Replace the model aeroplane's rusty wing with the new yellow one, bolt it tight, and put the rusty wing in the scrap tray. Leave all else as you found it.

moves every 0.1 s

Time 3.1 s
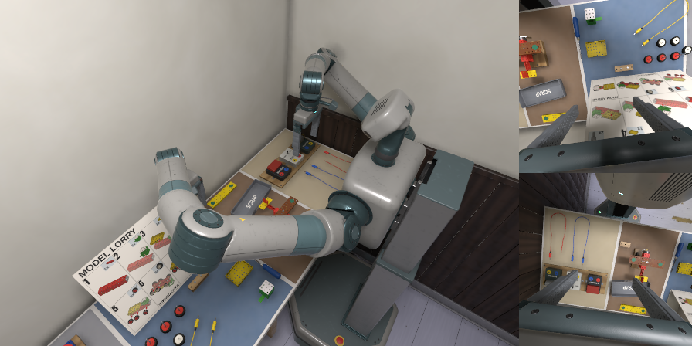C547 R539693468500600500441500419128e564648545 L433709396500600500441500419128e469621321

R502499500 L502499500
R502498500 L502497500
R502493500e500496501 L502492500e499494503
R501486500e500489501 L501485500e499486503
R501477500e500480501 L501477500e499478503
R502471500e500474500 L502470500e499474502
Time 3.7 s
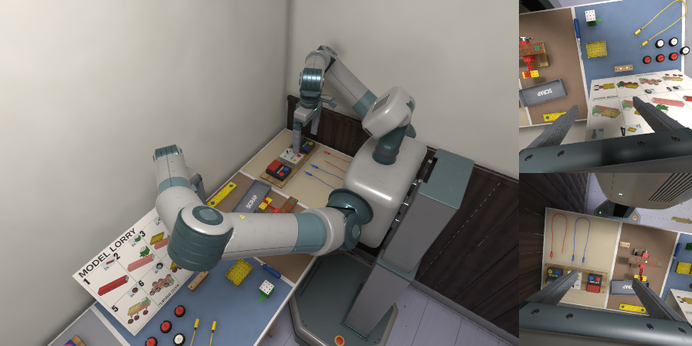C547 R539689468500600500441500419128e564644545 L433706396500600500441500419128e469617321

R502468500e501472500 L502466500e499472502
R502469500e500472500 L502467500e499472502
R502469500e500473500 L501468500e499471503
R501470500e500473501 L501470501e499472503
R501472500e500475501 L501472501e498473503
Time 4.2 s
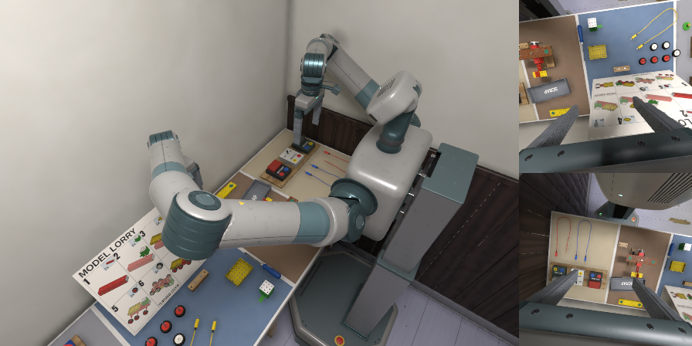C547 R539676467500600500441500419128e564632544 L433693396500600500441500419128e470606321

R502473500e500475501 L502473501e498473503
R502473500e500475501 L502473500e498473503
R502472500e500475501 L502472500e499473502
R502472501e500475501 L502472500e499473502
R502472501e500475501 L502471500e499473502
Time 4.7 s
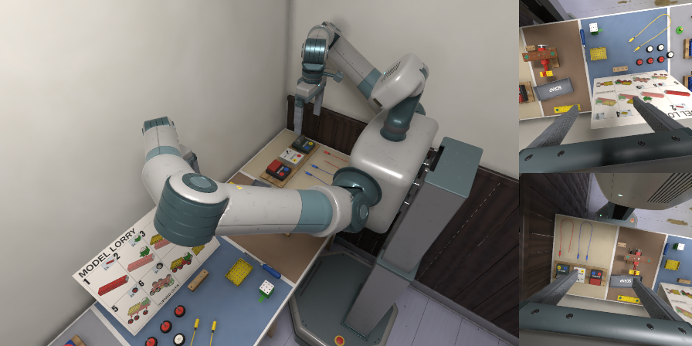C547 R539665467500600500441500419128e564621544 L433682396500600500441500419128e470595321

R502473501e500475501 L502472500e498473503
R502472500e500474501 L502471500e498472503
R502473500e499475501 L502472500e498472503
R501477500e499477501 L502476500e497473503
R501484500e499485502 L502483500e497481503
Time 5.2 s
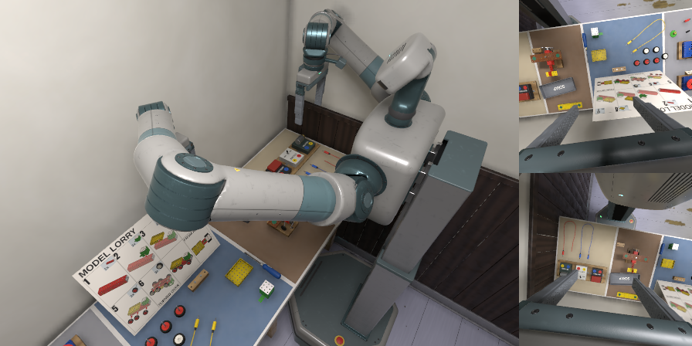C547 R539655468500600500441500419128e564610545 L434671396500600500441500419128e470584321

hold
hold
R502498500
hold
hold
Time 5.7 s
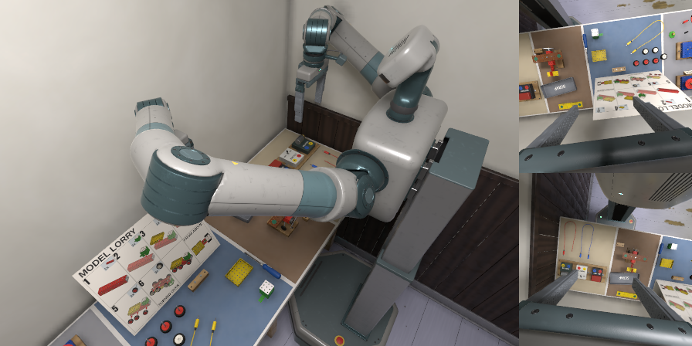C547 R539653468500600500441500419128e564608545 L433669396500600500441500419128e469581321

hold
hold
B498504500
B495512500
L501499499 B491522500
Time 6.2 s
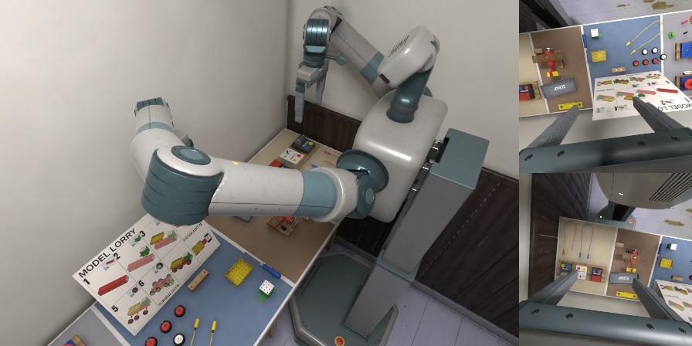C547 R539653467500600500441500419128e564608543 L433669395500600500441500419128e469581319

B487533500
B483542500
B480551500
B477557501
B475562501
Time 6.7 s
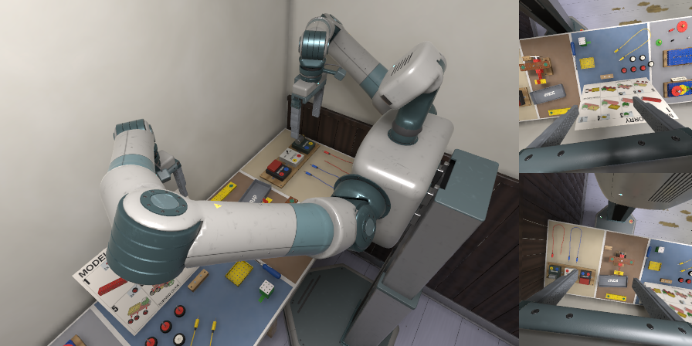C547 R533653443500600500441500419128e558608520 L427669371500600500441500419128e463581296

B473564500
B473566500
B473566500
B474565501
B475561500
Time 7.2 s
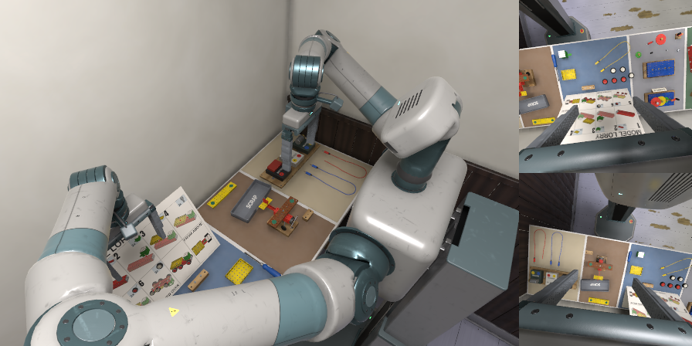C547 R524653407500600500441500419128e549608485 L419669336500600500441500419128e455581261

B478556500
B480549500
B483541501
B487532501
B491522500
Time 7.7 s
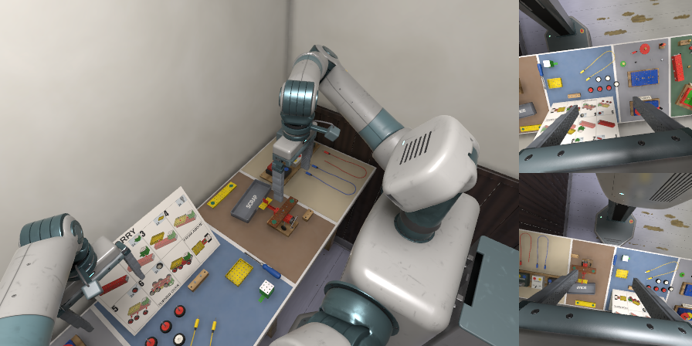C547 R517653382500600500441500419128e543608460 L412669310500600500441500419128e448581236

B495512500
hold
hold
hold
hold
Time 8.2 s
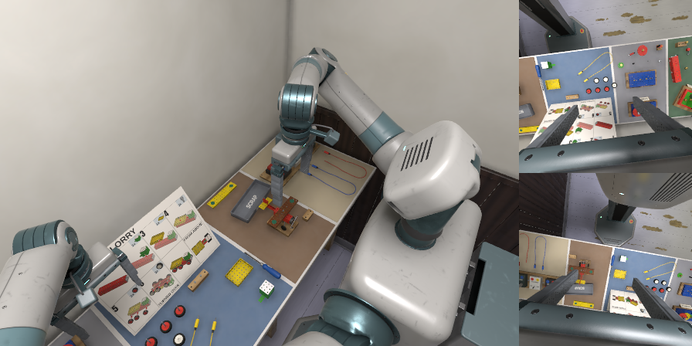C547 R517653380500600500441500419128e542608457 L412669308500600500441500419128e448581233

hold
hold
hold
hold
hold
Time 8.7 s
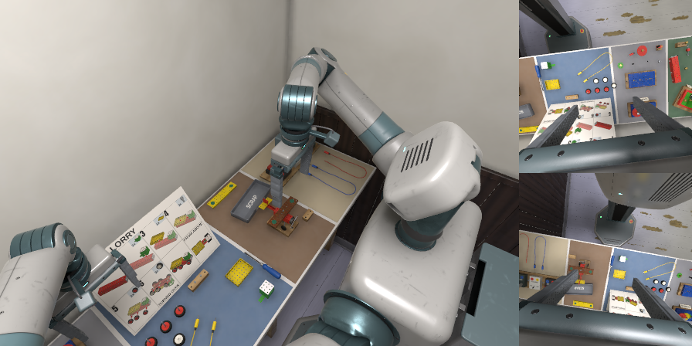C547 R517653379500600500441500419128e542608457 L412669307500600500441500419128e448581233

R502504507500497500460e508500505 L503504495500503500460
R501510514500494500460e518500511 L505511487500507500460
R500521527500488500460e533504521 L508523473500514500460
R500531541500483500472e539521528 L511533461500521500460
R499541555500477501500e549532533 L514545449500528500460
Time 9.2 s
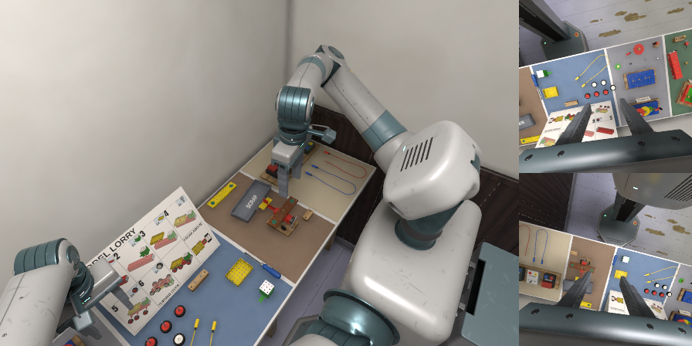C547 R516658386500600500450500413060e550609462 L413675301500600500432500427053e448586226

R499548564500473501500e554543535 L516552442500532500472
R500552569500471501500 L516557438500535500500
R502551567500471500500 L516556438500535501500
R506542557501475500500 L514548447499530501500
R510531544501480500500 L512537459499523501500
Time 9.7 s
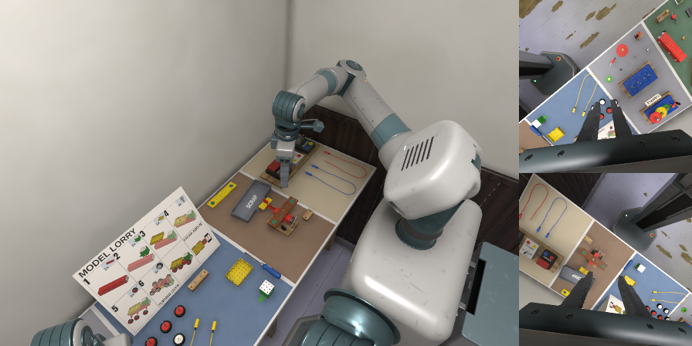C547 R516678412501600499486499401060e571628474 L419697277500600501406501465025e454616200

R512523534501485501500 L509528468499518500500
R512519529501487501500 L508524473499515500500e515586478
R514519529501487501500 L508525472499516500500e519596484
R521521533501484500500 L510531465499518500500e528595487
R529525539500482500500 L512537457498522500500e538586487
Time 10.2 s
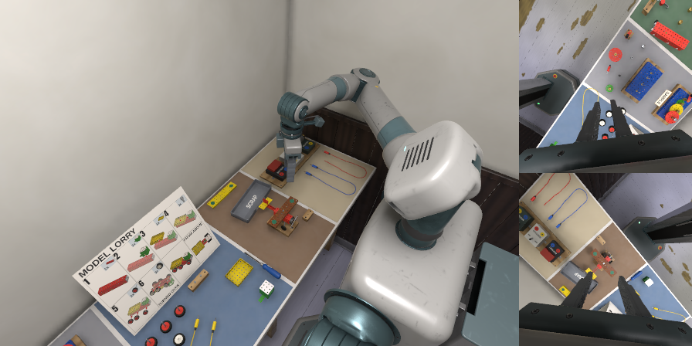C547 R520687425500600500507500400060e586636477 L422709266500600502401500490025e462653190

R538529546500478500500 L513541452498526500500e546573486
R546533552500475501500 L514543452498530501500e548557487
R551535557501472501500 L512539464498533501500e539542491
R553537560501471501500 L507530487499535501500e518520497
R550535557501472500500 L502517510499533501500e493497503
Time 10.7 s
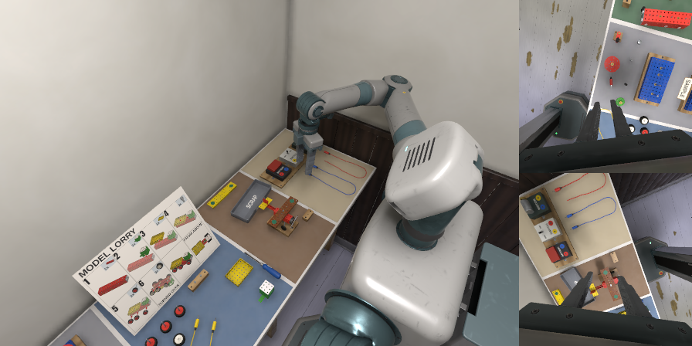C547 R538700446500600499541499409060e616643477 L427725250500600501405500531025e479678186

R541529548501477500500 L497505528499527500500e473477507
R533523538501481500500 L495497536499522500500
R527519531501484500500 L495493538500518500500
R525517527501486500500 L495492537500516500500e461457514
R521514522500488500500 L497492532501514500500e468474517
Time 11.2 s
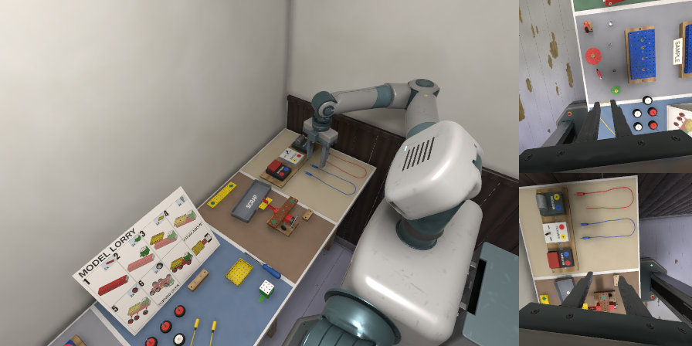C547 R551711462500600500564500424060e636644471 L425726263500600499420500560025e466665190

R518511518500491500500 L497493528501512500500
R514509514500493500500 L498494526501511500500
R513507513501494500500 L497494525501510500500
R512507512501494500500 L497494525501510500500
R512507513500493500500 L497494525501510500500
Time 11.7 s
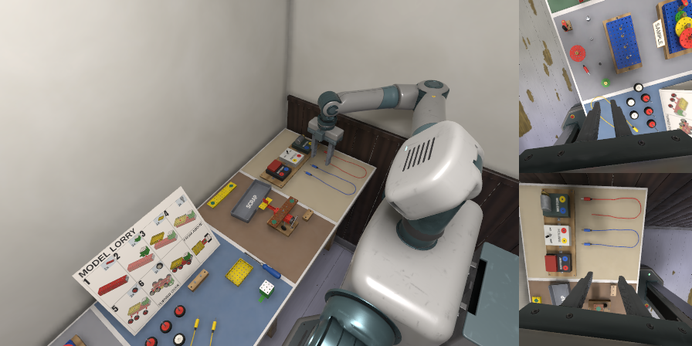C547 R557715469500600500573500431060e642644469 L423724274500600500431500572025e458667198

R512508513500493500500 L498494529500512500500
R512508513500493500500 L500492542500518500500
R512508512500494500500 L501490556500524500500
R510506510500496500500 L510490568500530500500e465533568
R506503506 L520491573500533501500
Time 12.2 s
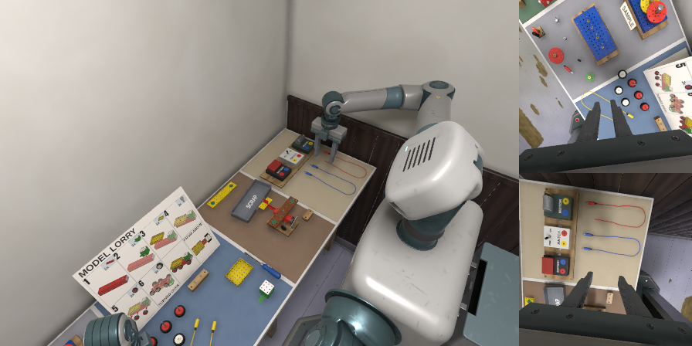C547 R562718474500600499579499438060e646643467 L423721292501600500452500588025e448681216

L534493574500535501500e469518571
L545496572501536500500e472511569
L552498571501536500500e474505569
L555499570501536500500e476502573
L556499570501536500500e480501578
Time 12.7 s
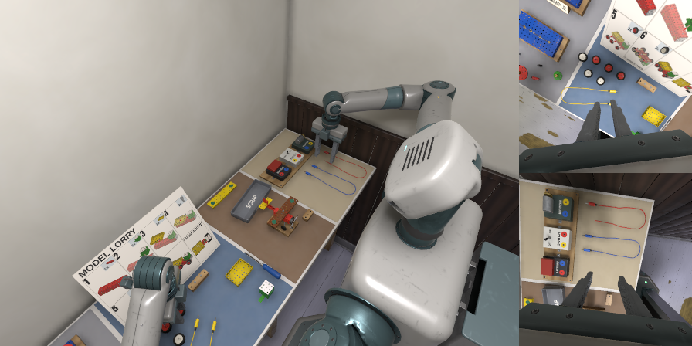C547 R562719475501600499579499439060e646643467 L439719322499600500500500600025e436686245

L556499570501536499500e484500582
L556500570501536499500e489497585
L556500570501536499500e488482584
L556499570501536499500e487465583
L555499569501536499500e488449583
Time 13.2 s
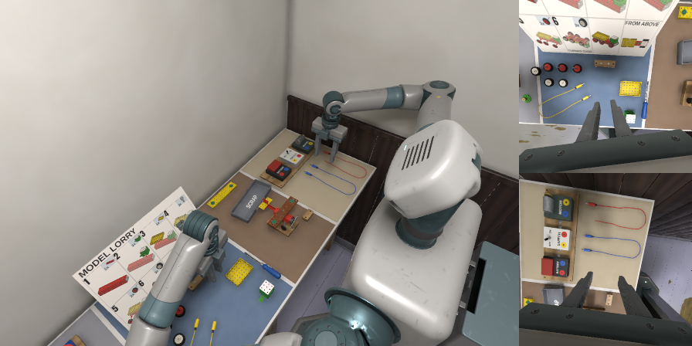C547 R562719475501600499579499439060e646643467 L461720352500600500549500587025e430682279

L555499569500536499500e492440584
L554500569501536499500e504448586
L555499569501536499500e517465587
L555499569501535499500
L556499569501535499500
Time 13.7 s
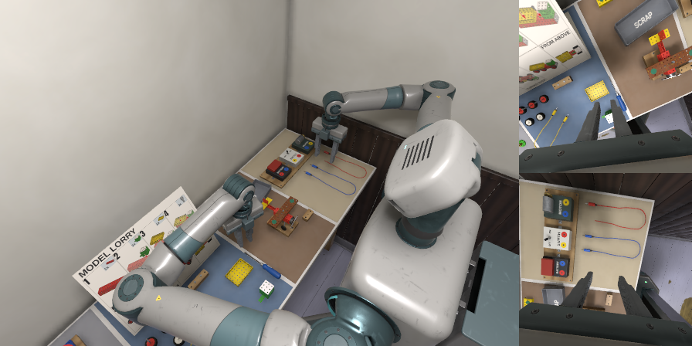C547 R562719475501600499579499439060e646643467 L483720380500600499585501552025e432664314

L555499570501536499500
L555500570501536499500
L555499570502536499500
L554503568502534499500
L551507564502533499500
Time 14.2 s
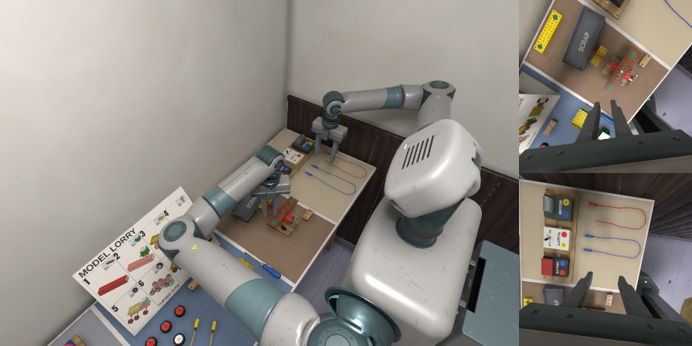C547 R562719475500600499579499439060e646643467 L505720409500600499600500505025e450660345

L542515553502527500500
L532522541501521500500
L520526525501513500500
L510525513501507499500
L504519504
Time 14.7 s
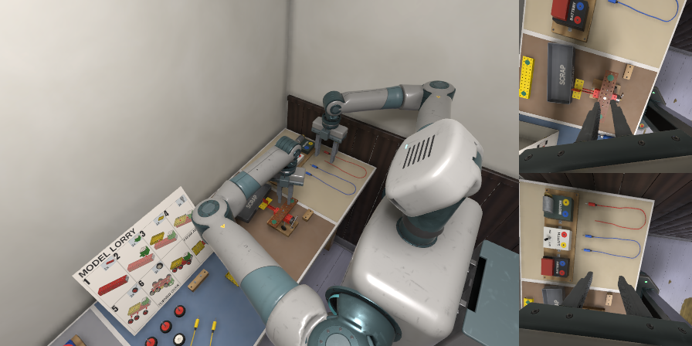C547 R562719475500600499579499439060e646643467 L518728425500600499597500476025e466662358

hold
hold
L500500499501500500500
hold
hold
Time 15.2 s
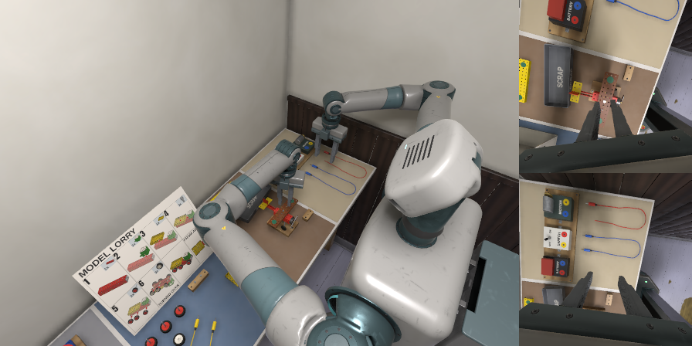C547 R562719475500600499579499439060e646643467 L518731426500600500597500475025e466664358

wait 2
R500498497 L500498497
hold
R500497497
hold
R500498498
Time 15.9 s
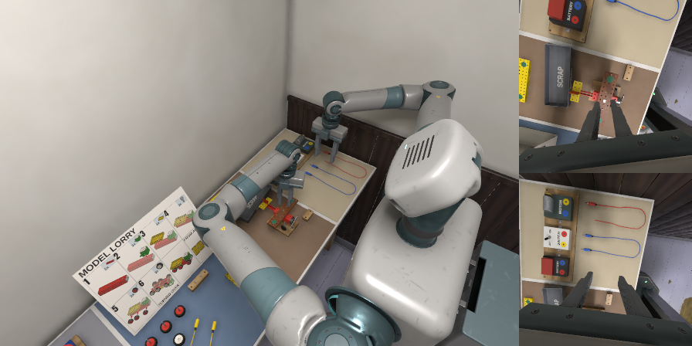C547 R562718475500600499579499439060e646643467 L518731425500600500597500475025e466664358

hold
hold
L500503498500501500491
L500508497
L499517497500503500500
L498523496501504500500
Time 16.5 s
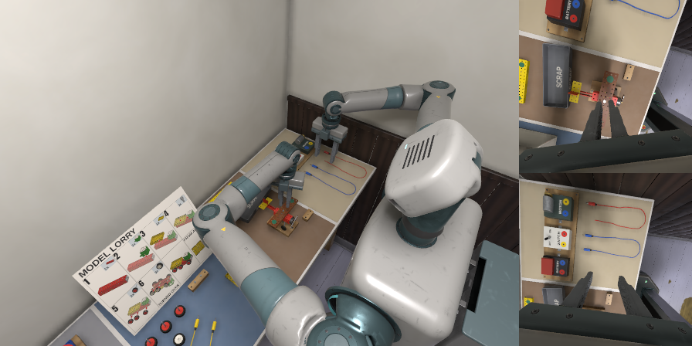C547 R562718475500600499579499439060e646643467 L518733425500600500597500474016e466665357

L497524497501504500500
L497522497501503501500
L499516498
L500510498500501500500
hold
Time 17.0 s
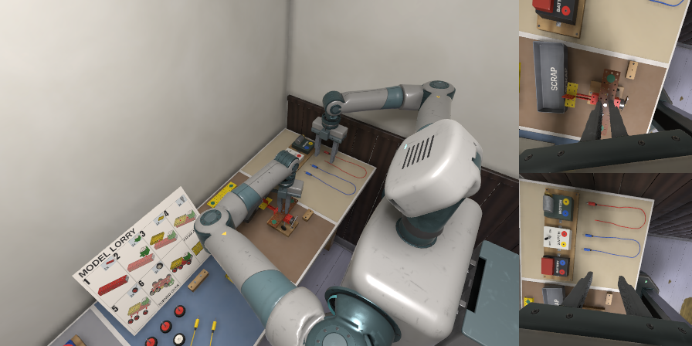C547 R562718475500600499579499439060e646643467 L517742425500600500595500470016e466670356

hold
hold
hold
L500499498500476500485
L500499498500453500500
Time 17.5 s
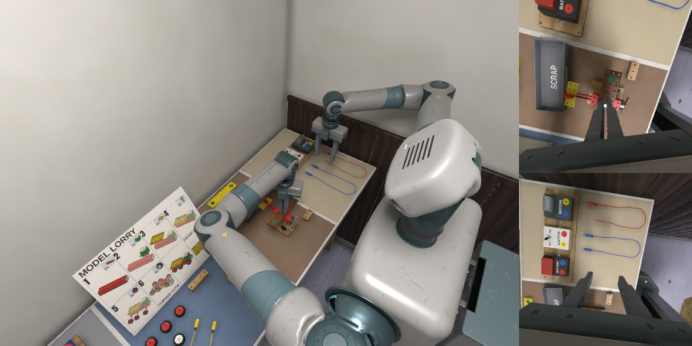C547 R562718475500600499579499439060e646643467 L517742425500600500598500481007e466670356

L501499498500433500500
L500499498500426500500
L500499498500423500500
L500499498500422500500
L500498498500421500500
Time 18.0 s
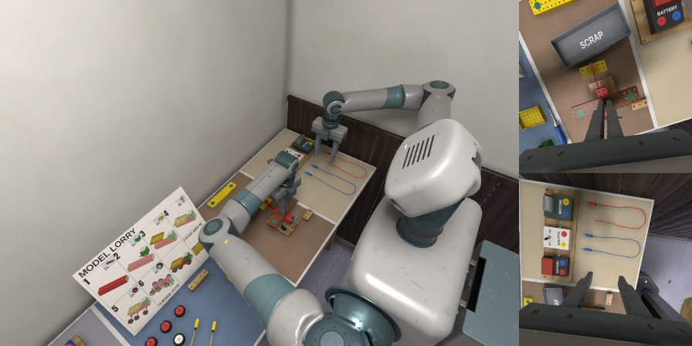C547 R562718475500600499579499439060e646643467 L517742425500600500567500574007e468678354

L500498498500420500500
L500498498500420500500
L500498498500420500500
L500498498499420500500
L500498498499419500500
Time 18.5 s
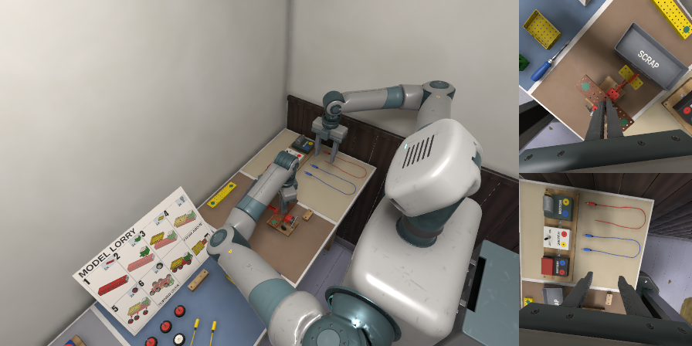C547 R562718475500600499579499439060e646643467 L517742425500600500462500593007e473687352

L500498498500419500500
L500498498500420500500
L500497497500420500500
L500497497500420500500
L501497497500420500500e526522498
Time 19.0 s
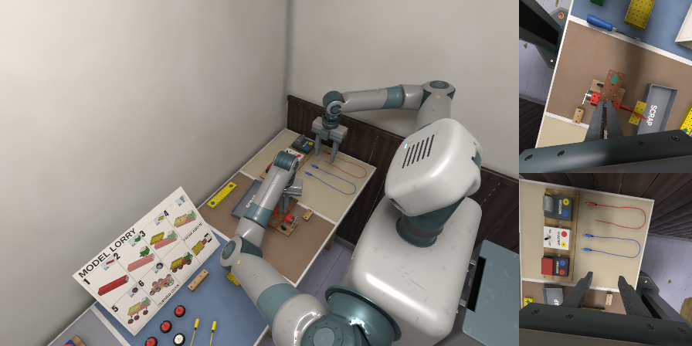C547 R562718475500600499579499439060e646643467 L517742425500600500400500506007e481698351

L501497497500420500500
L501497497500421500500e523515500
L501497497500422499500e516509501
L501497497500423499500e507502502
L501497497500424499500e503499502
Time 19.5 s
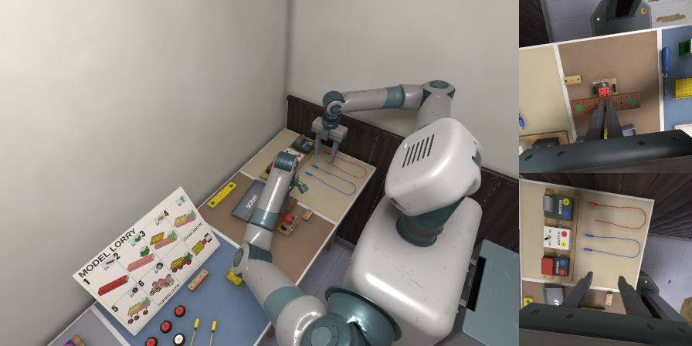C547 R562718475500600499579499439060e646643467 L517742425500600500449500414007e489705349

L501497498500424500500e501498503
L501497498500424500500e501497503
L501496498500437500500e500497503
L501497498500459500500e500497502
hold
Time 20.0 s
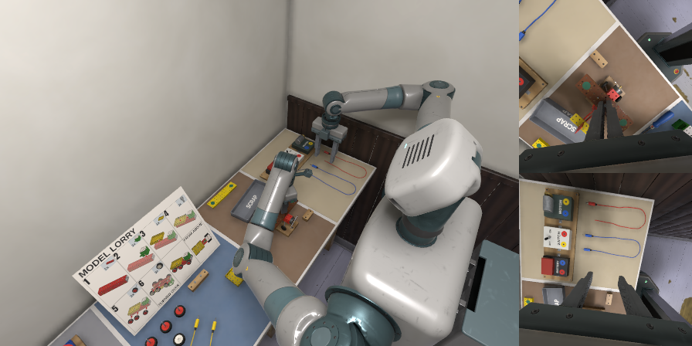C547 R562718475500600499579499439060e646643467 L517742425500600500533500406007e489705350

hold
hold
hold
L500499498500500500500
hold
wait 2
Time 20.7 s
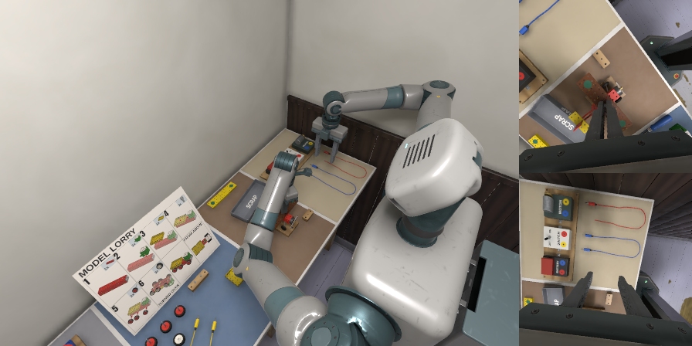C547 R562718475500600499579499439060e646643467 L517742425500600500536500407007e489705350

L500499498500500500500
hold
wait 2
L500499499500505500510e496494502
L501498499500526500508e472474506
L501497499500549500500e450447511
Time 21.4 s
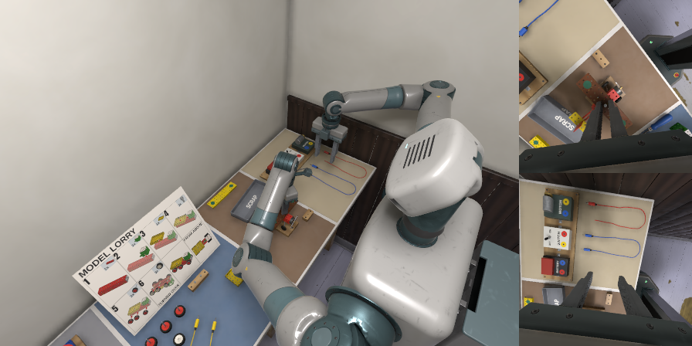C547 R562718475500600499579499439060e646643467 L517742425500600500531501405015e487703350

L500497498500568500500e439426515
L499498497499576499500e452431513
L499499497499579499500
L500499497499580499500
L501499498499580499500
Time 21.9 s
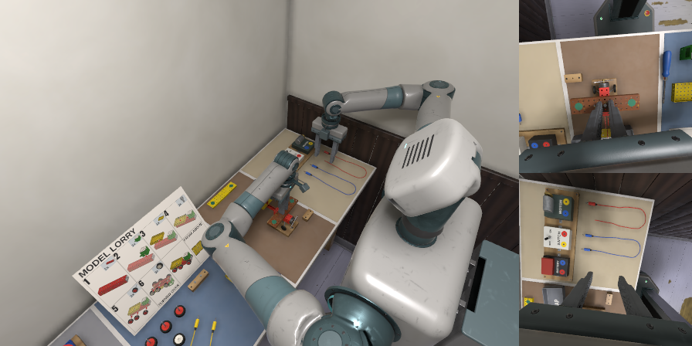C547 R562718475500600499579499439060e646643467 L517742425500600500436500423015e469680354

L501499498499578499500e493477506
L500499499500577499500
L499499499500576500500
L499499498500575500500
L500499498500573500500
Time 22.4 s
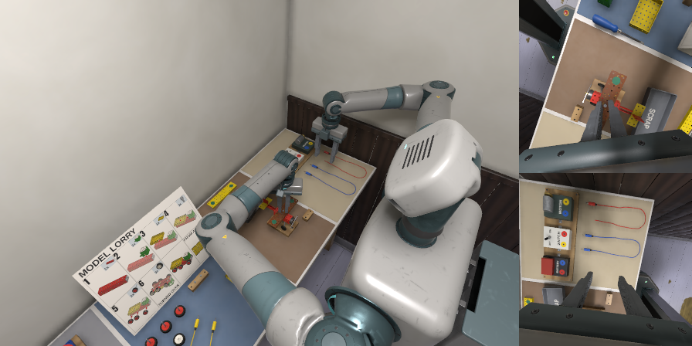C547 R562718475500600499579499439060e646643467 L517742425500600500402500520015e467672356

L500499499500572500500
L501500499500573500500
L500500499500574500500
L500499499500576500500
L500499498500576500500
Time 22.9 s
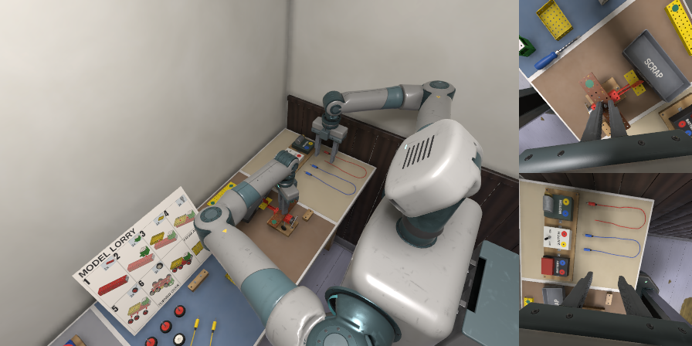C547 R562718475500600499579499439060e646643467 L517742425500600499466500594015e466667357

L500499498500576500500
L501499498500576500500
L500499499500576500500
L500499499500577499500e500488503
L500499499500577499500
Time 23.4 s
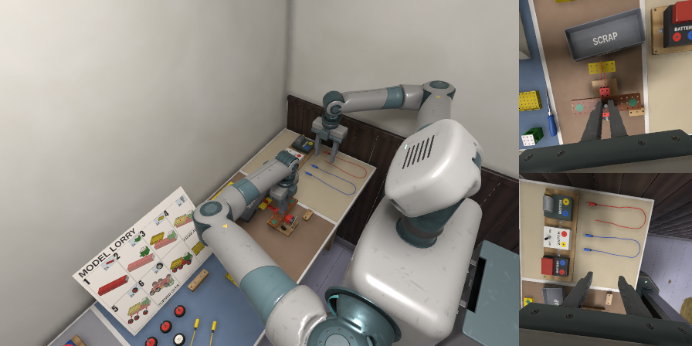C547 R562718475500600499579499439060e646643467 L517742425499600500566501575015e465662358

L500499499500577500500
L500500499500576500500
L500499499500575500500
L500499499500557500500e501493502
L500499498500534500500
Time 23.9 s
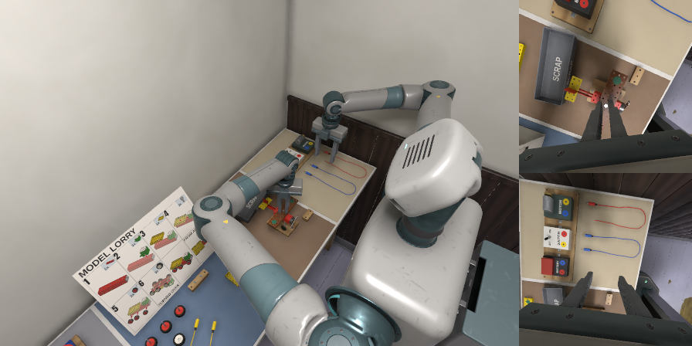C547 R562718475500600499579499439060e646643467 L516742425500600500598500482015e465659359

hold
hold
hold
hold
L501499499501476500486e501516497
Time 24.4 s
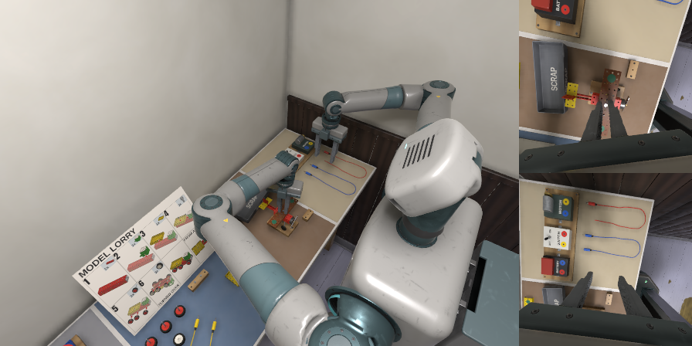C547 R562718475500600499579499439060e646643467 L516742425499600500595501470015e465658359

L501499499501452500500
L499499499501432500500
L499499499500426500500
L499498499500424500500
L499498499500424500500
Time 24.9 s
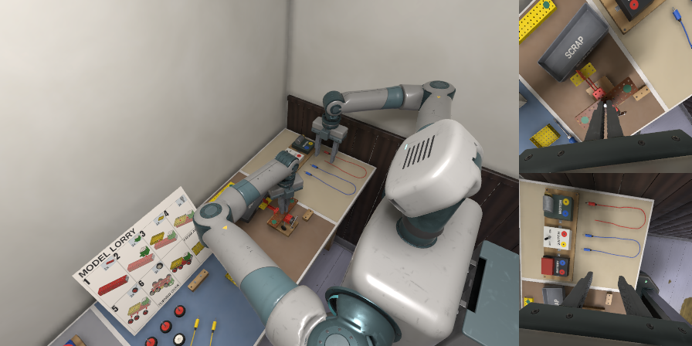C547 R562718475500600499579499439060e646643467 L517742425500600500587500549007e465665357

L499498499500424500500
L499498499501424501500
L499498499500425501500
L499498499500427501500e505511499
L498498498500428500500e504508500
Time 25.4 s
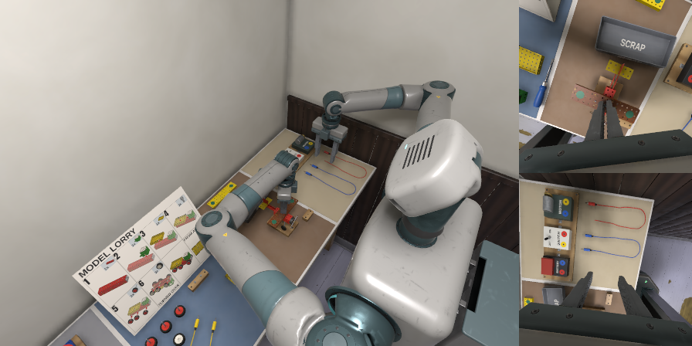C547 R562718475500600499579499439060e646643467 L517742425500600500501500600007e467672356

L498498498500427501500
L498498498500425501500
L499497498500423501500
L499497498500421501500
L499497498500420500500e509520497
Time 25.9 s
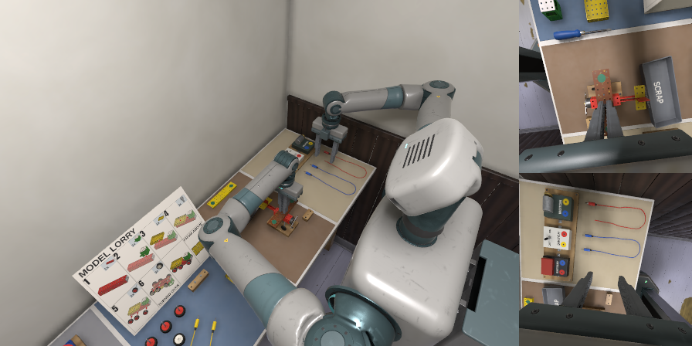C547 R562718475500600499579499439060e646643467 L517742425500600500414500551007e468678354

L499497498500420500500
L499497498500420500500
L499497498500420500500
L500497498500420500500e514522497
L500497498500420500500
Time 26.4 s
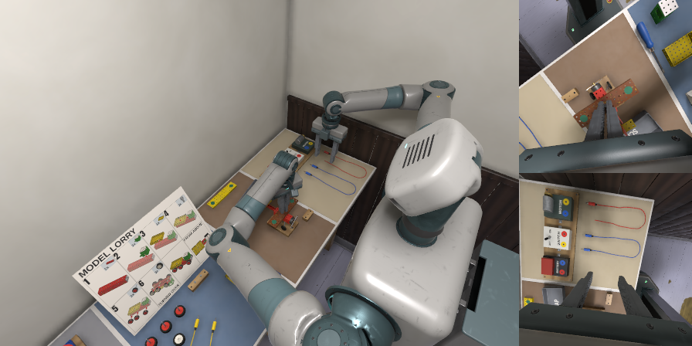C547 R562718475500600499579499439060e646643467 L517742425500600500417500445007e473687352

L500497498500420500500
L500496498500420500500
L500496498500419500500e523524498
L500496498500427500500e522521498
L500496498500449500500e516513500
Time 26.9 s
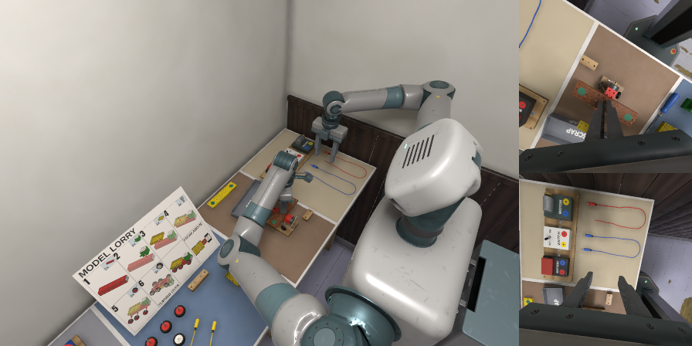C547 R562718475500600499579499439060e646643467 L517742425500600500513500401007e480697351

hold
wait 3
L500499498
hold
hold
hold
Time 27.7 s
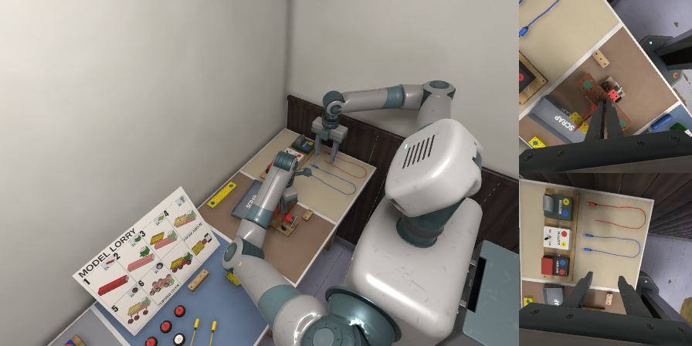C547 R562718475500600499579499439060e646643467 L517742425500600500535500406007e482699350

hold
L501497499500525500510e477470507
L501497499500550500507e458440513
L499497499500570500500e454429515
L498499498500577500500
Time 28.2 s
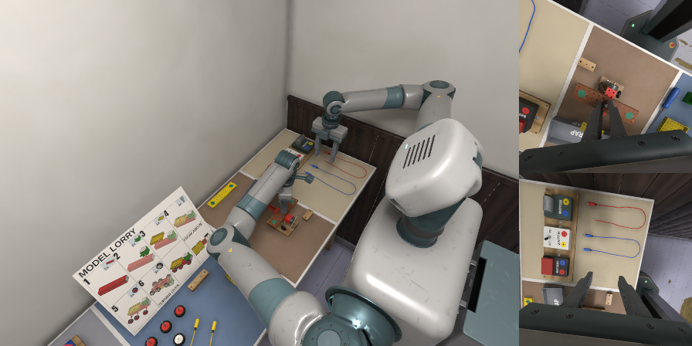C547 R562718475500600499579499439060e646643467 L517742425499600500484500401014e473686353

L499499497499578499500
L501499498499578499500e491473506
L501498498499577499500
L500499499500576500500
L500499498500575500500
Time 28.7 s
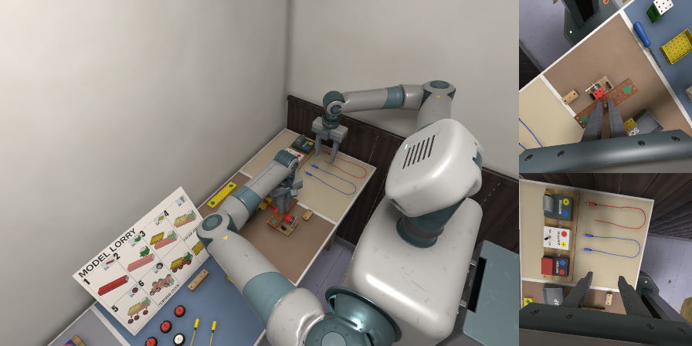C547 R562718475500600499579499439060e646643467 L517742425500600500405500468014e467674355

L500499499500573500500
L500499498500572500500
L501499499500573500500
L501499498500574500500
L500499499500576500500
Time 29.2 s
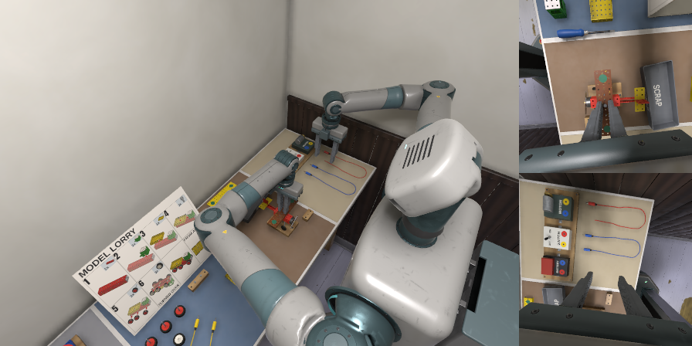C547 R562718475500600499579499439060e646643467 L517742425500600500423500564014e466668357

L500499499500576500500
L500499499500576500500
L500499499500576500500
L500499498500577500500
L500499499500577500500
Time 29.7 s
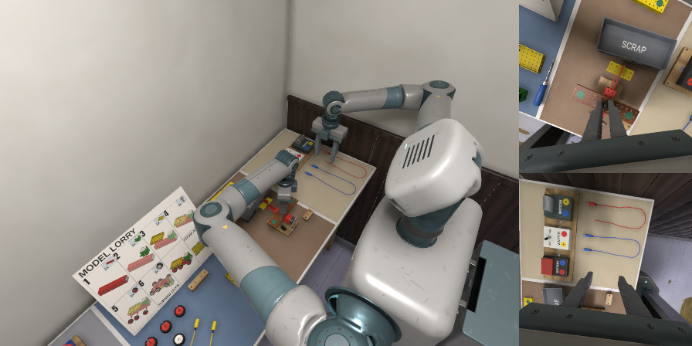C547 R562718475500600499579499439060e646643467 L517742425499600500519500598014e465664358

L501499499500577500500e501487504
L501499499500576500500
L501499499500576500500
L500499498500576500500
L500499498500576500500
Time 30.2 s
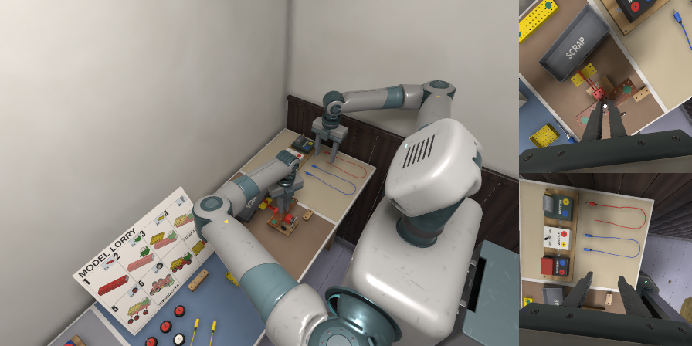C547 R562718475500600499579499439060e646643467 L517742425499600500595501531014e465659359

L500499498500575499500e501491503
L500499499500557500500
L500499499500534500500
hold
hold
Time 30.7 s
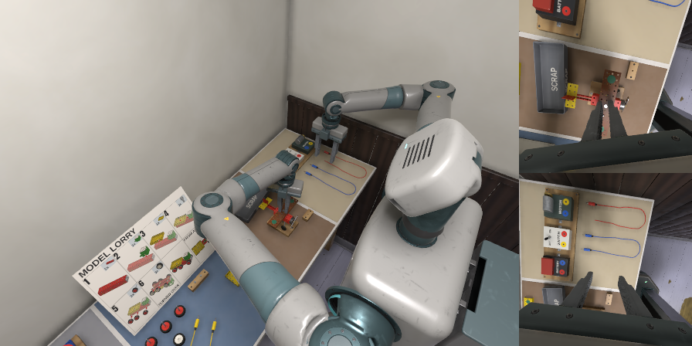C547 R562718475500600499579499439060e646643467 L517742425500600500595500470014e465656359

hold
hold
L500499498500476500486e501520496
L500499498500453500500
L500499499500433500500
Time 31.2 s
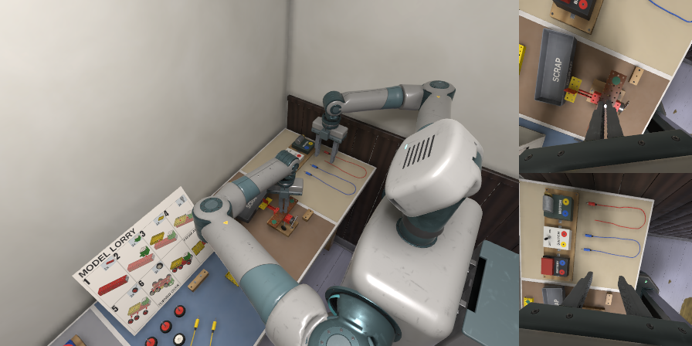C547 R562718475500600499579499439060e646643467 L517742425499600500600501498006e465660358

L500499499500426500500
L500499499500423500500
L500499499501423500500
L500499499501424500500
L500498499501424500500e503513498
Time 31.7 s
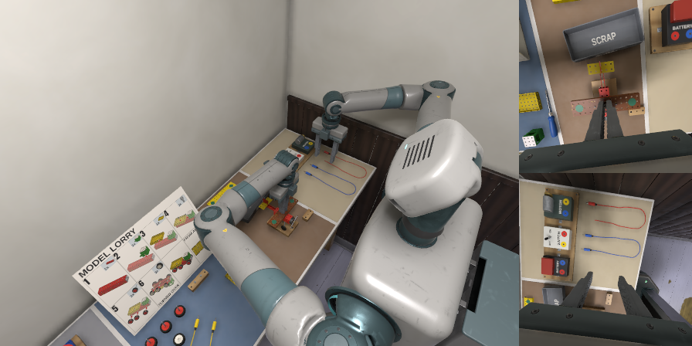C547 R562718475500600499579499439060e646643467 L517742425500600500551500586006e466667357

L501498499500424500500
L501498499500423500500
L501498499500425500500e504510499
L501498499500427500500
L501498499501428500500e503508499
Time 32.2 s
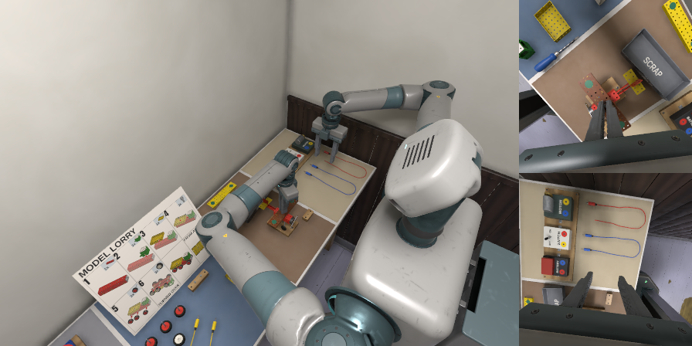C547 R562718475500600499579499439060e646643467 L517742425500600499451501587006e467672356

L501498499501427500500
L501498500501425500500
L501498500500423500500
L501497500500422500500
L500497500500421500500
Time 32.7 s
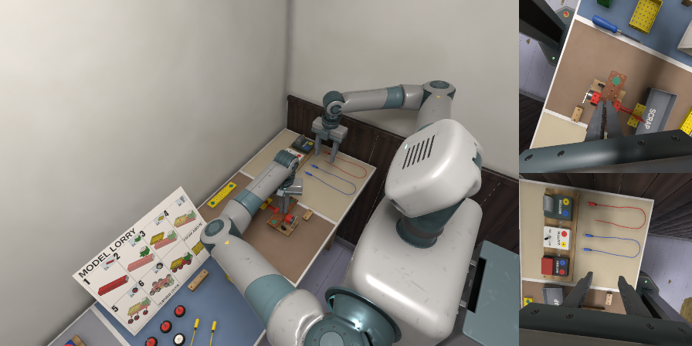C547 R562718475500600499579499439060e646643467 L517742425500600499400500500006e469679355

L500497500501420500500e510520497
L500497500501420500500
L500497500501420500500
L500497500501420500500
L500497500501419501500
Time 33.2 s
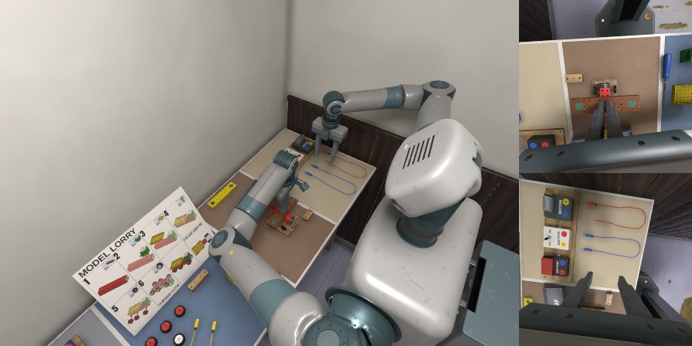C547 R562718475500600499579499439060e646643467 L517742425501600499457500410006e474688353

L500497500501419501500e519523497
L500497500501425501500
L500497499501447500500
hold
hold
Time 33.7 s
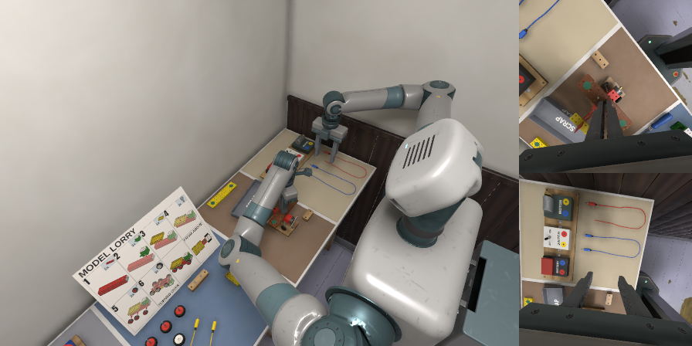C547 R562718475500600499579499439060e646643467 L517742425500600500534500406006e480697351

L500497499
hold
L500499498
hold
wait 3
L500498499500525500510e479469508
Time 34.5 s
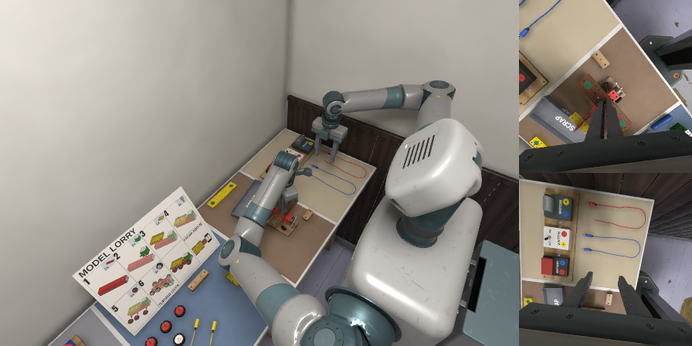C547 R562718475500600499579499439060e646643467 L517742425500600501534500406006e480697351

L500497499500550500508e465446512
L499497499500570500500e464440513
L498498498499577500500
L499499498499578500500
L500499498500578500500
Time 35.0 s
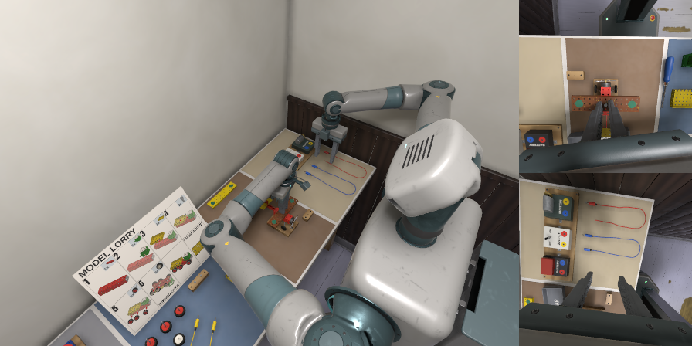C547 R562718475500600499579499439060e646643467 L517741425500600500443500418014e469679354

L500499498500577499500
L501499498500576499500e495479506
L500499498500574500500
L500499498500572500500e499487505
L500500498500572500500
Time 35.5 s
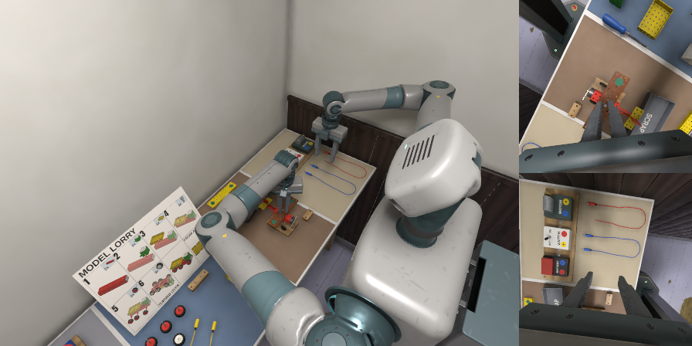C547 R562718475500600499579499439060e646643467 L517741425500600500400500507014e466672356

L500499499500573500500
L500499499500575500500
L500499498500576500500
L500499498500577500500
L500500498500577500500
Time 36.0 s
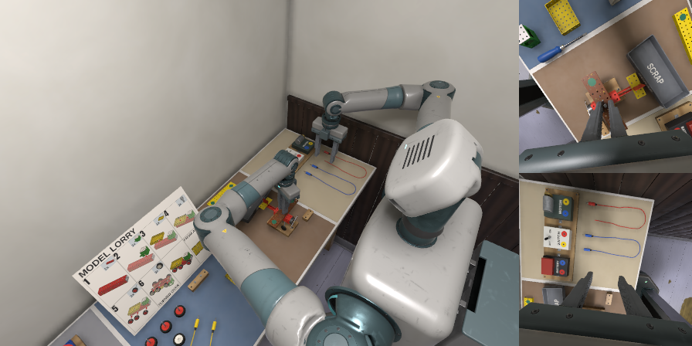C547 R562718475500600499579499439060e646643467 L517742425500600499457500590014e466667357

L500499499500576500500e500486504
L500499499500576500500
L500499499500576500500
L501499498500576500500
L500499498500576500500e500488503
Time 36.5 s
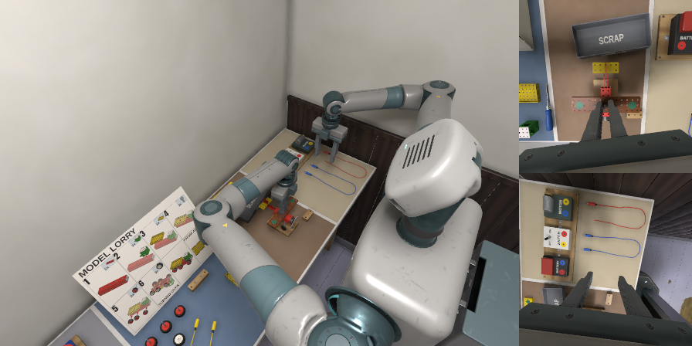C547 R562718475500600499579499439060e646643467 L517742425499600499558501582014e465662358

L500499498500577500500
L500500499500577499500
L500499499500577499500
L500500499500575499500e501490503
L500499498501557500500
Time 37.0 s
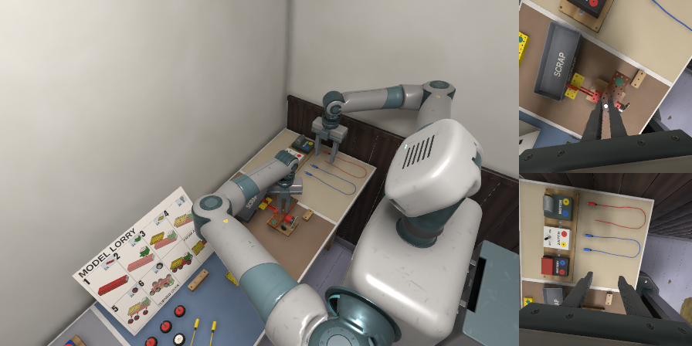C547 R562718475500600499579499439060e646643467 L516742425500600500599500489014e465658359

L500499498500534500500
hold
hold
hold
hold
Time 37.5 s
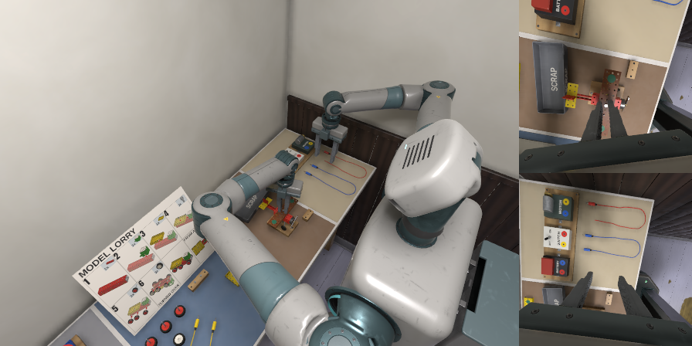C547 R562718475500600499579499439060e646643467 L516742425500600500595500469014e465656359

L501499498501476500486e501520496
L501499498501452500500
L499499499501432500500
L499499499500425500500
L499499499500424500500
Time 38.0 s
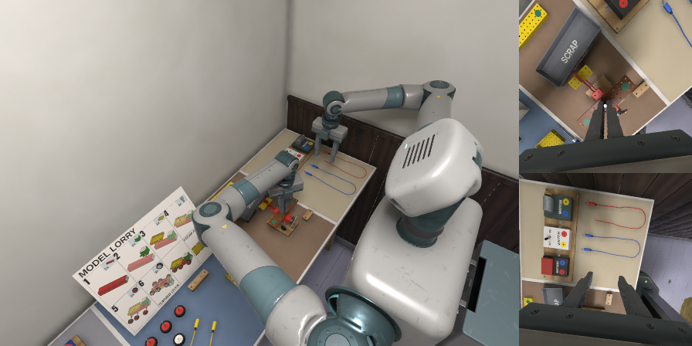C547 R562718475500600499579499439060e646643467 L517742425500600500592500539007e465663357

L499498499500424500500
L499498499500424501500
L499498498500424501500
L499498498500425500500
L499498498500427500500e505513499
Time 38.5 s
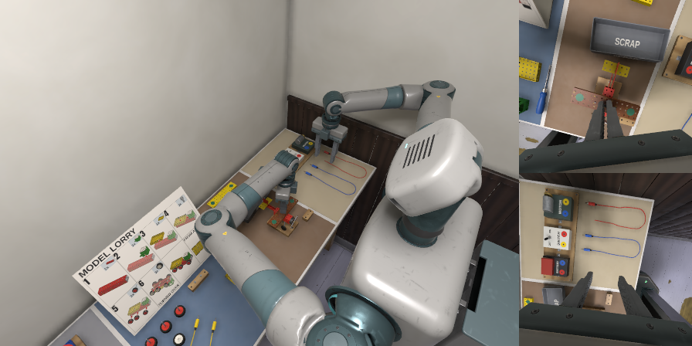C547 R562718475500600499579499439060e646643467 L517742425500600500511500599007e466670356

L499498498500428500500e503506500
L499498498500427501500
L499498498500425501500
L499498498500424500500
L499497498500423500500e507516498
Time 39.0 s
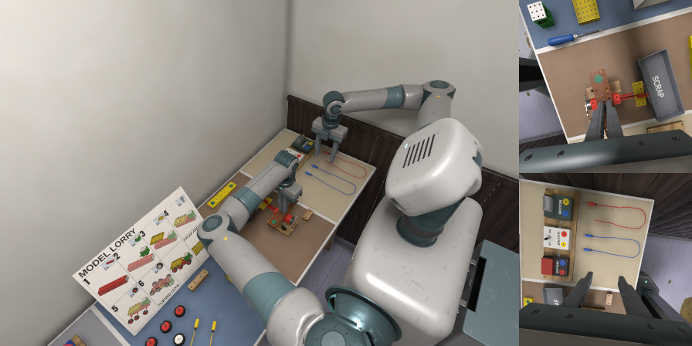C547 R562718475500600499579499439060e646643467 L517742425500600500420500561007e467675355

L499497498500422500500
L499497498499421500500
L499497498500420500500
L499497498500420500500e511521497
L500497498500420500500
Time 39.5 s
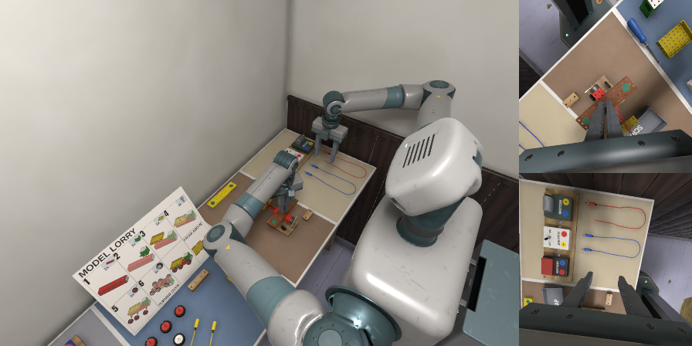C547 R562718475500600499579499439060e646643467 L517742425500600500410500456007e470683353

L500497498500420500500
L500497498500420500500
L500496498500420500500e519523498
L500496498500420500500e520523498
L500496498500426500500e520521498
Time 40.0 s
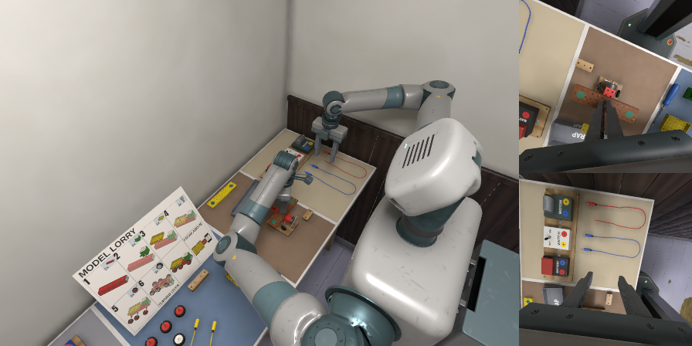C547 R562718475500600499579499439060e646643467 L517742425500600500500500400007e477693351

L500496498500447500500e516515499
L500496498500471500500
hold
hold
hold
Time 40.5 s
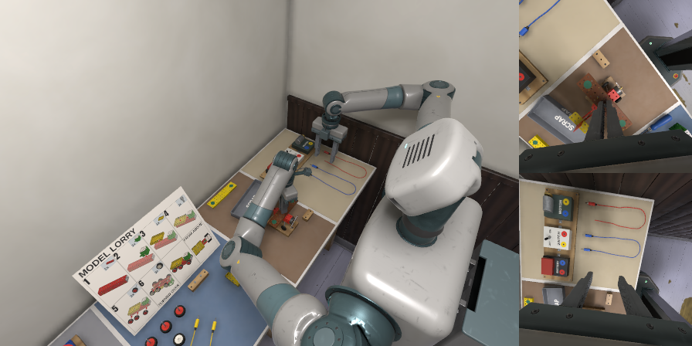C547 R562718475500600499579499439060e646643467 L517742425501600500536500407007e481698350

L500499498500500500500
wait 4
L500499499500500500500
hold
hold
hold
L500499499500500500500
hold
hold
hold
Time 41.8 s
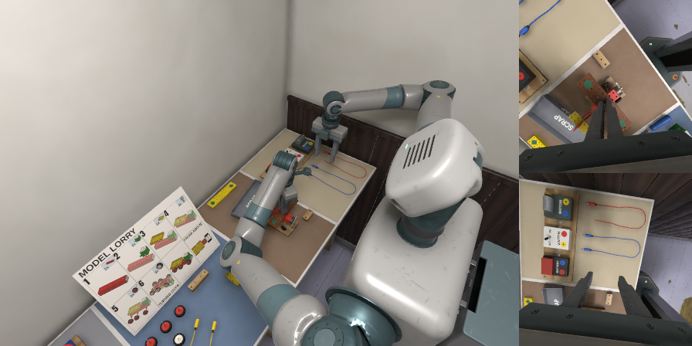C547 R562718475500600499579499439060e646643467 L517742425501600500537499407007e481698351

L500498499501526501510e478471507
L500497499501549501507e464448511
L499496498500570501500e462441512
L499498497499576500500e475454509
L500499497499579499500
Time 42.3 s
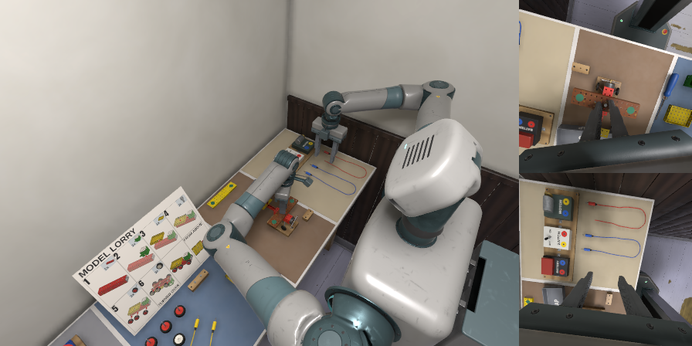C547 R562718475500600499579499439060e646643467 L517741425499600500465500406015e471683354

L501499498499580499500
L501499498500579499500
L500499498500578500500e494478505
L500499498500575500500
L500499498500573500500e498487504
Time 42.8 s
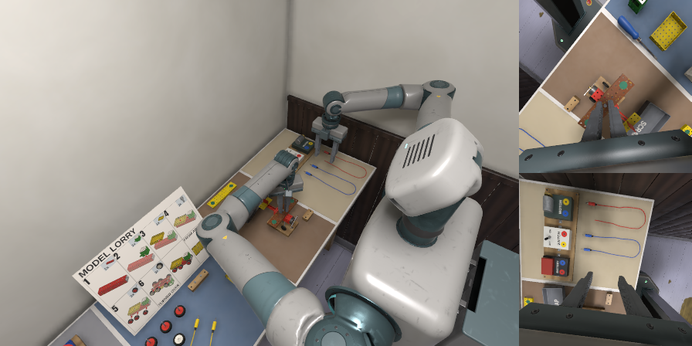C547 R562718475500600499579499439060e646643467 L517741425500600500401500488014e467673355

L500499498500572500500
L500499498500573500500
L500499499500575500500
L500499499500576500500
L500499499500576500500
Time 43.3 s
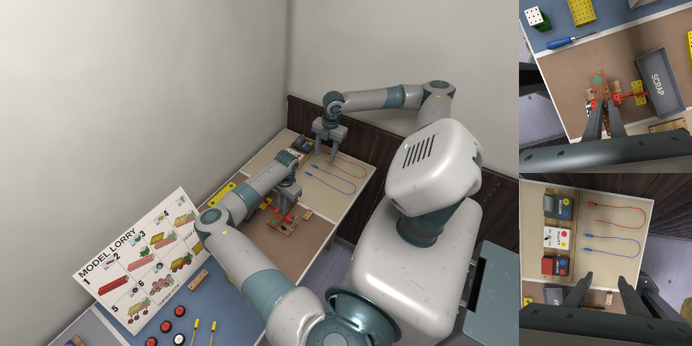C547 R562718475500600499579499439060e646643467 L517741425500600500439500579014e466669356

L500499498500576500500
L501499498500576500500e500485505
L501499498500576500500
L501499499500576500500
L500499499500577500500
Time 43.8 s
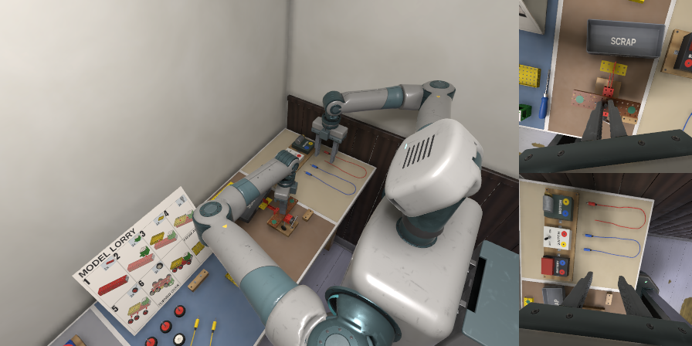C547 R562718475500600499579499439060e646643467 L517742425499600500539500592014e465663358

L500499499500577500500
L500499498500577500500e500488503
L501499498500576499500
L500499498500576500500
L500499499500574500500
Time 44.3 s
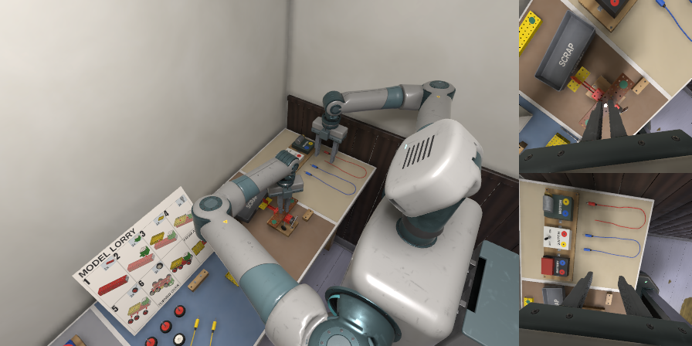C547 R562718475500600499579499439060e646643467 L517742425500600500600500510014e465659359

L500499499500557500500
L500499499500534500500
hold
hold
hold
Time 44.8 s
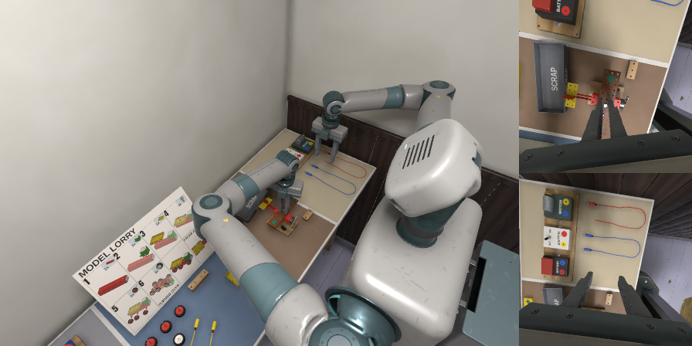C547 R562718475500600499579499439060e646643467 L517742425500600500595501470014e465657359

hold
L501499498500476500486e502514498
L501499498500453500500
L500499498500433500500
L500499498500426500500
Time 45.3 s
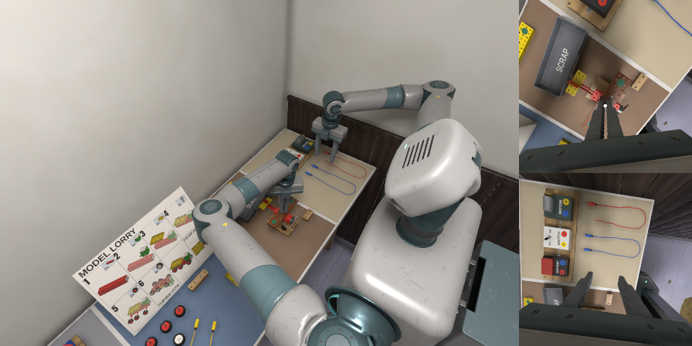C547 R562718475500600499579499439060e646643467 L517742425500600500598500519007e465661358

L500499498500424500500
L500498498500423500500
L500498498500423500500
L500498498500424500500
L500498498500425500500
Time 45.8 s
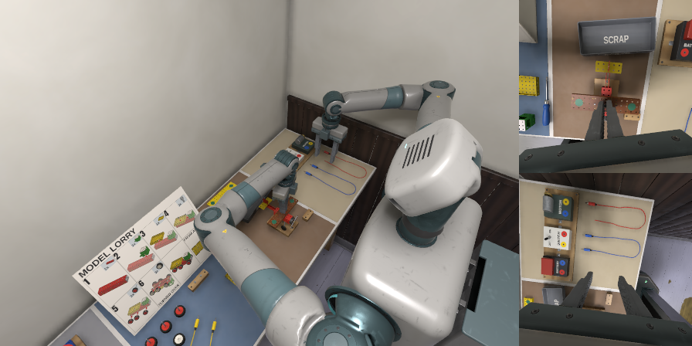C547 R562718475500600499579499439060e646643467 L517742425500600500531500595007e466668357

L500498498500427500500e504513498
L500498498500428500500e504508500
L500498498500427501500
L500498498500426501500
L500498497500424500500
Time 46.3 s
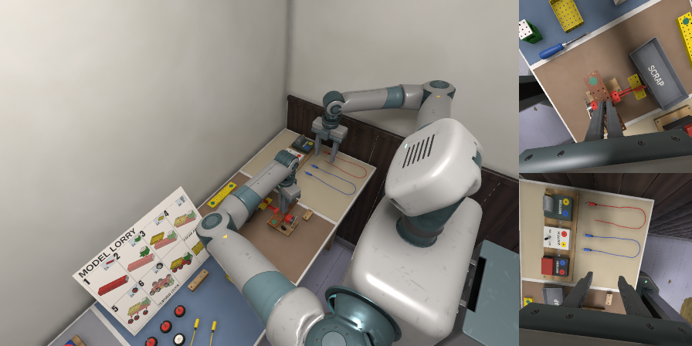C547 R562718475500600499579499439060e646643467 L517741425500600500435500576007e467673355

L500497497500424500500
L500497497500422500500e508518497
L500497497500421500500
L500497497500420500500
L501497498500420500500
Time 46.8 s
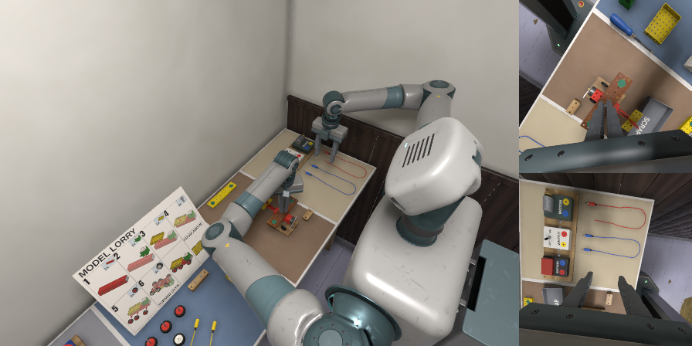C547 R562718475500600499579499439060e646643467 L517741425500600500403500477007e470681353

L501497498499420499500e514522498
L501498498500420500500
L500499498500420500500
L500499498500420500500
L500499498500420500500e521525496
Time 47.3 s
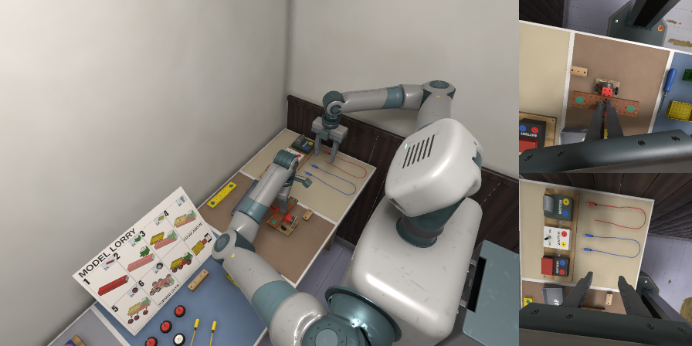C547 R562718475500600499579499439060e646643467 L517741425501600500478500402007e476691352

L500499498500426500500
L500499498500447501500
hold
hold
hold
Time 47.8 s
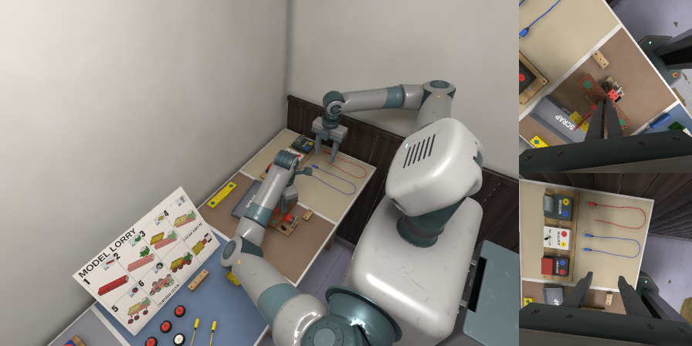C547 R562718475500600499579499439060e646643467 L517741425500600500535500406007e481698351

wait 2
L500498499500500500500e497495502
L500495498e493491503
L500487498e488483505
L498479497e483476506
L493472491501501500500e473469503
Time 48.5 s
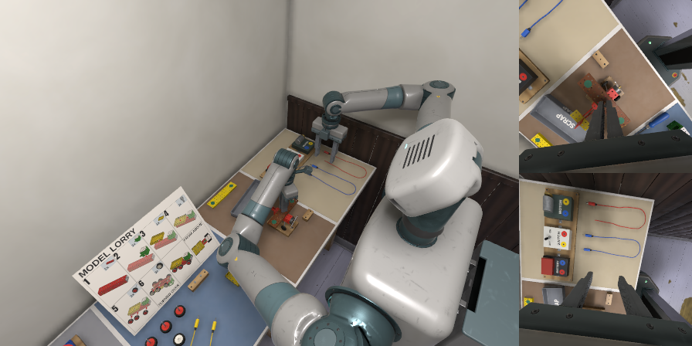C547 R562718475500600499579499439060e646643467 L517738424500600500535500406007e478694352

L485469483500502500500e462463497
R500499498 L472472471500504499500e447458485
R497499495 L462478461499506499500e438454474
R491500488 L453485453499507499500e433453463
R483502480 L450489448499507499500e438463455
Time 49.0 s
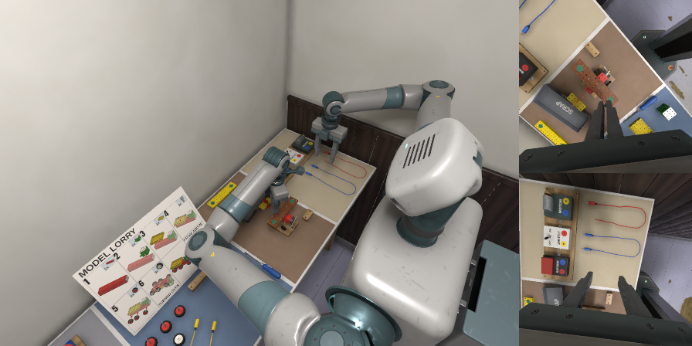C547 R561718474500600499579499438060e645643467 L506728414499600501529501404007e457677345

R473505468501499500500 L448491446499507499500e446477449
R463507458 L448491446499507499500e453487445
R456508450 L447492446499508500500
R452508447 L447491447499508500500
R451508445 L447492446499508500500
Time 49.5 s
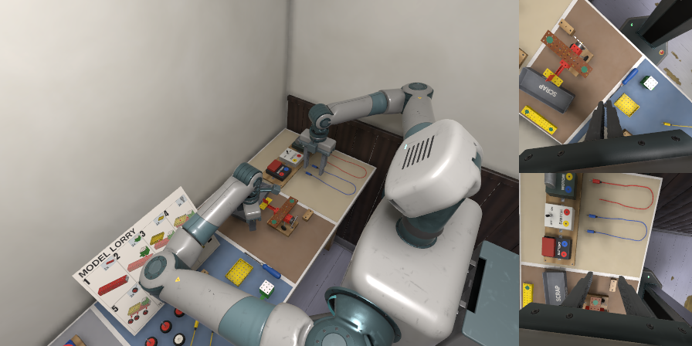C547 R547721458500600500579500439060e630648473 L485725393500600501519501402007e437670322

R451508444 L447492447500507500500
R451509444500500501500e428519510 L448492446500508500500
R451509444 L448492446500508500500
R453510447 L448492447499508500500
R457512451 L449492449499507500500
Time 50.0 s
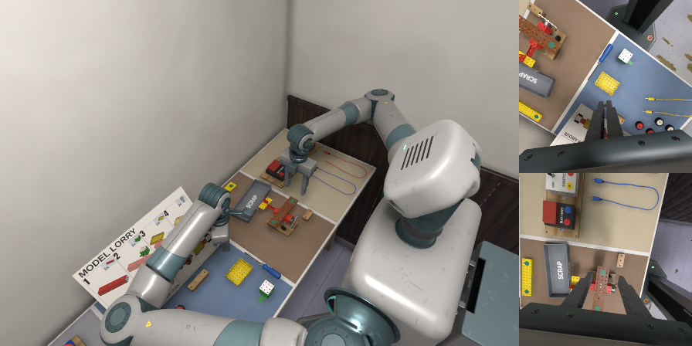C547 R527725436500600501579500439060e601656477 L463722371501600501508501400007e426667295

R465516460 L454492454499506500500e488486442
R475519470 L462494460500505501500e492487450
R486518481 L474495472500504501500
R494515491 L485497482
R498509497 L493498492
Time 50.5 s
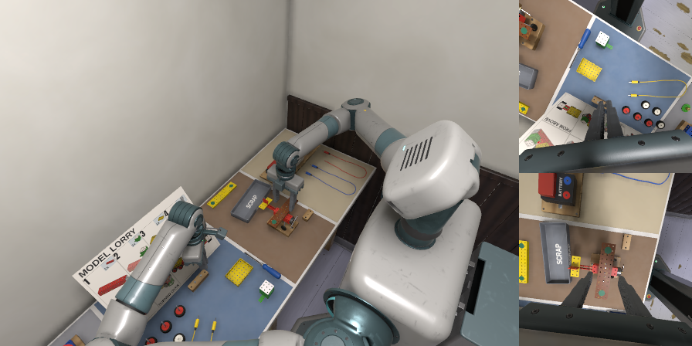C547 R517732424500600500579500439060e585663475 L449720357500600501501501400007e423662276

hold
hold
L500499499
hold
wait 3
R502499500 L502499500
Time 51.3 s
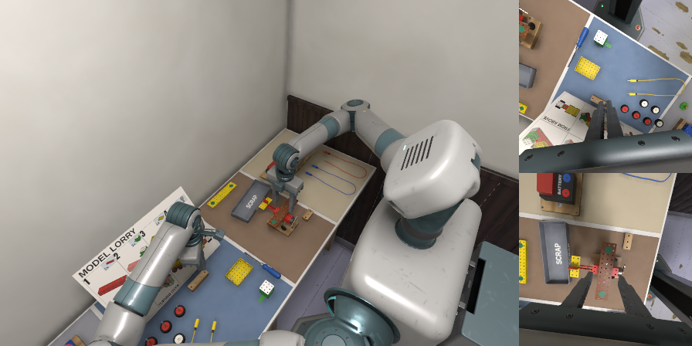C547 R517734424500600500579500439060e585664474 L448720356500600500501500400007e423662275

hold
hold
hold
hold
R500503499500499500492
R500508500
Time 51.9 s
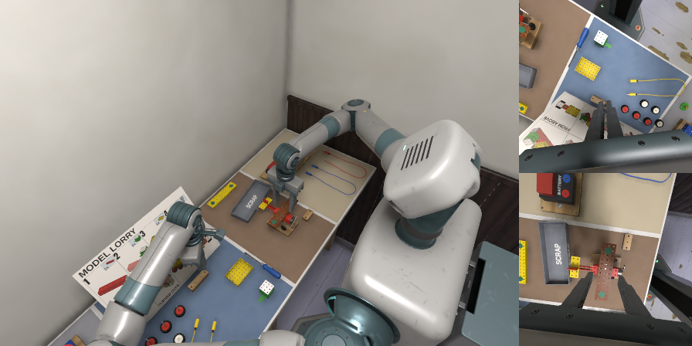C547 R517734425500600500579500439052e585664475 L448720356500600500501500400007e423662275

R500515500
R500519500
R500521500
R500520499
R500516499
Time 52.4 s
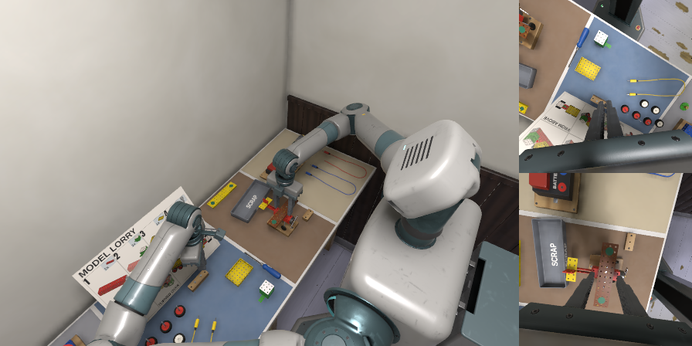C547 R517741425500600500580500440052e586668474 L448720356500600500501500400007e423662275

R500511499
hold
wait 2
R501499499
hold
hold
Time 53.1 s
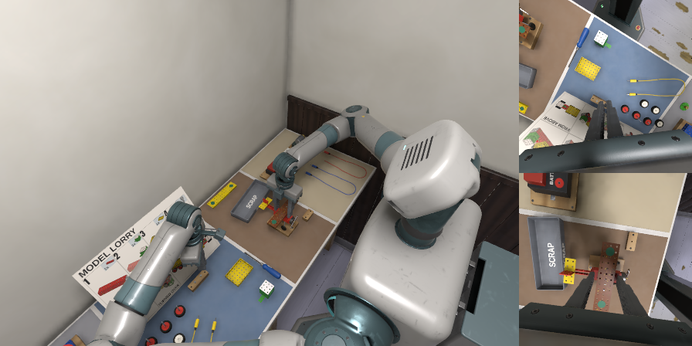C547 R517744425500600500580500440052e586670473 L448720356500600500501500400007e423662275

R501499499500500500479
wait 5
R501499499500500500490
hold
R501498499
R501496499
R501490500
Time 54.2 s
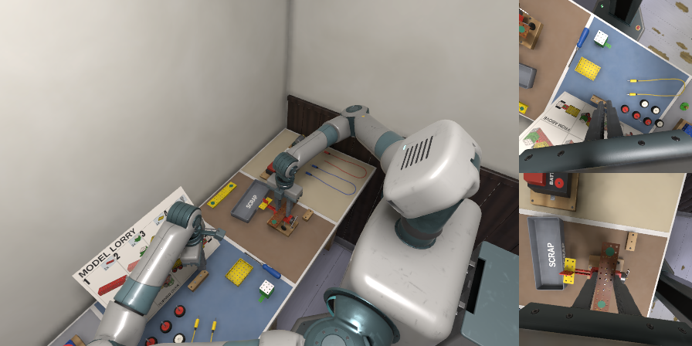C547 R517744425500600500580500440038e586669473 L448720356500600500501500400007e423662275

R502481502500501500500
R505475509
R511472519
R517476534
R525484548
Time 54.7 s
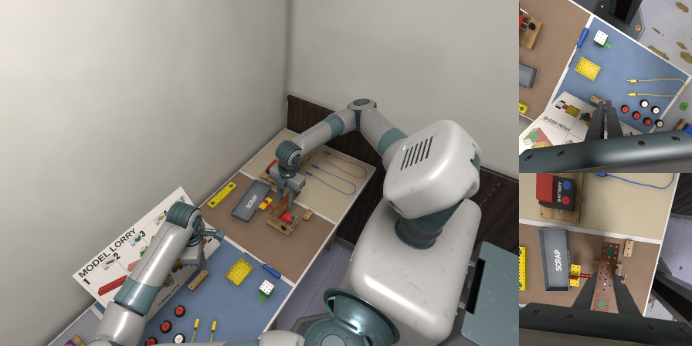C547 R520735432500600500579500439037e591664475 L448720356500600500501500400007e423662275

R530491559
R533496565e555480501
R534498567e553480499
R533499567
R531504563
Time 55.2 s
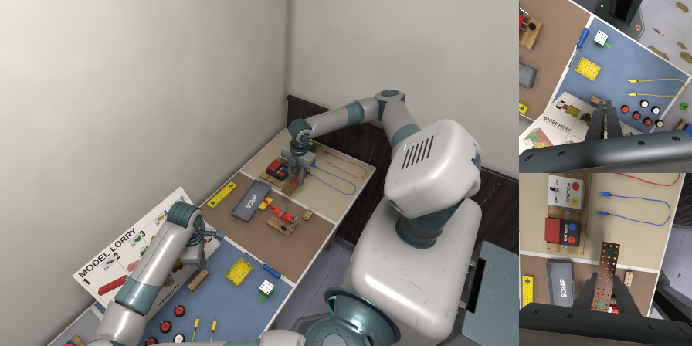C547 R533734458500600499579500439037e613656476 L448720356500600500501500400007e423662275

R528512555
R522526542501501500500
R515542528
R508554515
R503561506
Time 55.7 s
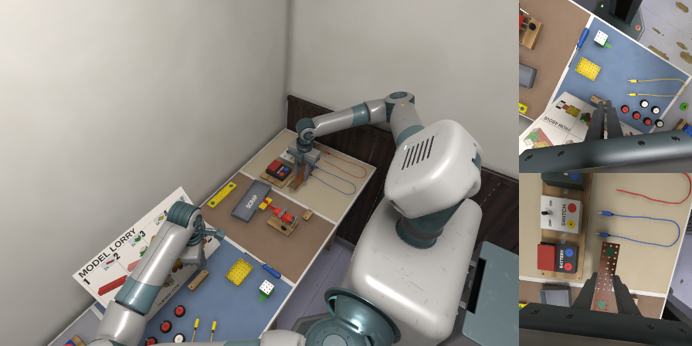C547 R540748473500600499579500439037e622657474 L448720356500600500501500400007e423662275

R501558501
R501549499e488517499
R501534498e490513499
R501520498
R500509498
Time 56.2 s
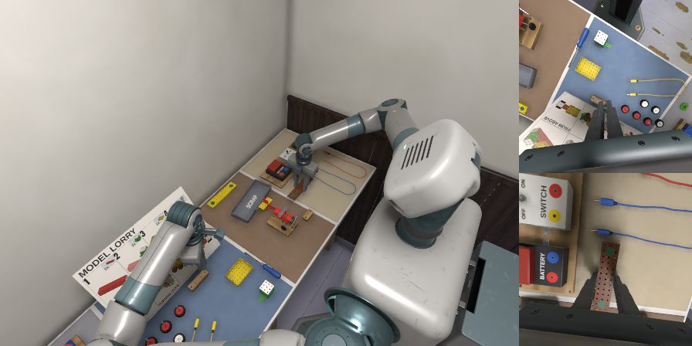C547 R540765473500600500579500439037e619664473 L448720356500600500501500400007e423662275

hold
R500500499
hold
hold
R500499499500500500514
hold
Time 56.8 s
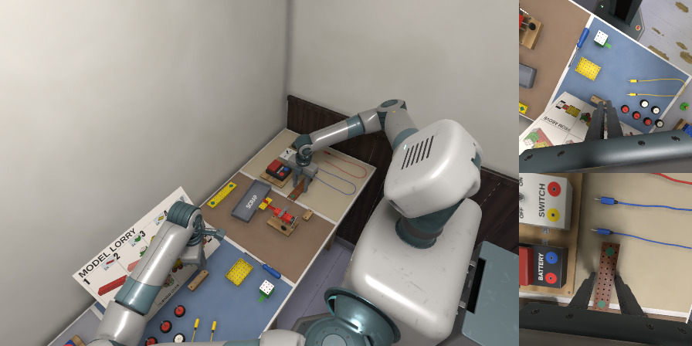C547 R540766473500600500579500439052e618665473 L448720356500600500501500400007e423662275

hold
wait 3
R501496498
R500491498
R500480499
R500465499500499500500
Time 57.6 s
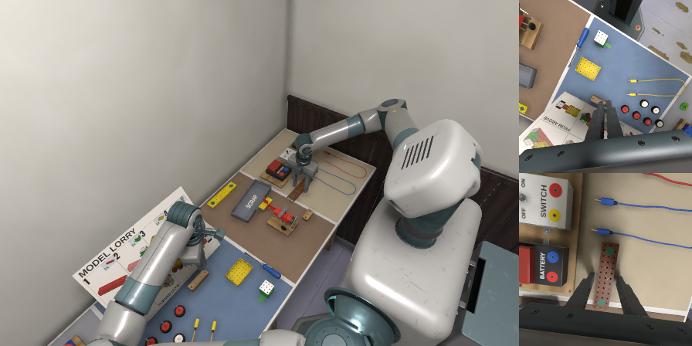C547 R540764473500600500579500439051e619664473 L448720356500600500501500400007e423662275

R499450499
R498437498
R492436498
R481442496
R464457495e467491508
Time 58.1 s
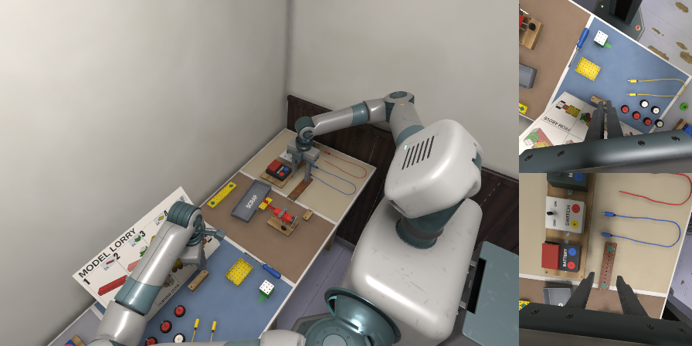C547 R538742473500600500579500439051e621656474 L448720356500600500501500400007e423662275

R447474493
R433487491
R426495490
R423497489
R423498489
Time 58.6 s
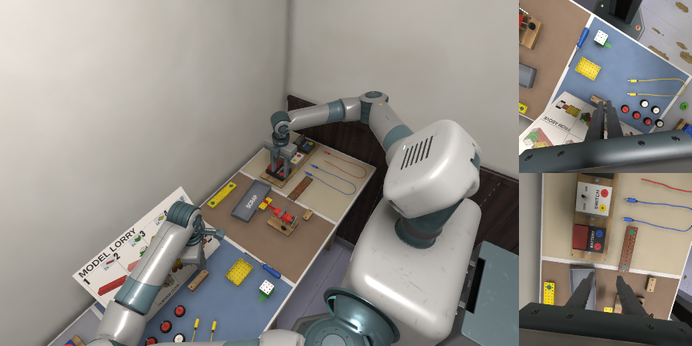C547 R512735470501600499579499439051e597658477 L448720356500600500501500400007e423662275

R422498489
R422498490
R422499490
R422499490e421502476
R424500490e423499472
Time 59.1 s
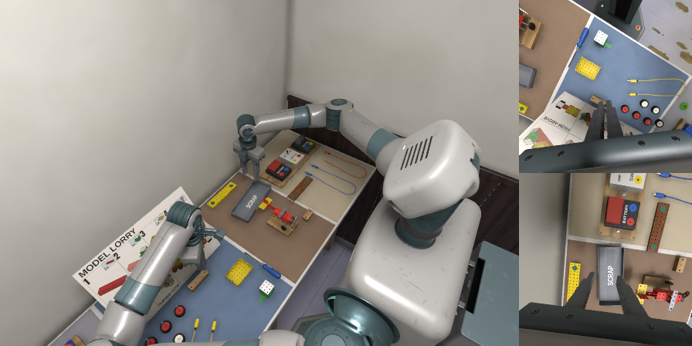C547 R481735466501600499579499439051e565661471 L448720356500600500501500400007e423662275

R427502490
R437510491
R450521494
R467533497
R484544499
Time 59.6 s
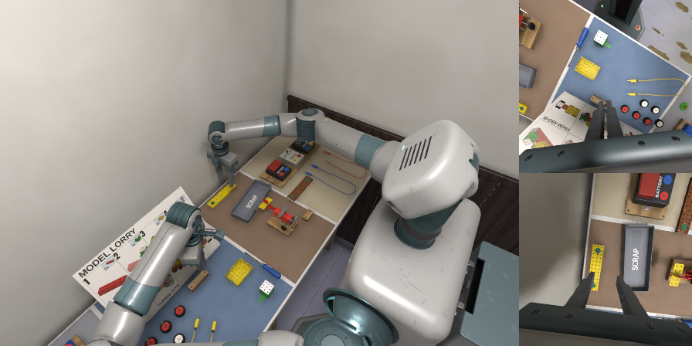C547 R456741463501600499579499439051e540663458 L448720356500600500501500400007e423662275

R495544500
R501536500
R502523500
hold
hold
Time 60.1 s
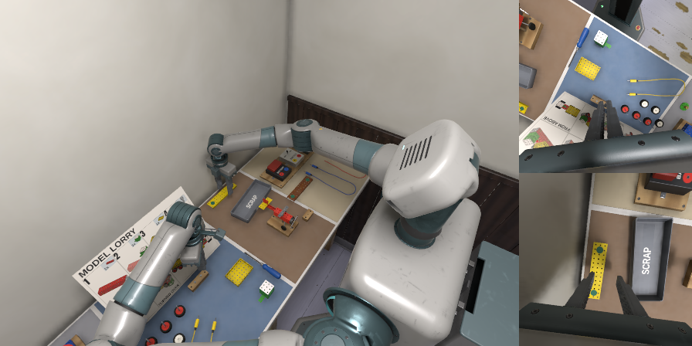C547 R454754463500600500579499439051e538670454 L448720356500600500501500400007e423662275

hold
hold
R501501500500500500540
R500503499500500500540
R500508499500500500535
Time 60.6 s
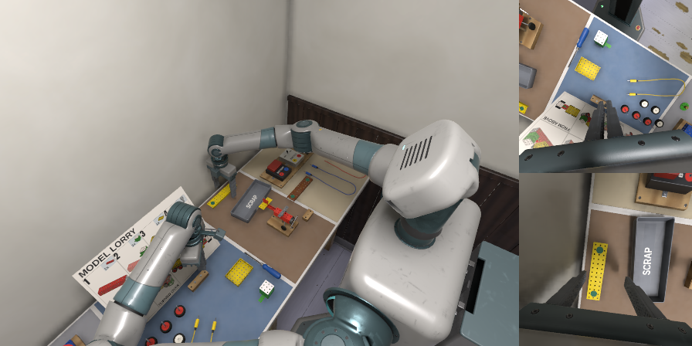C547 R454755463500600500579500439092e538670454 L448720356500600500501500400007e423662275

R500511498
R500515499
R499518499
R500519499
R501519499
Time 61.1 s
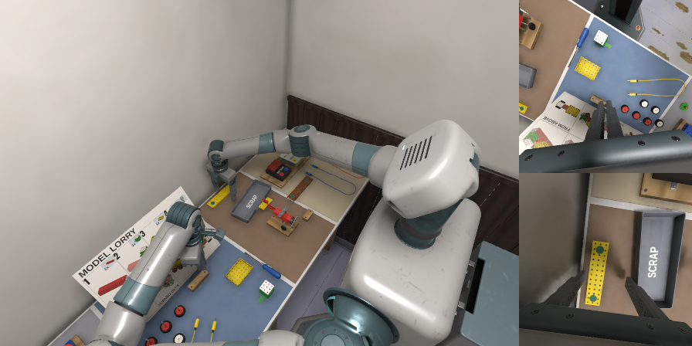C547 R454762463500600500579499439094e536674451 L448720356500600500501500400007e423662275

R501515499
R501510499
R501505499501501501500
hold
hold
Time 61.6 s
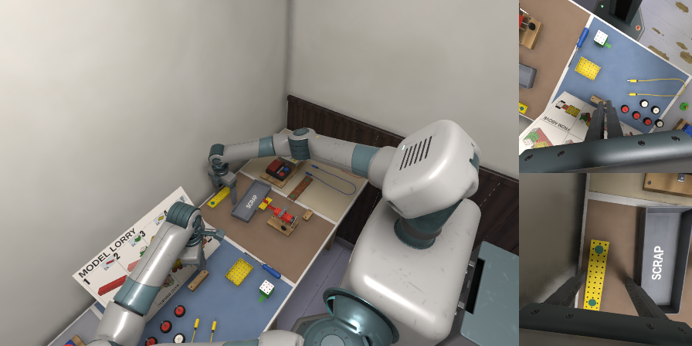C547 R453766462500600500579500439094e536676450 L448720356500600500501500400007e423662275

R502499500500500500500
hold
R501499500
hold
hold
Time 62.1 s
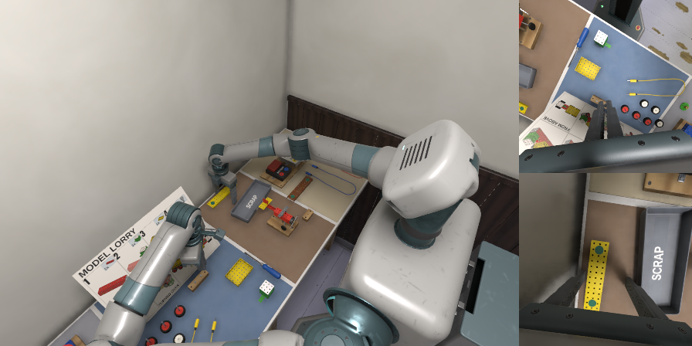C547 R453766463500600500579500439094e535676450 L448720356500600500501500400007e423662275

hold
R501499499500500500460
R501499499500500500460
R501499499500500500460
R502499499500500500469
hold
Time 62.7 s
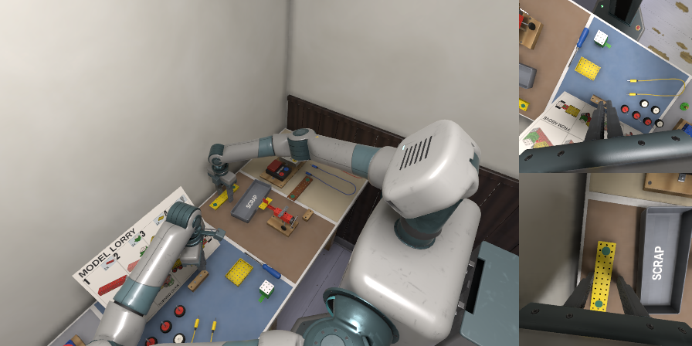C547 R453766462500600500579500439054e535676449 L448720356500600500501500400007e423662275

hold
hold
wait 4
R501499500500500500490
hold
hold
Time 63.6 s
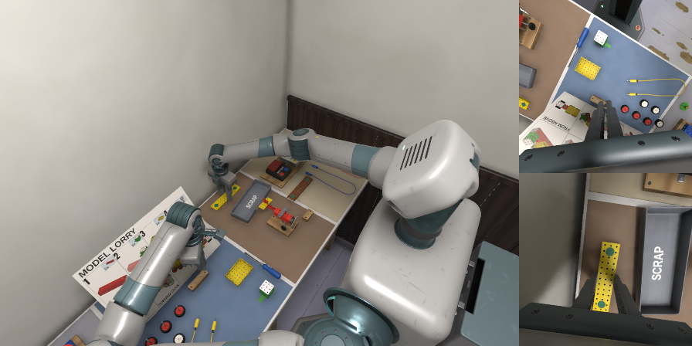C547 R454766463500600500579500439038e535676449 L448720356500600500501500400007e423662275

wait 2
R501497499
R502493499
R502483499e500490504
R502470499e502483508
R501456499
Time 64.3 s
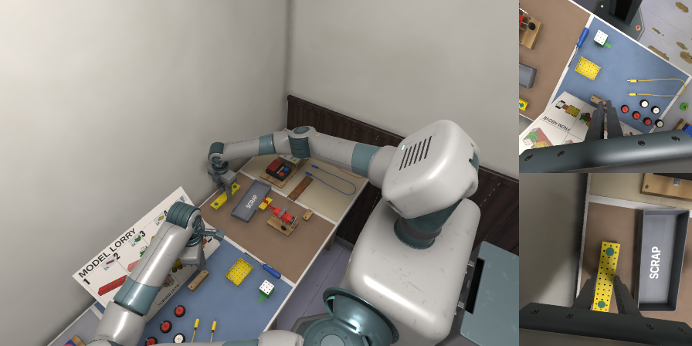C547 R454762463500600500579500439037e536674451 L448720356500600500501500400007e423662275

R501442499
R504436498
R508434496
R517444489
R529458482e526481521
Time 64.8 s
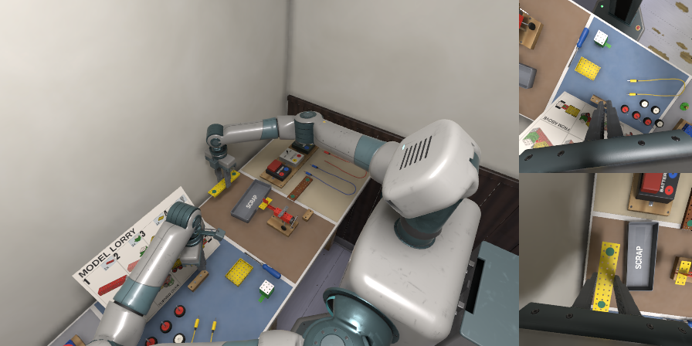C547 R455739461500600500579501439037e541663458 L448720356500600500501500400007e423662275

R543474474e537488524
R554487468
R561495464
R565500461
R566501460
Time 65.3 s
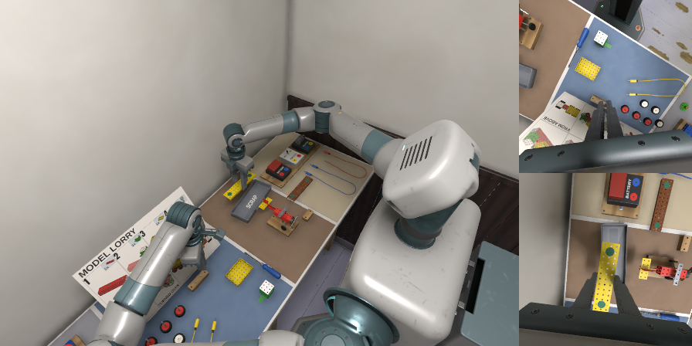C547 R475732450499600501579501439037e559660468 L448720356500600500501500400007e423662275

R566502460
R565502460499499499500
R565502460
R563503461e536504507
R560504463e533502506
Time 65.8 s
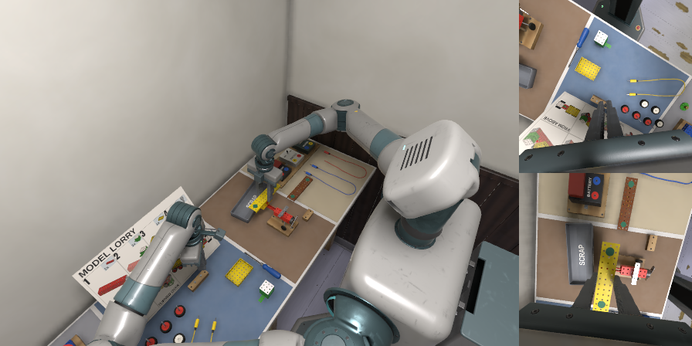C547 R501733434499600501579501439037e577663473 L448720356500600500501500400007e423662275

R552508468
R540512475
R526515483
R514513490
R506510495
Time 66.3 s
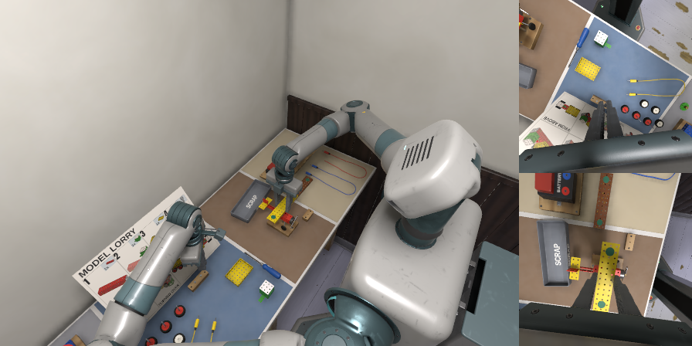C547 R516738425500600500580500439037e585665474 L448720356500600500501500400007e423662275

hold
hold
hold
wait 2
R500501499
R500502499
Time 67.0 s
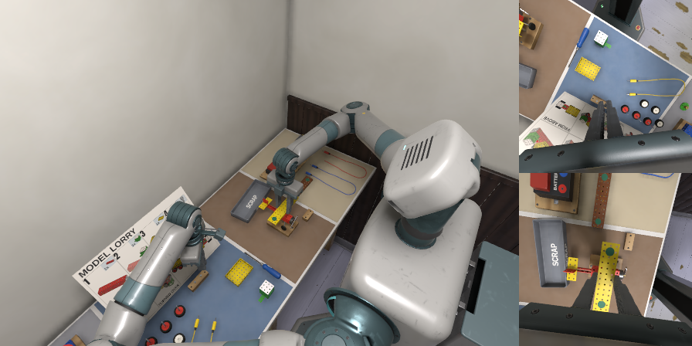C547 R517739425500600500580500439037e585666474 L448720356500600500501500400007e423662275

R500504499
R500506500
R501507500
R501507500
R501506499
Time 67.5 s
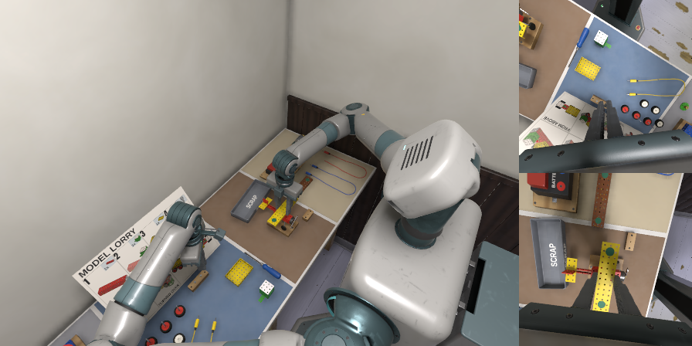C547 R517742425500600500580500439037e585668474 L448720356500600500501500400007e423662275

R501505499
R500505499
R500504499
R500503499
hold
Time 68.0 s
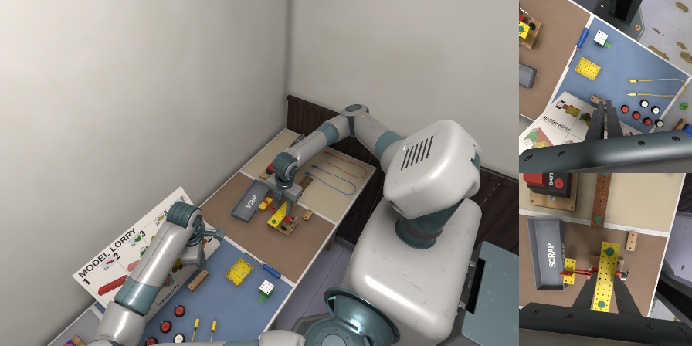C547 R517744425500600500580500439037e585669473 L448720356500600500501500400007e423662275

hold
R501500499
hold
hold
R501500499500500500512
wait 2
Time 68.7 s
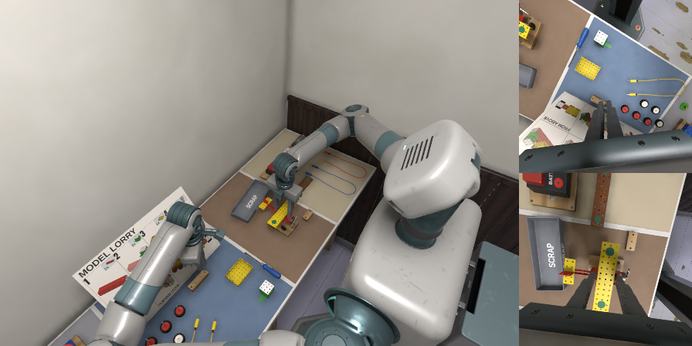C547 R517745425500600500580500439049e586669473 L448720356500600500501500400007e423662275

hold
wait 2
R500497499
R500493499
R501486500
R502475501
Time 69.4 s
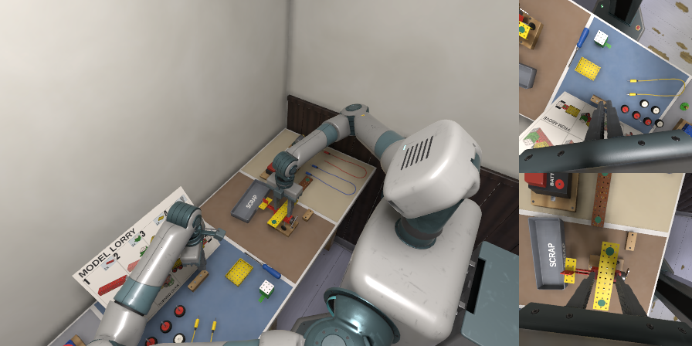C547 R517742425500600500580500439049e585668473 L448720356500600500501500400007e423662275

R506465505
R514459513
R523461524 L502500500
R534469536 L506500504
R543478545 L513501511500499500500
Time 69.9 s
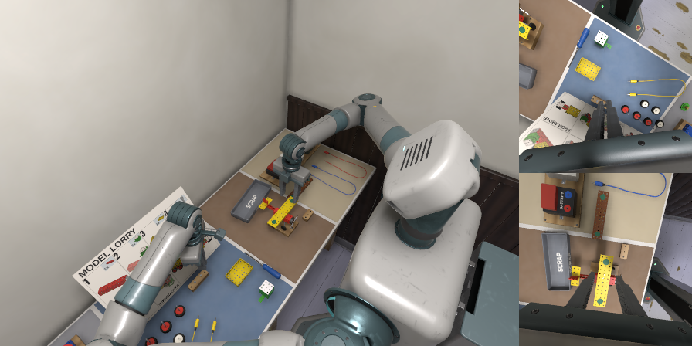C547 R524728433500600500580500439049e595660476 L449720357500600500501500400007e423662276

R548484550 L524503522500497500500
R551486553 L535505533500495500500
R551487554 L545507542500493500500
R551487554 L550508548500493500500
R551487554 L553508551500492500500
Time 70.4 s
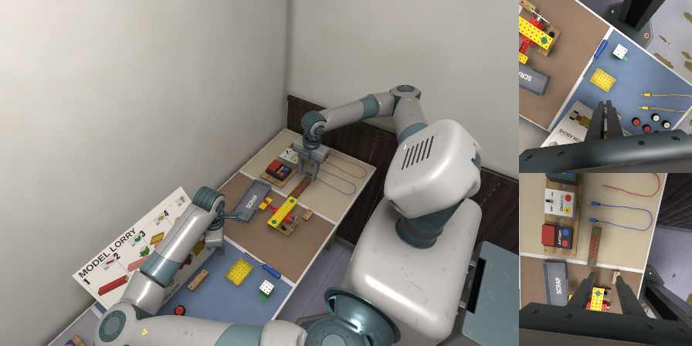C547 R544723455500600500580500439049e624651474 L464723372500600500509500400007e426666293

R550487552 L554508551501493500500e524512569
R545488547 L554508551501492500500e527510567
R539489539 L554509550501492500500e530509564
R527492528 L554509550501492500500
R517494517 L554508551501493500500
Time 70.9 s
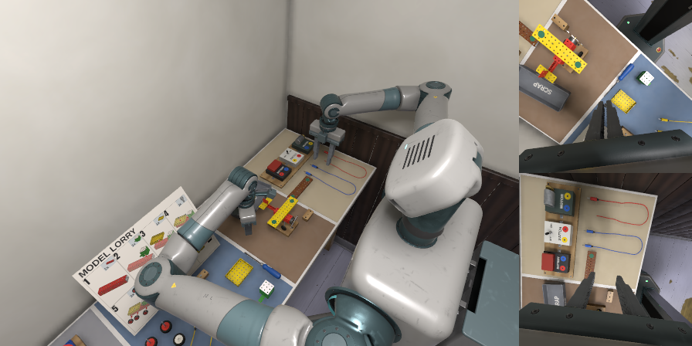C547 R560719473500600500580500439049e644644468 L485726393500600499520499402007e437671321

R508497508 L553508551501493500500
L553508551501493500500
L554508551501492500500
L553509550501492501500e550503552
L549510545501493501500e548502546
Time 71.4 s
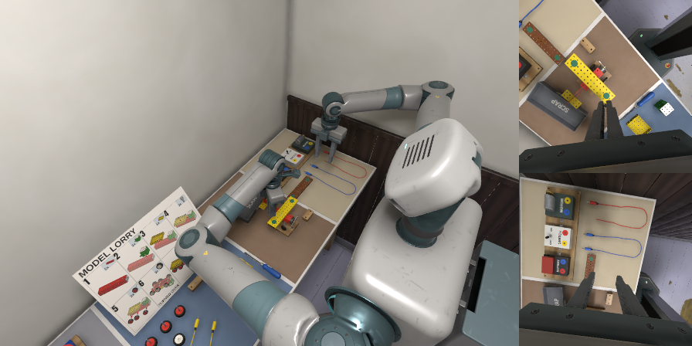C547 R561719474500600500580500439049e646643467 L507730415500600499530499405007e455674345

L542513539501494501500e543503536
L530517528501496500500e533505525
L520519518e523508514
L509517508
L504513502501499500500
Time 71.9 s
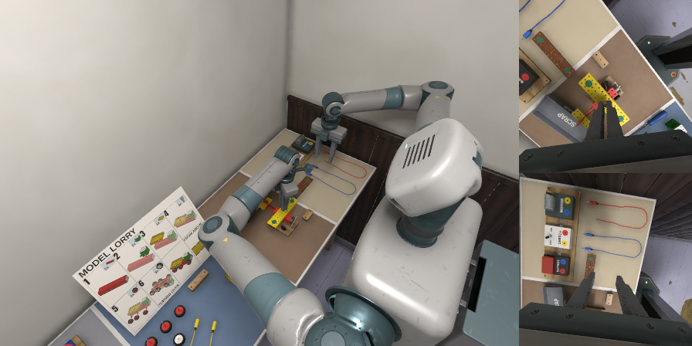C547 R561719474500600500580500439049e645644467 L517737425500600499535500406007e468676355

hold
hold
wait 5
R500498498 L499499498
hold
L499499498
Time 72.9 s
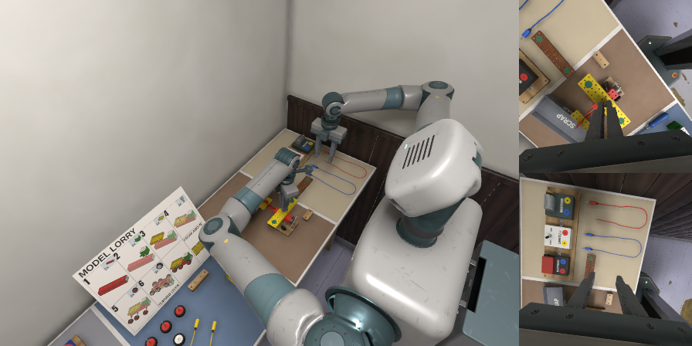C547 R561719474500600500580500439049e646644467 L517739425500600500535500406007e468677355

hold
R500499498
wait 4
L500500498
L500501499
L500503499
L500504499
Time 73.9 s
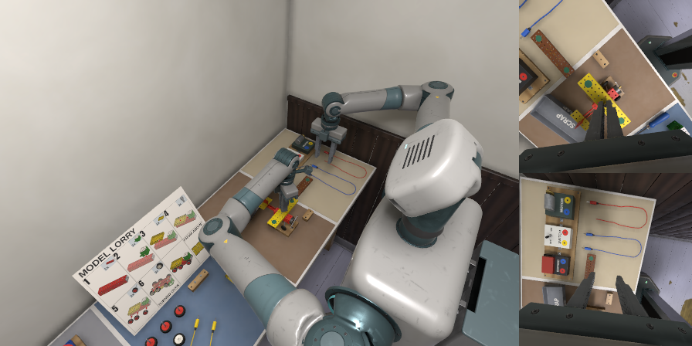C547 R561719474500600500580500439049e645644467 L517739425500600500535500406007e468677355

L500505499
L500505499
L500505498
hold
L500502498
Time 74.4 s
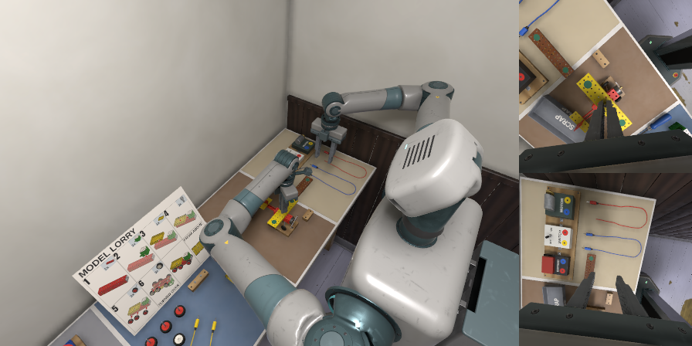C547 R561719474500600500580500439049e645644467 L517741425500600500535500406007e469678354

hold
hold
L500501498500524500500
L500501498500548500500
L500501498500568500500e495482504
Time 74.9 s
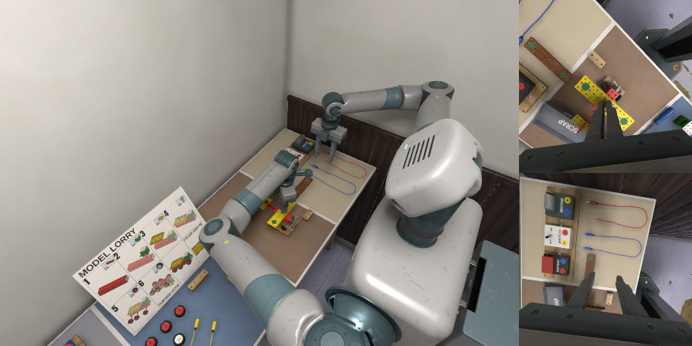C547 R561719474500600500580500439049e645644467 L517741425500600500516500401006e468677355

L500501498500574500500
L500501498500576500500
L500501498500577500500
L500501498500577500500e498483505
L500501498499577500500
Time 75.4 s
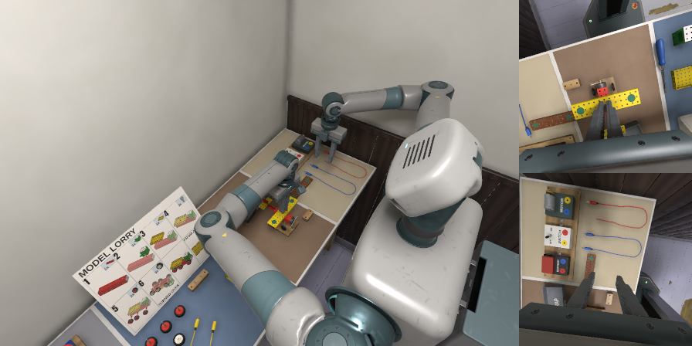C547 R561719474500600500580500439049e645643467 L517741425500600501423501436006e466670356

L500501498500577500500
L500501498500577500500
L500501498500577500500e500485505
L499501498500577501500
L499501498500577501500
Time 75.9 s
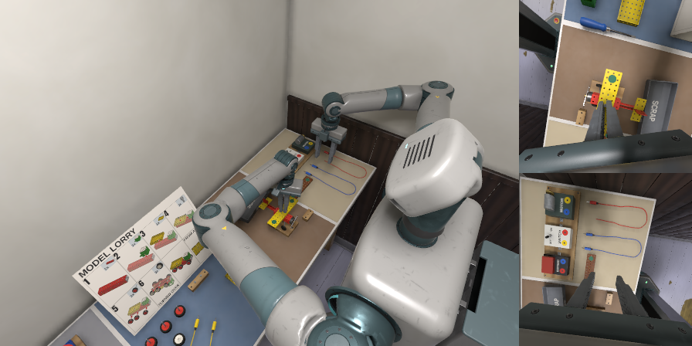C547 R561719474500600500580500439049e645643467 L517741425501600500407501536006e465664357

L499501498500577501500
L499501498500577500500
L499501498500577500500e502490504
L499501498500577500500
L499501498500577501500
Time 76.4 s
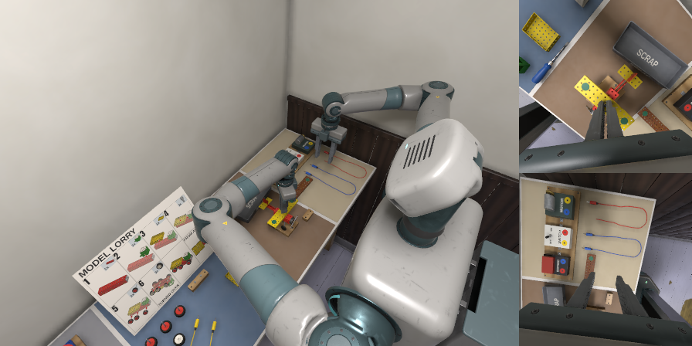C547 R561719474500600500580500439049e645643467 L517741425501600500487500599006e465659358

L499501498500577501500
L499501498500577500500e502492503
L499501498500577500500
L499501498500577500500
L499501498501577500500e502494503
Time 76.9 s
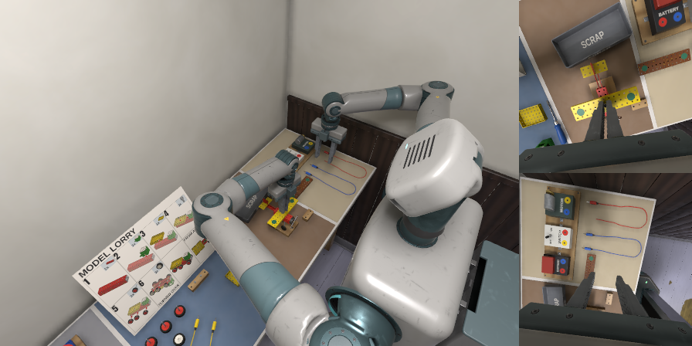C547 R561719474500600500580500439049e645643467 L517742425500600499580500560006e465656359

L499501498501577500500
L499501498500576500500
L499501498500558500500
L499501498500535500500
hold
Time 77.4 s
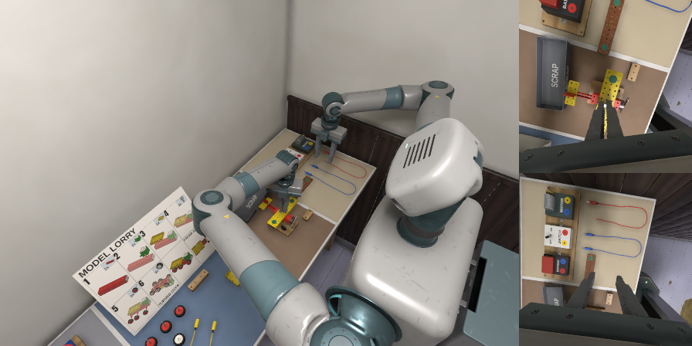C547 R561719474500600500580500439049e645643467 L517742425500600500596500474006e465654359

hold
hold
hold
L500499499
hold
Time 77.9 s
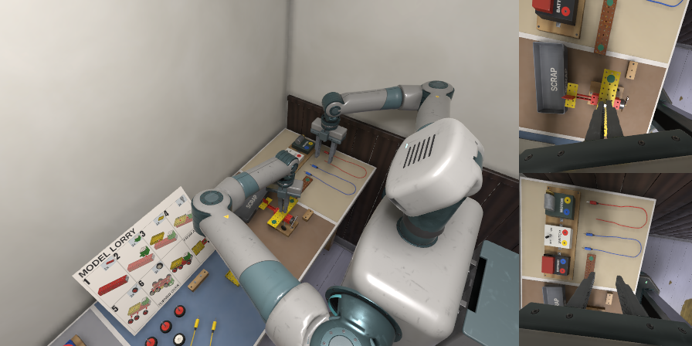C547 R561719474500600500580500439049e645643467 L517742425500600500595500470006e465654359

hold
hold
L500500498500477500510e502515499
L499501498500453501508e502522497
L499501498500433500500
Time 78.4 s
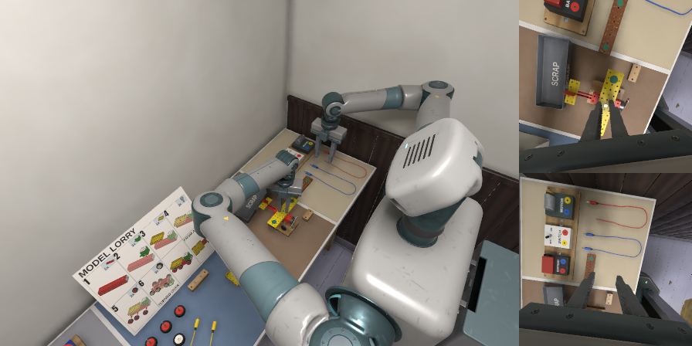C547 R561719474500600500580500439049e645643467 L517742425500600500599500488015e465657359

L500500498500426500500
L500499498500424500500
L501499498500424501500
L501499498500424501500
L501499499500424501500e504512499
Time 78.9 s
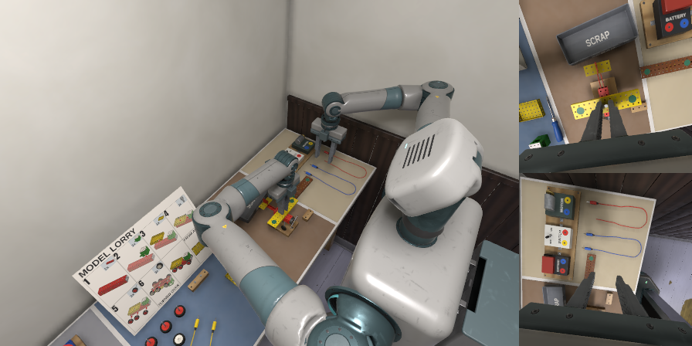C547 R561719474500600500580500439049e645643467 L516742424500600500560500580014e465664357

L501499499500423500500
L500499499500423500500
L500499498500423500500
L500499498500424500500e504514498
L500499498500425500500
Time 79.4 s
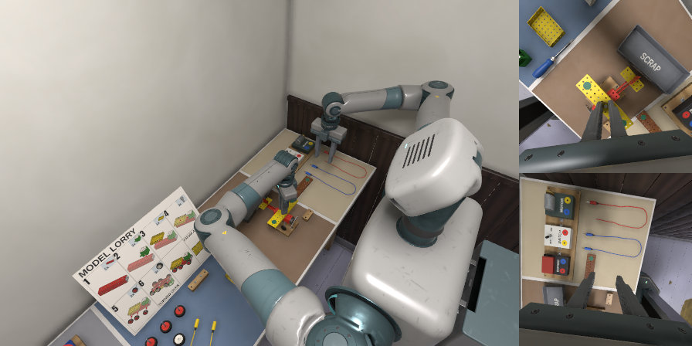C547 R561719474500600500580500439049e645643467 L517742424500600499458501591014e466670356

L500499499500428500500e504510499
L500499499500430501500e504508500
L500499499500430501500
L501499499500427500500
L501499498500425500500e506517497
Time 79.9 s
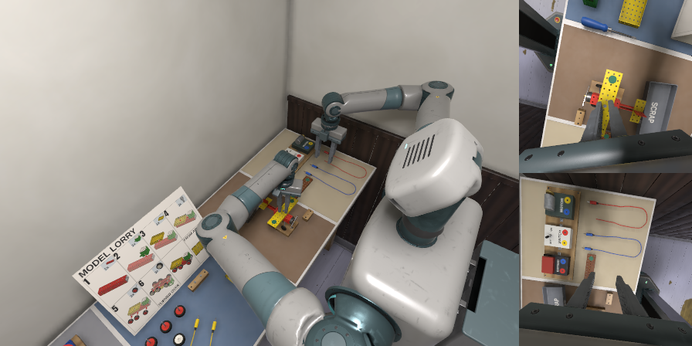C547 R561719474500600500580500439049e645643467 L517742425500600500401500514014e467674355

L501500498500424500500
L500499498500423500500
L500499499500422500500
L500499499500421500500e511521496
L500499499500420501500
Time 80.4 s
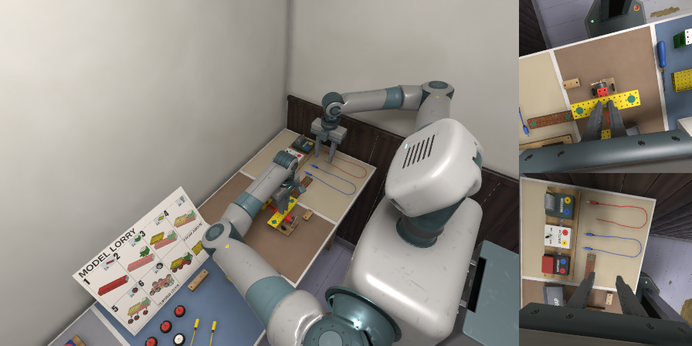C547 R561719474500600500580500439049e645643467 L517742425501600500441500419014e470683353

L500499498500420501500
L501499498500421501500
L500499498501440500500
L500499499501464500500
hold
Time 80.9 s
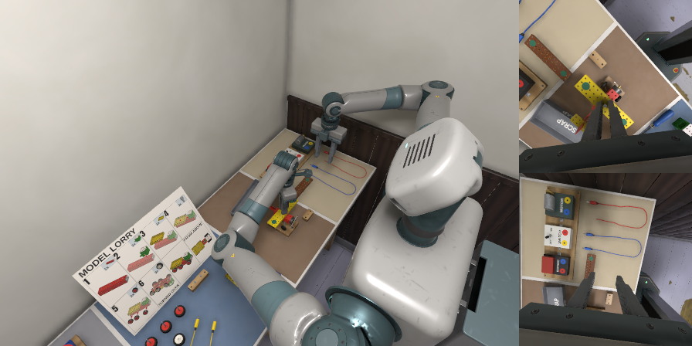C547 R561719474500600500580500439049e645643467 L517742425500600500531500405014e476691351

hold
hold
hold
L501499498500525500486e487477506
L501499498500550500500
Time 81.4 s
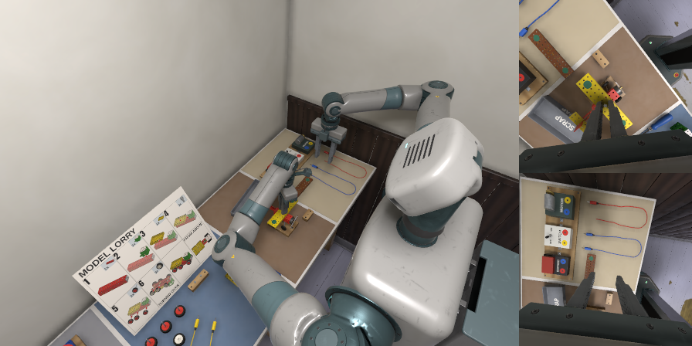C547 R561719474500600500580500439049e645643467 L517742425500600500531500405014e475691352

L500499499500571500500e480463508
L499499498500578500500
L499499498500580500500
L499499498500580501500
L499499498500579501500e494476507
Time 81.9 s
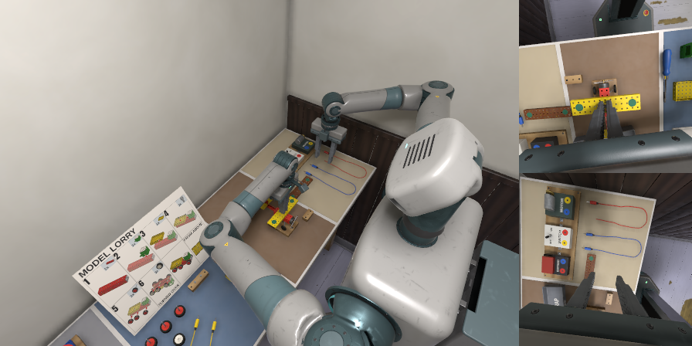C547 R561719474500600500580500439049e645643467 L517742425501600500434501425007e469679354

L499499498500578501500
L499499498500575500500
L499499498500573500500e499488505
L500499498500572500500
L500499498500573501500
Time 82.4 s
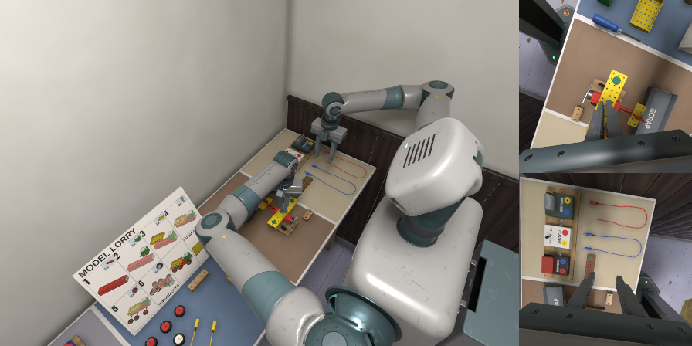C547 R561719474500600500580500439049e645643467 L517742425501600500402501520007e466672355

L500499498500575501500
L500499498500576500500
L500499498500576500500
L500499498500576500500
L500499498500576500500e500484505
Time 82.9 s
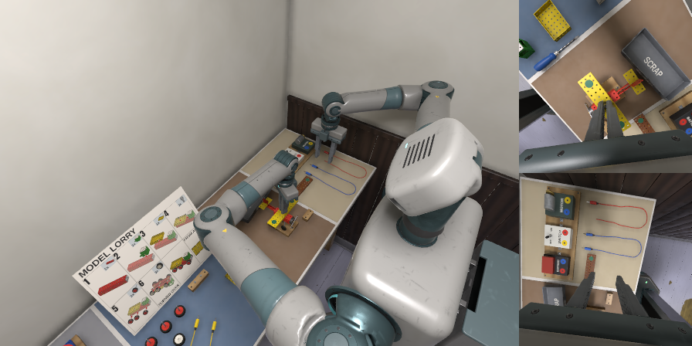C547 R561719474500600500580500439049e645643467 L517742425500600499469501595007e466667357

L500499498500576500500
L500499498500576500500
L500499498500577500500
L500499498500577500500
L500499498500577500500e501489503
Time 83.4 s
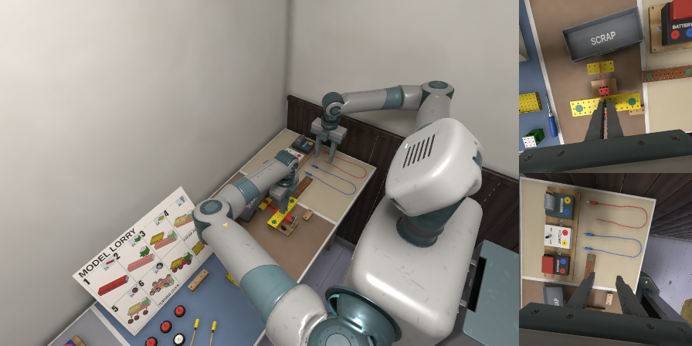C547 R561719474500600500580500439049e645643467 L517742425500600499568500573007e465661358

L500499498501576500500
L500499498501576500500
L499499498500574500500
L499499498500555500500
L499499498500532501500
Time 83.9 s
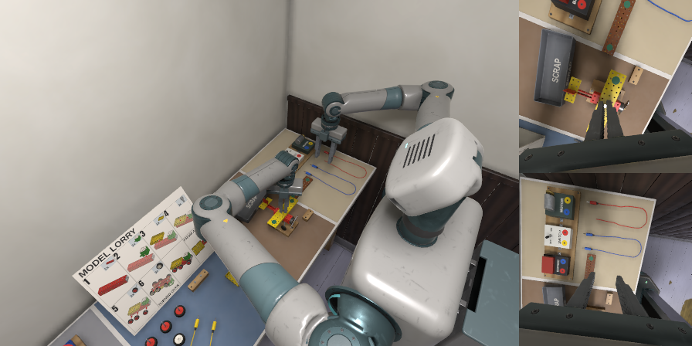C547 R561719474500600500580500439049e645643467 L517742425500600500598500480007e465658359

hold
hold
hold
hold
L500499498500500500500
hold
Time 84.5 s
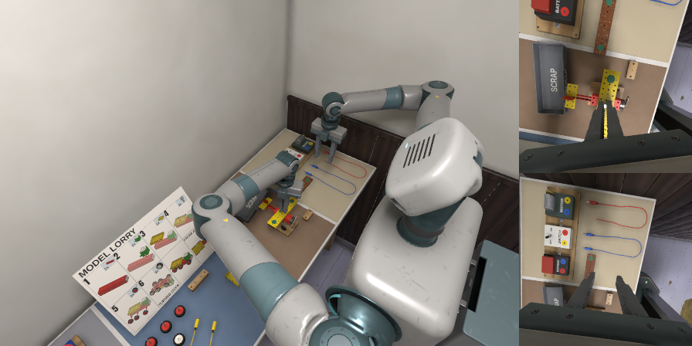C547 R561719474500600500580500439049e645643467 L517742425500600501595500469007e465658359

hold
hold
L500499498499475500510e504520498
L499499498499451500507
L500499498500431500500
L500499498500425500500
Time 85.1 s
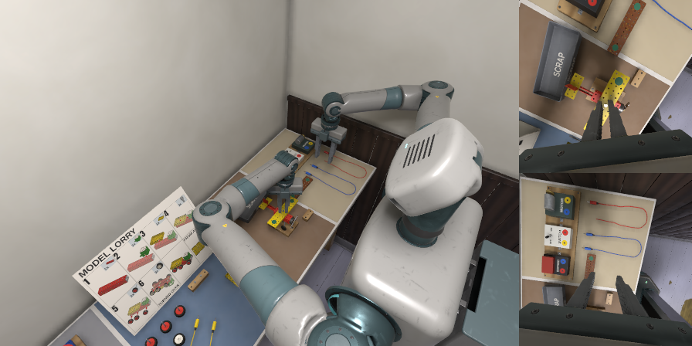C547 R561719474500600500580500439049e645643467 L516742425500600500600500508014e465663357

L501499498500424501500
L501499498500424500500
L500499499500424501500
L500499499500424500500
L500499498500425500500e504513498
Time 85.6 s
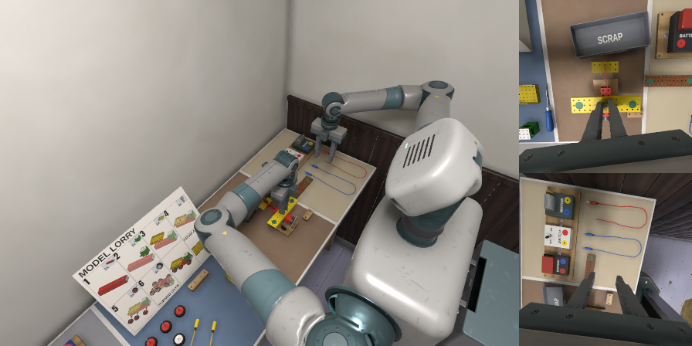C547 R561719474500600500580500439049e645643467 L517742425500600500541500591014e466670356

L500499498500427500500e504509500
L501499498500428501500
L501499499500427501500e505510499
L501499499500425500500
L500499498500423500500
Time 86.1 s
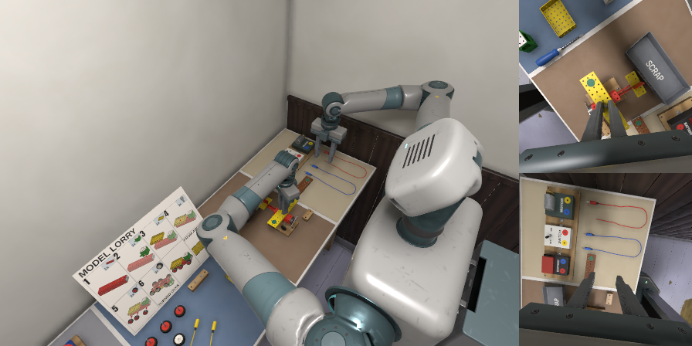C547 R561719474500600500580500439049e645643467 L517742425500600500443500582014e467675355

L500500498500422500500
L500499498500421500500
L500499499500420500500e511521497
L501499499500420500500
L501499499500420500500
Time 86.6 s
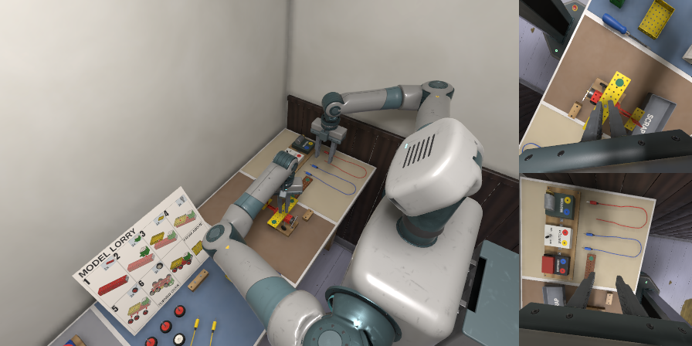C547 R561719474500600500580500439049e645643467 L517742425501600500401501487014e471683353

L501499498500420501500
L500499498500420501500
L501499498500420500500e519524497
L500500498500419500500
L500500499500419500500
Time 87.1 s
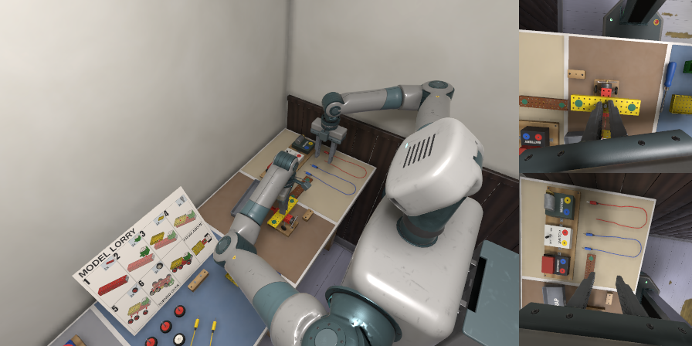C547 R561719474500600500580500439049e645643467 L517742424501600500469500405014e477694351

L500500499500427500500
L500499499500450501500
L500499498500474501500
hold
hold
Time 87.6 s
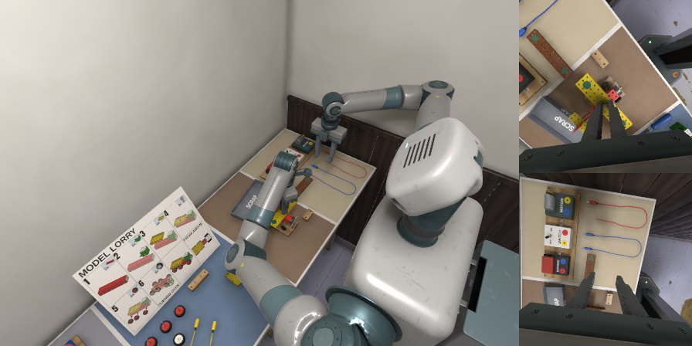C547 R561719474500600500580500439049e645643467 L517742424500600500535500406014e484700350

hold
L501499499501525500486e473470507
L501498499501550500500e453440512
L499498499500570500500e450429514
L499498497499577500500
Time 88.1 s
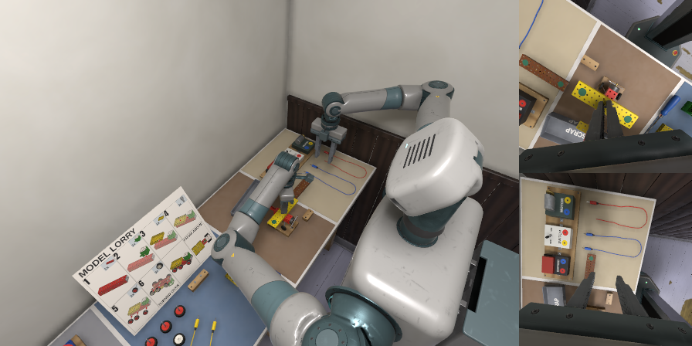C547 R561719474500600500580500439049e645643467 L517742425500600501495501400007e473688352

L499498497499580500500e481459509
L499498498500581500500
L499498498500580500500
L499498498500578500500
L499498499500574500500
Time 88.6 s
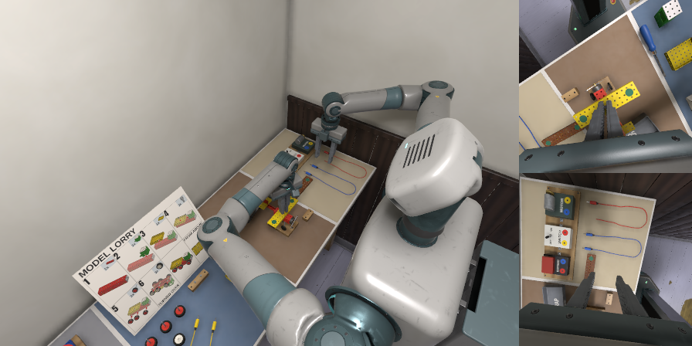C547 R561719474500600500580500439049e645643467 L517742424501600500408501460007e467675355

L500498499501571501500
L500498499501570500500
L500498499501572500500
L501498499500574500500
L501498499500575500500
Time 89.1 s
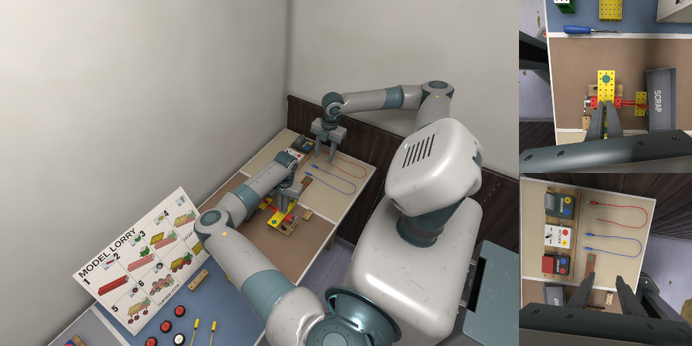C547 R561719474500600500580500439049e645643467 L517742424501600500417501556007e466669356

L501498499500576500500
L501498498501576500500
L502498498501576500500
L502498498500576500500e500486504
R500498498 L502498497500577500500
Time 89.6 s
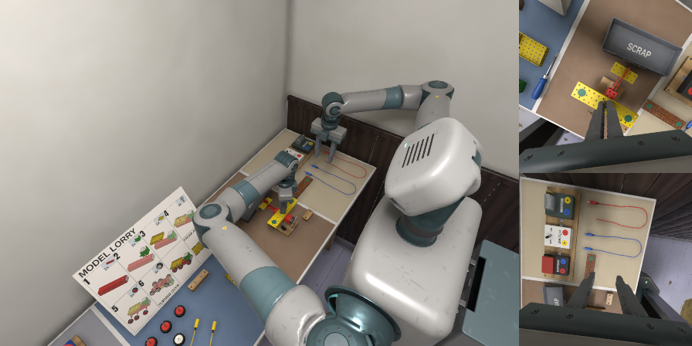C547 R561719474500600500580500439049e646643467 L516742425500600500508500600007e465664357

L502499497500577500500
L502499497499577500500
L502499497499576500500e502489504
L501499496499576500500
L501499496499576500500
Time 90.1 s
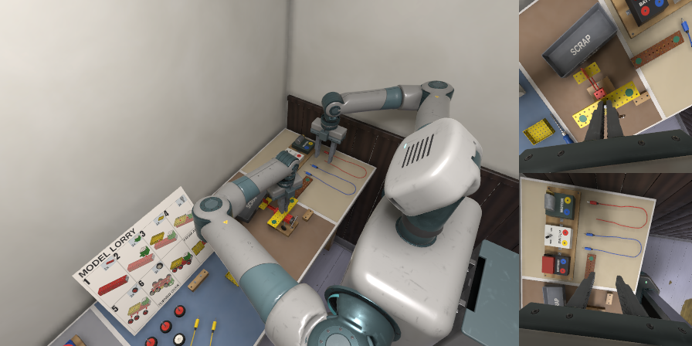C547 R561719474500600500580500439049e645643467 L517743425499600501591501541007e465659359

L501499496499575500500
L501499496499558500500
hold
L500499496499514500500
hold
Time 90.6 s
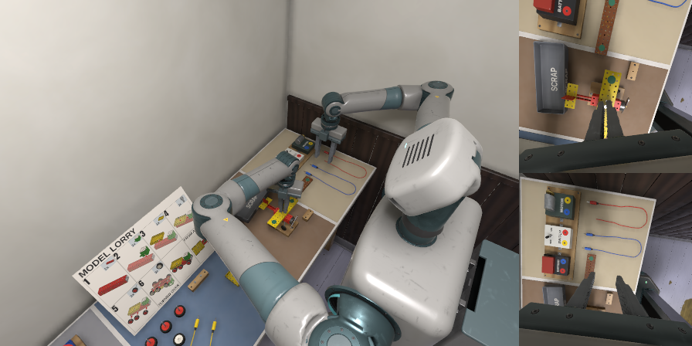C547 R561719474500600500580500439049e645643467 L517743425499600501595501470007e465657359

hold
hold
L500499498500500500500
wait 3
L500499499500500500500
hold
hold
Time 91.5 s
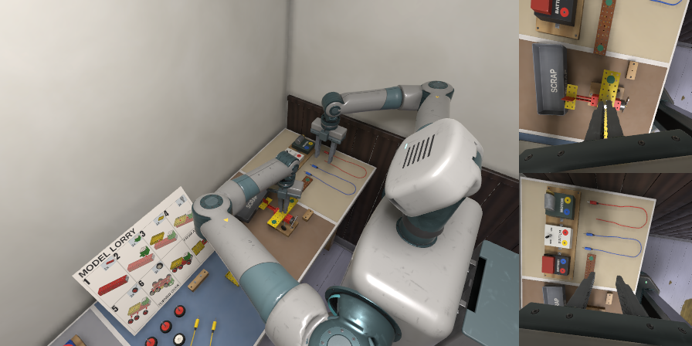C547 R561719474500600500580500439049e645643467 L517743425500600501595501468007e465657359

hold
L500499497499475500510e502510499
L500499496499451500507
L500499496499431500500
L500499497500426500500
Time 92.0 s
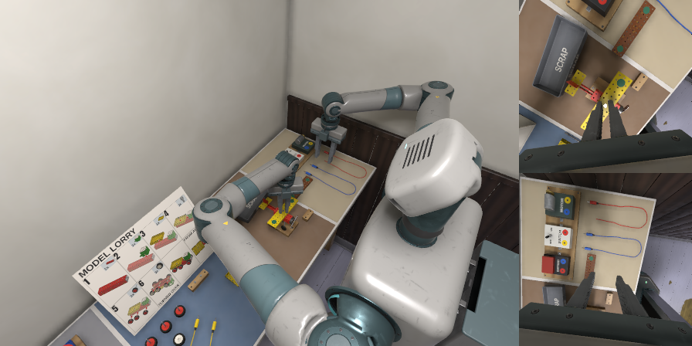C547 R561719474500600500580500439049e645643467 L517743425500600500598500519014e465661358

L500498498500424500500
L500498498501424500500
L501499499500424500500
L501499499500424500500
L501499499500424500500e505512500
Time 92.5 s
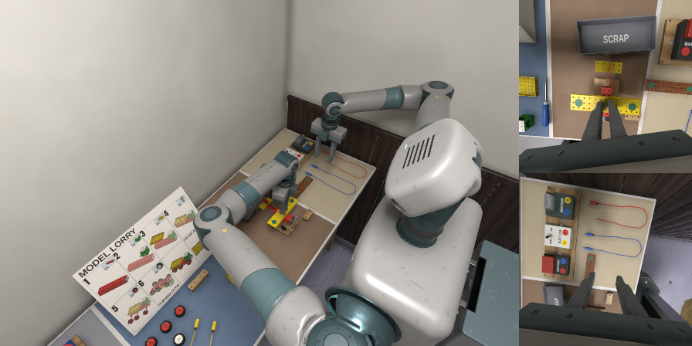C547 R561719474500600500580500439049e645643467 L517742425500600500532500595014e466667357

L500499498500423501500
L500499498500423501500
L500499498500423500500
L500499499500424500500
L500499499500424500500
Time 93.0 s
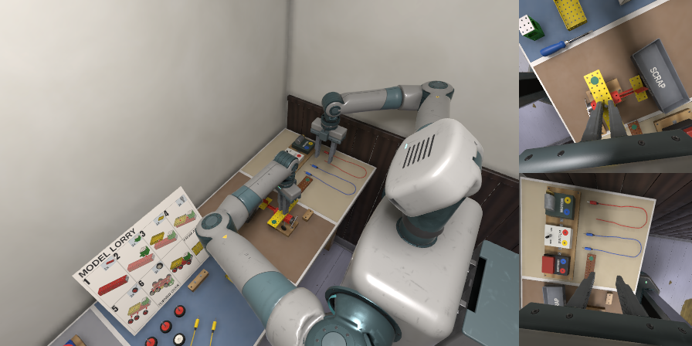C547 R561719474500600500580500439049e645643467 L517742425500600500432501573014e467673355

L500499499500424500500
L501499499500422500500e508518498
L501499499500421500500
L500499499500420501500
L501499498500420500500
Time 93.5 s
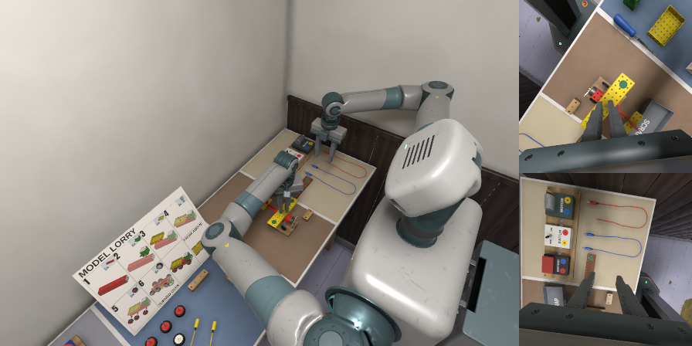C547 R561719474500600500580500439049e645644467 L517742425500600500404500473014e470681354

L500499498500420500500
L501499498500420500500
L500499499500420500500e517523497
L501499499500420501500
L500499499500420501500
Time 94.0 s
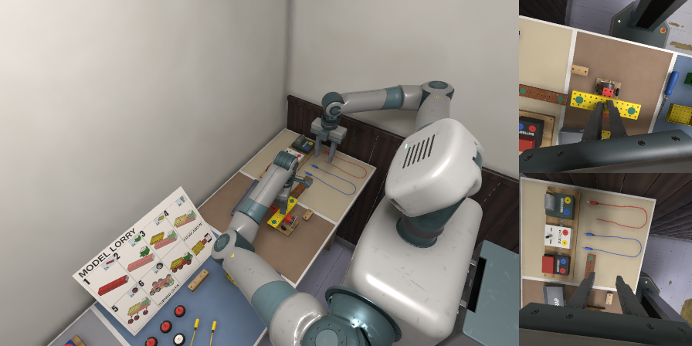C547 R561719474500600500580500439049e645643467 L517742425500600500482500402014e475691352

L500499499500429501500
L500499498500452500500
hold
hold
L500499499
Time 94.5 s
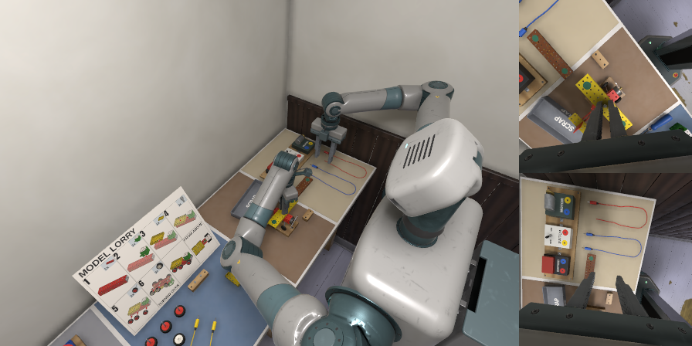C547 R561719474500600500580500439049e645643467 L517742425500600500535500406014e481698351

hold
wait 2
L501498499501525500486e475467507
L500499499501549500500e462446511
L498499498500570500500e461440512
L498499498500577500500
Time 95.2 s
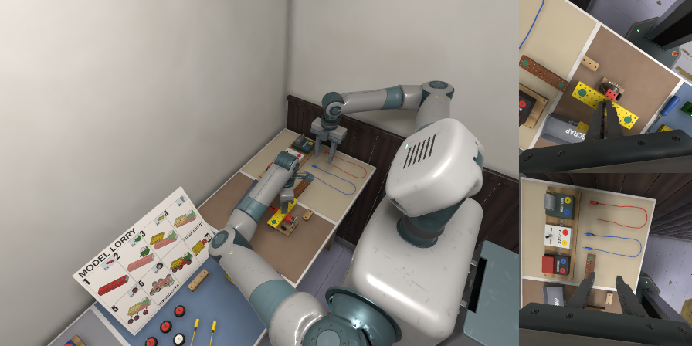C547 R561719474500600500580500439049e645643467 L518742425501600501495501400007e472686353

L498499499500578501500
L498499499500578501500
L498499500501577501500e493476506
L499499500501577500500
L499499501501575500500e497484505
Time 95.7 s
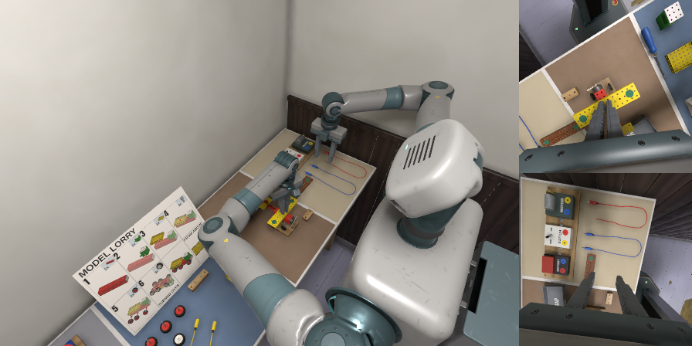C547 R561719474500600500580500439049e645643467 L517742424501600499409500458007e468675355

L500499501501574500500
L500499501501573500500
L501499501501574500500
L502499501501575500500
L502499501501577499500
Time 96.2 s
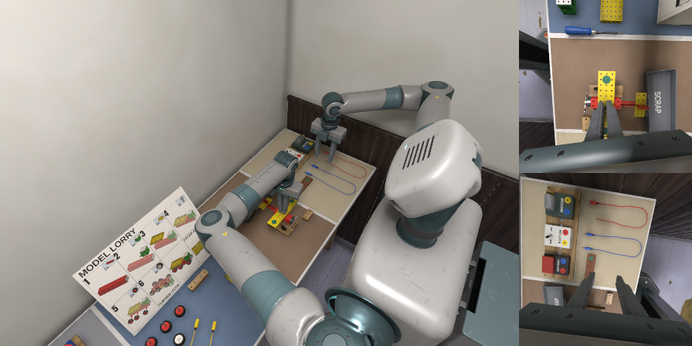C547 R561719474500600500580500439049e645644467 L516742424500600499417501555007e466670356

L503499501501577499500
L503499500501577499500e499485504
L503499500501577499500
L504499499501577499500
L504499499500578499500
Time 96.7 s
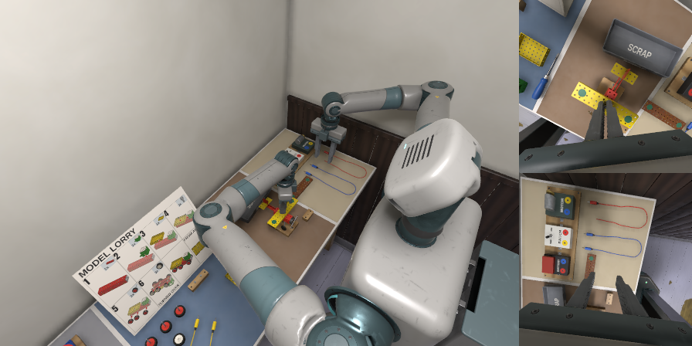C547 R561719474500600500580500439049e645643467 L516742425499600500508501600007e466664358

L504499498500578499500
L504499498500578499500e501488504
L504499497499577499500
L503499497499577499500
L503499496499577500500
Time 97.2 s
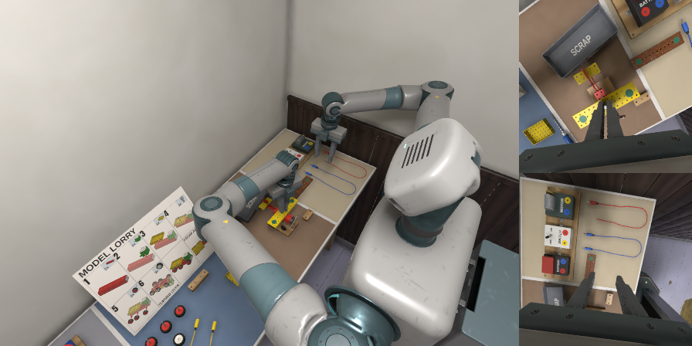C547 R561719474500600500580500439049e646643467 L516742425499600500591501541007e465659359

L502499496499576500500
L502499496499558500500
L501499496499535499500
hold
hold
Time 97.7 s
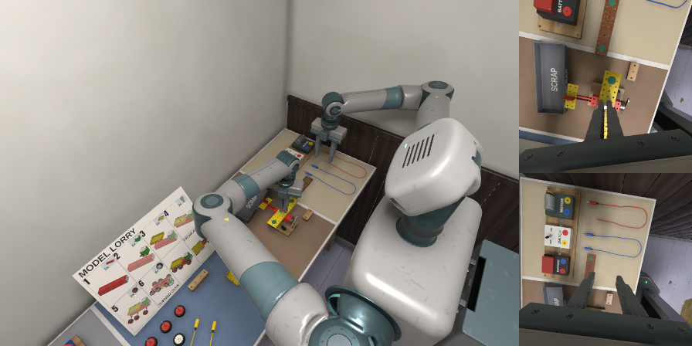C547 R561719474500600500580500439049e645643467 L517742425500600501596500470007e465657359

hold
hold
L500499498500500500500
hold
hold
hold
L500499499500500500500
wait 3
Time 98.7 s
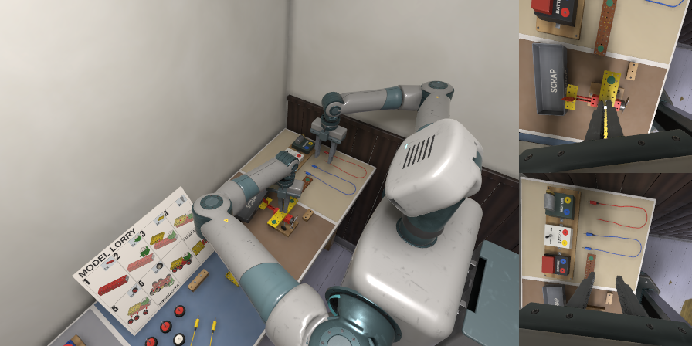C547 R561719474500600500580500439049e645643467 L517742425500600501595500469007e465658359

L500499497499476501510e503509500
L500499496499452501507
L500499495499433500500
L500499496500426500500
L500499497500424500500
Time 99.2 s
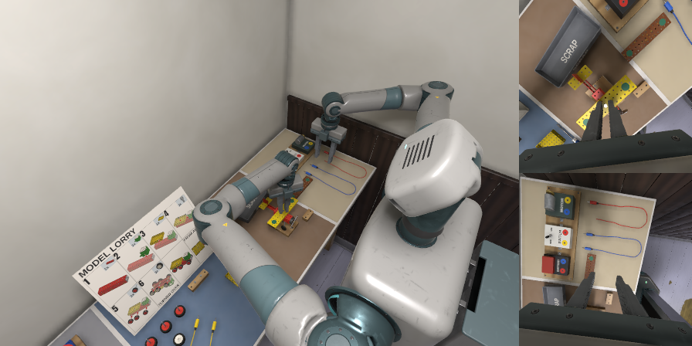C547 R561719474500600500580500439049e645644467 L517742425500600500592500539014e465662358

L501499498500424500500
L500499499500424500500
L500499499500424501500
L500499499500424501500e504513498
L500499498500423501500
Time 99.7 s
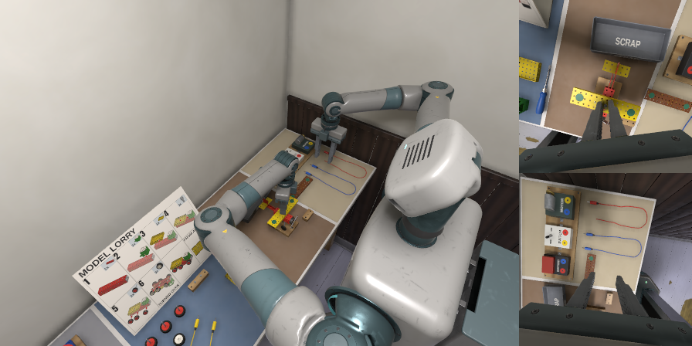C547 R561719474500600500580500439049e645644467 L517742425500600499511501599014e466668357

L500499498500423500500
L500500498500423500500
L500499499500424500500
L500499499500424500500e506516498
L500499499500424501500
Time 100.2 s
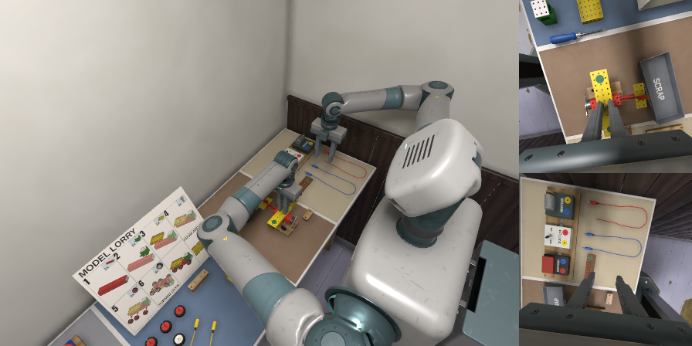C547 R561719474500600500580500439049e645644467 L517742425501600500418501557014e467675355

L500499498500422501500
L500499498500421500500
L501499498500420500500
L500500499500420500500e512522496
L500499499500420500500
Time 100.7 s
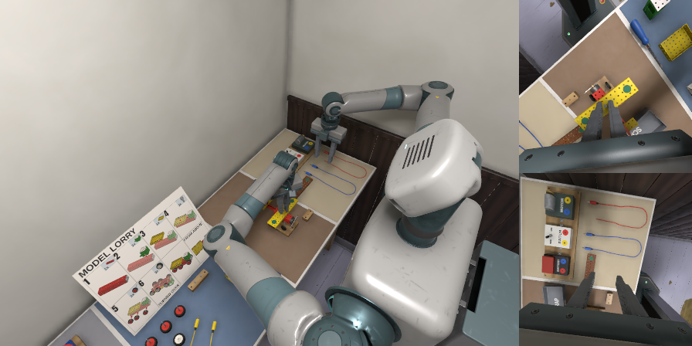C547 R561719474500600500580500439049e645644467 L517742425501600500412500452014e471683353

L500499499500420501500
L501499498500420500500
L501499498500420501500e519525497
L500499498500420500500
L500499499500429501500
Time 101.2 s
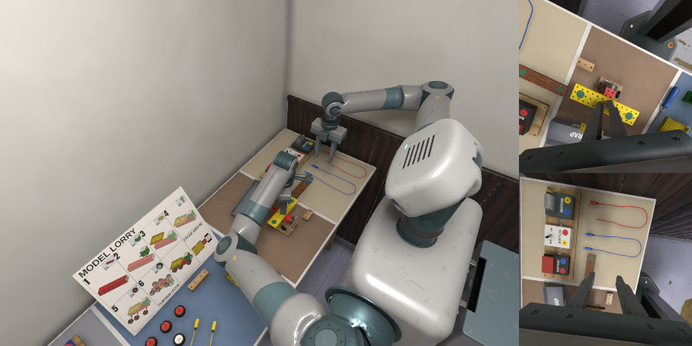C547 R561719474500600500580500439049e645644467 L517742425501600500504500400014e477693351

L500500499500452500500
L500500499
L500499498501492501500
hold
hold
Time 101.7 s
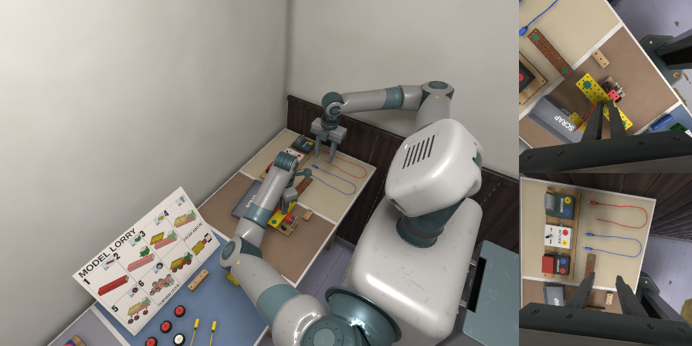C547 R561719474500600500580500439049e645644467 L517742425500600500535500406014e481698350

L500499499500500500500
hold
hold
L501499499500525500486e476468507
L501499499500550500500e462445511
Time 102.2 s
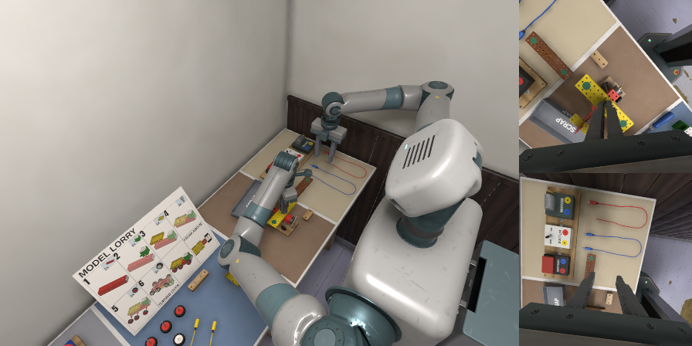C547 R561719474500600500580500439049e645644467 L517742425500600500524500403007e480697351

L500499498500571500500
L499499498500578500500e476454510
L499499498500580500500
L499499498500580500500
L499499498500579500500
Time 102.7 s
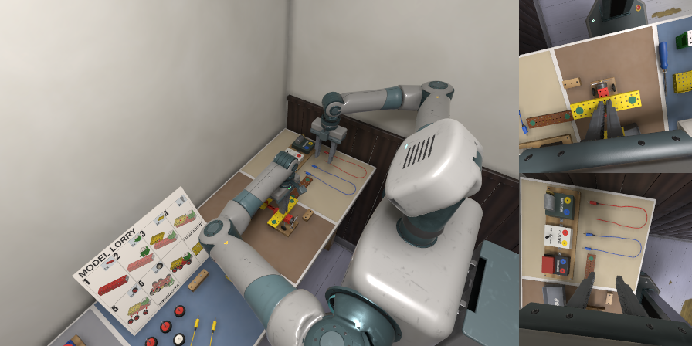C547 R561719474500600500580500439049e645643467 L517743425501600500426501433007e468679354

L499499498500577500500e495478506
L499498498500575501500e497483505
L499498498500573501500
L500498498500572501500
L500498498500573500500
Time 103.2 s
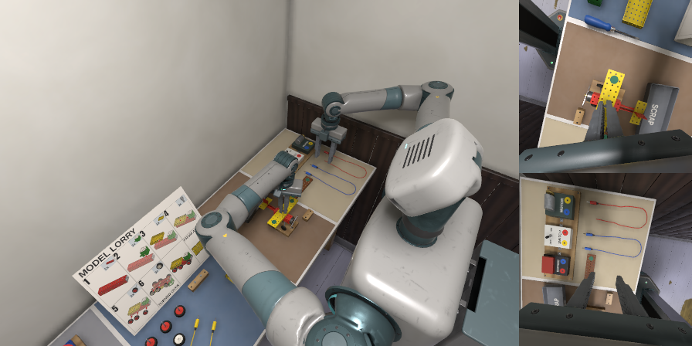C547 R561719474500600500580500439049e645644467 L517743425500600500405501530007e466672356

L500498498500575500500
L500498498500576500500
L500498498500576500500
L500498498501576500500
L500498498501576500500e500485505
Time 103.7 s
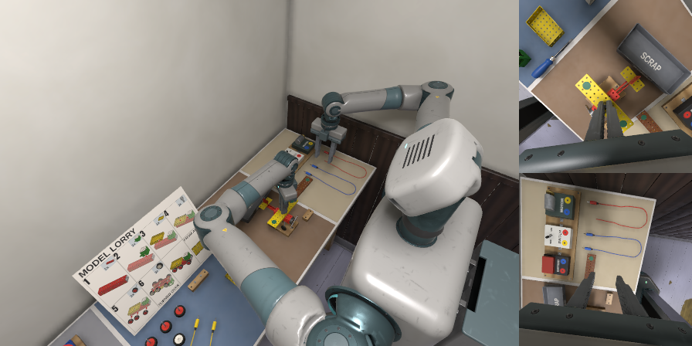C547 R561719474500600500580500439049e645643467 L517743425500600500479501598007e466667357

L500498498501577500500
L500498498500577500500
L500498498500577501500
L500498498500577501500
L500498498500577500500e501487504
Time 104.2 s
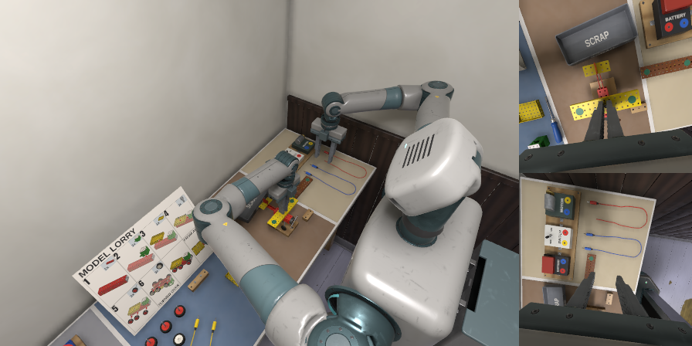C547 R561719474500600500580500439049e645643467 L517743425500600500576500565007e465661358

L500498498500576500500
L499498498500576500500
L499498498500574500500
L499498498500555500500
L499498498500532500500
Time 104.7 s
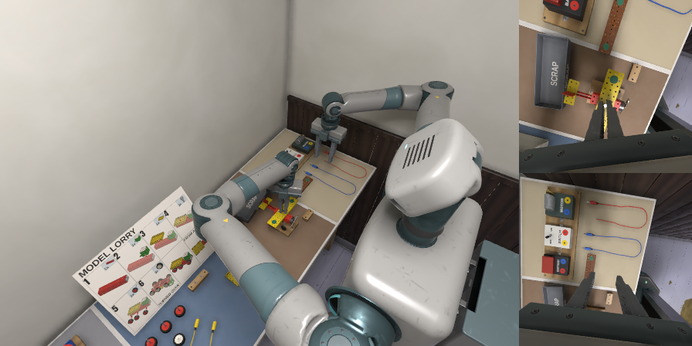C547 R561719474500600500580500439049e645644467 L517743425500600500597500476007e465658359

hold
hold
hold
hold
R500499498500500500496 L499499499500500501539
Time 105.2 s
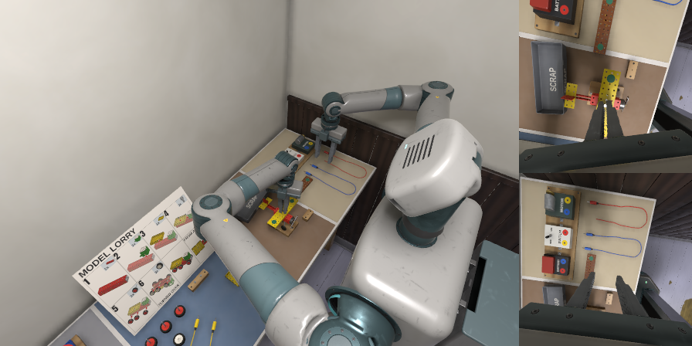C547 R561719474500600500580500439047e645644467 L517743425500600500595500469007e465658359

hold
hold
hold
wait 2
L501497498
L501493498
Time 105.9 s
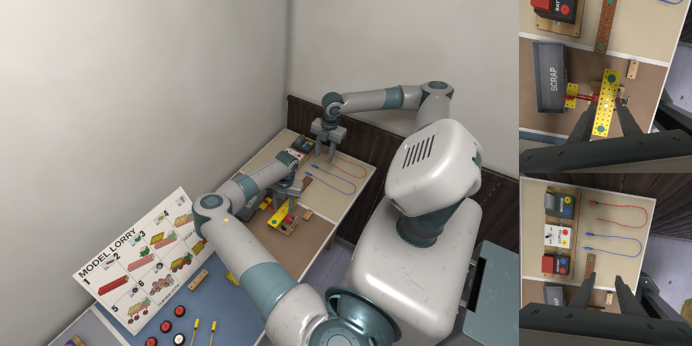C547 R561719474500600500580500439045e645644467 L516743425500600500595500469046e465657359

L500487497500499500500
L498479493500496500500
R498498497500498501500 L495474484500490500500
R493495494500495503500 L491473470500480500500e477482485
R484492488500488507500 L486479455500470500500
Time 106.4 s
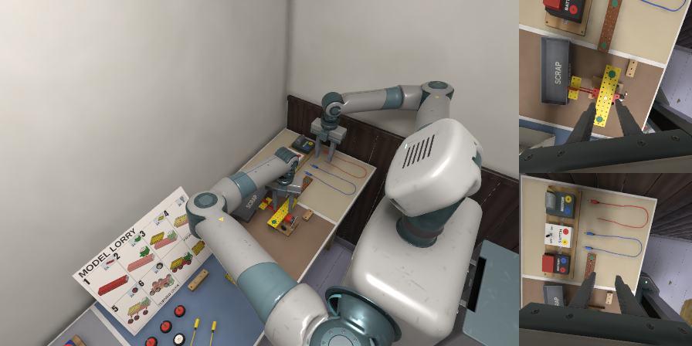C547 R561719474499600500581500441045e645644467 L515735421499600500598501478046e461653357

R473486480499479512500 L481487442500461500500
R461482473498471516500 L478494434500456500500
R453477466497464520500 L477498430500453500500
R447475462497460522500 L477501429499452500500
R446474460497459524500 L477502429499452500500
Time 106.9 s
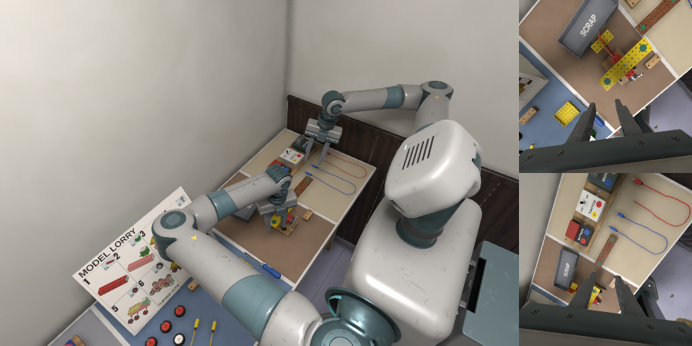C547 R546712463479598493595518476045e644644468 L507732396499600501593500537046e444652340

R446473459497458524500 L479506434499455500500
R446472458497458525500 L482514444499462500500
R447472458496457525500e472504511 L487526458499472500500
R448472458496458524500e468508512 L492539473499483500500
R450472459497459524500e461509513 L496544486499491500500
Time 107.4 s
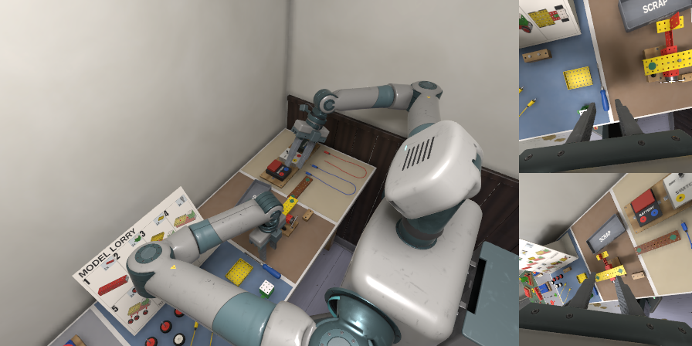C547 R524701447460586469582549529045e636645471 L500739375500600500564500577046e435659323

R453473461497461523500 L498542494
R461477466498466520500 L500532497
R471482473498474515500 L500519498
R481488481499483510500 L501509498
hold
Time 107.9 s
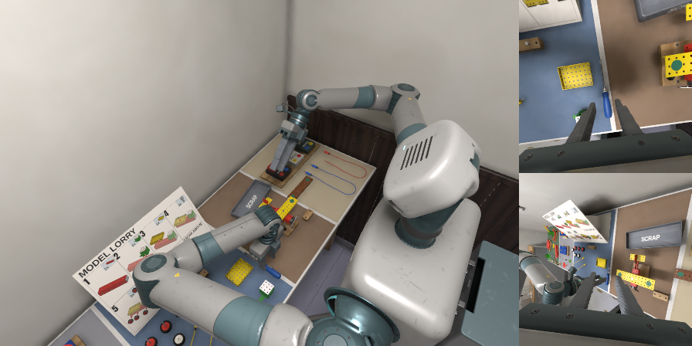C547 R509693435458574447548567557045e622650475 L500752374500600499562501579046e436667322

hold
hold
hold
hold
L500504499
L500511499
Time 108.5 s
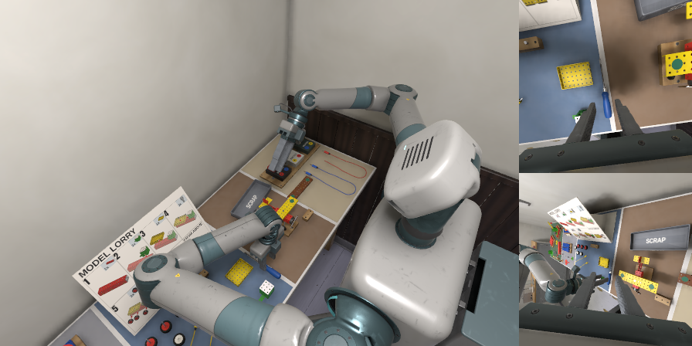C547 R508692434458573446545568558045e620651475 L500752374500600499562501579046e436668322

L500520499
L500526500501500500500
L500529500
L500527499
L500521499
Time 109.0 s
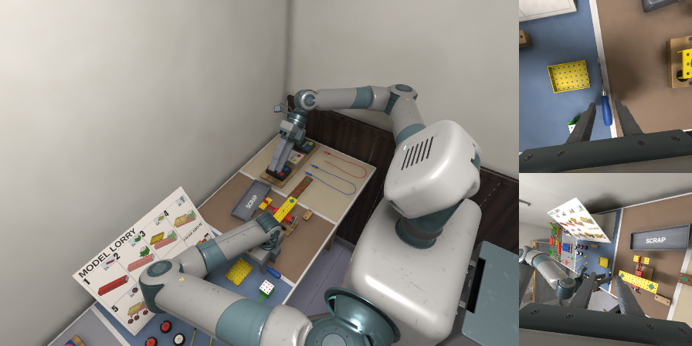C547 R508693434458573446545568558045e620651475 L500762374500600500562501579046e438674321

L500514499
L500507499
L500503499
hold
hold
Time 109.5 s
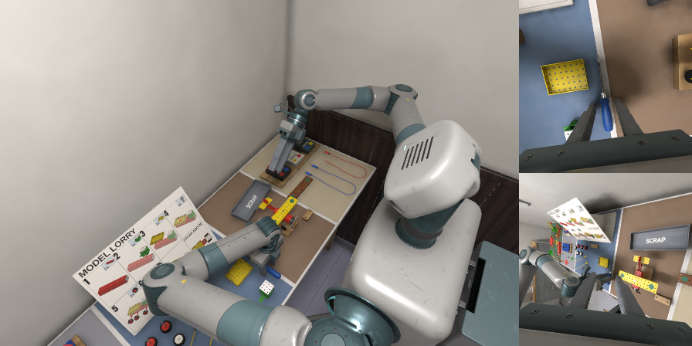C547 R508693434458573446545568558045e620650475 L500766374500600500562500579046e439677320

hold
L500499499500500500460
L500499499500500500460
L500499499500500500460
L500499499501500500478
hold
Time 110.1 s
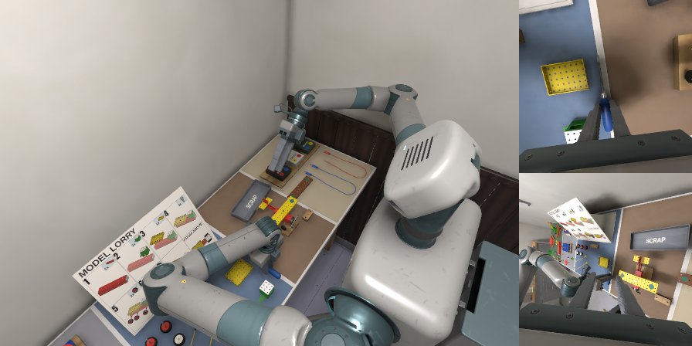C547 R508693434458573446545568558045e620651475 L500766375500600500562500579021e439677320

hold
hold
hold
L501498499
L501495499
L501489498
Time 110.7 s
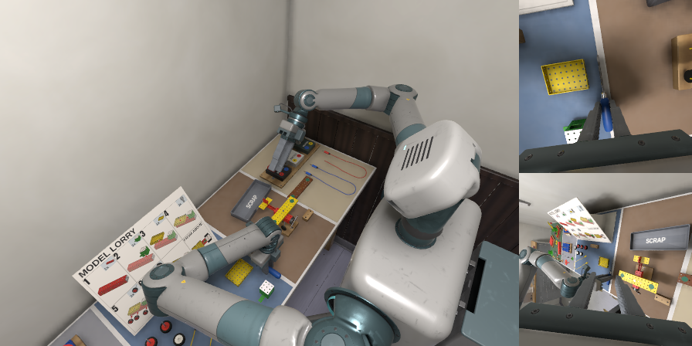C547 R508693434458573446545568558045e620651475 L500765375500600500562500579021e438677320

L500476498500500499500
L500463498
L500447499
L501438499
L501433501500499499500
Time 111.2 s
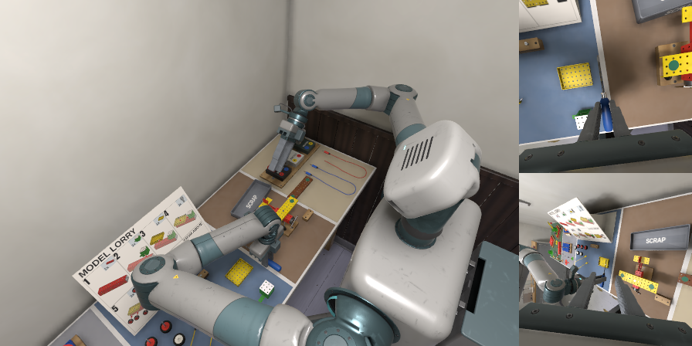C547 R508693434458573446545568558045e620651475 L500748375500600501562499579021e435667321

L501434503500496498500
L501443509500490494500
L502454516501484490500
L502467523501477486500
L502476530502472483500
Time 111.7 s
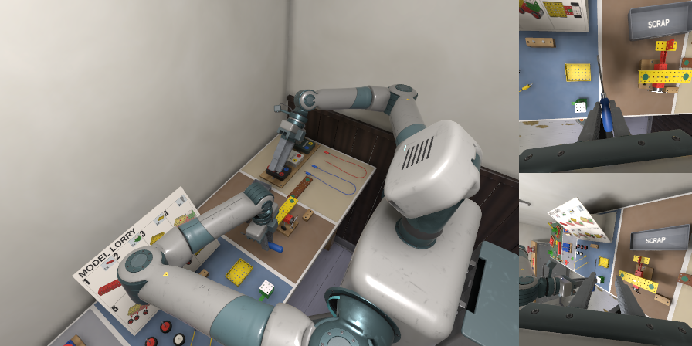C547 R508693434458573446545568558045e620651475 L500728380511599503545492589021e432656320

L503481534502468482500e495509486
L503483536503467481500
L502483536503466481500
R501499498 L502483537503466481500
L501483537503466481500
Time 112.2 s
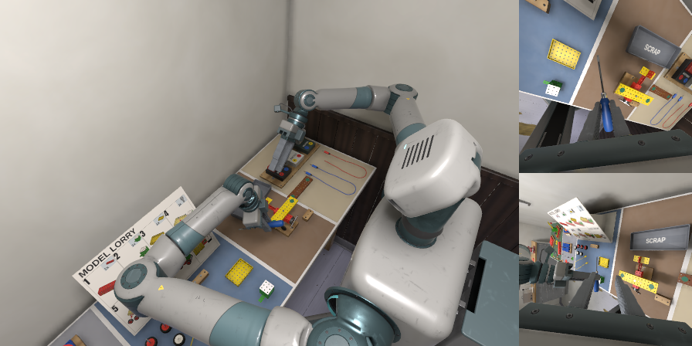C547 R508692434458573446545568558045e621650475 L501721395533593516497484599021e431661315

L500483537503467481500
L500483537503467480500
L499482538503467480500
L499482538503467480500
L499482538503467481500
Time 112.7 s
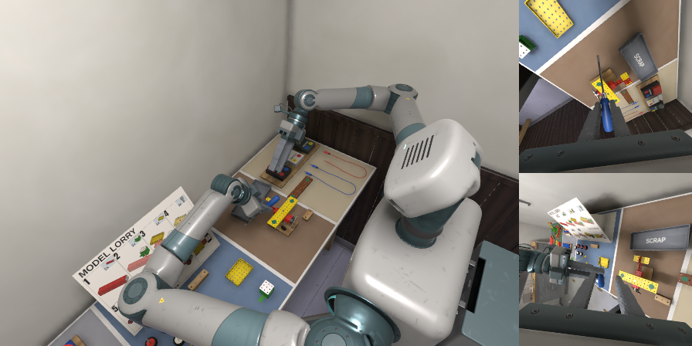C547 R508692434458573446545568558045e621650475 L501714411544581538449488585021e432669311

L498482536503468482500
L499484532502471484500e504514499
L498487524502478487500
L499490517502484491500
L499494509501491495500
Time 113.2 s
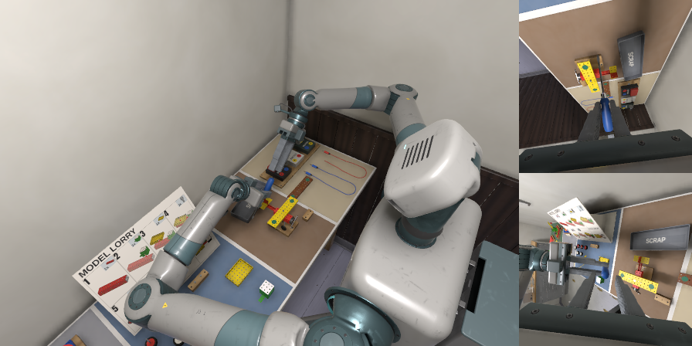C547 R508692434458573446545568558045e621650475 L500709423543571555422499563021e433674310

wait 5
L501499498
hold
hold
R498503496 L501499498
R495508492
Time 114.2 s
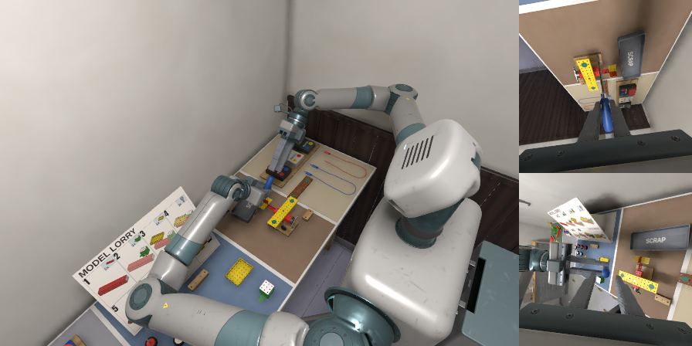C547 R508693434458573446545568558045e620650475 L500709423543571556421500561021e434675310

R490516486
R487522482
R485525480
R486524480500500501500
R489518484
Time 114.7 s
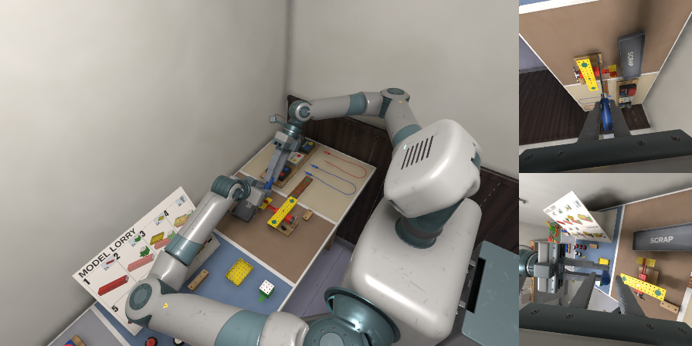C547 R503701428458573446545568558045e615655476 L500709423543571556421500561021e434675310

R493511489
R497506494
hold
hold
hold
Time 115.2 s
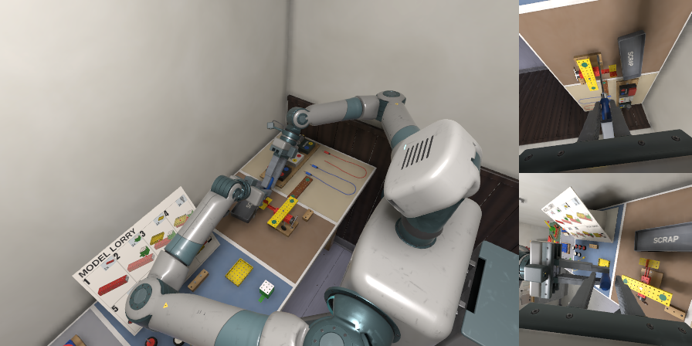C547 R501705425458573446544569558045e613657476 L500709423543571556421500561021e434675311

hold
R500499498500500500460
R500499498500500500460
R500499498500500500460
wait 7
L501499499501500500529
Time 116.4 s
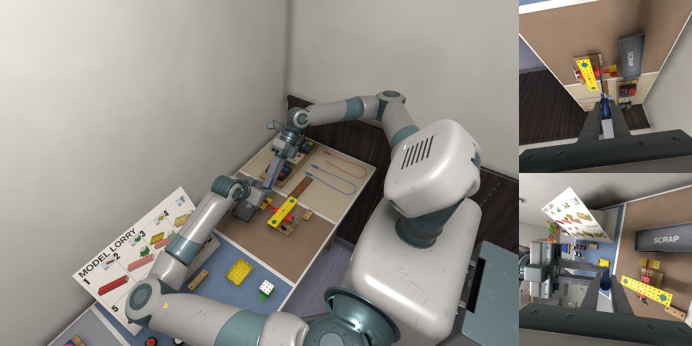C547 R501705425458573446544569558022e613657476 L500709423543571556421500561021e434675310

hold
hold
hold
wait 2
L498496496
L495491492
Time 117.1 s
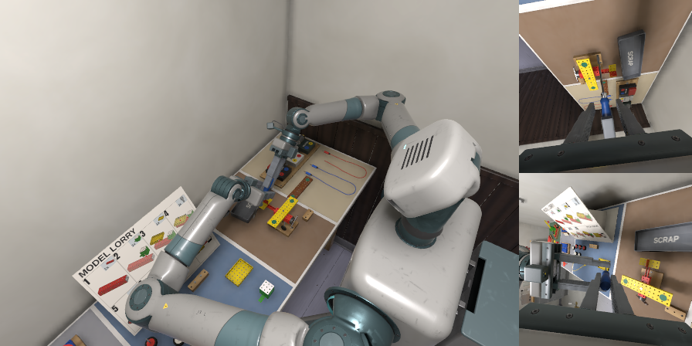C547 R501705425458573446544569557022e613657476 L500709423543571556421499561050e434675310

R500498498 L488484483
L479477471
R501497499501501499500 L470475460
R502495500501502498500 L464476452
R505493502501508495500 L465482452
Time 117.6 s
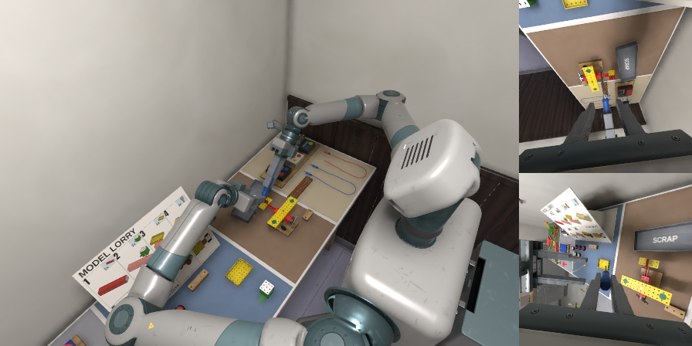C547 R501704425458573447546568557022e613656476 L490700410543570557421499561050e428670298

R508492504501516491500 L470488459
R511492504502525486500 L480493471
R512494503502533482500 L489497483
R512495500503538479500
R512497499503541477500e479484505
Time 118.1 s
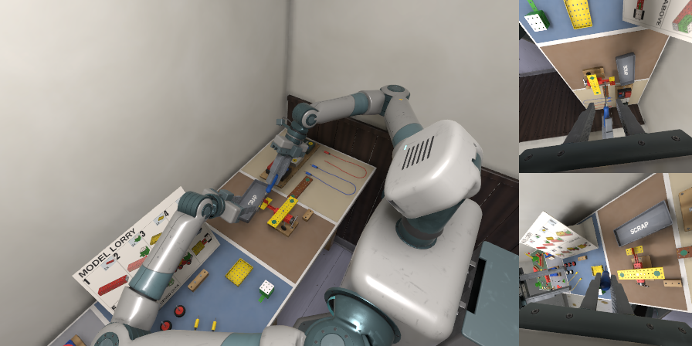C547 R505702427458584466577553534022e615651476 L483698401543570557421499561050e425668285

R513497497503543475500e467484506
R515497497503546474500e456482505
R517497496503548473500
R518497496504550472500
R519497496504549472500
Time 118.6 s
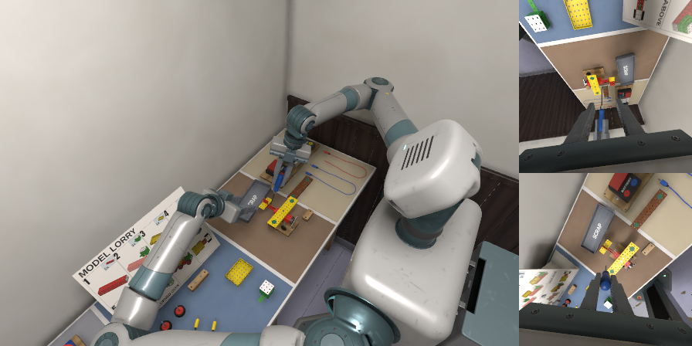C547 R511701426478597491595520477022e599645478 L483698401543571556421499561050e425668285

R517500495504544475500
R515503495503537479500
R511509495502525486500
R508514496501515491500
R504515498
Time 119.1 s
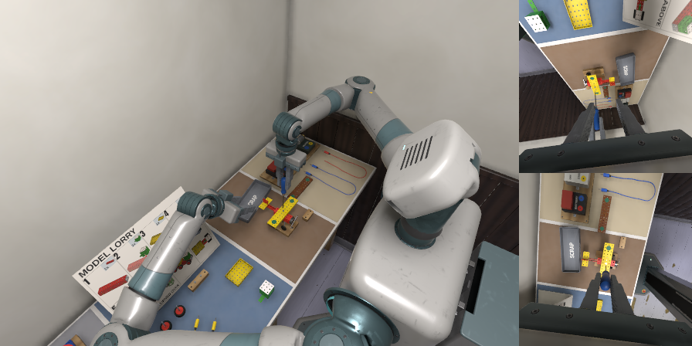C547 R516704425500600500580500440022e583643477 L483698401543571556421499561050e425668285

R502513499
R501508499
hold
hold
hold
R500500500
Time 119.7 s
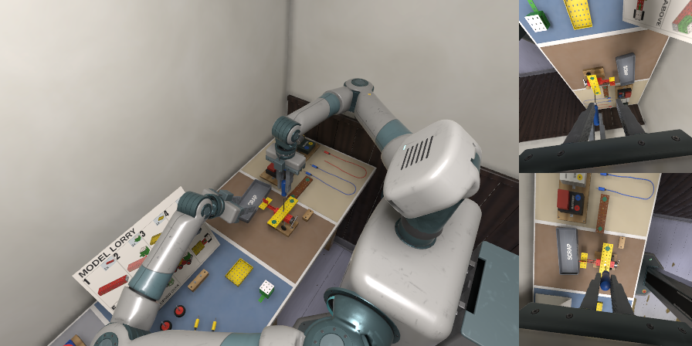C547 R516707425501600500580499439022e582645477 L483698401543571556421499561050e425668285

R499501501
R499502502
hold
hold
R501500500
hold
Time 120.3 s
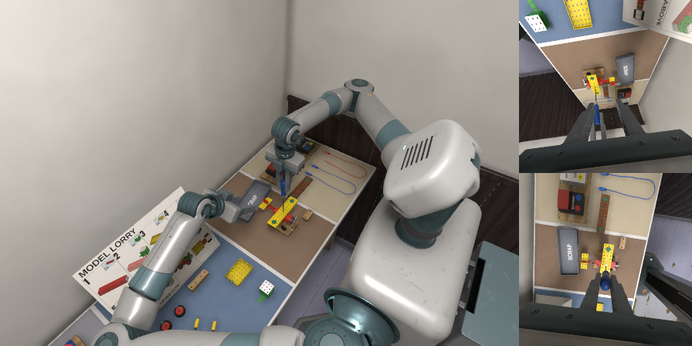C547 R516708425501600500579499439022e583645477 L483698401543571556421499561050e425668285

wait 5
R501499498
R501500498
R501501498
R500502499
R500502499
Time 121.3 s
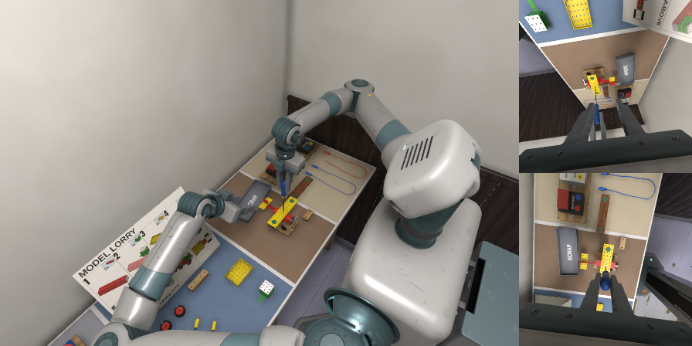C547 R516709425501600500580499439022e583645477 L483698401543571556421499561050e425668285

R500503499
hold
R501501499
R501501499
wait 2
R501501499500508500500
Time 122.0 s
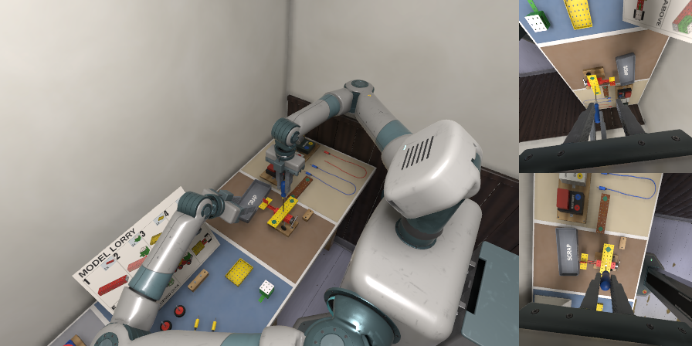C547 R516709425501600500580499439022e583646477 L483698401543571556421499561050e425668285

R501502499500516500500
R501502499500522500500
R501502499500524500500
R501502499500525500500e500500500
R502502499500526500500
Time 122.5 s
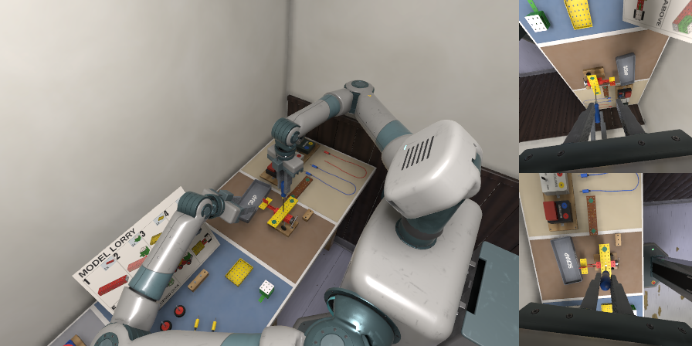C547 R516709425501600500561499421022e583646477 L483698401543571556421499561050e425668285

R502502499500526500500
R502502499500526500500
R502502499500526500500
R502502499500525500500
R501502499500521500500
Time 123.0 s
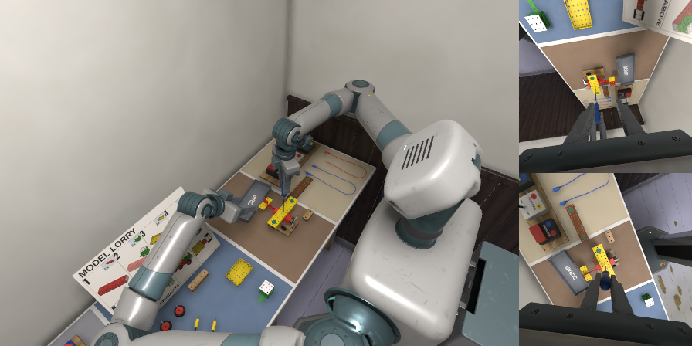C547 R517709425500600499531499405022e584646477 L483698401543571556421499561050e425668285

R501502499500516500500
R501502499500512500500
R501502499500510500500
R501502499500510500500
R501502499500510500500
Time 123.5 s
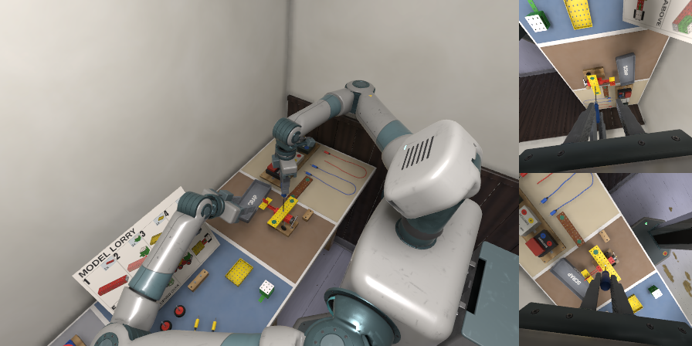C547 R517709425500600499514499401022e584646477 L483698401543571556421499561050e425668285

R501502499500510500500
R501502500500510500500
R501502500500510500500
R502502500500510500500
R502502499500510500500
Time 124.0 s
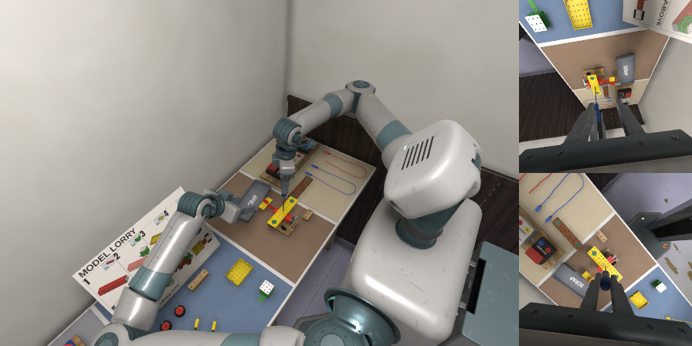C547 R517709425500600499503499400022e584647477 L483698401543571556421499561050e425668285

R502502499501510500500
R500499499500498500500
hold
hold
hold
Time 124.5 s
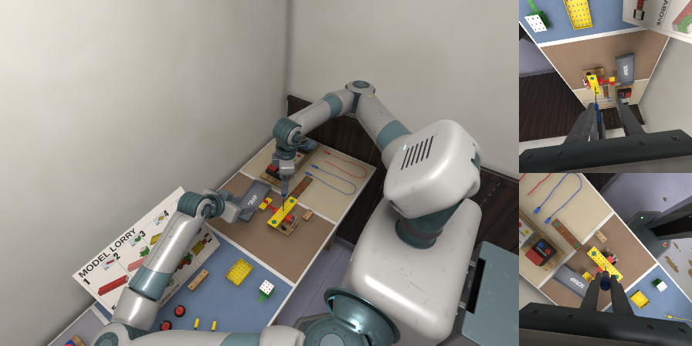C547 R517709425500600499502499400022e584647477 L483698401543571556421499561050e425668285

R501499499
R501498499
R501496499 L502499500
R500492499500499501500 L503499501
R499486499501495502500 L504499504
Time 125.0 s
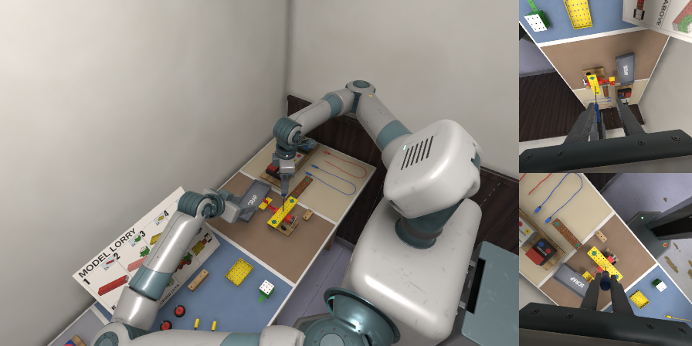C547 R517709425499600499502499400022e584646477 L483698401543571556421499561050e425668285

R497482500502489505500 L506499505
R494481501503479509500 L507499507
R491485502505469513500 L507499507
R489492502506459516500 L508499508
R487497501507453519500 L508499508
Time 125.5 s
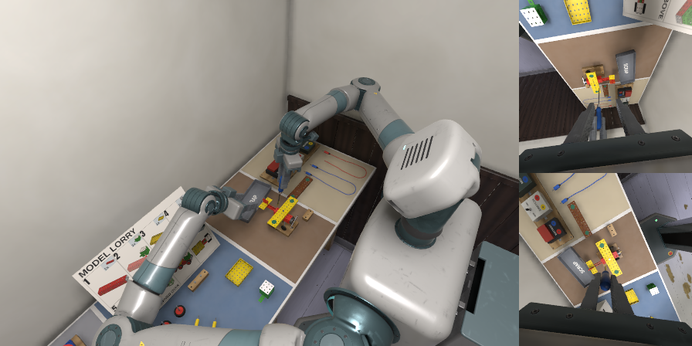C547 R514703426487599501532505406022e589644478 L485698404543571556421499561050e426669289

R486500501507451520500 L508499508
R485501500507450521500e543509500 L507499508
R486501499507450521500e546507499 L508499508
R486500498507449522500e546507497 L508499508
R487500497507449522500e543507496 L508499508
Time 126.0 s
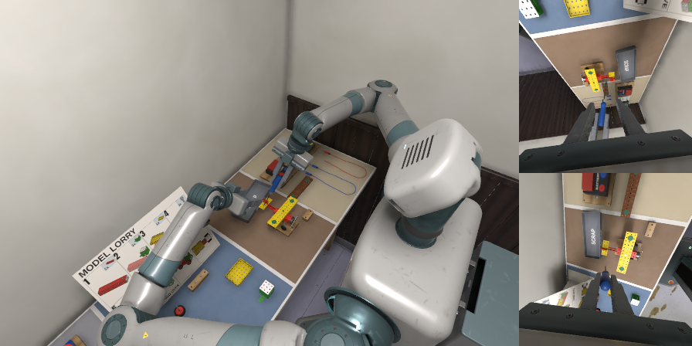C547 R508703427461592491581529449022e605647478 L488698408543571556421499561050e427669294

R488500497507450522500e537507495 L507499508
R489500497507451521500e527506495 L507499508
R490500497507453520500e518507496 L507499507500500500500
R491499496507454520500e510507497 L507499506
R492500496507455519500e503508499 L507499506
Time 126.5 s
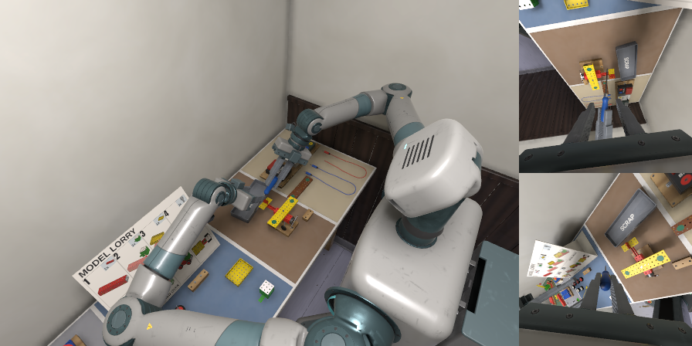C547 R504704426451581468583555511022e617650476 L491698412543571556421499561050e428669298

R493499497507456519500 L507499506
R494500497506458518500 L506499506
R495500497505465516500 L505499505
R497499497504473512500 L504499503500500500500
R498499497503484507500
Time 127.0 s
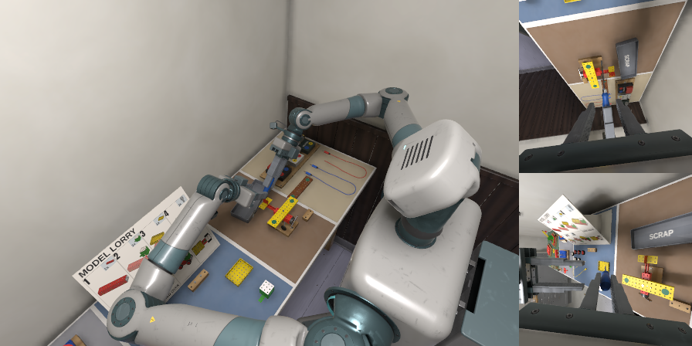C547 R501705425456573448550569553022e615654476 L493698415543571556421500561050e429669302

hold
R500499497501497501500
hold
hold
L500499499
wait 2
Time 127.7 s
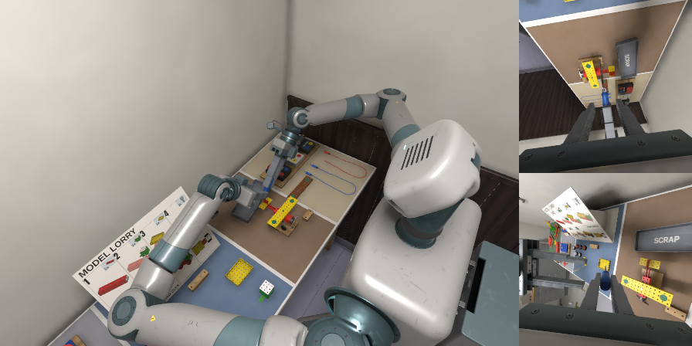C547 R501704425458572446544569557022e613655476 L494698415543571556421500561050e429669302

L500498499
hold
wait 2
L502503501
L505507504
L510514510
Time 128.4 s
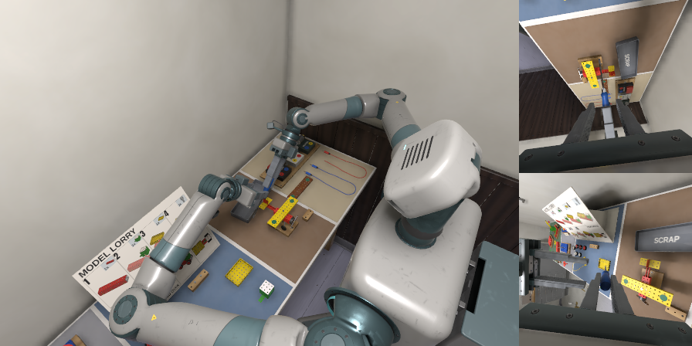C547 R501704425458572446544569557022e613655476 L494699416543571556421500561050e429670303

L513520514
L515522516
L514522515
L510516511
L507510507
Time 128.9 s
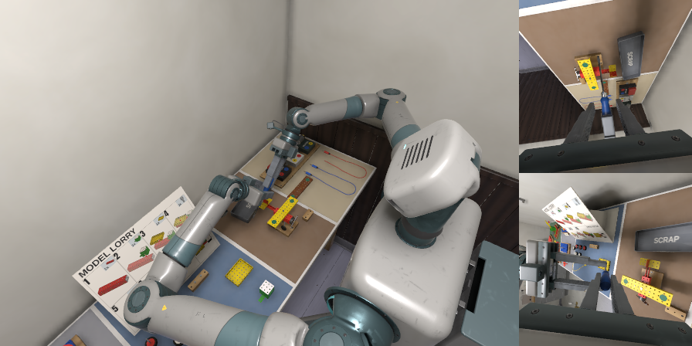C547 R501704425457572446544569557022e613655476 L499708423543571556421500561050e433675309

L504505503
hold
L501500499
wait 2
L500498498500500500460
L500499498500500500460
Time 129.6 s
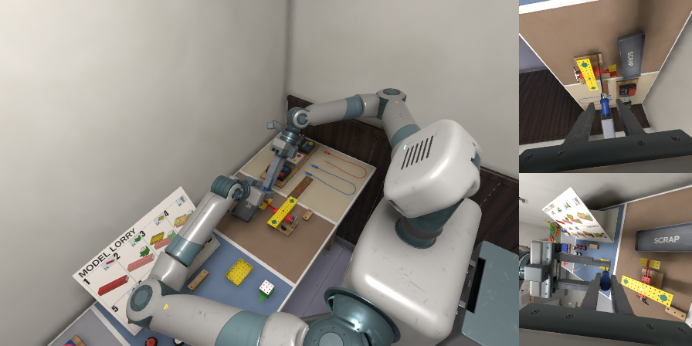C547 R501704425457572446544569557022e613655476 L500709423543571556421500561042e434676310

L500499499500500500460
L501499499501500500490
L501499499501500500490
L501499498500500500490
L500498498
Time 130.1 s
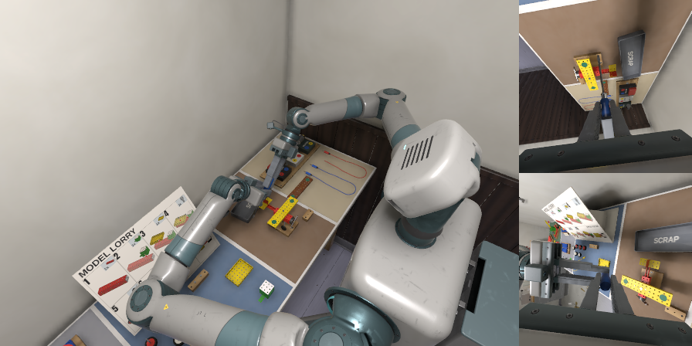C547 R501704425458572446544569558022e613655476 L500709423543571556421500561021e434676310

hold
L500498499501501500500
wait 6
L501498498
hold
hold
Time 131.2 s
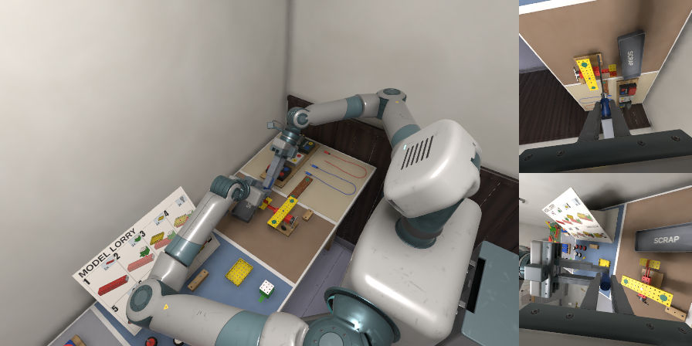C547 R501704425457572446544569557022e613655476 L500709423543571556421500562021e434676310

R501499499500500500530
R500500499
hold
R500499498
hold
hold
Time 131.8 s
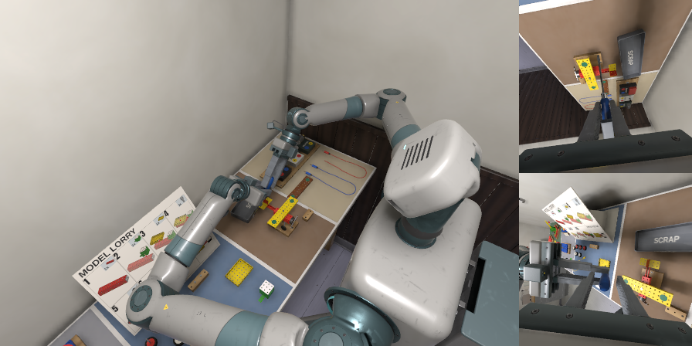C547 R501704425457572446544569557052e613655476 L500708423544570556421499562021e434676310

R501498499
R503494502
R507488507
R513479515
R519474522500502498500
R523476528500508496500 L501499498
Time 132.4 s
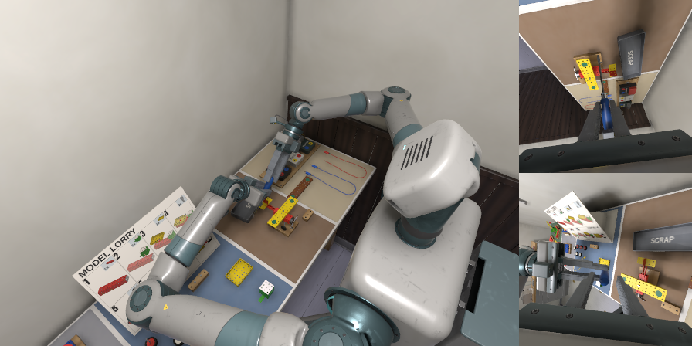C547 R504699429457572446545569557052e617652476 L500708423544570556421499562021e434676310

R525486531501514492500e526482496 L501500496500501501500
R525502532502521488500 L501503491500506504500
R524516531502526485500 L502506484499512507500
R523526530502531482500 L502510476499519511500
R523531530502533481500 L502514468498525515500
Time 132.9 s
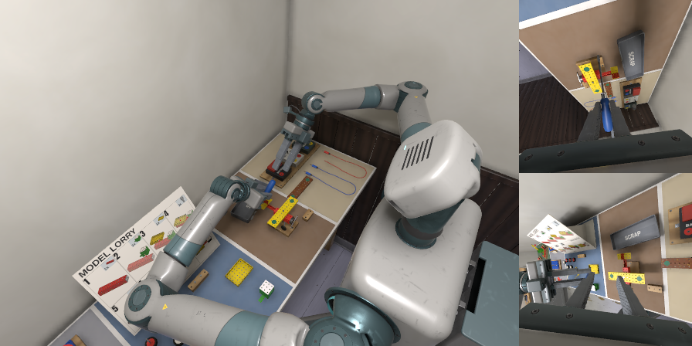C547 R514700442456580460569559542052e628647474 L501710420545573551428495570021e433674310

R523532530502533481500 L502517463498530517500
R524533530503533481500 L502518460497532519500e495479504
R525533529503533481500 L502519459497533519500e497479507
R526533529503534481500 L501518459497533520500
R526532530503534481500 L501519459497534519500
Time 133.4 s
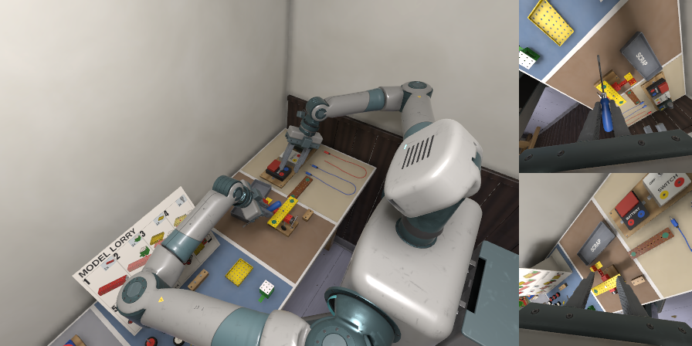C547 R523714455465592481593536504052e631646473 L501718405542586530467484593021e431667311

R526532529503534481500 L500518460497534519500
R526531529503534480500 L500518460497534519500
R527531528503533480500 L499518460498533520500
R526532526503532481500 L499518460498533520500
R525534524503530483500 L497518461498533520500
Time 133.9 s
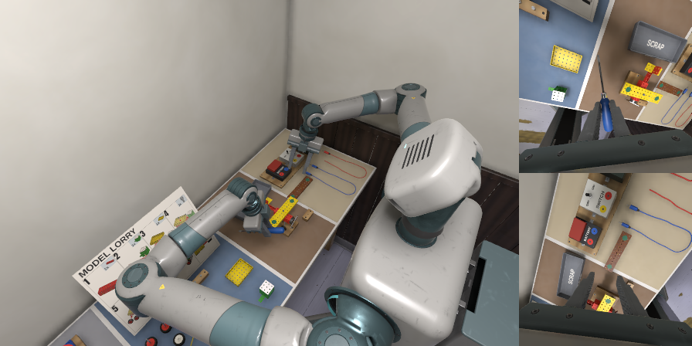C547 R534727467486599496591511461052e627649474 L501726389525596510518485597021e431661315

R520538518502524486500 L498518462497532519500
R516542513502518490500 L498521465497531518500
R509546507501511494500 L498529470498526515500
R505546503 L498539477498520512500
R502540500e489512501 L499551484499513507500
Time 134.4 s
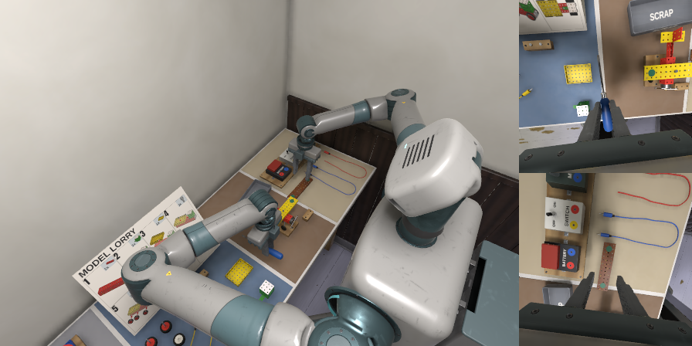C547 R540745473500600499579500439052e622655474 L500736376504600501557497582021e434659321

R500530499e491508501 L499560491499507504500
R500517499e492504501 L500562495
Re496504500 L500557497
L501546498
L501533499
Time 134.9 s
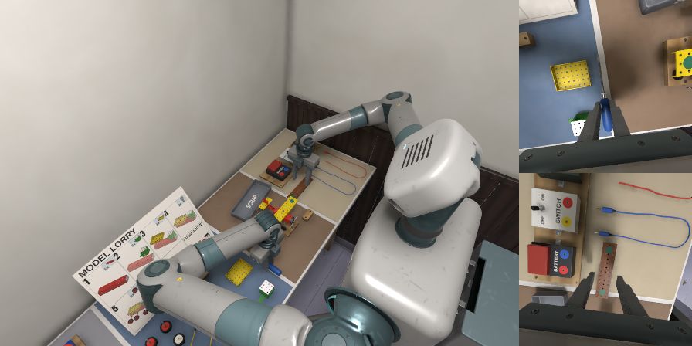C547 R540753473500600500579500439052e620657474 L500760374501600499562500578021e437673320

L501520499
L500511499
L500505499
hold
hold
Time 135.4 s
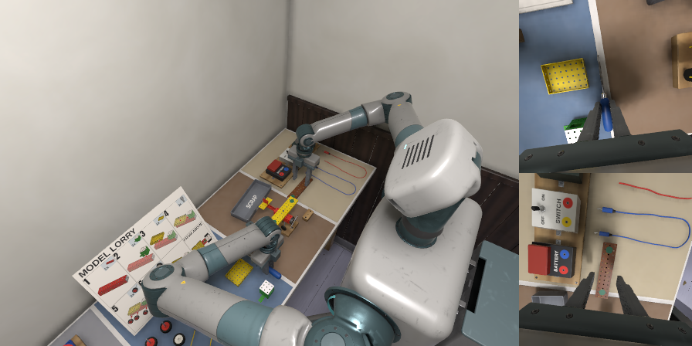C547 R540753473500600500579500439052e620657474 L500765374500600500562500578021e439677320

hold
R500504499 L500499499500500500529
R500510499
R500520499
R500526498500501499500 L500498499
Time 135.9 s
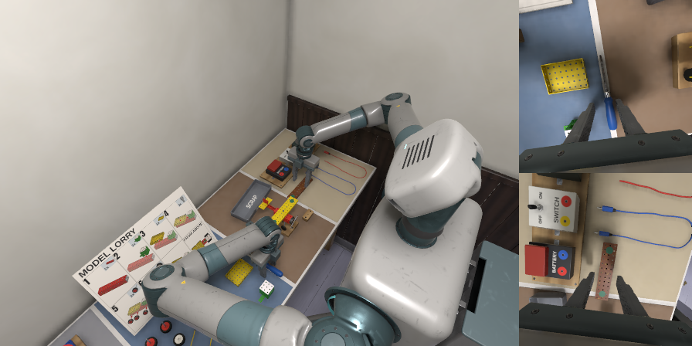C547 R540756473500600500579500439052e620659474 L500765374500600500562500578050e439677320

R500527498 L500493499
R500524499501501500500 L500486498
R501516499 L500474498
R500510499 L501462498
L501449499e491466506
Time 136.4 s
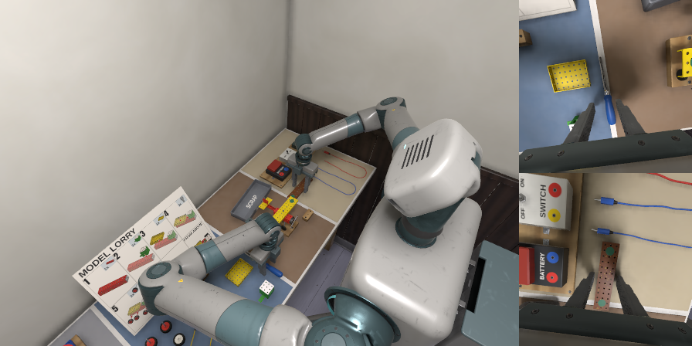C547 R540765473500600500579500438052e617663474 L500759374500600500562500578050e437673320

R500501499 L501441499
R500499499500500500500 L500437499
L500439499
L500450498500500500500
L500464498
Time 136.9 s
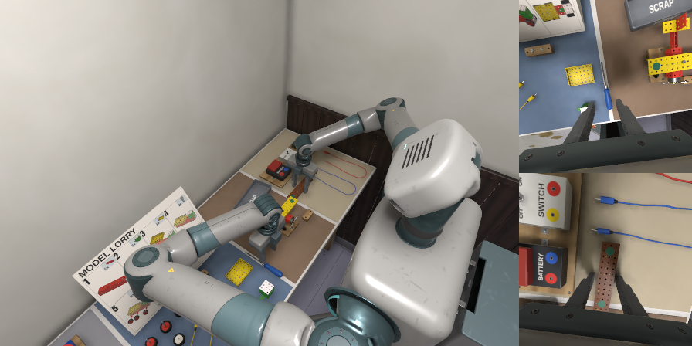C547 R540766473500600500579500438052e617663474 L500735374500600500562500578050e434657322

L500479498
hold
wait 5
L501500499
hold
hold
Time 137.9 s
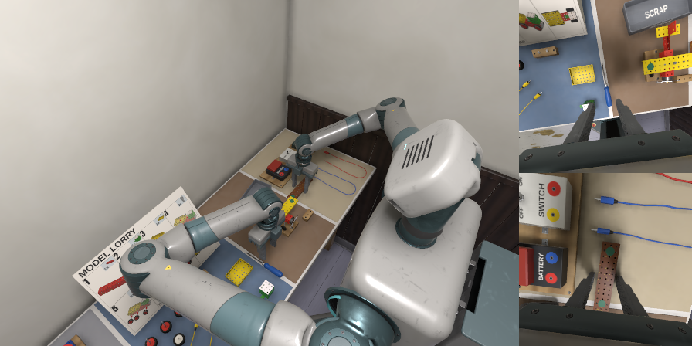C547 R540766473500600500579500438052e617663474 L500730374500600500562500578050e433654322

R501499499500500500479 L500500499
hold
hold
hold
R500499498500500500491
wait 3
R500496499
R500492499
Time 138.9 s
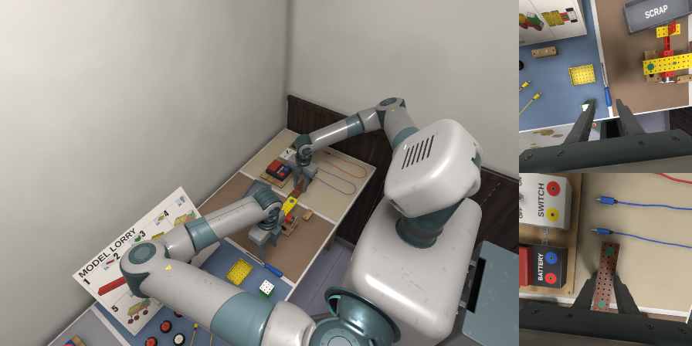C547 R540766473500600500579500438038e617663474 L500731374500600500562500578050e433654322

R501481499
R501467499
R501451499
R500437498
R494433497e504477503
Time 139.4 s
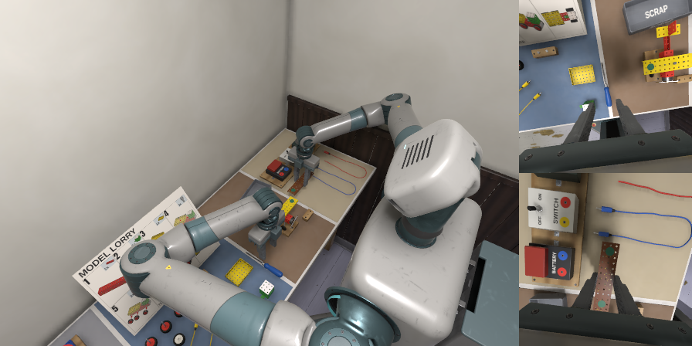C547 R540752473500600500579500438038e621658474 L500731374500600500562500578050e433654322

R485438494500499500500e491479505
R470452489500498499500e474488507
R454469484500496499500e455499508
R440483480500495499500e438507507
R431492477500495500500e429509505
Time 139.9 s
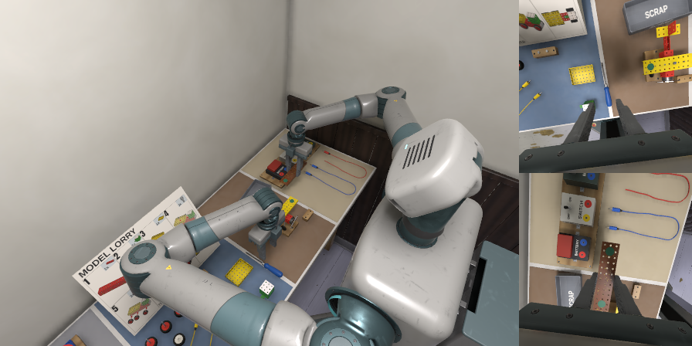C547 R527734469500600500581500441038e611653477 L500731374500600500562500578050e433654322

R427497476500495500500e423510501
R425498475501494501500e423509497
R427499475501494501500e425508493
R430502476501494501500 L501499498
R439510479500495501500
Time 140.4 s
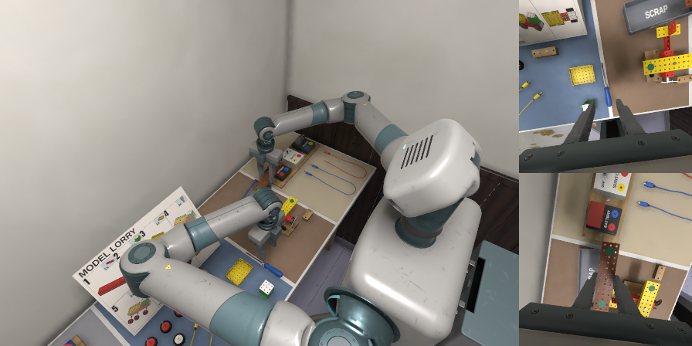C547 R498734460501600500585499447038e581657475 L500731374500600500562500578050e434654323

R452521484500496501500
R468533489
R484543494
R495543497
R499535499
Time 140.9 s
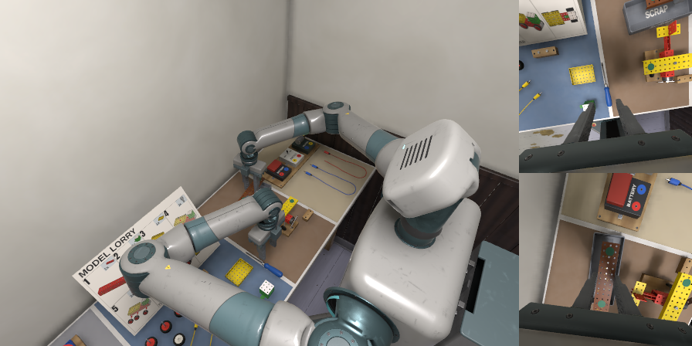C547 R484747456501600500587499450038e567665470 L500731374500600500562500578050e434654323

R501523498
hold
hold
R500499499
hold
hold
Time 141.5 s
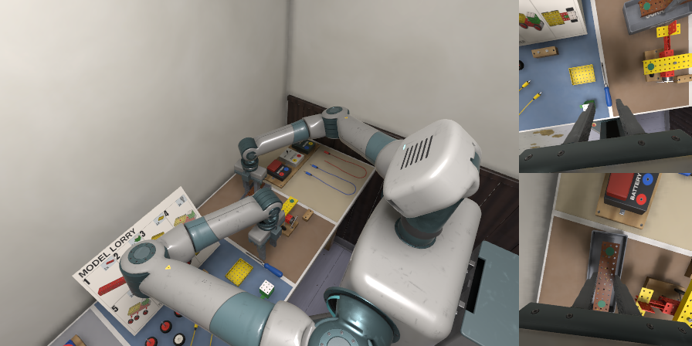C547 R484753456500600500587500450038e567668469 L500731374500600500562500578050e434654323

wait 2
R499503498
R498508498
R498516498501499500500
R498521499
R498523499e492510494
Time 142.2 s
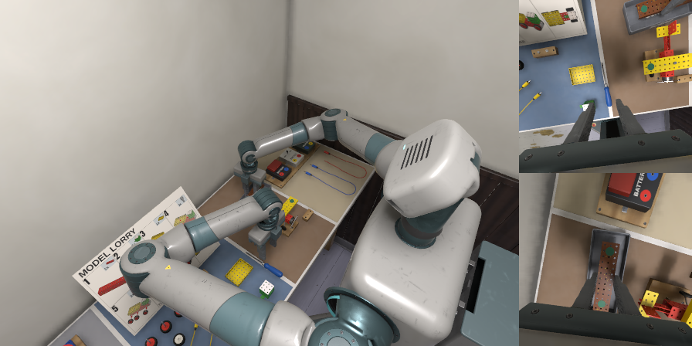C547 R484758456500600500587500451038e566670468 L500731374500600500562500578050e434654323

R499521499
R499515498
R500510498
hold
hold
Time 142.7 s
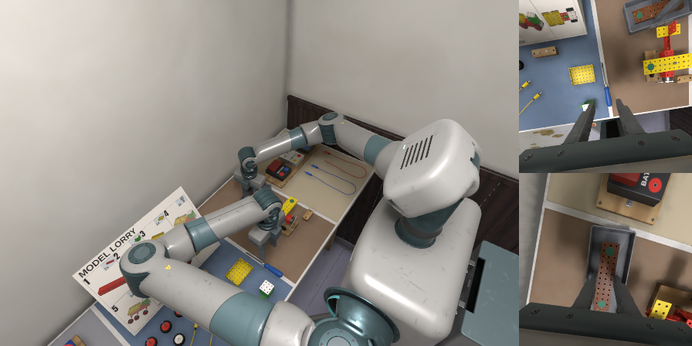C547 R483764456500600500587500451038e564673467 L500731374500600500562500578050e434654323

hold
hold
R501499499500500500510
hold
hold
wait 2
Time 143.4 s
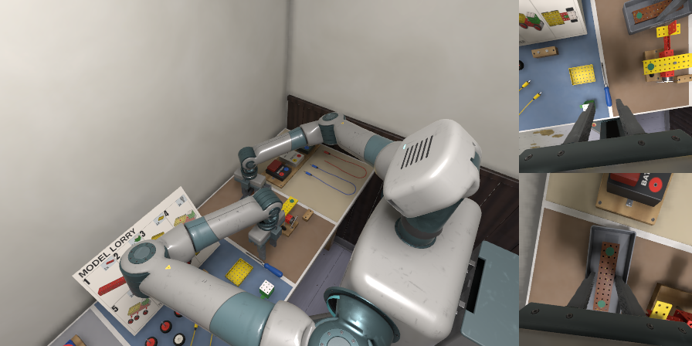C547 R483765456500600500587500451048e564673467 L500731374500600500562500578050e434654323

hold
R500496498
R500491498
R500481499
R501469499
R501454499
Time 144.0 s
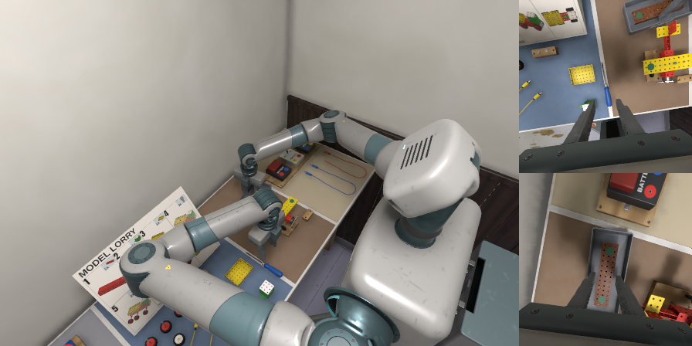C547 R483759456500600500587500451048e565671468 L500731374500600500562500578050e434654323

R501440498
R500432499e501466509
R500429499
R500437498
R500450498
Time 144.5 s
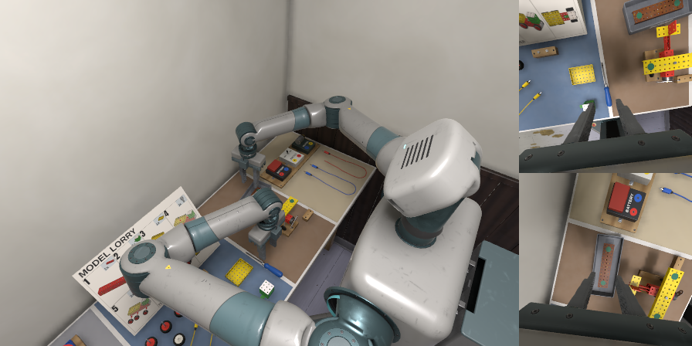C547 R483733456499600501587501451048e567658472 L500731374500600500562500578050e434654323

R501468499
R501483499
hold
hold
hold
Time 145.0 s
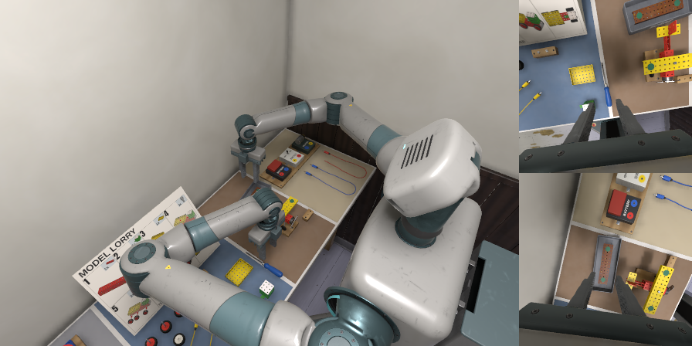C547 R483727456500600500587500451048e567655472 L500731374500600500562500578050e434654323

hold
hold
hold
hold
hold
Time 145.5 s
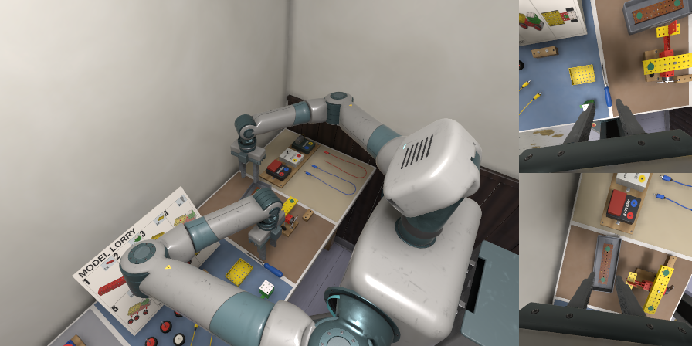C547 R483727456500600500587500451048e567655472 L500731374500600500562500578050e434654323

done
